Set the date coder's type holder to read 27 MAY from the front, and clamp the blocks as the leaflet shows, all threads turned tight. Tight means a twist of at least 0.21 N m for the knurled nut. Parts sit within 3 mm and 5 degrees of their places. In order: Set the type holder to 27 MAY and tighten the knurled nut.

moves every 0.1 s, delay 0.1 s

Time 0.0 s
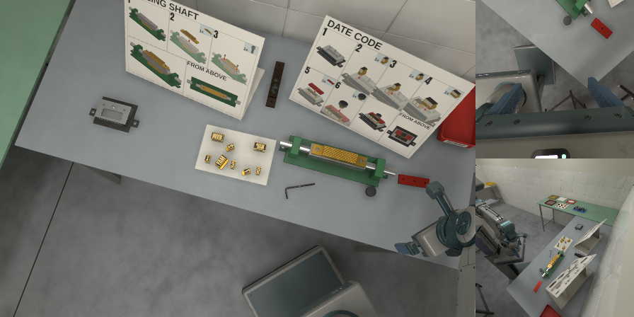C577 R603721256500600499588501548110e576653173

hold
B500500505
B500500518
B500500536
R499500500 B500500552
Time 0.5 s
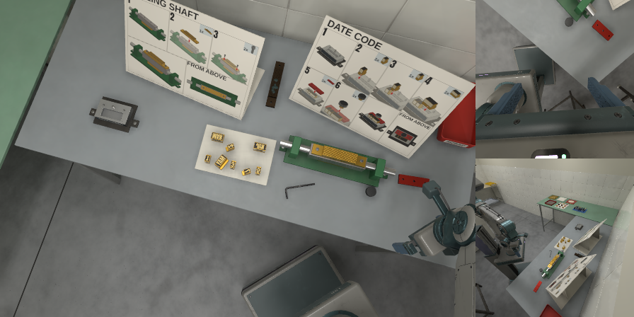C577 R597721258499600499584501554110e576653173

B500500563
B500500569
B500500569
B500500564
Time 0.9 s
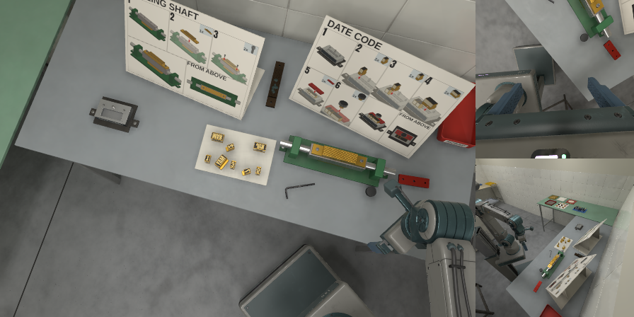C577 R580721259500600499572501569110e576653172

B500500554
B500500541
B500500523
B502500508
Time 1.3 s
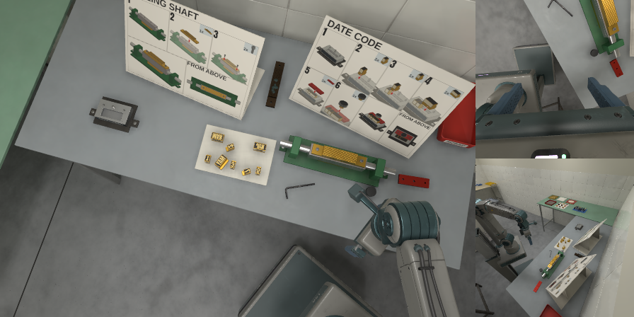C577 R571721259500600499564501577110e576653172

R501500500 B509500503
B520500508
B532500515
B543501520
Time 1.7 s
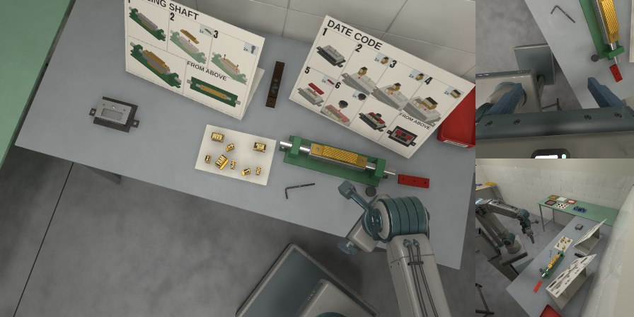C577 R561721265500600499562501578110e570653177

B552501525
B559502528
B563502530
B566502531
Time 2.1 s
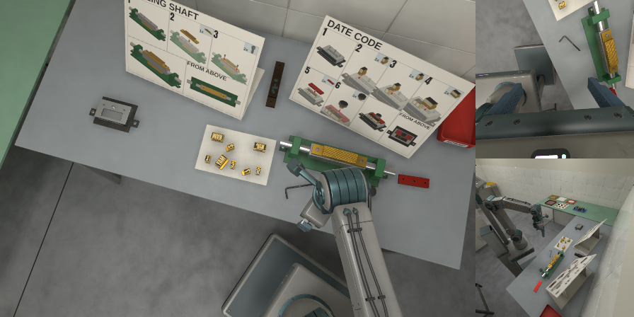C577 R533721279500600499555501583110e551653191

R499500500 B567502530
B567502530
B563502529
B558501527
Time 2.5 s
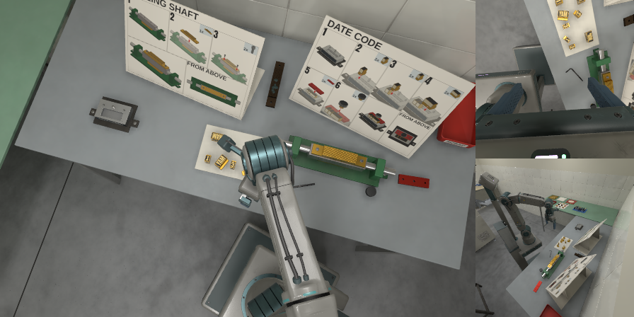C577 R501721291500600499547501588110e527653205

B551501523
B542501519
B531501515
B520500509
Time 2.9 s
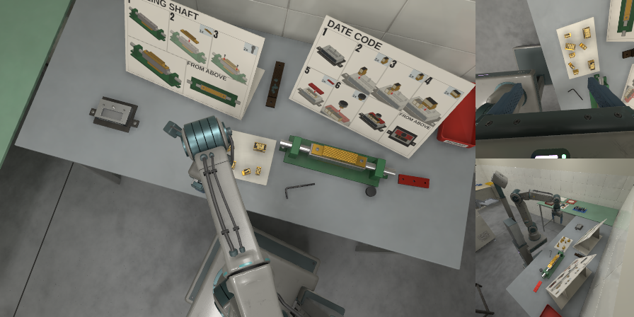C577 R483721297500600499543501590110e511653214

B509500503
R502500500
hold
hold
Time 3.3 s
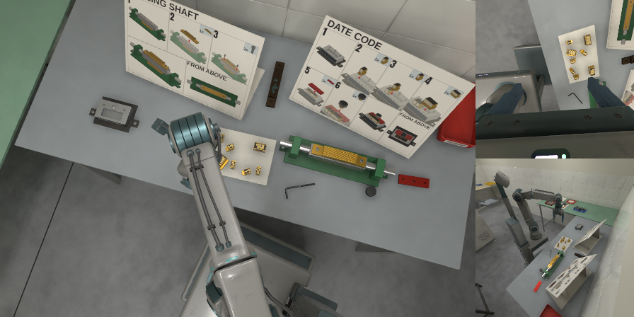C577 R482721298500600499543501590110e509653215

hold
hold
hold
R502510505500504500460
R505523512500508500460
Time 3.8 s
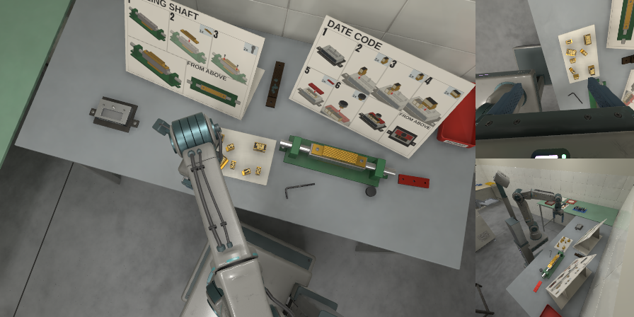C577 R482722298500600499544501590095e508653215

R509539520500514500460
R511550526500519500460
R513557529501524500474
R513560531501526500500
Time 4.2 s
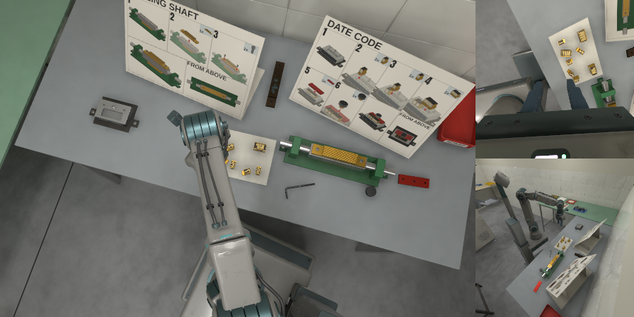C577 R485739306500600499562501578029e500652227

R514561531501526500500
R514560531501526500500
R513555528501523500500
R511548525501519500500
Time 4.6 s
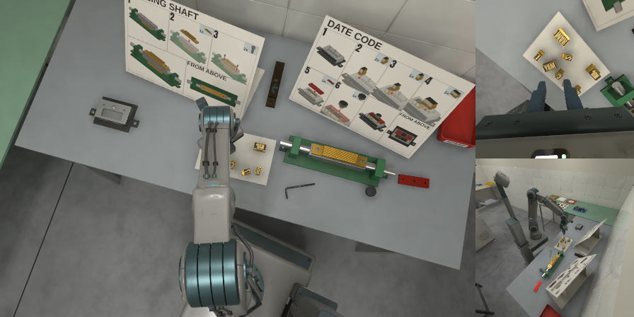C577 R492764319500600499587500549029e487657249

R508536519501514500500
R505524512501509500500
R502511506
R501503502
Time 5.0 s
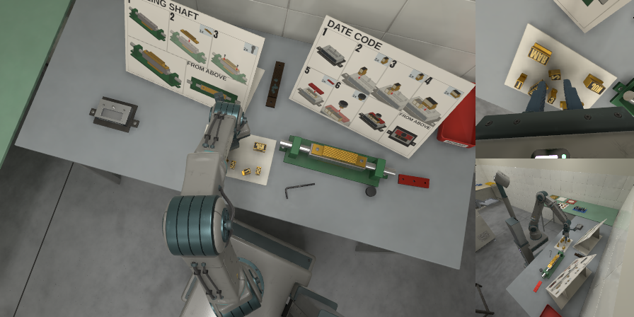C577 R495778326500600500594500533029e483661260

hold
hold
R500507500
R500514499500501501500
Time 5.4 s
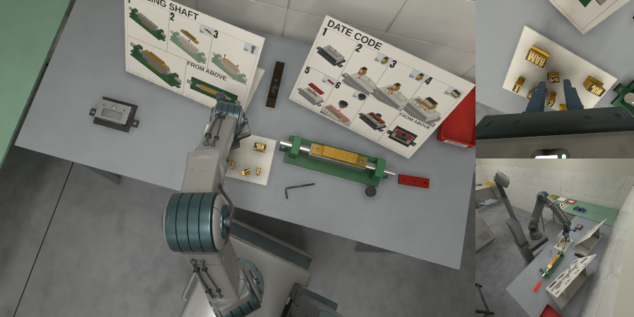C577 R495780326500600500595500533029e483662261

R500518499
R500518499
R500516499
R500512500
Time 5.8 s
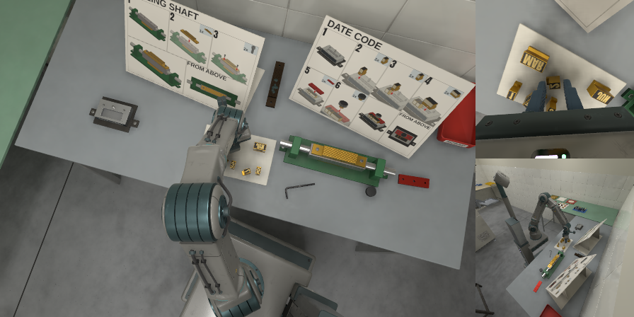C577 R495787326500600500595500532029e482664266

R500506500
hold
hold
R500500500500500500484
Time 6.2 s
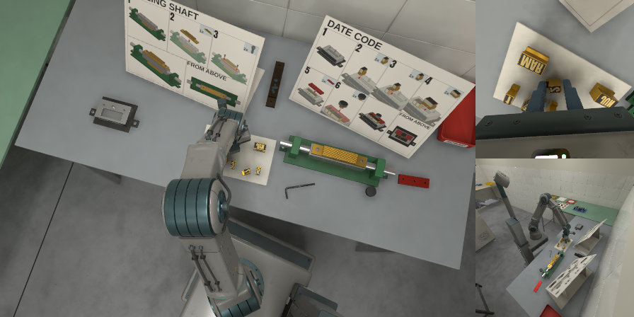C577 R495788326499600500595500532029e482665267

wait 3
R500500500500500500491
hold
hold
R500488500
R499476501
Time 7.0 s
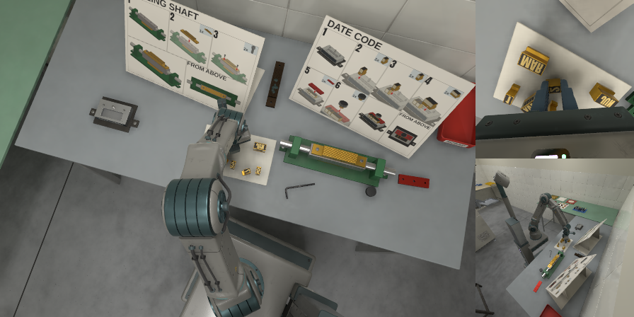C577 R495788325499600500595501532019e482664266

R493468502500505500500
R482466504500511500500
R463470509499523501500
R447477513499534503500
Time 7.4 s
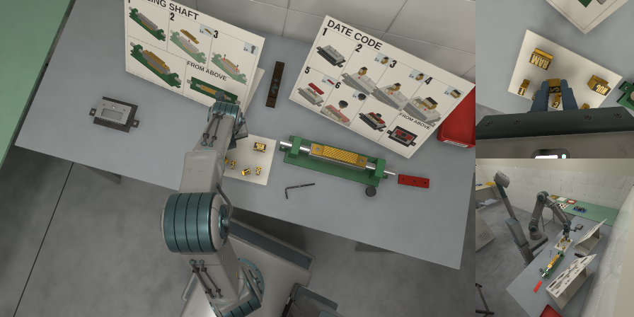C577 R487773328499600500599501515019e481661258

R437483516500540503500
R435486516500541503500
R435489516500540503500
R435493517501539503500
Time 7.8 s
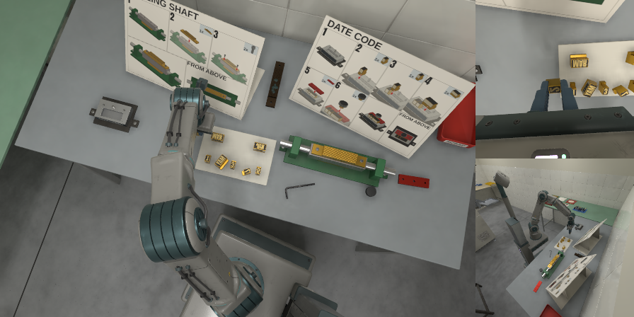C577 R464767334496600501593504464019e468664258

R434497518501538503500
R434500517501538502500
R435502518502538502500
R435504518502539502500
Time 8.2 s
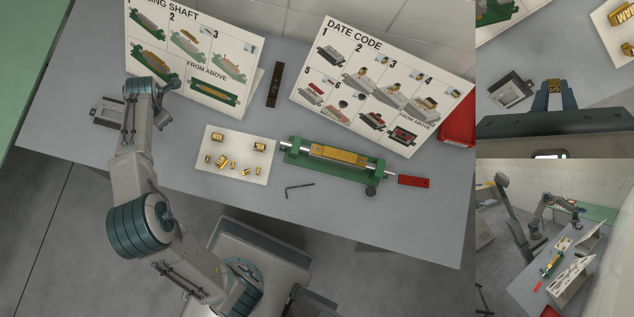C577 R436766342496600505559506420019e451673260

R436507517502541501500
R437511517502541501500
R442513515503537501500
R452513513503532501500
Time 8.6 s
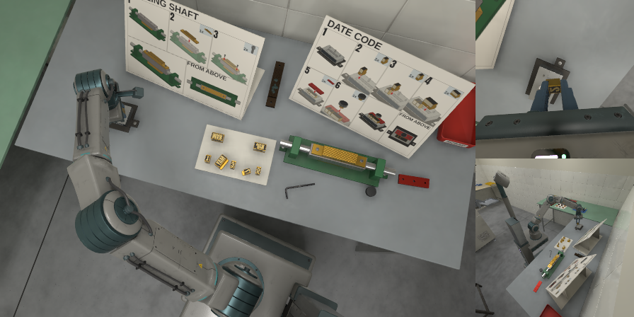C577 R409770350500600510505510401019e434690264

R469513509502525501500
R484512505501518501500
R495507503501509500500
R499502501500503500500
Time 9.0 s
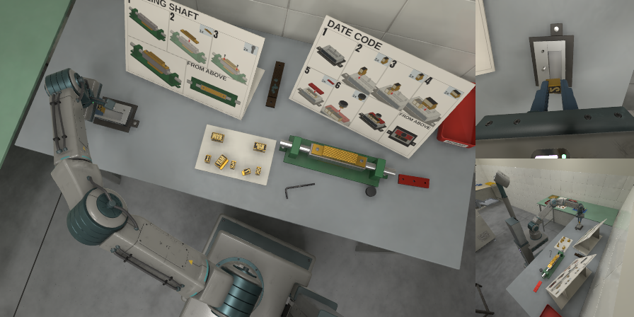C577 R397775353503599512473512405019e428700266

hold
hold
hold
hold
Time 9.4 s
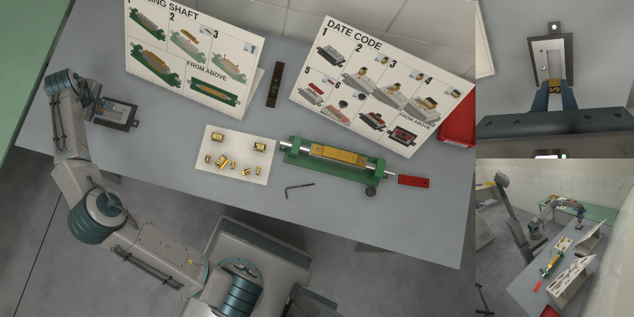C577 R397775353503599512472512405019e428700266

hold
R501499500
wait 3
R500501500
R498503500
R497504500501500499500
R497505500
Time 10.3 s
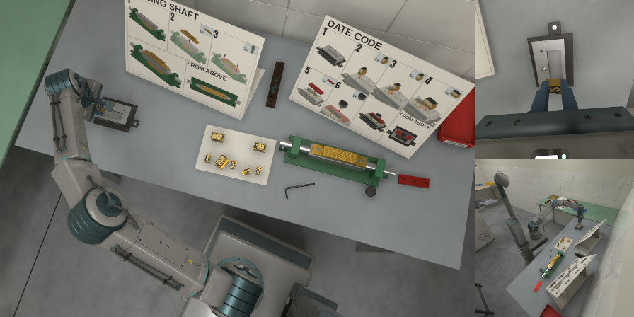C577 R396776354504599512472513405019e427701266

R498505500
R499506500
R500506500
R500505500
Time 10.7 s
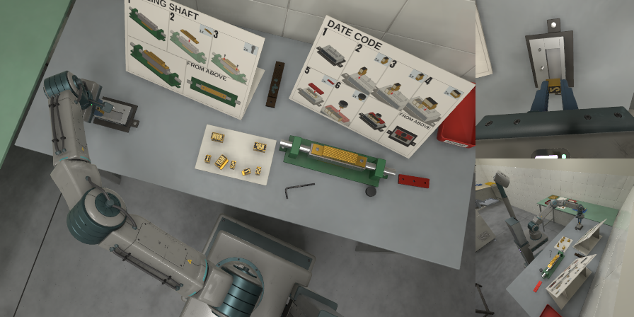C577 R396779354504599512472513405019e426702267

R500505500
R500505500
R500505500
R500504500
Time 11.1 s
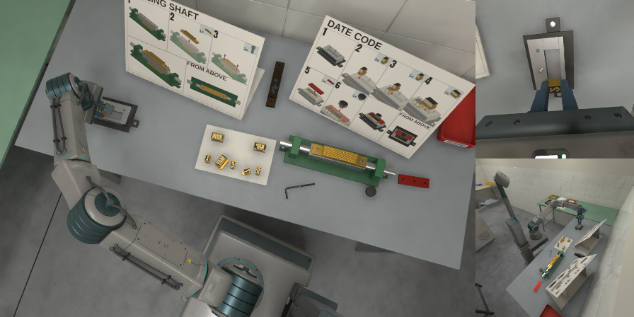C577 R396781354504599513472513405019e426703267

R500503500
R500502499
R500502499499500501500
R500501499497500501500
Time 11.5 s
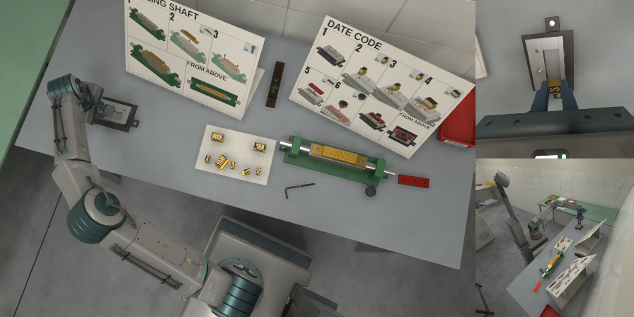C577 R396782353504599512472513405019e426703267

R500501500494500501500
R500502501492500502500
R500503501493500502500
R499504501495500502500
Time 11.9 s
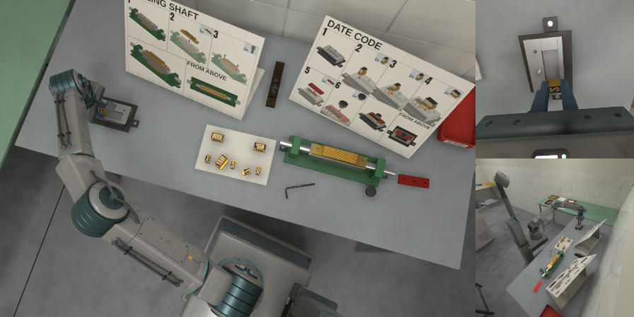C577 R396783354501600503472504404019e428706273

R498504500
R499504501
R499502500
hold
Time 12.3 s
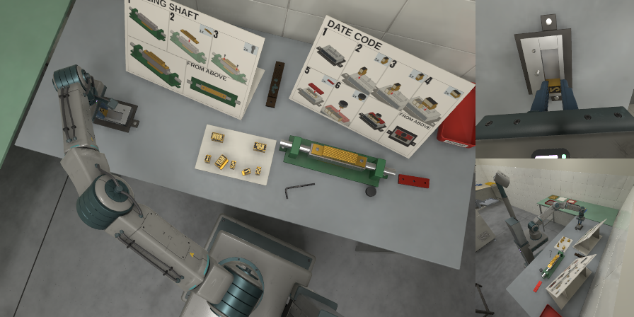C577 R395785354500600500472500404019e429707274

hold
R500500500500500500510
R500500500500500500506
hold
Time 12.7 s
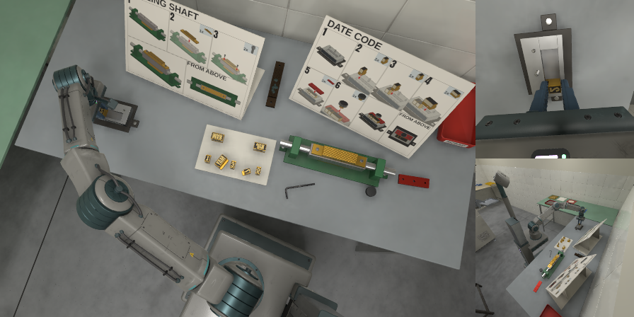C577 R395785354500600500472500404025e429707274

hold
R500494500
R500483500
R508475497500496500500e503486493
R521473492500490500500
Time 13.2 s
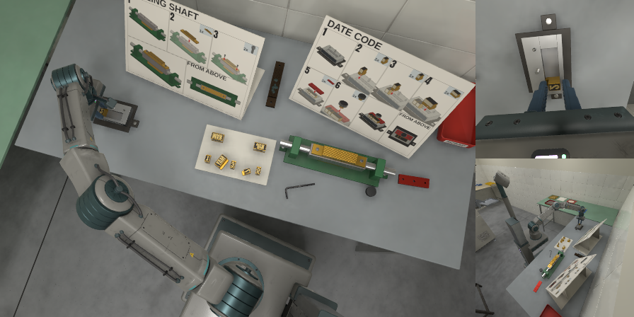C577 R395780354500600501472501404025e429704273

R536476486500481500500
R551483481500473500500
R559489477500468500500
R561492475500466499500
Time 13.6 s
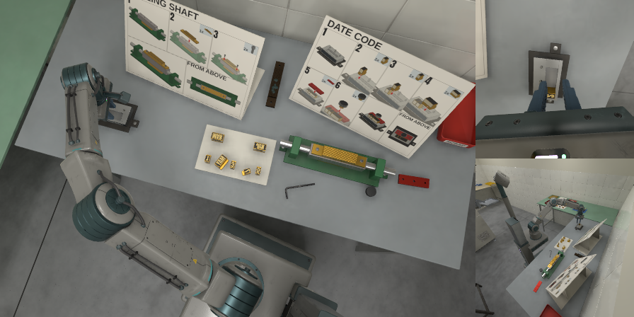C577 R412772347499600501503501400025e438686264

R562494475500466499500
R563496475500468499500
R563497476500469499500
R563498476500468499500
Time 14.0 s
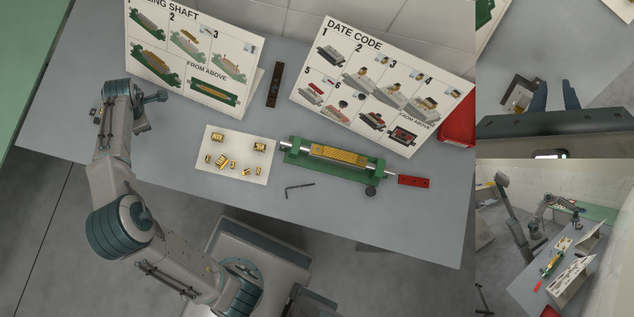C577 R438770336499600501549501413025e455670257

R563500476500467499500
R563502476500466499500
R562505476499465499500
R562507476499466499500
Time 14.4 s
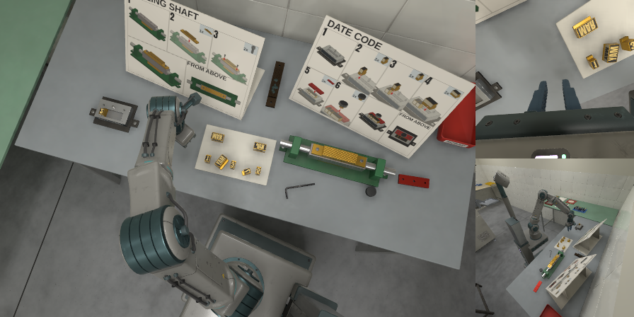C577 R465770325499600501585501447025e473660252

R562509476500467499500
R562511476500469499500
R558512477500471499500
R553512480500475499500
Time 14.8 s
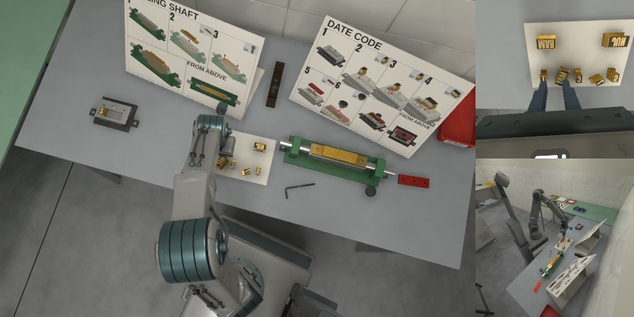C577 R491774314499600500600501491025e486656248

R542510484500480499500
R529507489500486499500
R516505494500492499500
R507502498
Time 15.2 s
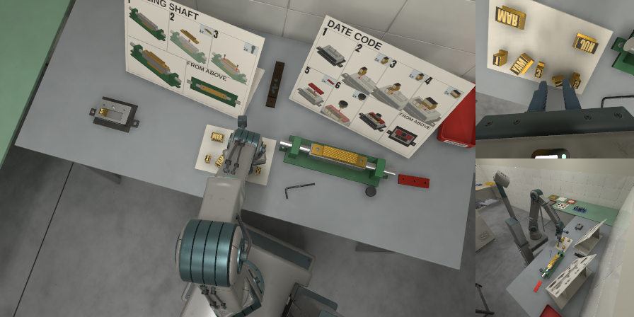C577 R507778308499600500598501518025e490656248

hold
hold
hold
R499507500499497500503
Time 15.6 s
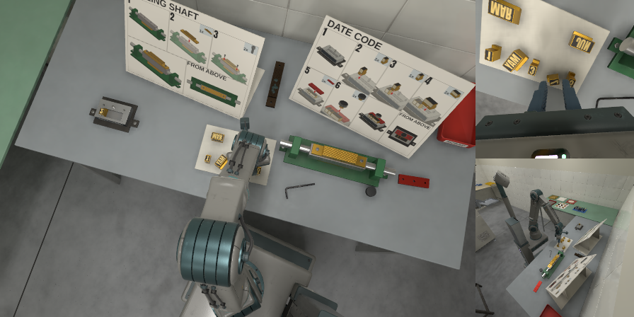C577 R507778308500600500598500519026e490656248

R498514500499494500500
R499519500
R500519500
R500516500
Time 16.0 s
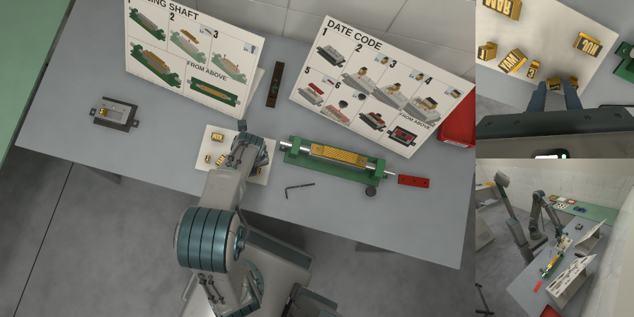C577 R507785308500600499597500524028e489658255

R499512500
R500506500
hold
hold
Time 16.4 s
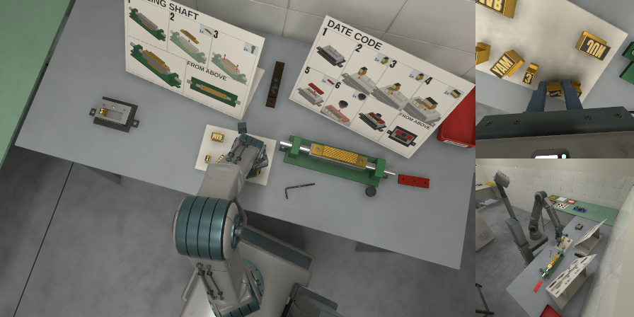C577 R507789308500600500597500524028e488660258

R500500500500499500485
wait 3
R500500500500500500491
hold
hold
R500489500
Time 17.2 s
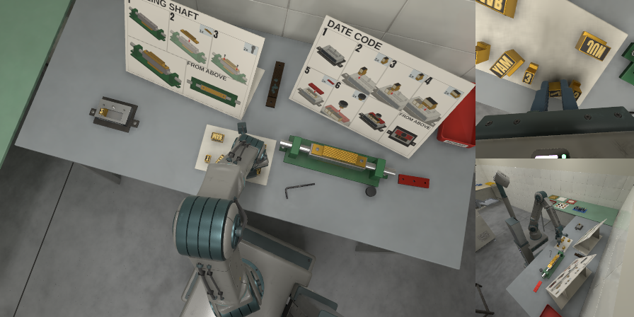C577 R507789308500600499597500525019e488660258

R499477501500501500500
R493468502500504500500
R483466506500509500500
R466470513500519501500
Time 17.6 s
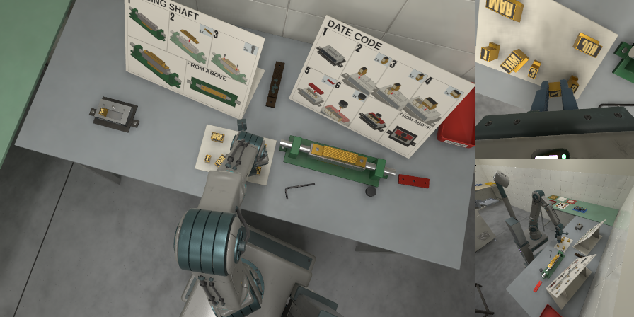C577 R504777309500600500598500519019e489656248

R450477519500528502500
R440482523500533502500
R438485524500536503500
R438488524500536503500
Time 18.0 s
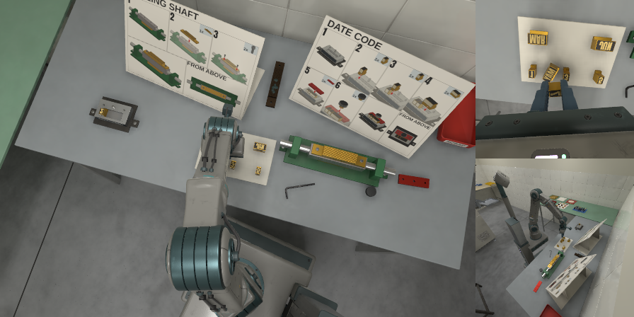C577 R481768319498600501596502473019e482657247

R438491525501534503500e466511509
R437495525501532502500
R437497524501532502500
R438500525502532502500
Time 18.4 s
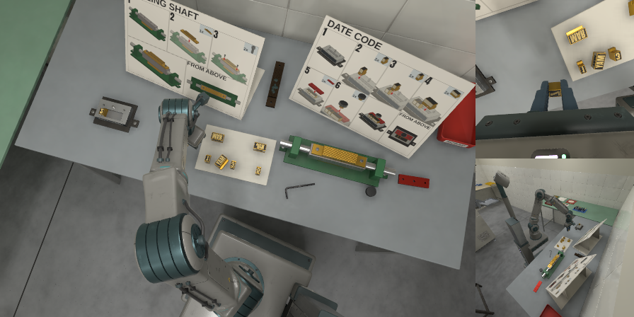C577 R454765329497600503572505431019e467662252

R438502525502532502500
R438505525502533502500
R439508525502534501500
R440511525502535501500
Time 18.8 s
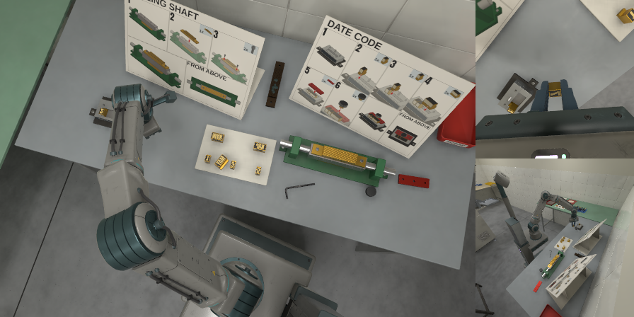C577 R431767339498600507538507408019e448674257

R441513525503535501500
R446514523503531501500
R454515519502526501500
R470515513501521500500
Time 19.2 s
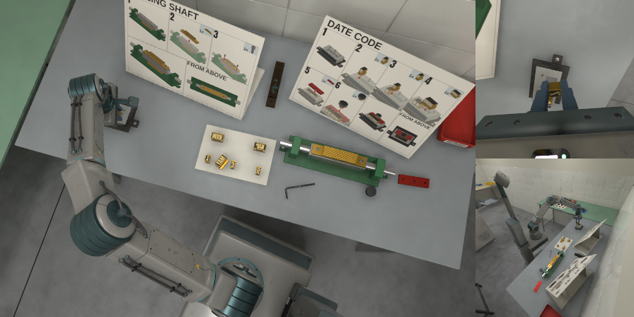C577 R407772349502599510491511401019e432692263

R485514508501516500500
R495508504501509501500
hold
hold
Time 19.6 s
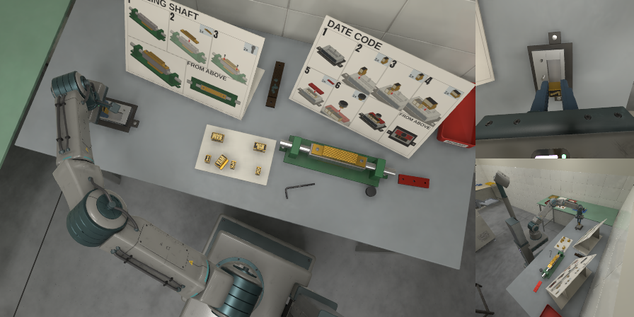C577 R401777352503599511472512405019e429698265

hold
hold
R500502500
R500504500
R500506500
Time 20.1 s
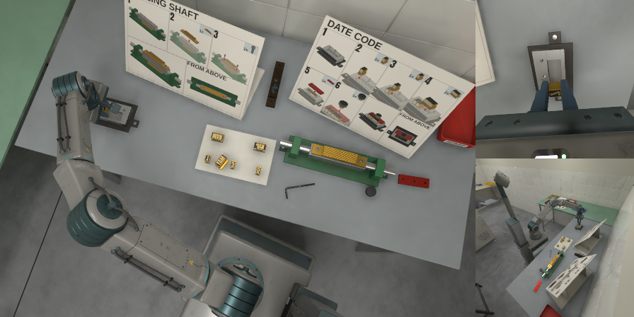C577 R401778352503599511472512405019e428698265

R500505501501501500500
R500505501
R500505500
R500506500
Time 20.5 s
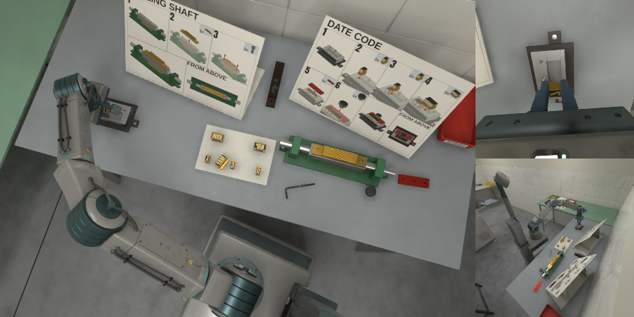C577 R401780352504599512472512405019e428699265

R500505500
R500505500
R500504499
R500503499
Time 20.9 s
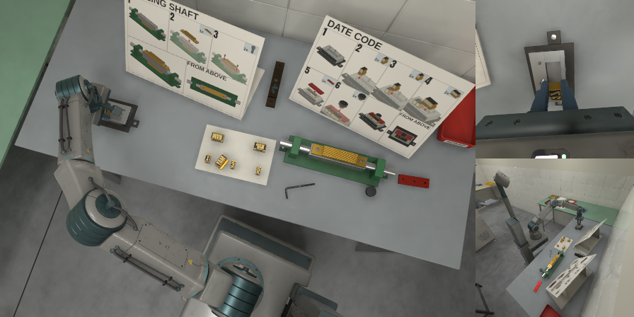C577 R401783352504599512472512405019e427700266

R499501499
R499501499499500500500
R500501499496500501500
R501501501493500502500
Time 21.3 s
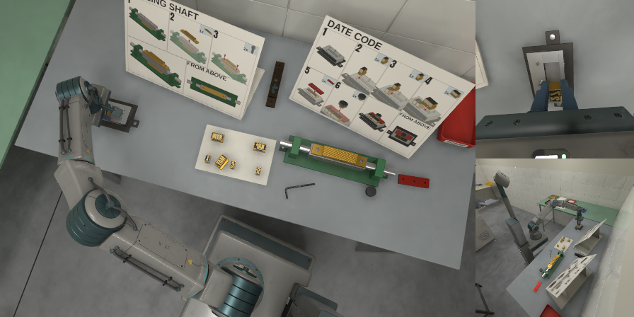C577 R400783352503599510472510405019e428700267

R500502501492500502500
R500504501494500502500
R499505501496500501500
R498504501
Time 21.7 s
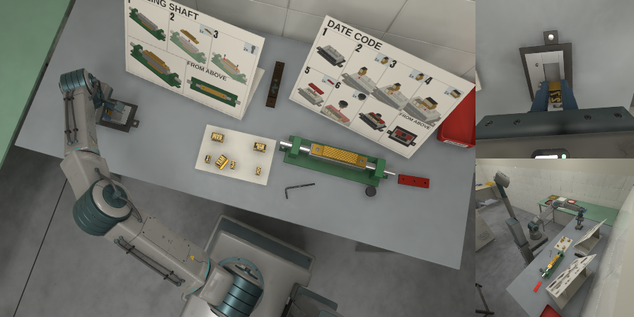C577 R400785352500600501471501404019e430703272

R499503501
hold
hold
R500502500500500500510
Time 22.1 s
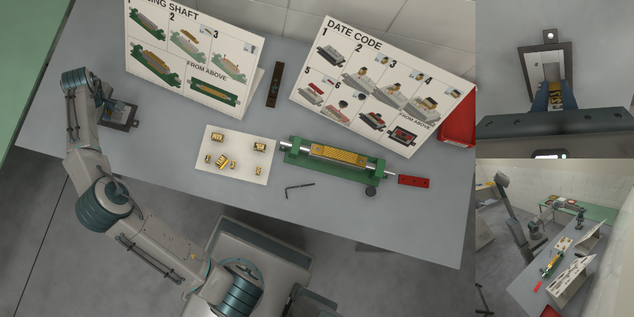C577 R400785353500600500471500404019e430704273

R500502500500500500506
hold
hold
R501494501
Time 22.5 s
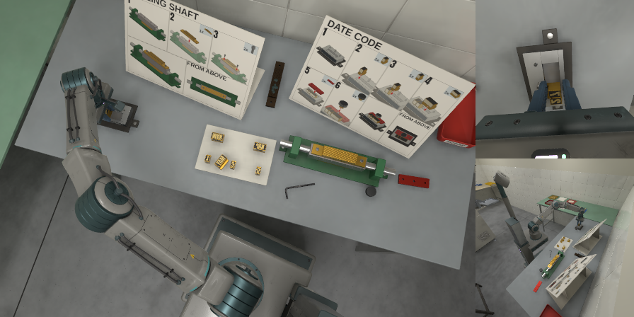C577 R400786353501600500471500404025e430704273

R501482500
R508474497501497500500
R521471492501492500500
R537476484500485500504
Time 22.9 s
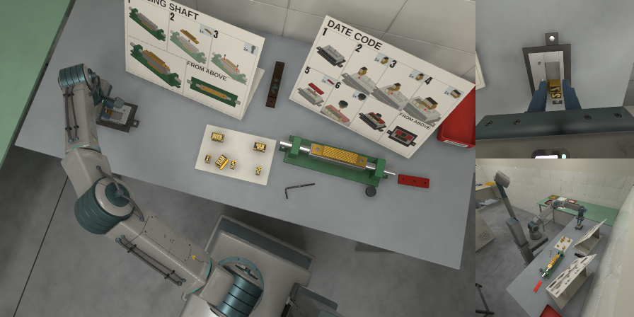C577 R404777351500600501477501403025e432697270

R551484477500479500500
R559490473500476499500e527457476
R562493472500475499500e530460478
R563496473499476499500
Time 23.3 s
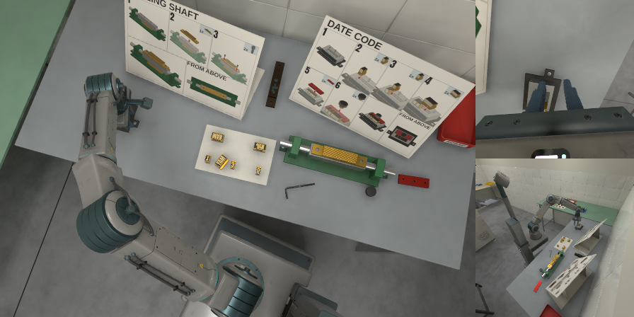C577 R427771340500600501509501400029e444679260

R563498473499476500500
R563501473500476499500
R563503473500475499500
R563506473500474499500
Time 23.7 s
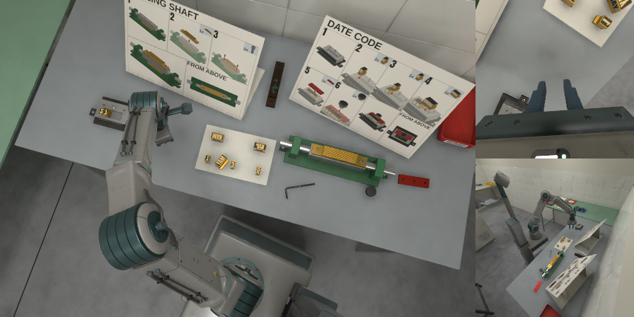C577 R454772328500600501544501410029e460665254

R563508474499475499500
R560510475499478499500
R554511477500481499500
R543510481500485499500
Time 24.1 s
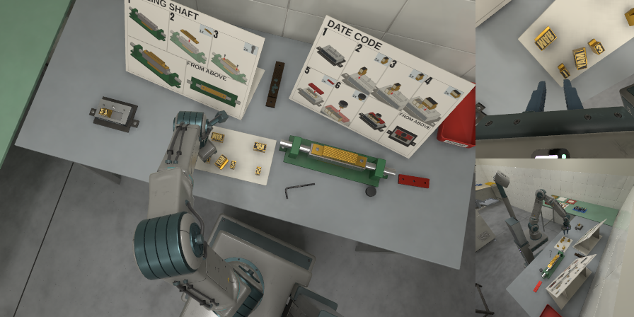C577 R479776317500600500571500429029e475659250

R529507487500490499500
R516504493500494499500
R507501498
R502500500
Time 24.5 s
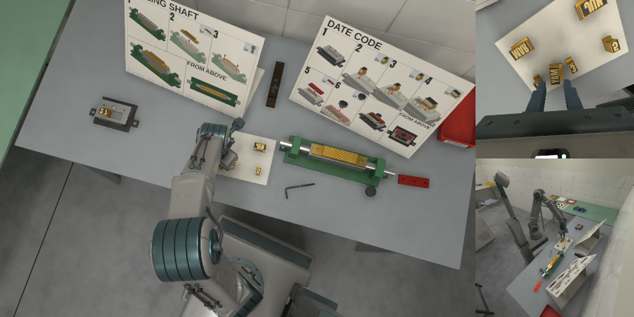C577 R487778313500600501578500437029e480658249

hold
hold
hold
R500507500
R500515500499500501500
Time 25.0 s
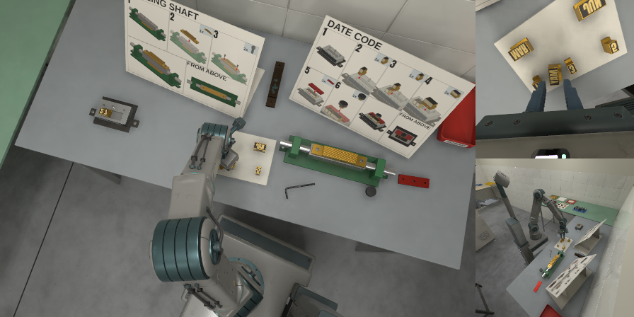C577 R487779313501600501578500437029e479658250

R499520500
R500520501
R500516500
R500512500
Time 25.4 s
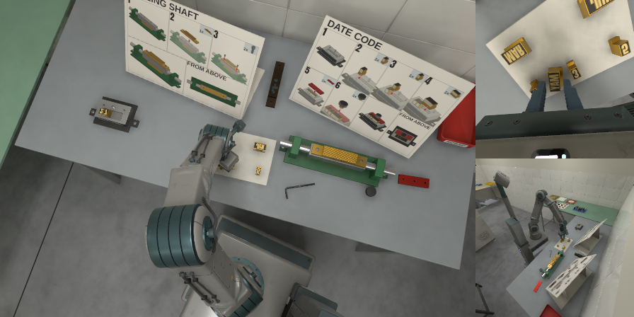C577 R487786313500600499578500437029e476661257

hold
R500502500
hold
R500500500500500500484
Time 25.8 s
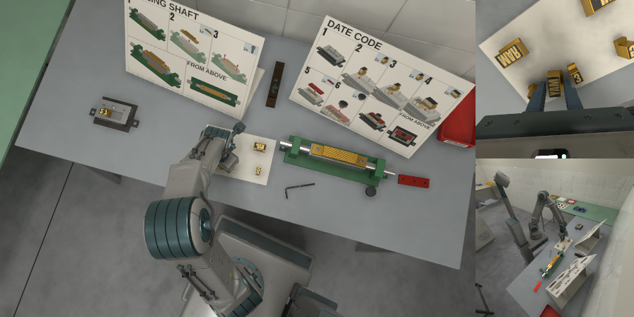C577 R487788313500600500578500437029e475662258

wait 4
R500500500500500500490
hold
hold
R500488500
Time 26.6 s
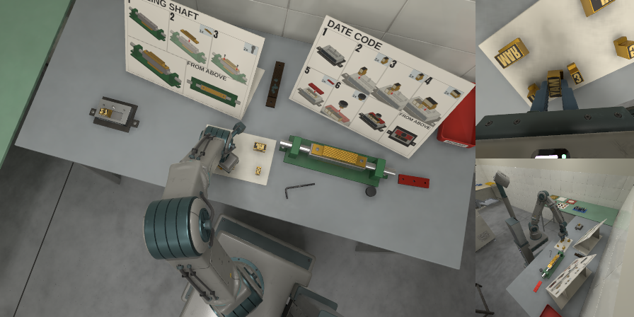C577 R487788313500600499578500437019e475662258

R499476500
R493467503500495500500
R482465507500488499500
R465470516499475498500
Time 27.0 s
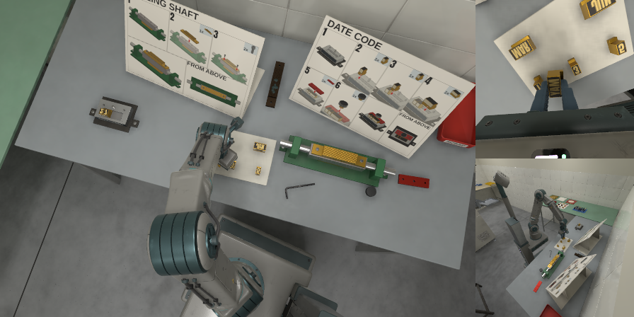C577 R484776315500600500583500444019e479658250

R449478522499464498500
R441485526499459498500
R439488527500458498500
R439492527501459498500
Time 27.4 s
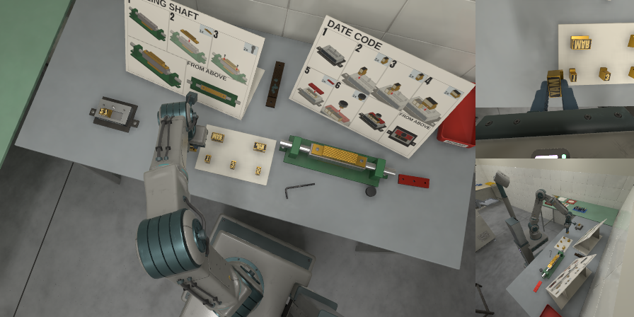C577 R461769326504600499600496497019e471661253

R438496528501461498500
R437500528501462498500
R438502528502461498500
R438505527502459498500
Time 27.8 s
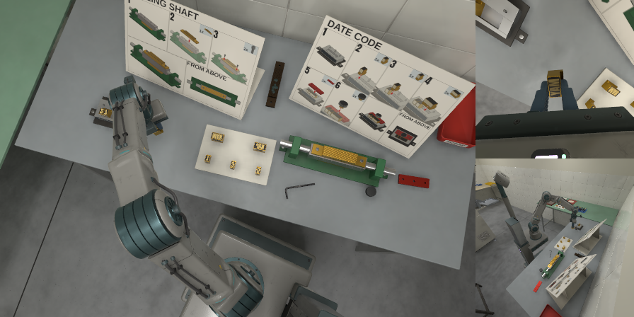C577 R434768338507600503585493553019e460670263

R439508527502458499500
R444511526502462499500
R452512523503468500500
R468513515503475500500
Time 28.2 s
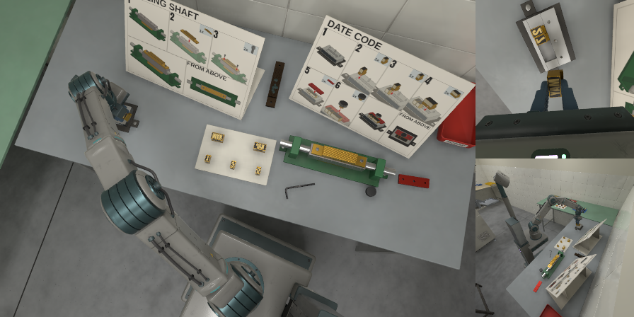C577 R411773349505599509543490589019e450682273

R483512507502482500500
R495507503501491501500
hold
R501499500500500500500
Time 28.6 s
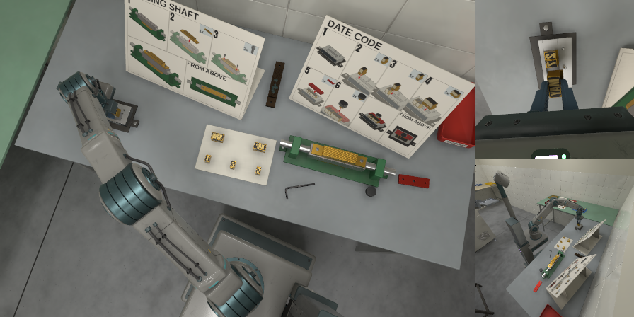C577 R406777351503599511528488595019e449685276

hold
hold
hold
R500502500
R499504500
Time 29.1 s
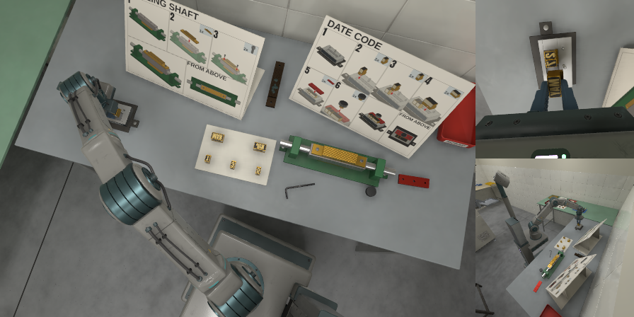C577 R406777351503599511528488595019e449685276

R499505500
R500505499
R500505499
R499505500
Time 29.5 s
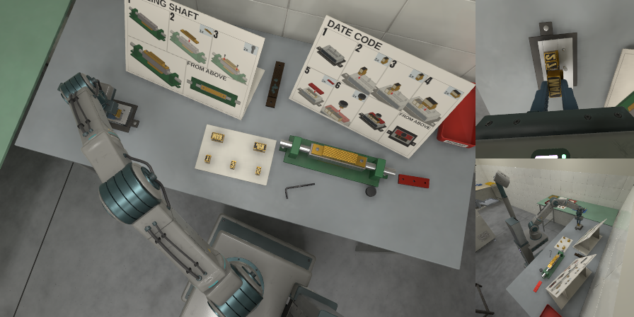C577 R406779351504599511528488595019e448686276

R499505500
R499505500
R499504500
R498503500
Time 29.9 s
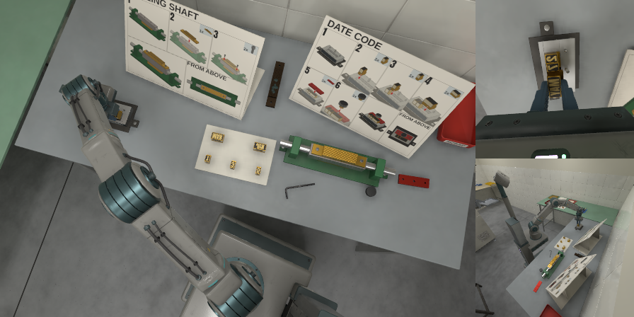C577 R405782351504599511528488595019e447687277

R499502500
R500502500
R500502499500499501500
R499502499498499501500
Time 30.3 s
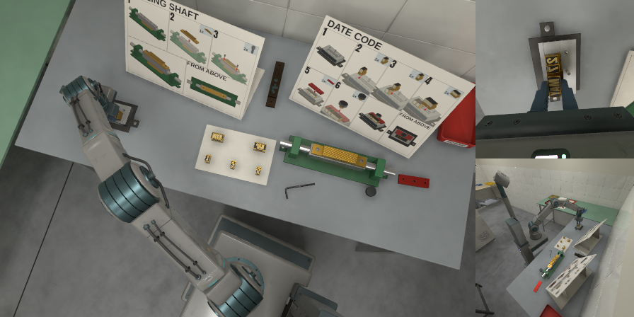C577 R405783351504599511528488595019e447688277

R500500499497500501500
R500501500495500501500
R500501500493500502500
R500503501494500502500
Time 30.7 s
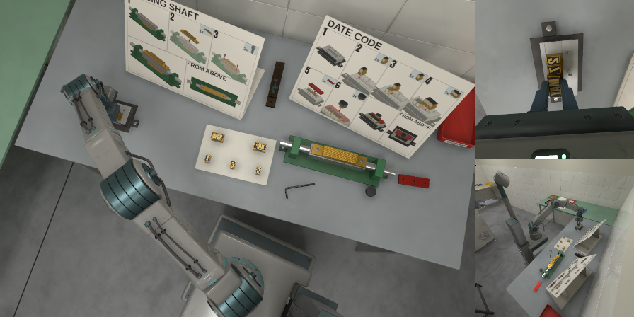C577 R405783351502600505527494596019e449690280

R500504501496500501500
R500505500498500501500
R500504500
hold
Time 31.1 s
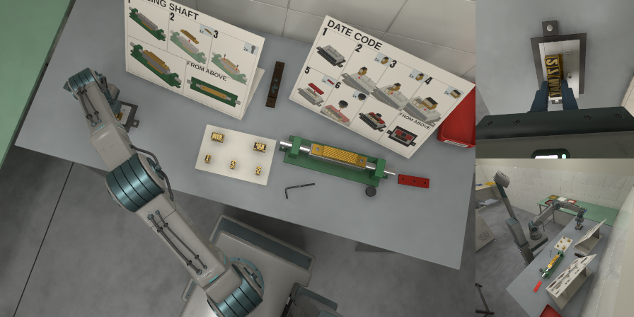C577 R405785351500600500528500596019e449692283

hold
R500501500500500500510
R500501500500500500505
hold
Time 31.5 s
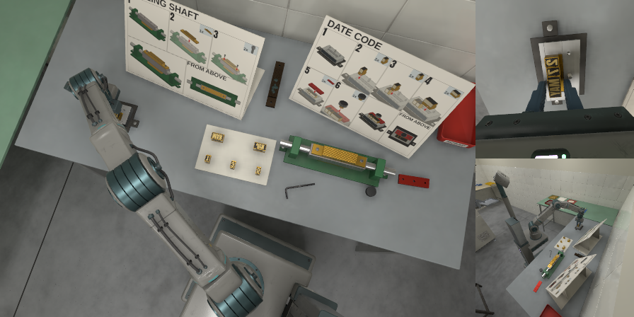C577 R405786351500600500528500596027e449692283

hold
R501497500
R501488500
R503477499
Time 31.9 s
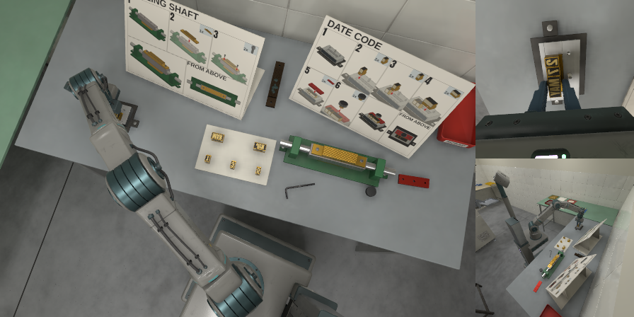C577 R405784351500600500528500596024e449691282

R513470497
R526470494500500500540
R544474489500500500540
R557479486500500500540
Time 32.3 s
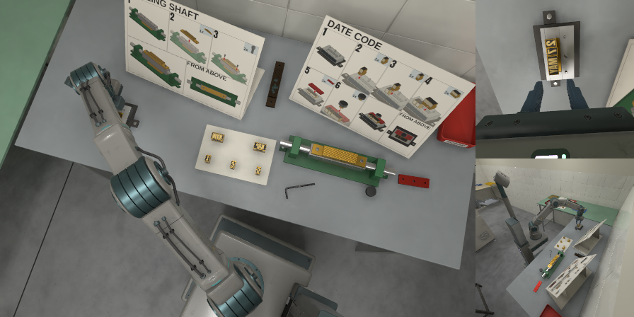C577 R419771347500600500528500596064e457680277

R563483484499500499538e532467477
R564486484499500499500e531472477
R563488485
R565488485
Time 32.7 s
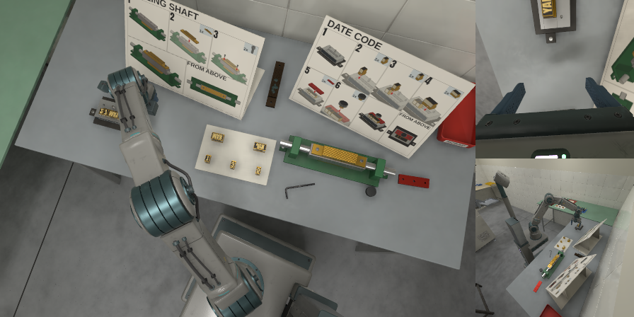C577 R446765340500600500528500596102e471668267

R566490485
R565492484500503500500
R565492484500516500500
R565493484499531500500
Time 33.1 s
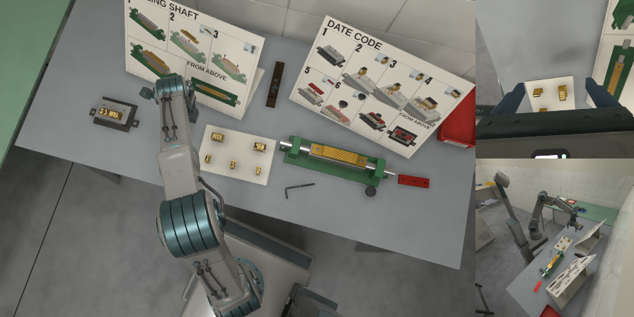C577 R474761333499600500542500591102e484660257

R565494485499542499500
R565494485499548499500
R565494484500551500500
R566495484500552500500
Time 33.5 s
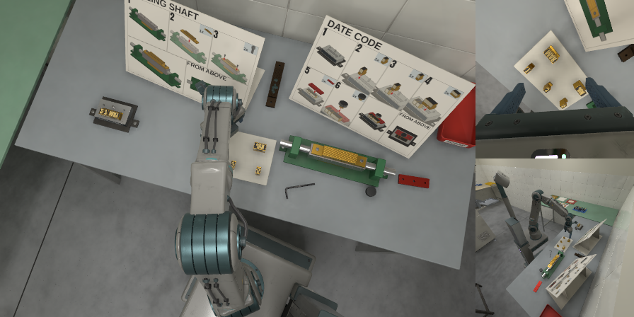C577 R501759326499600500591501541102e491657250

R566496484500551500500
R565496485499551500500
R565495485499551500500
R566495485500551500500
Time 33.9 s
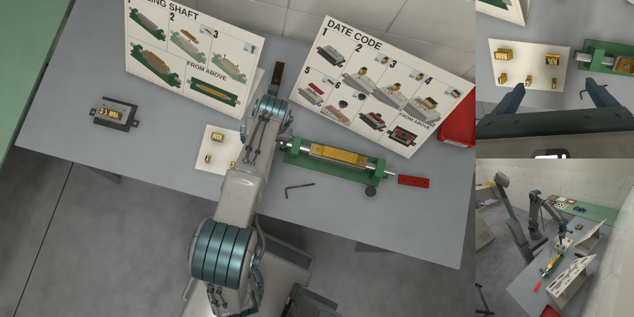C577 R529757319499600500594501466102e496656248

R566496484500551500500
R565496484500551500500
R565497485499550499500
R566498485499550500500
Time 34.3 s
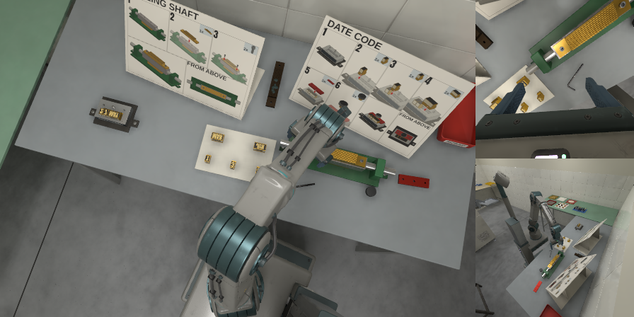C577 R554755313499600500554501416102e500658254

R566499486500551500500
R566500486500551500500
R565502486500551499500
R566505487500551499500
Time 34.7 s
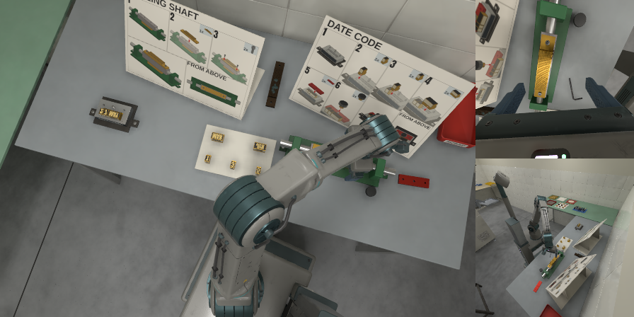C577 R581755306499600500481500402102e508665269

R566509488500551500500
R565513488500551500500
R564517490500551500500
R563521491500551500500
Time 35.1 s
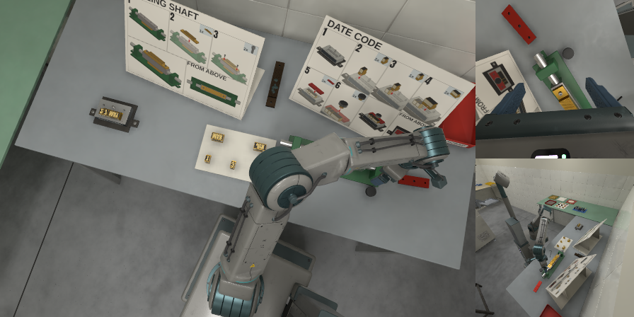C577 R612761300499600500413499450102e526680284

R561528493500550500500
R555532494500548499500
R541536496501538499500
R527536498501526499500
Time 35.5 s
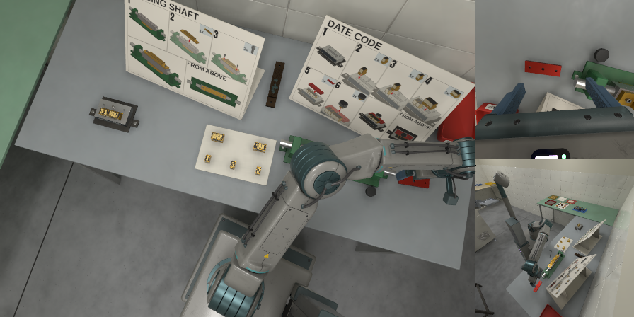C577 R633775297499600500401499511102e546700289

R513531500500513499500
R504522501
R500510501
hold
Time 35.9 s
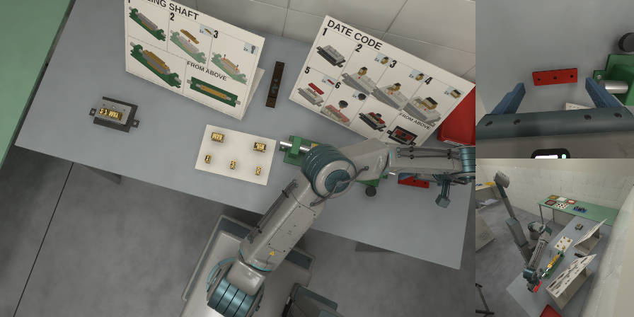C577 R635783298500600500402500518102e550706290

hold
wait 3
R499500499
hold
hold
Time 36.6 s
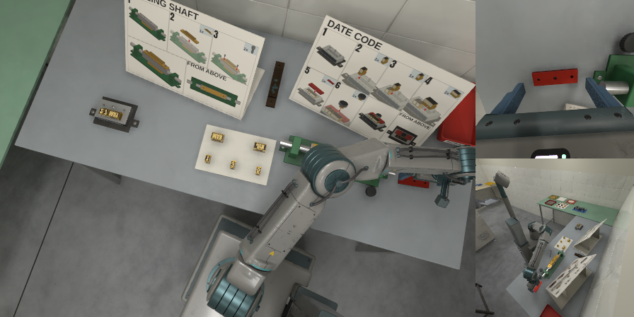C577 R635783298500600500402500518102e549705290

R500501500
R500507500
R500514501
R500519501
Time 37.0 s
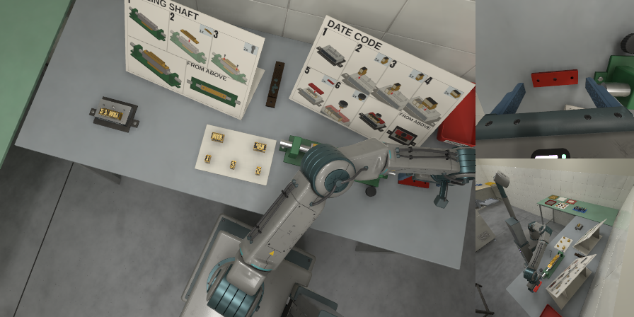C577 R635787298500600500402500518102e550707291

R500519501501499500500
R499516501
R499511501
R499506501500500500500
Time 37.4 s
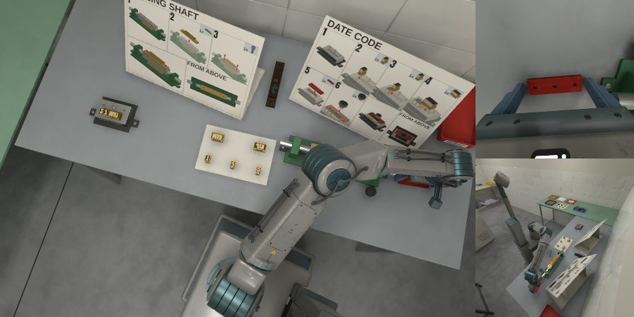C577 R635793298500600500401500517102e551709292

hold
hold
R500500500500500500482
hold
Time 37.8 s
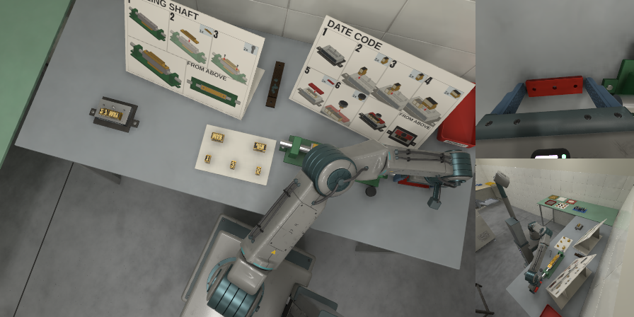C577 R635793298499600501401499517091e551710292

hold
hold
hold
hold
R500489500500500500490
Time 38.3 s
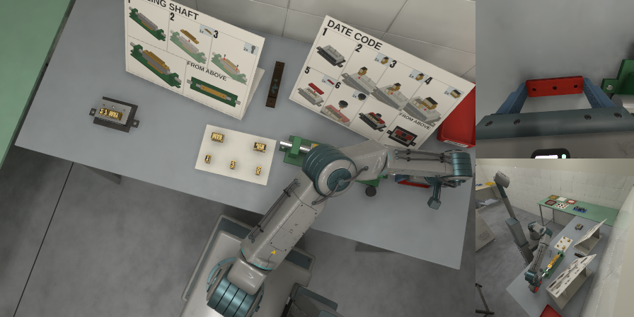C577 R635793298499600501401499517091e551710292

R500477500e494492499
R499465500
R497461500500498500500
R490460500500490500500
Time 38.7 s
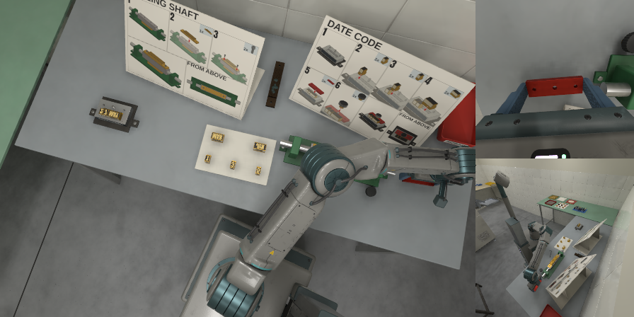C577 R634778298500600501401500514091e549704290

R480460502500480500500
R464460505499467500500
R452461507499456500500
R444465508500451500500
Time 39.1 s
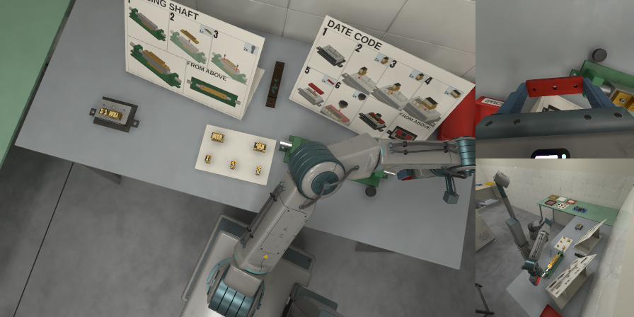C577 R621764300500600500404500471091e535689287

R440470509500450500500
R438477511499450500500e451462477
R436482513499450500500
R435488515499450500500
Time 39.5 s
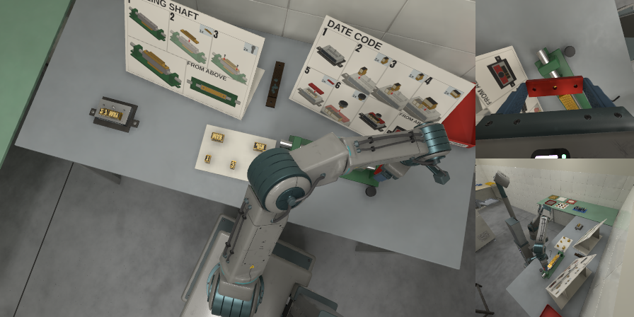C577 R592753306500600500457500410091e515671277

R435492515500450500500
R434496515500451501500
R434499516499451501500
R435501516499451500500
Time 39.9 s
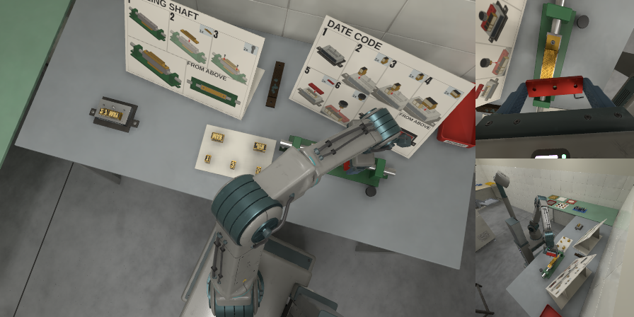C577 R568751312500600500519500402091e502661262

R435503517500451500500
R435504517500451500500
R435505517500452500500
R436506518500455500500
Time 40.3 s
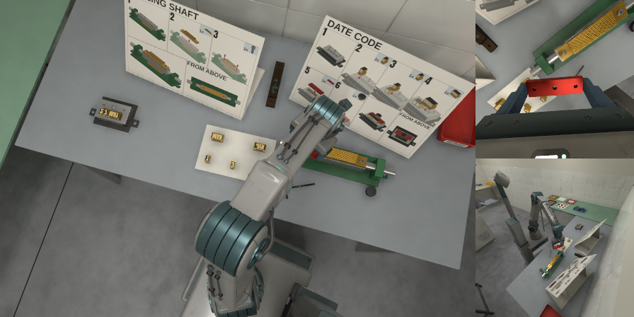C577 R537754321500600500585500447091e497657252

R436506518500462500500
R435507518500477501500
R435507517500492501500
R436506517
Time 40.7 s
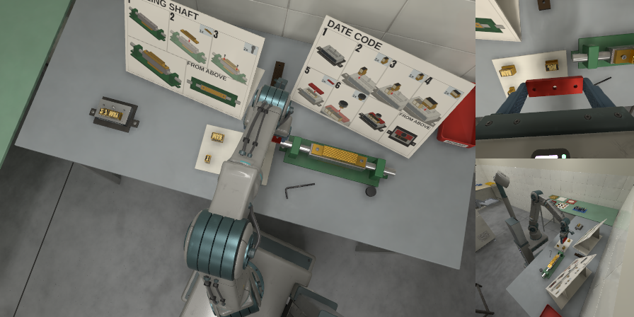C577 R510756328500600500596500473091e491657252

R436506517
R435506518
R435507518
R436507518
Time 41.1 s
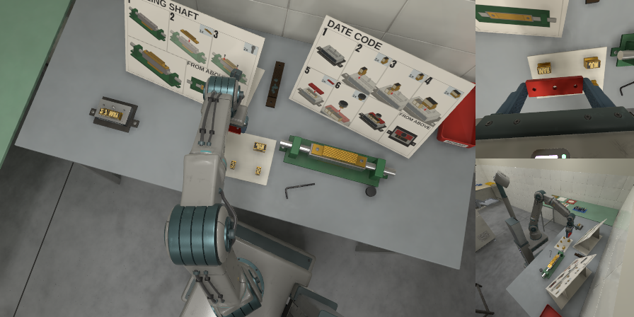C577 R482759337501600500596499472091e482660257

R436507517
R436507517
R435508517
R436509517
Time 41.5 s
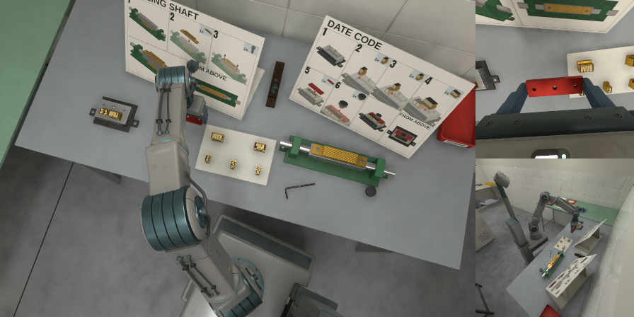C577 R458762343501600500596499472091e470667264

R436509517
R437511517
R437513517
R437515516
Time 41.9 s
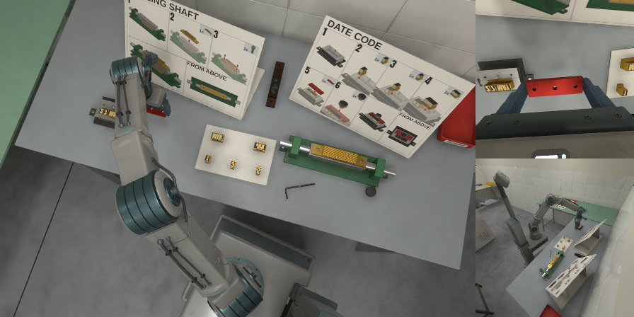C577 R428768352501600500596499472091e457678272

R439516516
R443517515
R452518513
R469517509
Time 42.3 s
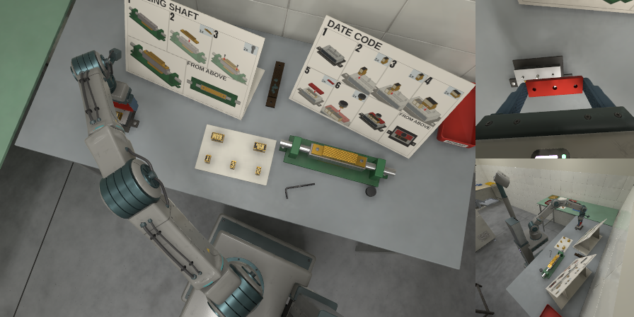C577 R406775358501600500596499473091e445694281

R484515505
R495508502
R499503500500500501500
hold
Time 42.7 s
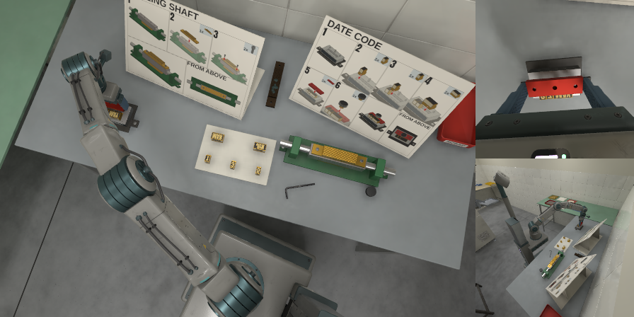C577 R403779359500600500596500472091e443699283

hold
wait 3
R501500501
hold
hold
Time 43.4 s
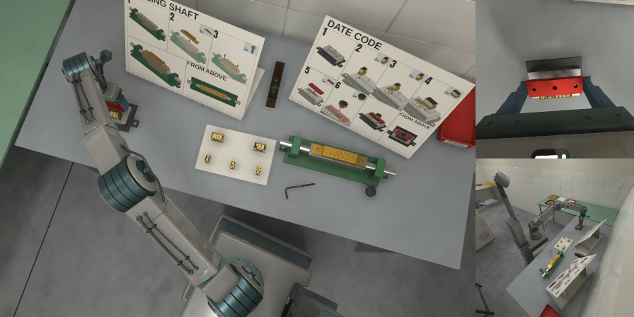C577 R403779359500600500596500472091e443699283

R500499500
hold
R500501500
R499503499
R499505499
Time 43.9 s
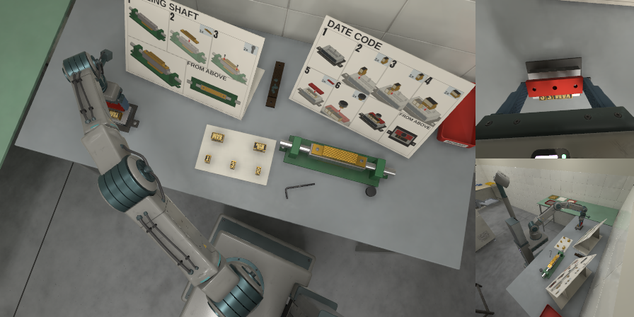C577 R403780359500600500596500472091e443699283

R499505499
R500505499500499500500
R500504499
R500503499
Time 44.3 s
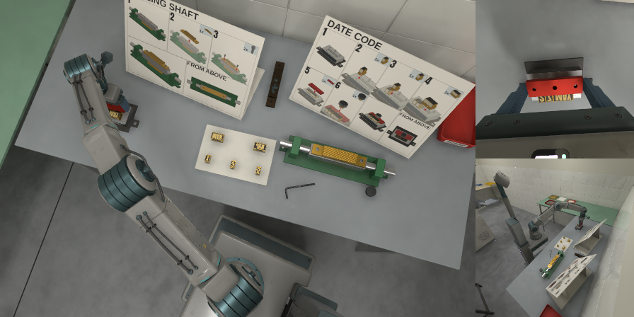C577 R403782359500600500596500473091e442699283

R500503500
R500504500
R500505500
R500506499
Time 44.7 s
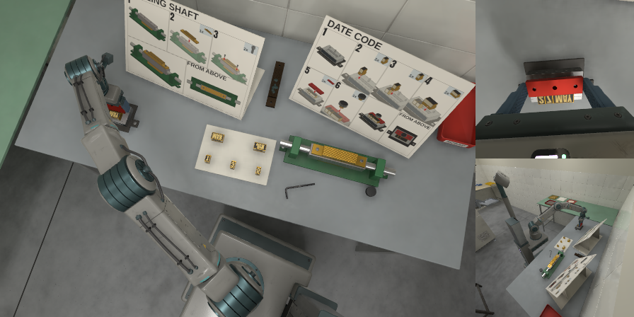C577 R403784358500600500596500473091e442700283

R500506499
R500506500
R500505500
R500504500
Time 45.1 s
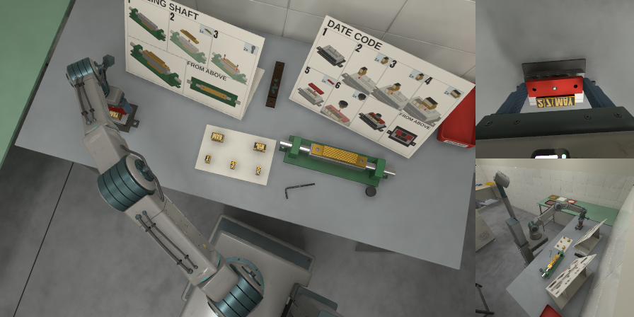C577 R403786358500600500596500473091e442701284

hold
hold
R500501500500500500511
hold
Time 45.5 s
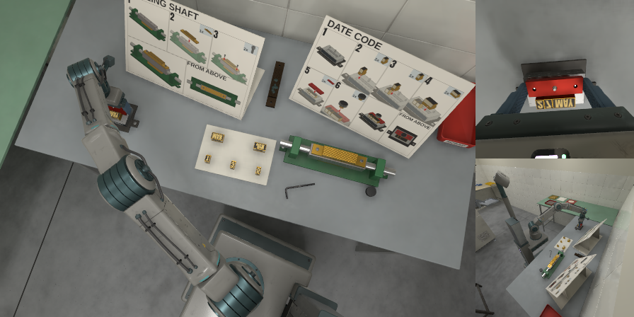C577 R403786358500600500596500473102e442701284

hold
hold
R500497500
R501488500
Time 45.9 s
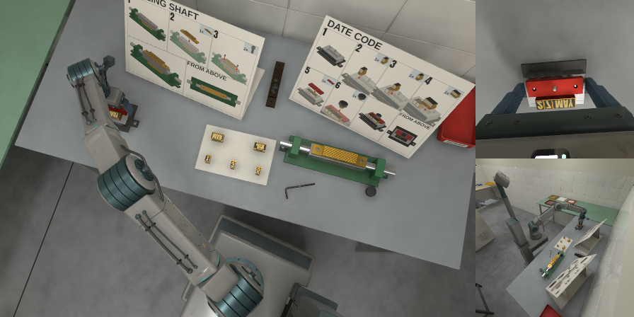C577 R403786358500600500596500473102e442701284

R504478498500502500500
R515472493500510500500
R528472487500519500460
R542475481500529500460
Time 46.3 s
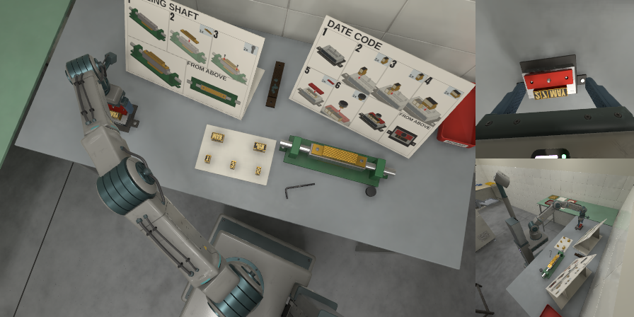C577 R409776356500600500592500460081e445692279

R553479477500535500461
R558483475500538500500
R559486474499538500500
R560489474499538500500
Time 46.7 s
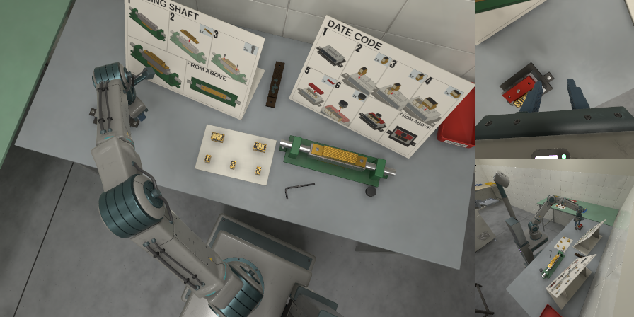C577 R432768345500600500558500418042e454675266

R561491475500539500500
R560492475500539500500
R560494475499538500500e519481477
R561496475499538500500
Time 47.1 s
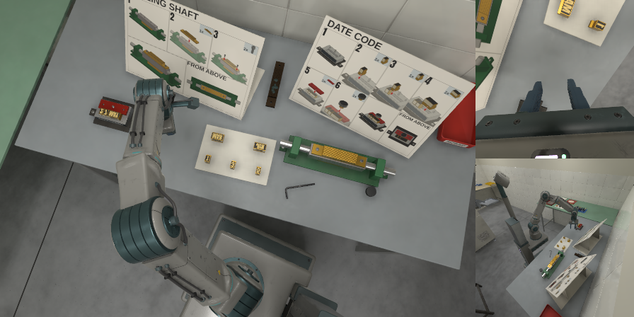C577 R461764332499600500497500400042e463665255

R561497475499538499500
R561497474499538499500
R560498474500538500500
R561499474500538500500
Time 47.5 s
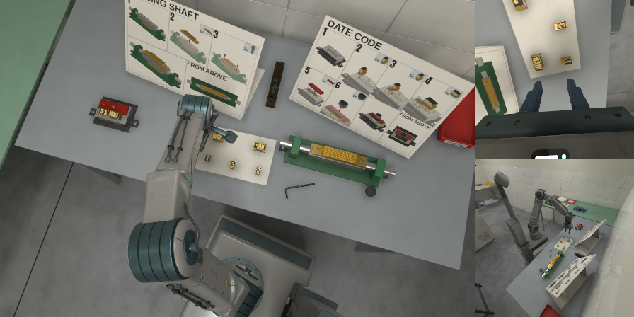C577 R483763322499600501450500413042e473659247

R561499475499538499500
R560500475499538499500
R560500475499538499500
R561500474500538500500
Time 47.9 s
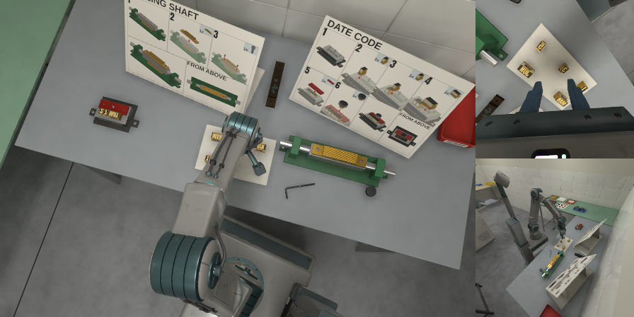C577 R509763311499600500411500454042e482656242

R562501475500538499500
R562501476499538499500
R562502477499536499500
R562502479500530499500
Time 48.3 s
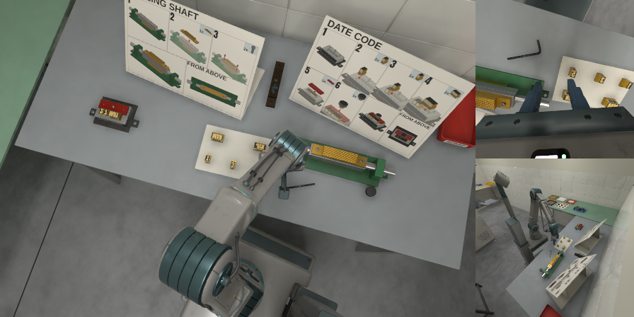C577 R534764300499600500400499508042e484656246

R563503480500522499500
R562504482500511499500
R562506485
R563507488
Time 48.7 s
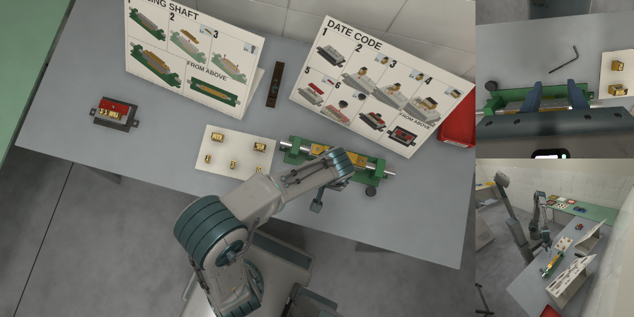C577 R560766292500600501404500528042e493660260

R564510491
R564513495
R562515499500500500500
R556517503
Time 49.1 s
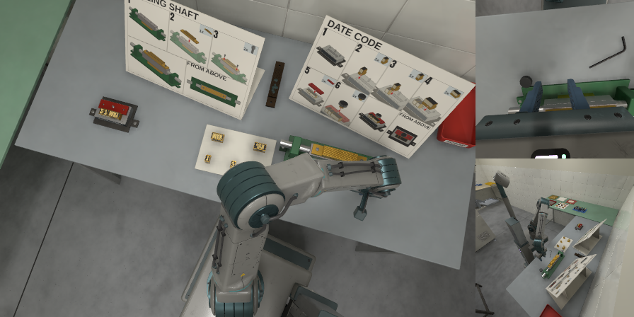C577 R587771289499600500404499528042e511670275

R546520505
R528520504
R512517503
R502510502
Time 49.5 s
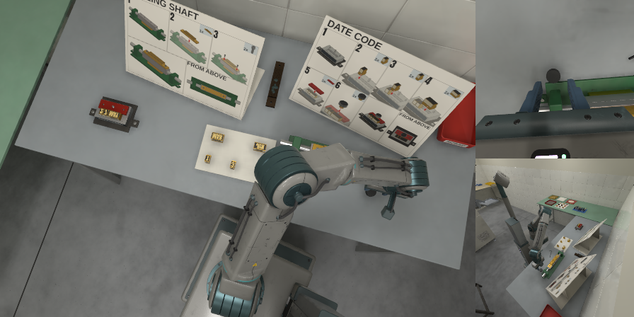C577 R601779290499600500404499528042e524678283

hold
hold
hold
hold
R500507500
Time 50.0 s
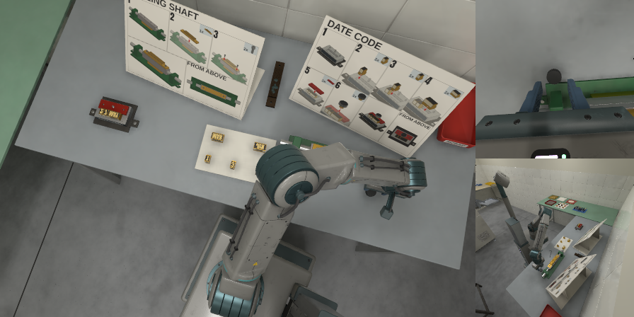C577 R600780290500600500404500528042e524679283

R500514499
R500519499
R500519500
R500516500
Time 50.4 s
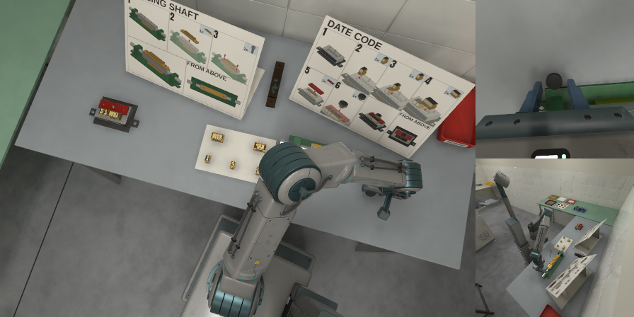C577 R600788290500600500404500527042e526681285

R500512500
R500506500
R500502500
hold
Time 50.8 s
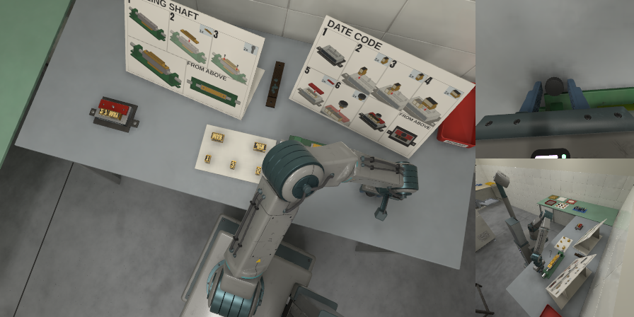C577 R601790290500600500404500527042e527683286

R500500500499500499483
hold
R500500500500500500500
R500500499
hold
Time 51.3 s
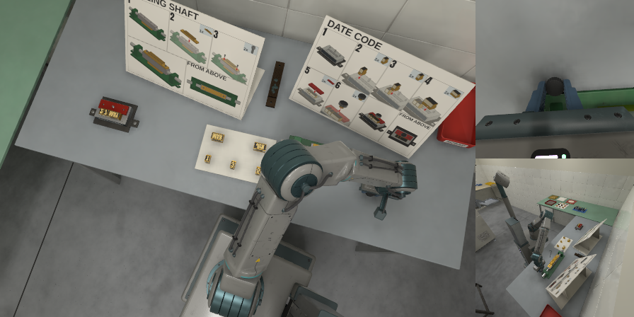C577 R601791290500600500404500527029e527683286

R499500500500500500495
hold
R500500500
hold
R500498500
R500488500
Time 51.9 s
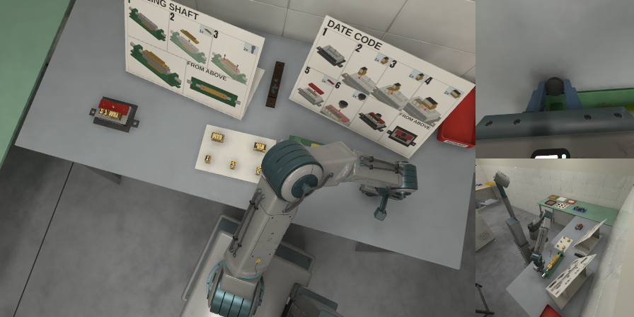C577 R600790290500600500404500527029e527683286

R500477500
R496468498500498500500
R489465496500493500500
R472467491500477500500
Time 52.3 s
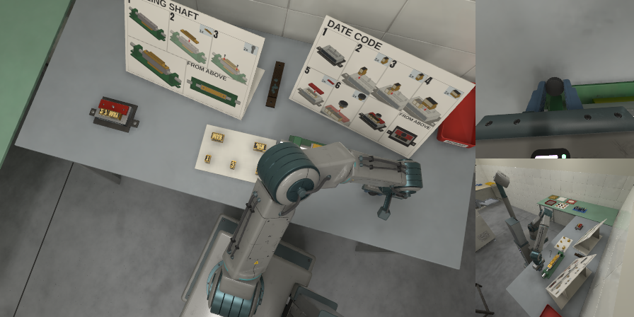C577 R599780289501600500403501525029e521676281

R455473487499460500500
R442478489499451500500e466460444
R436481495499448500500
R434483502499446500500
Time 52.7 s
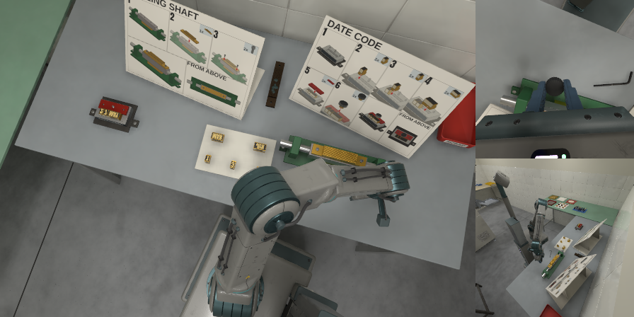C577 R576768286501600500409501459029e507660259

R434485508499446501500
R434488514499447501500
R435490518499447500500
R435492522500447500500
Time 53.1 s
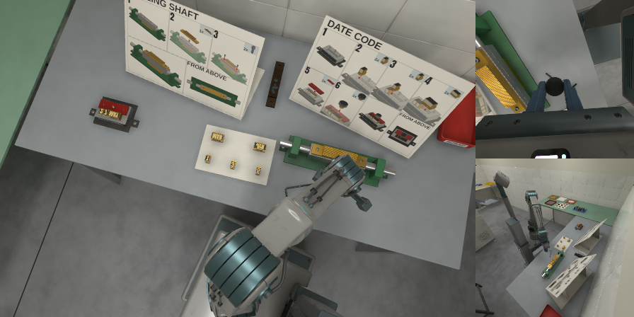C577 R549763291501600500465500406029e502653235

R435493525500447501500
R436494527499447501500
R437495529499447500500
R437497530500447500500
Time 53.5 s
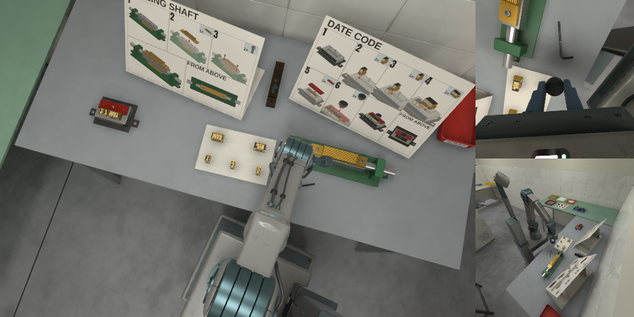C577 R525760301501600500532499405029e500653232

R437498530500447501500
R437498530500447501500
R437499530500447500500
R437500530500447500500
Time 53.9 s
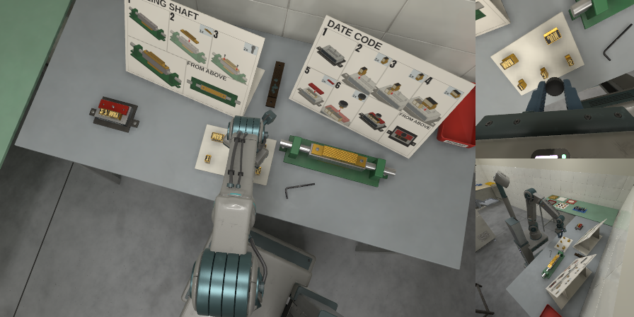C577 R499759314501600500590499456029e492654240

R437501529500447500500
R438502529500447501500
R438503528500447501500
R438504528500447500500
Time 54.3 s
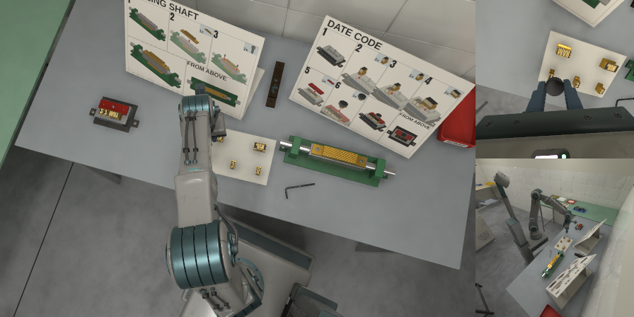C577 R469760328500600499591500542029e482658252

R438505528500447500500
R438506527500447500500
R438507527501448501500
R438510527501448501500
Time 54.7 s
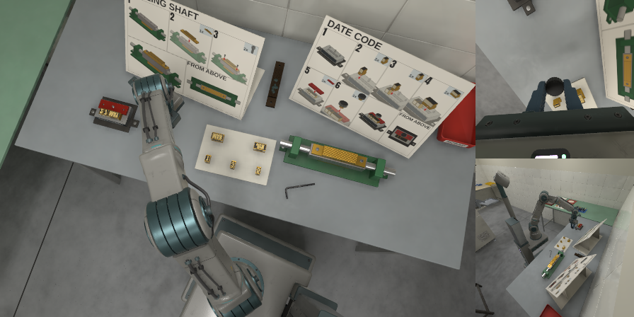C577 R443763340501600499535500594029e472667266

R438512526501447500500
R439514527500447500500
R441516526500448500500
R446518525501452501500
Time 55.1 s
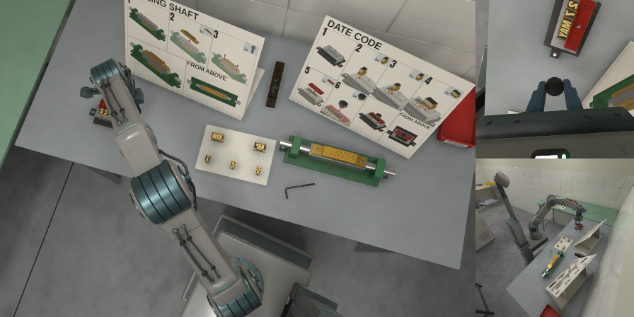C577 R420768350501600499468501595029e462682281

R454518521501458501500
R470518515501472500500
R486516508501486500500
R496509503
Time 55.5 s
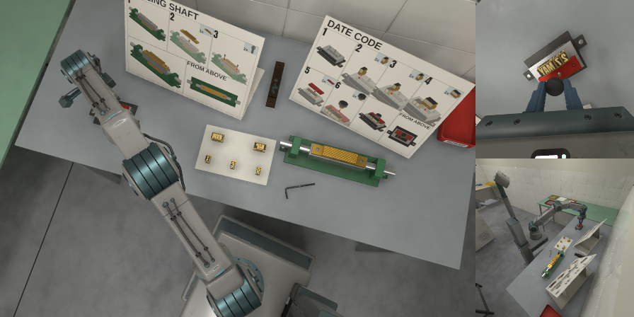C577 R403776358501600500424501565029e455696290

hold
R500500501500500500500
hold
hold
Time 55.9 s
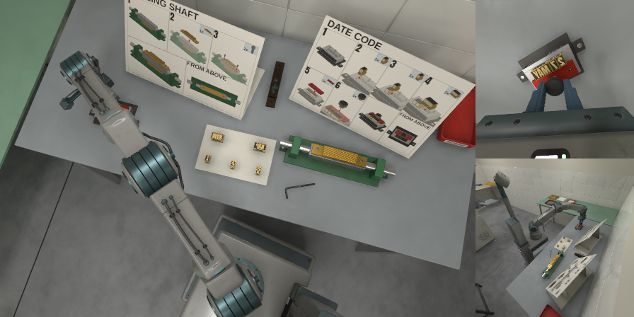C577 R403777358500600500423500564029e455696290

hold
R501503500
R500505500
R500506500
R500505500500500501500
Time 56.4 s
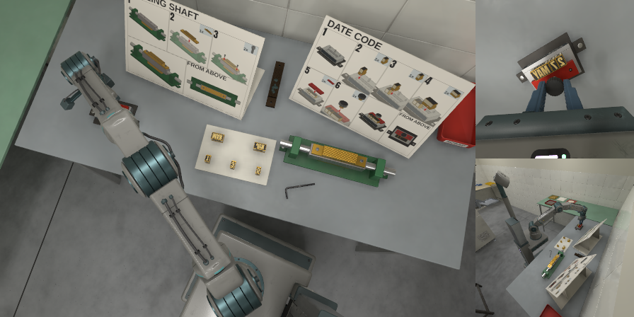C577 R403779358501600500424500564029e454697290

R500504500
R500503500
R500503499
R500503499
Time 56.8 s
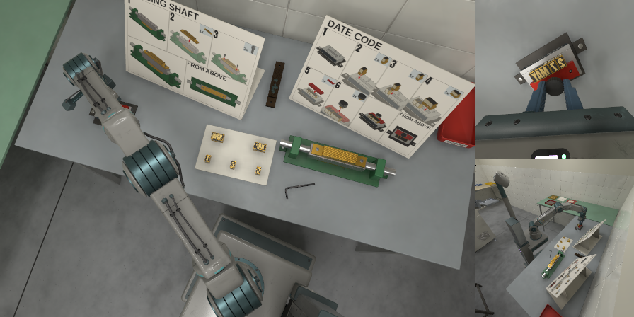C577 R403780358500600500424500564029e455697291

hold
hold
R500501500500523500500
R500501500500546500500
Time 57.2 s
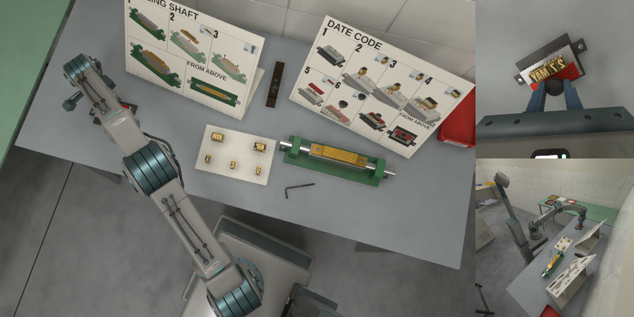C577 R403780358500600500426500567029e454697290

R500501499499556500500
R500501499499556501500
R500501499499556500500
R500501499499556500500
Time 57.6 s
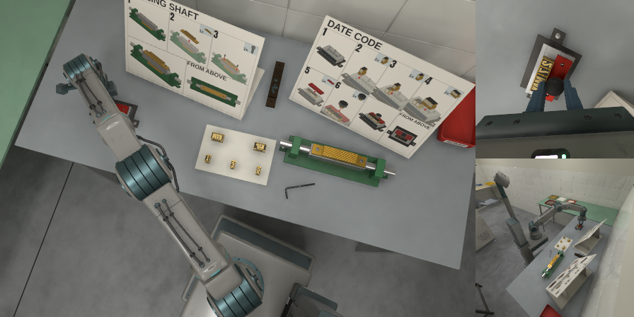C577 R403780358500600500507500600029e450697287

R500501499499556500500
R500501499499557500500
R500501499499557501500
R500501499499556501500
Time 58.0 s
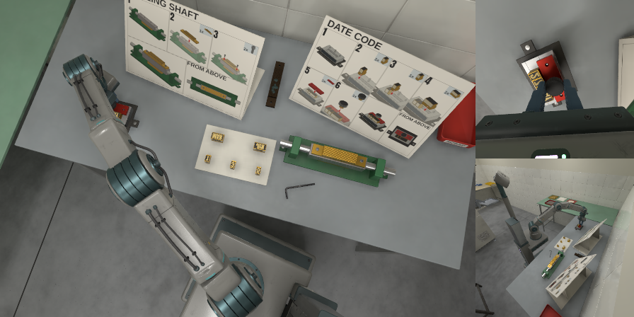C577 R403780358500600500572500569029e446697285

R499501499499556501500
R499501499499556501500
R499501499499556501500
R499501499499556501500
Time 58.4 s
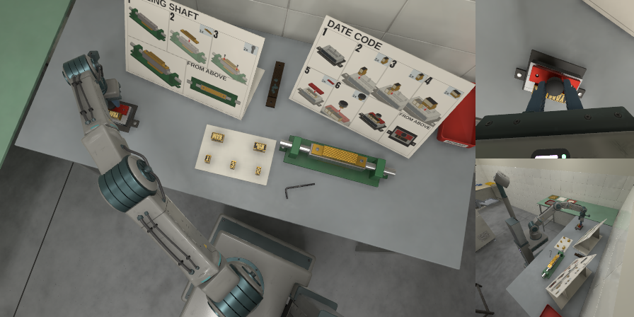C577 R403780358500600500600500494029e442699282

R499501500499556501500
R500501500499556501500
R500501500500557501500
R500501500500557500500
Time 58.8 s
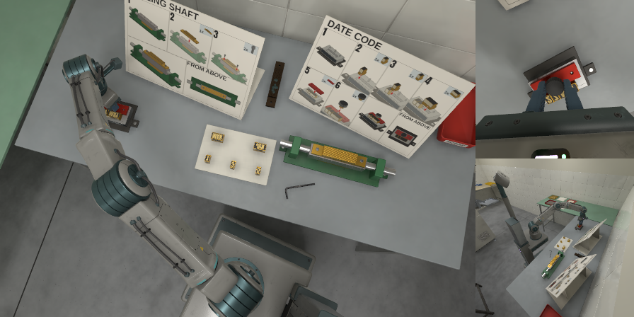C577 R403780358500600500555500416029e438701280

R500502500500556500500
R500502500500556500500
R500502500499556500500
R500502500500556500500
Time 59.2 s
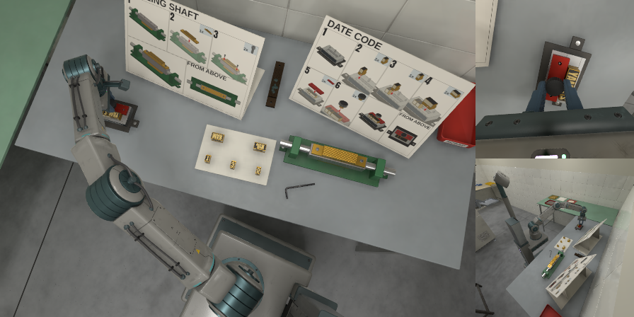C577 R403780358500600500475500403029e434703278

R500502500500556500500
R500502500499553501500
R500502499500533501500
R500502499500512500500
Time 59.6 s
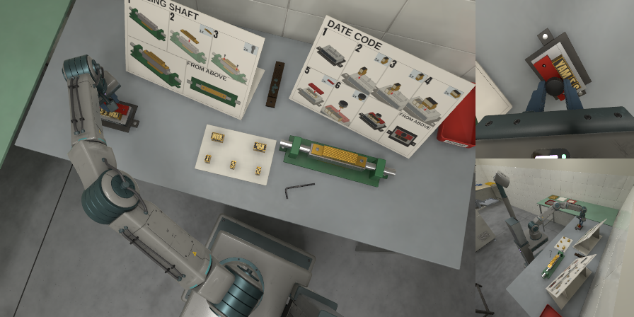C577 R403780358500600500420500439029e432705276

hold
hold
R500500500500500500500
hold
hold
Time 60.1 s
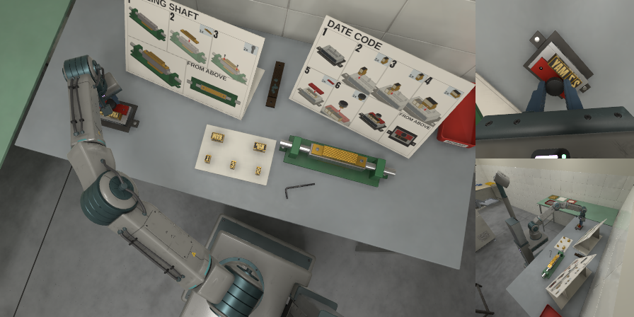C577 R403780358500600500418500443029e431705276

hold
R500501500500497500510
R500502500500492500509
R500502500500475500500
R501500500500457500500
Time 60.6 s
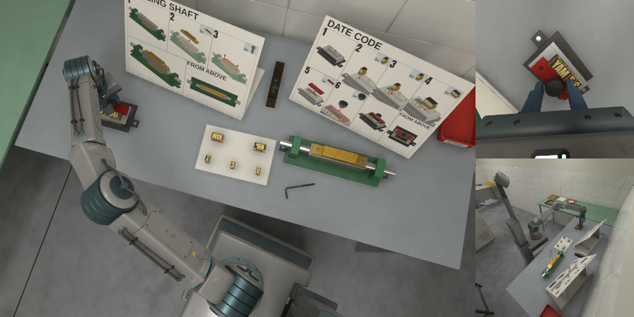C577 R403781358500600500435500424038e432705277

R501499500500447500500
R500499499500445500500
R499500500500445500500
R500499500501446500500
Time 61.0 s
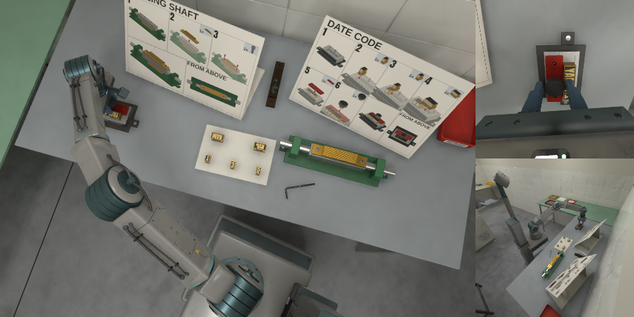C577 R403781358500600500499500400038e436702279

R500500500501446500500
R500500499500445499500
R500500500500445499500
R500499500500446500500
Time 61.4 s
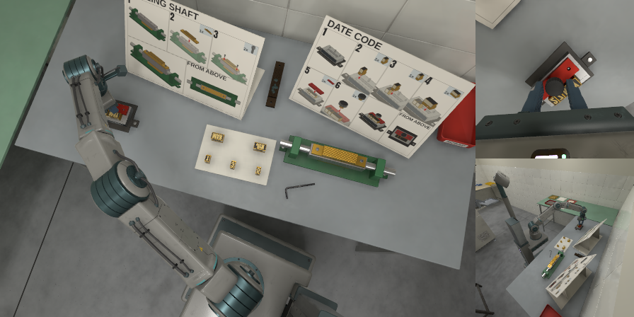C577 R403781358500600500578500438038e440700281

R501499500500446500500
R501500499500445500500
R500500500500445500500
R500499500501446500500
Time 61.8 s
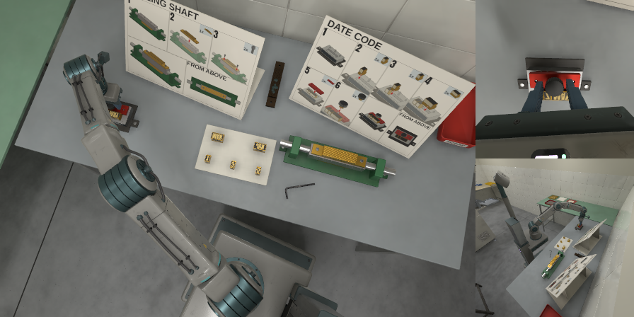C577 R403781358500600500600500504038e444698284

R501500500501446500500
R501500499500445500500
R500500500500445499500
R500499501501446499500
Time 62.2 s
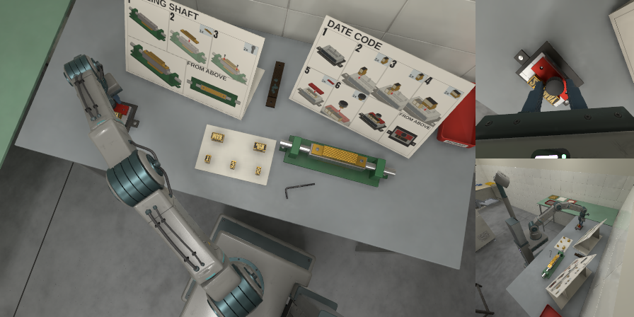C577 R403781358500600500567500575038e448697286

R500500500500446500500
R501500500500446500500
R501500501500445500500
R500499500501449500487
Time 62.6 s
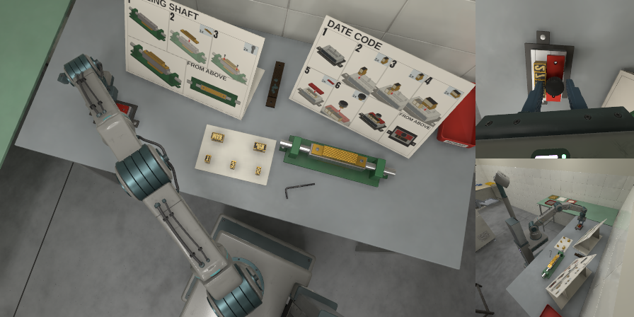C577 R403781358500600500483500599038e452697289

R500500500501470500500
R500500500500495500500
R500500500500523500500
R500500499500544500495
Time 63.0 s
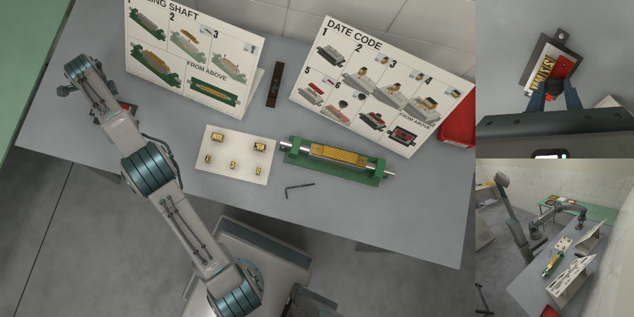C577 R403781358500600500489500599029e453697290

R500500499500553500500
R500500499499555500500e487501491
R500500500499555501500
R500500500499555500500
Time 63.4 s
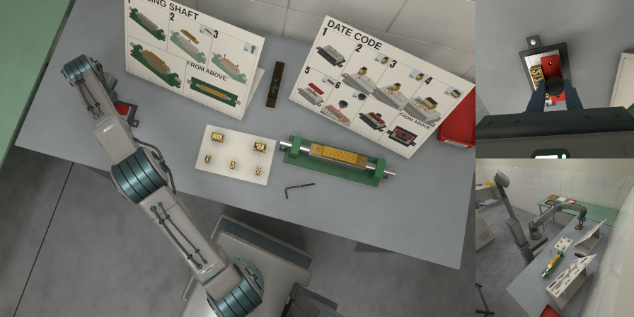C577 R403781358500600500564500577029e448697286

R499501500499554500500
R499501500500554501500
R499501500500555501500
R500501500499555501500
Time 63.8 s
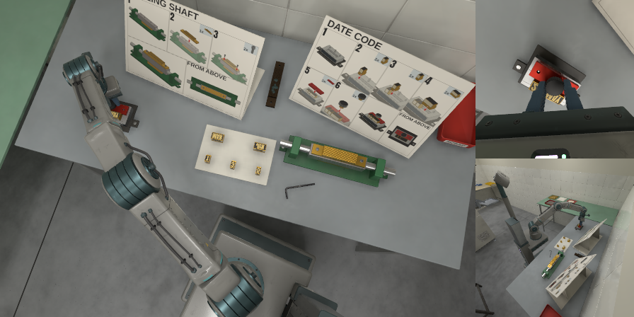C577 R403781358500600500599500517029e444698283

R500501500499555501500
R500501500500554501500
R500501500500554501500
R500501500500555501500
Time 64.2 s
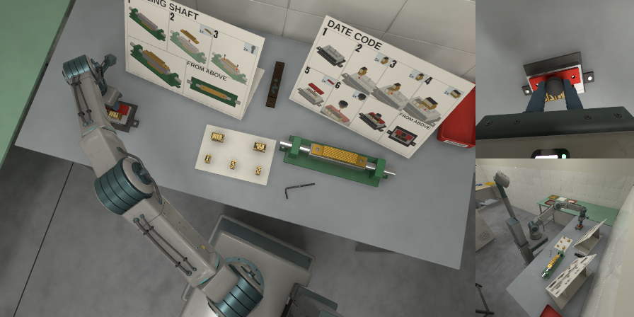C577 R403781358500600500581500441029e440700281

R500501500500555501500
R500501500500555500500
R501501500500555500500
R501501500500554500500
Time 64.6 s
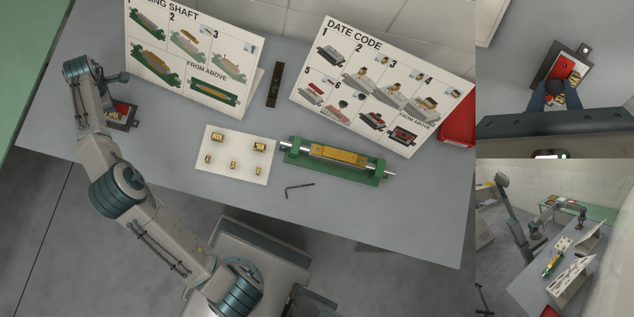C577 R403781358500600500513500401029e436702279

R501501500499554500500
R501501500499555500500
R501501500500555500500
R501501500500551500500
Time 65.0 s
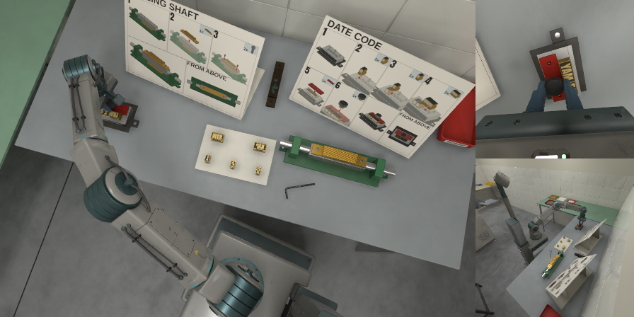C577 R403781359500600500438500422029e433704277

R501501499500532500500
R501501499500512500500
hold
hold
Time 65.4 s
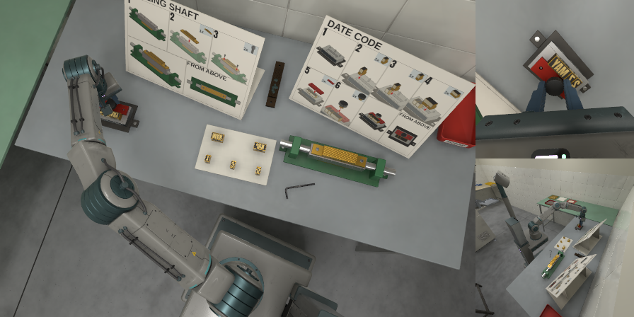C577 R403781359500600501418501443029e432705277

R500500500500500500500
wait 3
R501500499500498500510
R501501499499492500509
R501501499499474500500
R500500500500456500500
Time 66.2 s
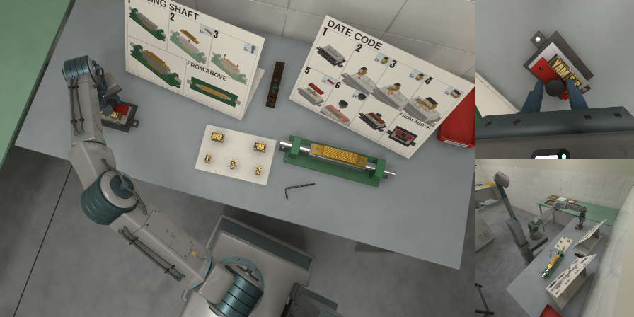C577 R403781358500600500428500430038e433705277

R499499500501447501500
R499500500500446500500
R500500500500446500500
R500500500500445500500
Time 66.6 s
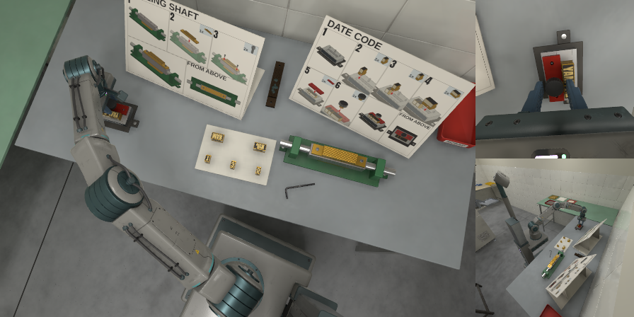C577 R403781358500600500499500400038e436702279

R501499499500445500500
R500500500501445500500
R500500500501446500500
R500500499500446500500
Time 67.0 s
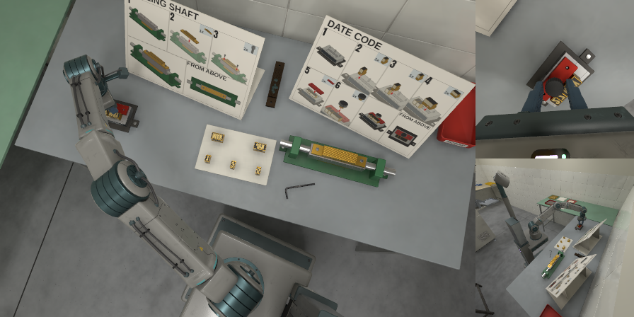C577 R403781358500600500564500423038e440699281

R501500500500445499500
R500499500500445500500
R500499500500446500500
R501499500501446500500
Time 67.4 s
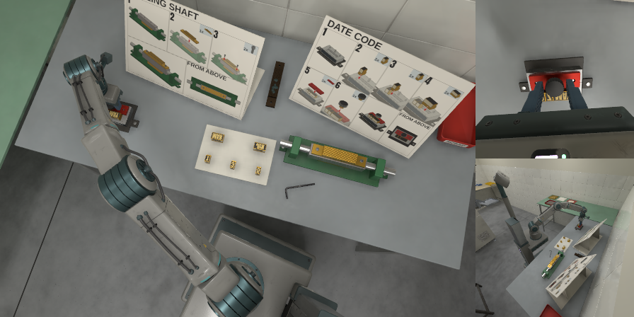C577 R403781358500600500600500493038e444698284

R501500500501445500500
R500500499500445499500
R500500500500446499500
R500500501500446500500
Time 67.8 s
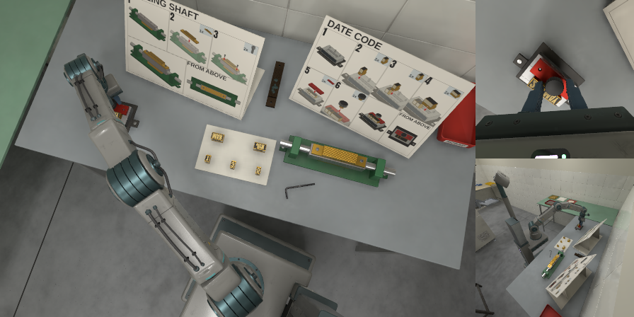C577 R403781358500600500567500574038e448697287

R501500501500445500500
R501500500501445500500
R500500500501446500500
R500499500500450500487
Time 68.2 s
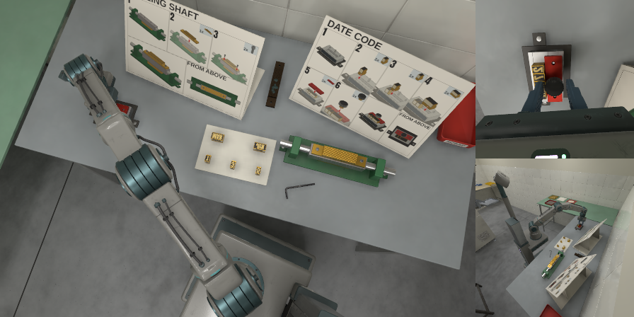C577 R403781358500600500503500600038e453697290

R500499500500470500500
R500500500500495500500
R500500500500523500500
R500500499500544500495
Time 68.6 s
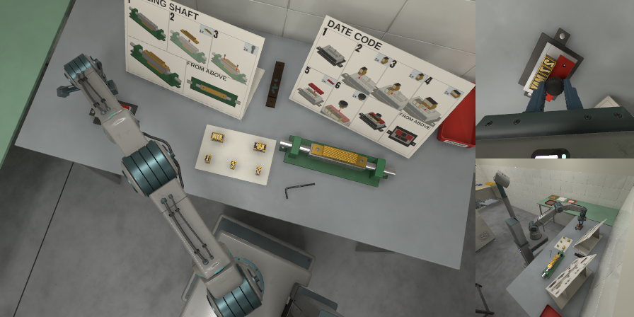C577 R403781358500600500480500598029e454697290

R500500499500553500500
R500500499499554500500
R499501500499555500500
R499501500499555500500
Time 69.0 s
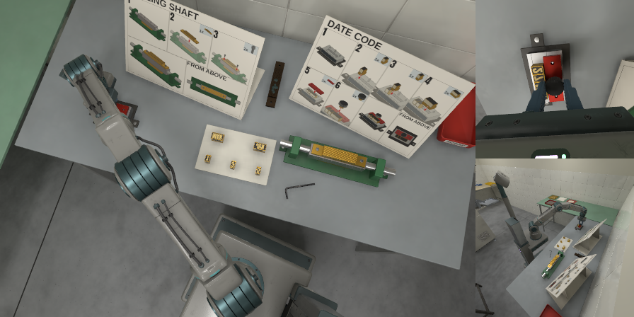C577 R403781358500600500547500588029e449697287

R499501500499555501500
R499501500500554501500
R499501500500554501500
R500501500499555501500
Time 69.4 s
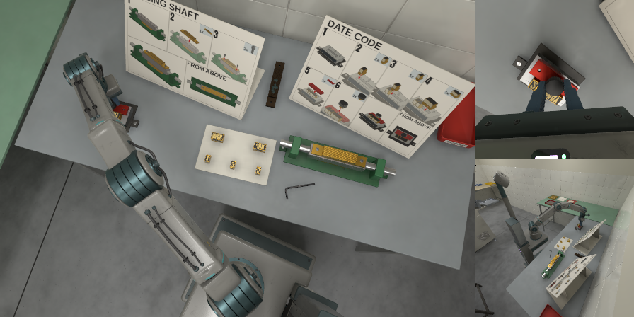C577 R403781358500600500598500518029e445698284

R500501500499555501500
R500501500500555501500
R500501501500555500500e488505492
R500501501500555500500
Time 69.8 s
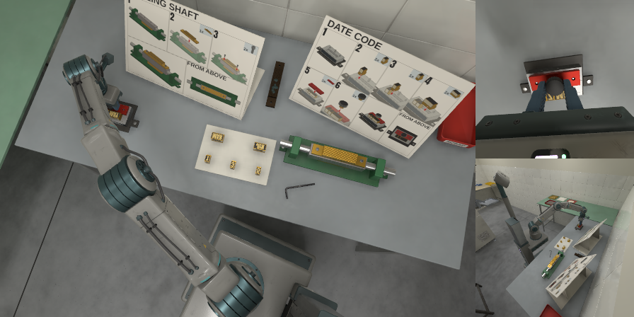C577 R403781358500600500580500441029e441700282

R500501501500554501500
R500501500500554501500
R501501500500555500500
R501501500500555500500
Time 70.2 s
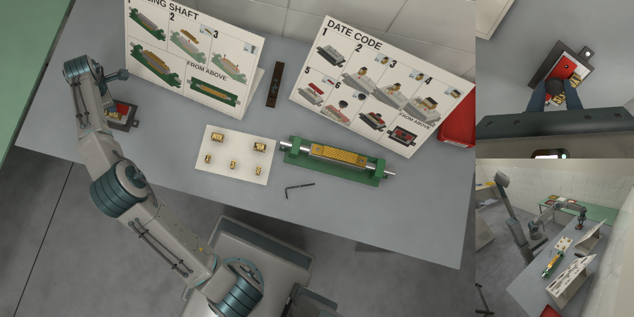C577 R403781358500600500523500403029e437701279

R501501500500555500500
R501501500499555500500
R501502500499554500500
R501502499499551500500
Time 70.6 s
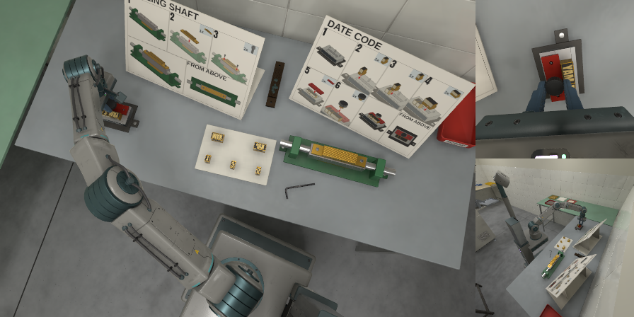C577 R403781359500600500438500422029e433704278

R501502499499533500500
hold
hold
hold
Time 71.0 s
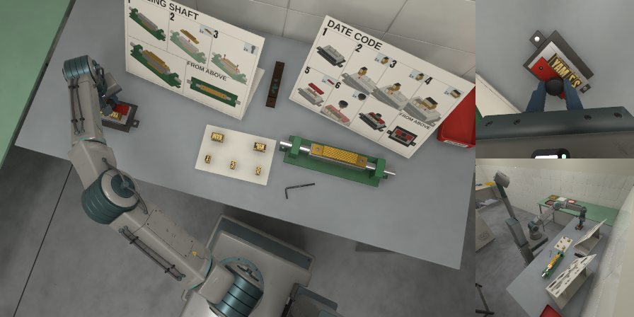C577 R403781359500600500418500443029e432705277

R500500500500500500500
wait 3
R501501500500497500510
R501501499500492500509
R500501499500475500500
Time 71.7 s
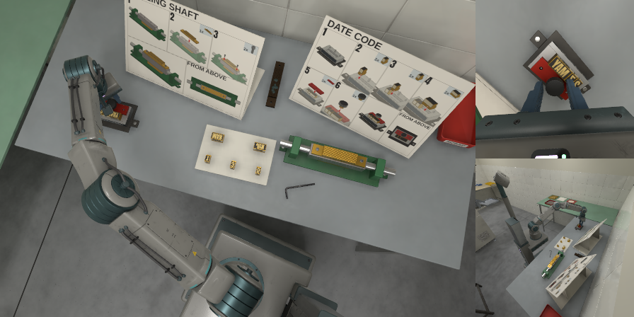C577 R403781358500600500423500436038e432705277

R500500499500456500500
R500500500500447500500
R500500500500446500500
R500499500500445500500
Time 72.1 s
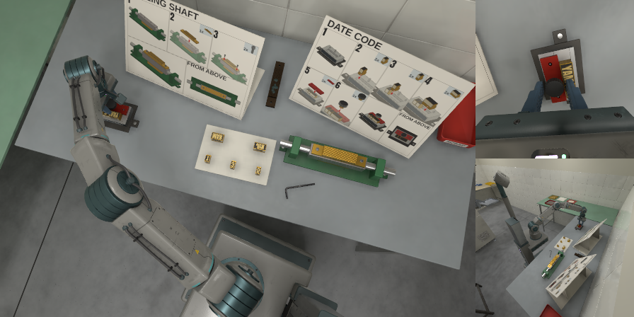C577 R403781358500600500479500402038e436702279

R500499500500445500500
R500500500500446500500
R500500500501446500500
R500499499501445500500
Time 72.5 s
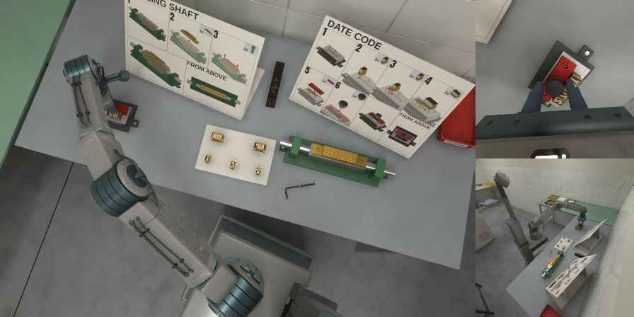C577 R403781358500600500564500423038e440700281

R501499499500445500500
R500500500500445500500
R500500501500446500500
R500500500501446499500
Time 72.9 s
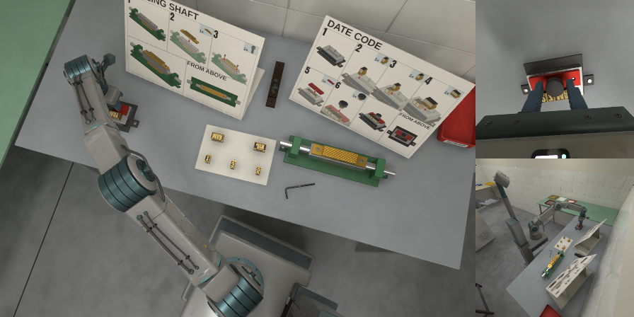C577 R403781358500600500600500493038e444698284

R501500500501445499500
R501500499500445500500
R501500500500446500500
R501499500500446500500
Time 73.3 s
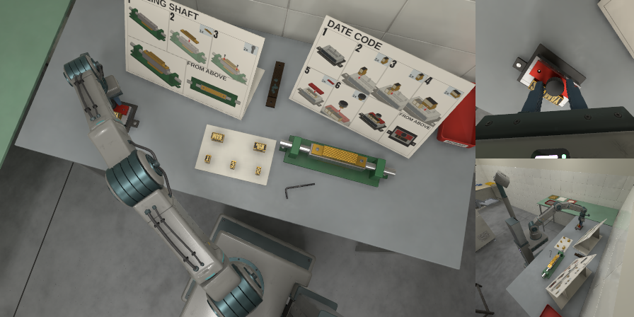C577 R403781358500600500580500560038e448697286

R500499500500445500500
R500499501501445500500
R500500501501446500500
R500500500501446499500
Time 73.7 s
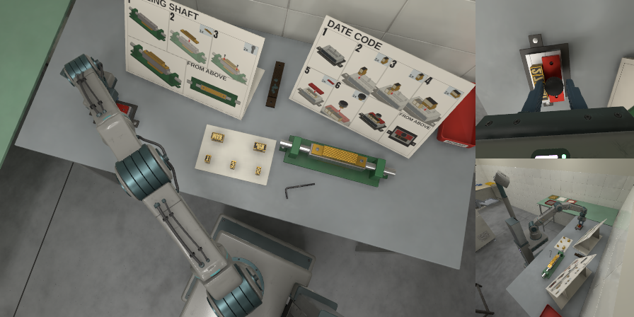C577 R403781358500600500512500599038e452697289

R500500500500449499487
R500500500500470500500
R500500500500495500500
R500500500500523500500
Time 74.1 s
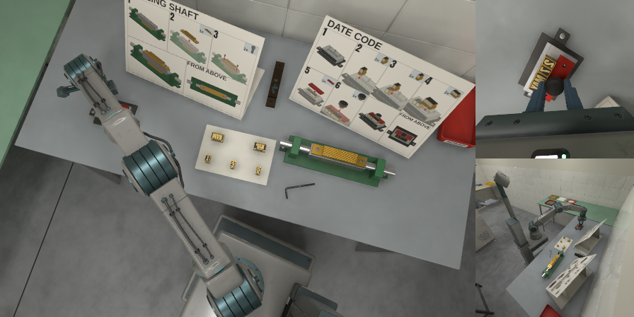C577 R403781358500600500472500596029e454697291

R500500499500544500500
R500500499500553500495
R500500499500555501500
R500501500500555501500
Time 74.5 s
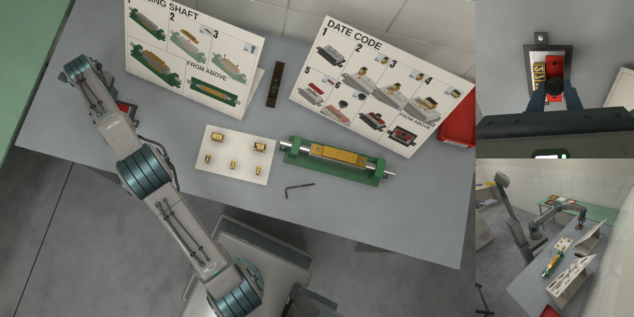C577 R403781358500600500547500588029e451697288

R500501500499555500500
R499501500499554500500
R499501500499554501500
R499501500500555501500
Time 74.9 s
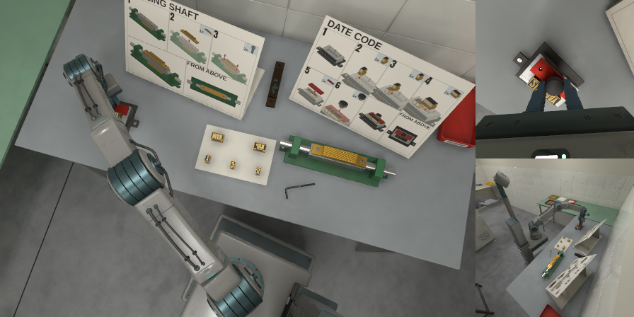C577 R403781358500600500596500527029e446698285

R499501500500555501500
R500501500500555501500
R500501500500555501500
R500501500500555501500
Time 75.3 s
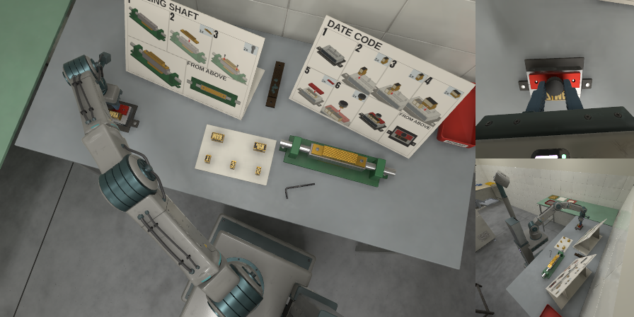C577 R403781358500600500586500449029e442699283

R500501500500554501500
R500501500500554501500
R500501500500555501500
R501501500500555501500
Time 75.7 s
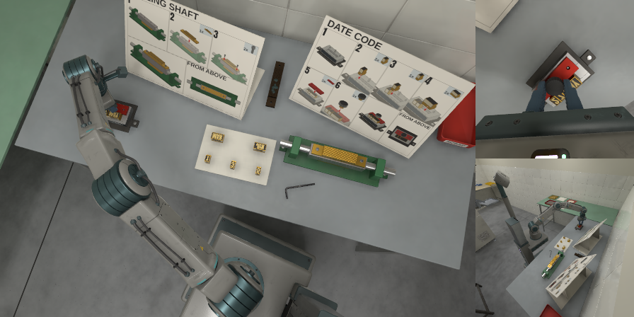C577 R403781358500600500523500403029e438700280

R501501500500555500500
R501501500499555500500e489508494
R501501500499555500500
R501502500499554500500
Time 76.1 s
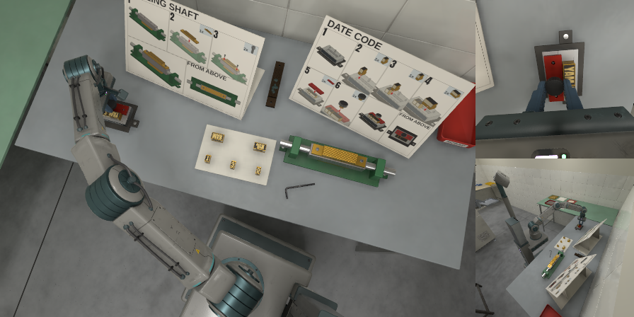C577 R403781358500600500446500416029e434703278

R501502500499551500500
R501502499499533500500
hold
hold
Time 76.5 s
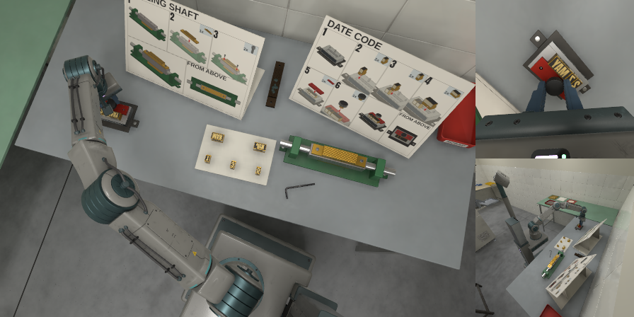C577 R403781359500600500418500443029e432705277

hold
R500500500500500500500
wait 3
R501501500500498500510
R501501499500492500509
R501501499500474500500
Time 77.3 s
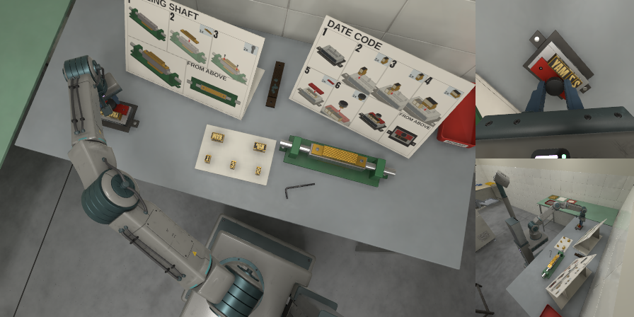C577 R403781358500600500420500439038e432705277

R500500500500456500500
R500500500500447500500
R499500500500446500500
R500499500500445500500
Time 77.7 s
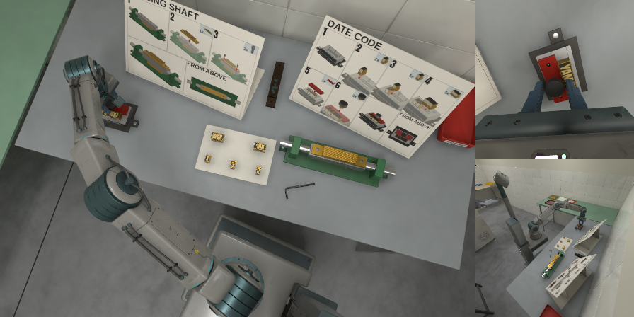C577 R403782358500600500470500405038e436702279

R500499500500445500500
R500500500501445500500
R500500499501446500500
R500499499500446500500
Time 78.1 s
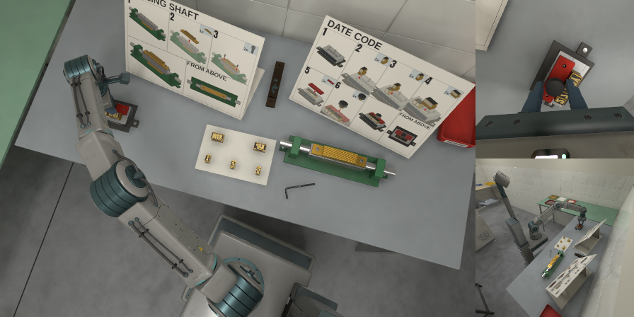C577 R403781358500600500548500412038e440700281

R501500500500445500500
R500500500500445500500
R500499500501445499500
R500499500501446500500
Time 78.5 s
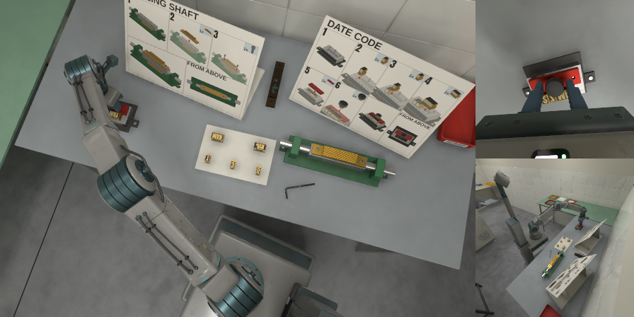C577 R403781358500600500599500484038e444698284

R501500500500446500500
R501500500500445499500
R500500500501445499500
R500500500500446500500
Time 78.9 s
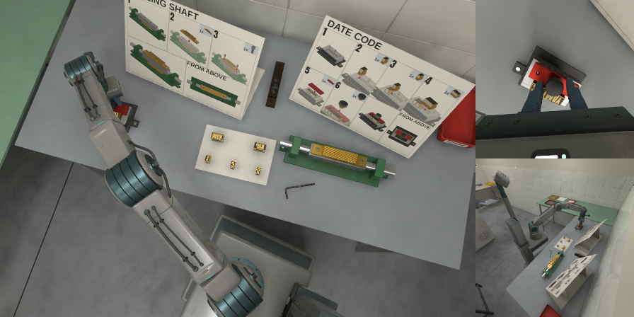C577 R403781358500600500586500552038e448697286

R501500500500446500500
R501500501500445500500
R500499500501445500500
R500499500501445500500
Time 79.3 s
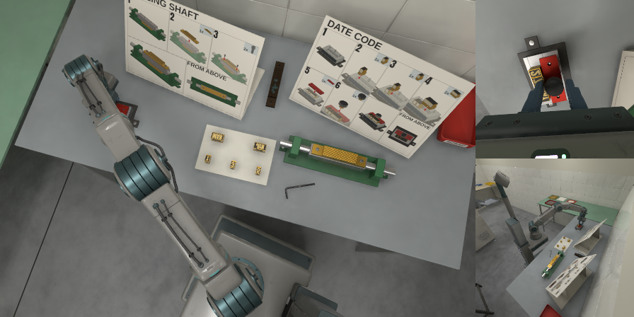C577 R403781358500600500522500598038e452697289

R500500500500449499487
R500500501500470499500
R500500500500495500500
R500500500500523501500
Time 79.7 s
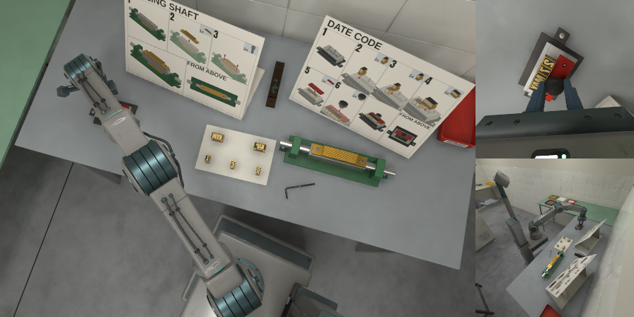C577 R403781358500600500468500595029e454697291

R500501499500544501495
R499501499500554500500
R499501499500555500500
R499501500500555500500
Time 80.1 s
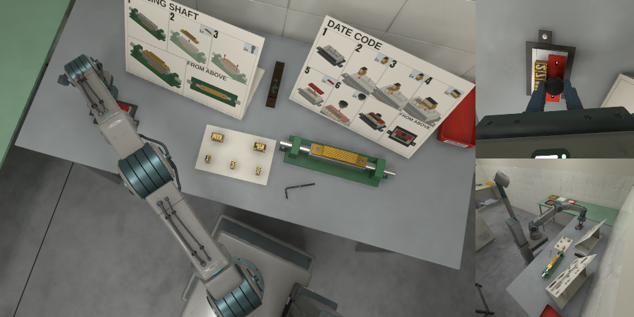C577 R403781358500600500528500596029e451697288

R499501500500555500500
R499501500499555501500
R499501500499555501500
R499501501500554500500
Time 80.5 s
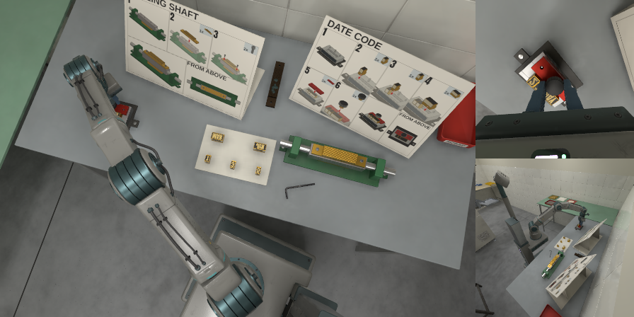C577 R403781358500600500589500546029e447697285

R499501501500554500500
R500501501500555501500
R500501501500555501500
R500501501499555501500
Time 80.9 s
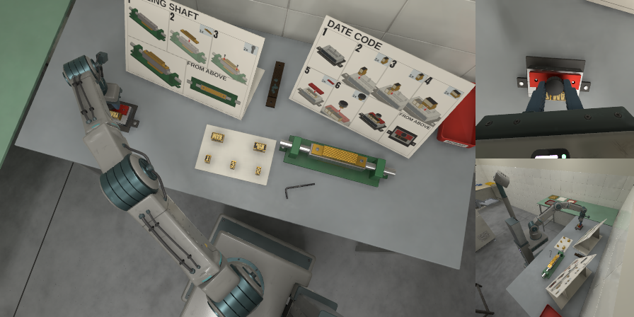C577 R403781358500600500591500459029e442699283

R500501501499555501500
R500501501500555500500
R500501501500555500500
R501501501500555500500
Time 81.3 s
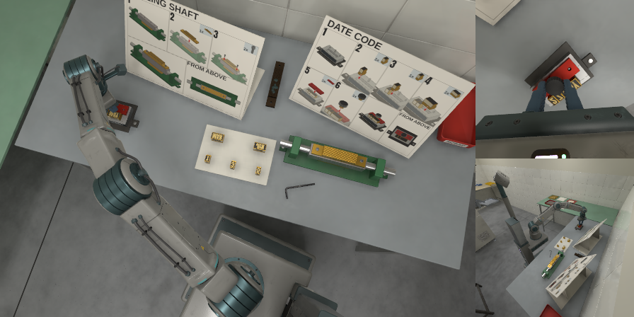C577 R402781358500600500533500406029e438701281

R501502500500555500500
R501502500500555500500e489507493
R501502500499554500500
R502502500499554500500
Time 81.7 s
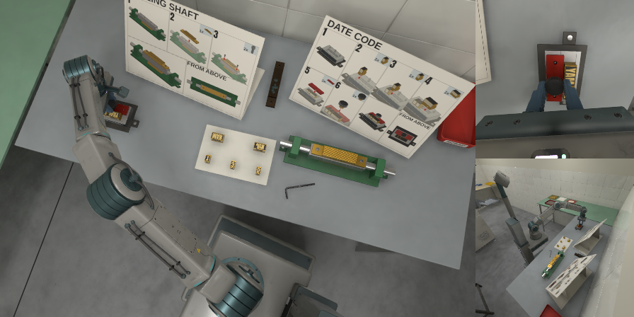C577 R403781358500600500464500407029e434703278

R502502499499551500500
R501502499499533500500
hold
R501502499500502500500
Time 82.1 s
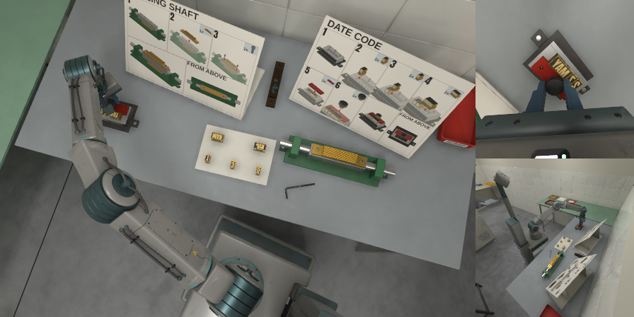C577 R403781359500600500418500443029e432705277

hold
hold
R500500500500500500500
hold
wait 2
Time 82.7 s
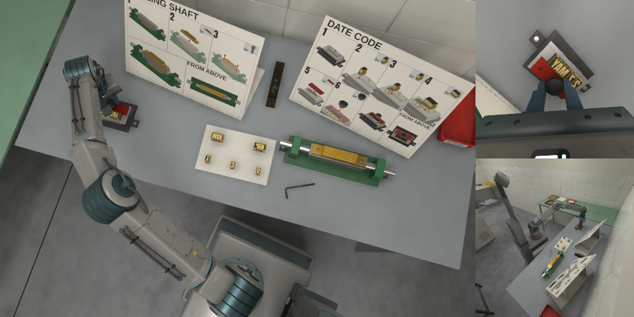C577 R403781359500600501417500444029e432705277

R501501499500497500510
R501501499499492500509
R500501499499474500500
R500501500500456500500
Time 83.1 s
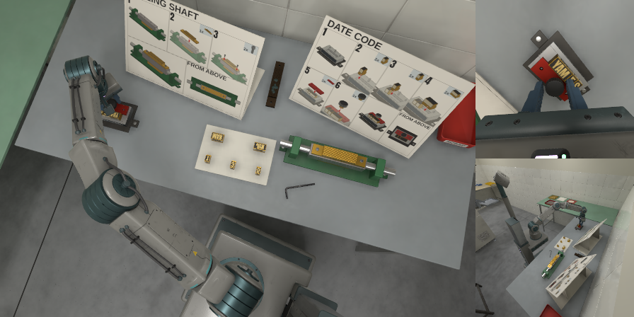C577 R403782358500600500429499430038e433704278

R500500500501447500500
R500499500501446500500
R500499500500445500500
R500500500500445499500
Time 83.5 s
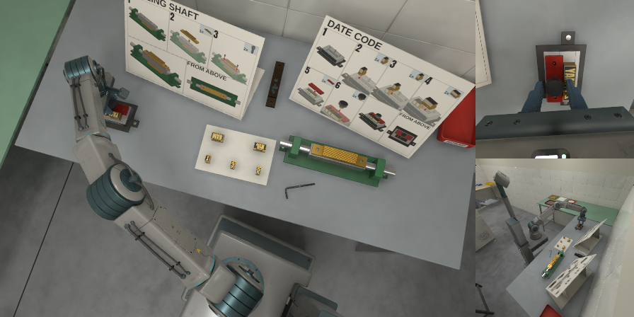C577 R403782358500600500510500400038e437702280

R500500500501445500500
R500499499501445500500
R501499499500445500500
R500500500500446500500
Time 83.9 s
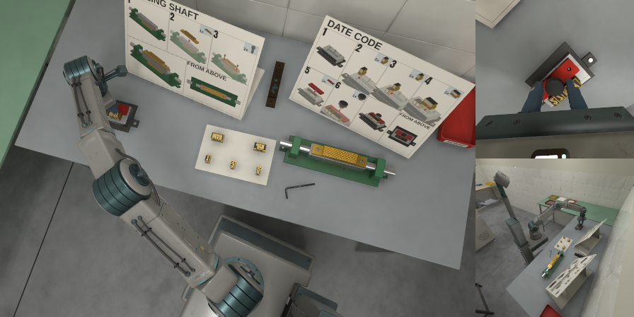C577 R403782358500600500579500439038e441699282

R500500500500446500500
R501499500501445499500
R501499500501445499500
R500500500500445500500
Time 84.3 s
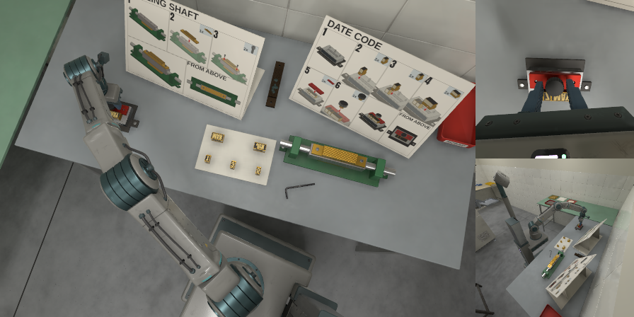C577 R403781358500600500600500504038e445698284

R500500500500445500500
R500500500500446500500
R500500500500446499500
R501500500500445499500
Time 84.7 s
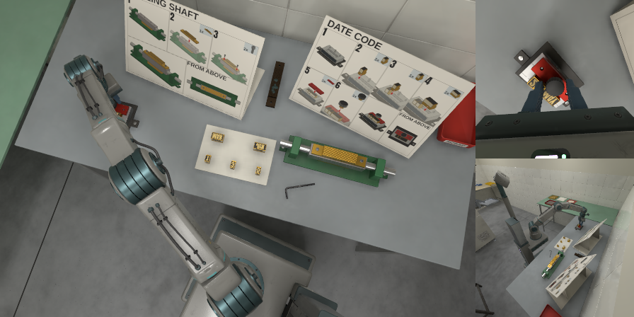C577 R403782358500600500558500581038e449697287

R501500500500445500500
R501500500501445500500
R500500501501445500500
R499499500500449500487
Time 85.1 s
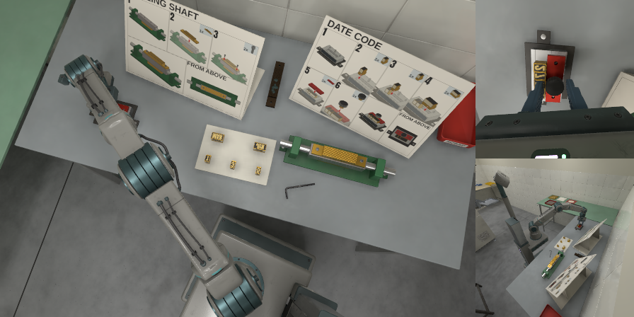C577 R403782358500600500481500598038e453697290

R500499501500470500500
R500500500500495500500
R500500500500521500500
R500500499500540500495
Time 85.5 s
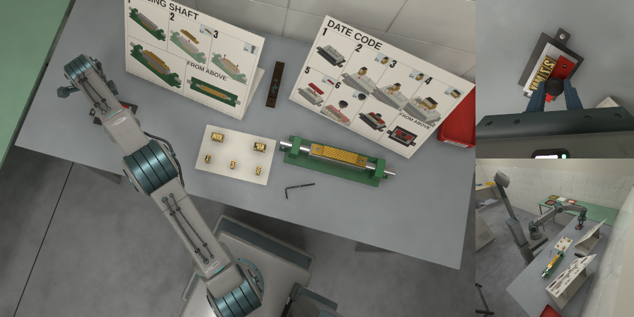C577 R403782358500600500485500599029e454697291

R500500499500549500500
R500500499500550500500
R500500500499549501500
R500500500499549501500
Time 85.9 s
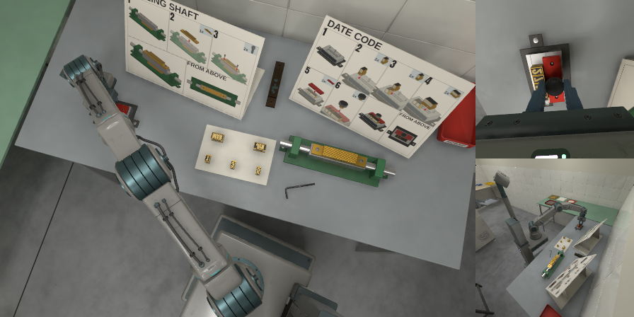C577 R403782358500600500547500588029e450697288

R500500500500549500500
R500500500499550500500
R499500500499550500500
R499501500500549500500
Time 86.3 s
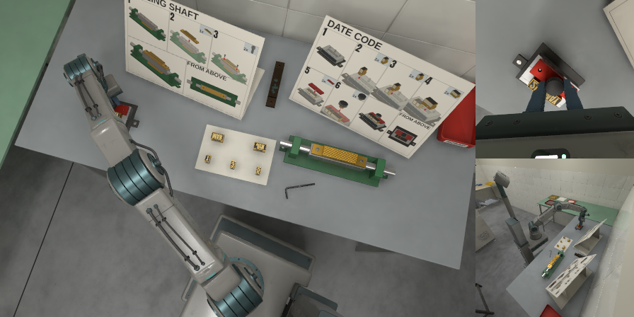C577 R403781358500600500594500534029e446698286

R499501500500549501500
R500501500500550501500
R500501500500550501500
R500501500500549501500
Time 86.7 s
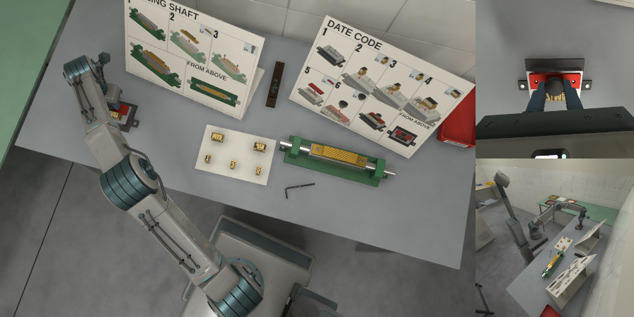C577 R403781358500600500593500463029e443699283

R500501500500549501500
R500501500500548501500
R500501500500541501500
R500501500500533501500
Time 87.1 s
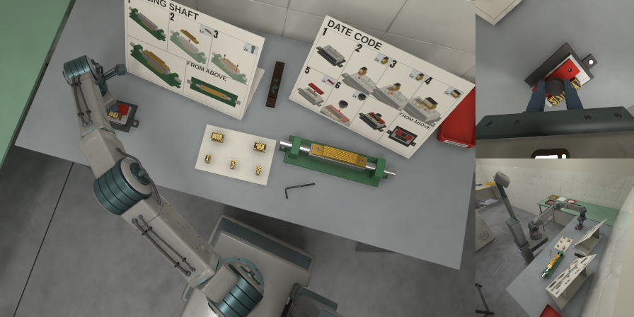C577 R403781358500600500544500410029e439700281

R500501500500530500500
R500501500500529500500
R500501500500529500500
R500501500500528500500
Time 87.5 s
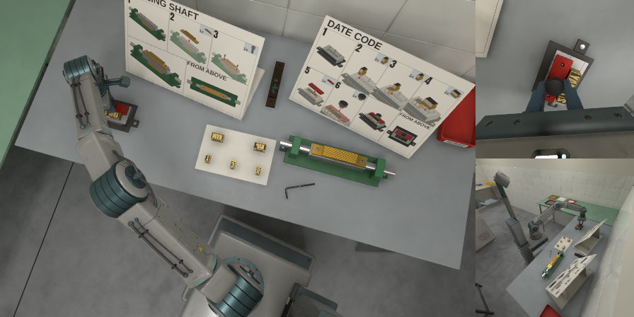C577 R403781358500600500504500400029e437701280

R501501500500522500500
R501501500500515500500
R501501500500511500500
R500501500500510500500
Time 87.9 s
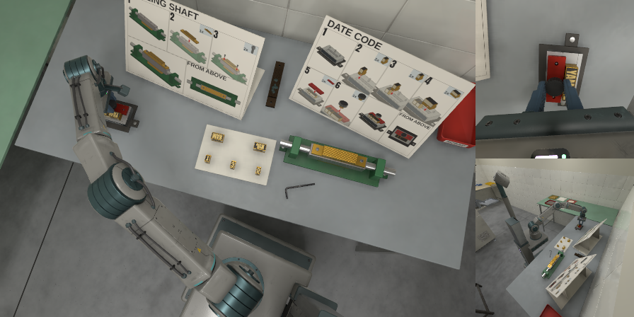C577 R403781358500600500485500401029e436702279

R500501500500510500500
R500501500500509500500
R500501500500506500500
hold
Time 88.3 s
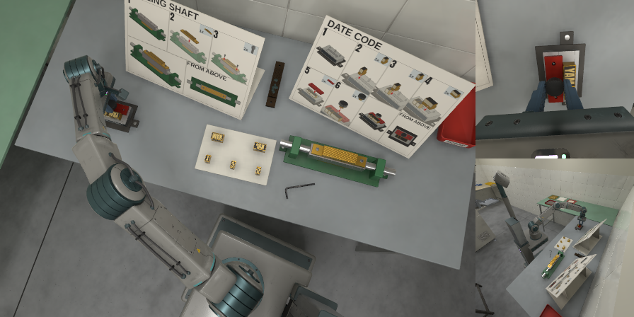C577 R403781358500600500474500403029e436702279

hold
R500501500500501500515
hold
hold
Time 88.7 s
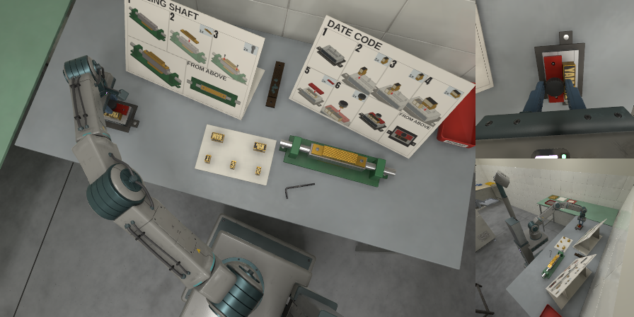C577 R403782358500600500473500404044e436702279

hold
R500497500
R500488500
R501477499
R505466494
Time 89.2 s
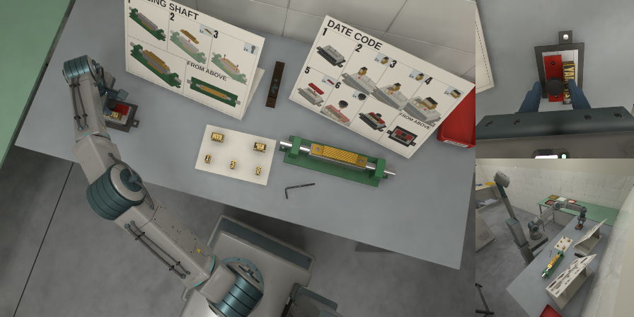C577 R403777358500600500473500404044e437700279

R509460489500500500516
R514457482e508470479
R516459479e509469476
R513468482
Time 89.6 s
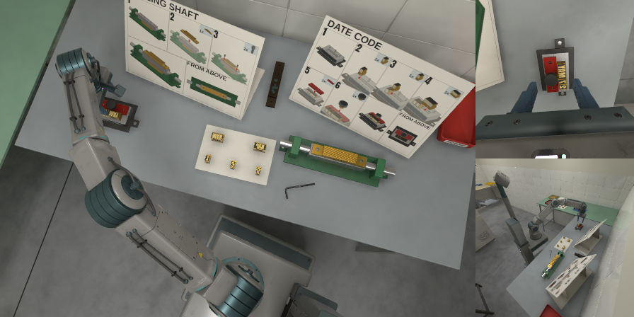C577 R408760352500600500473500404060e440688270

R509479488
R505491495
hold
hold
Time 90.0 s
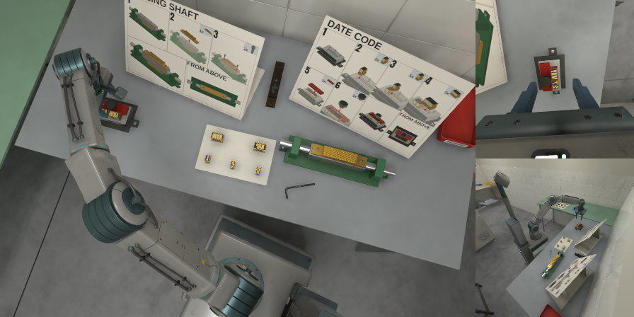C577 R410754348500600500473500404060e442684267

hold
hold
hold
hold
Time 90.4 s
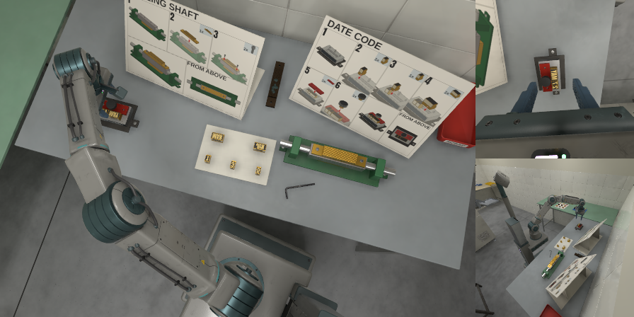C577 R410754348500600500473500404060e442684267

hold
hold
hold
hold
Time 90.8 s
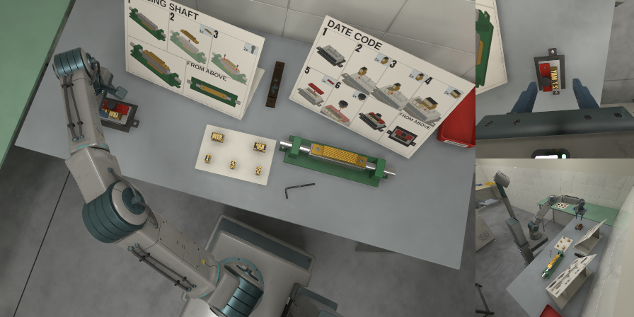C577 R410754348500600500473500404060e442684267

done
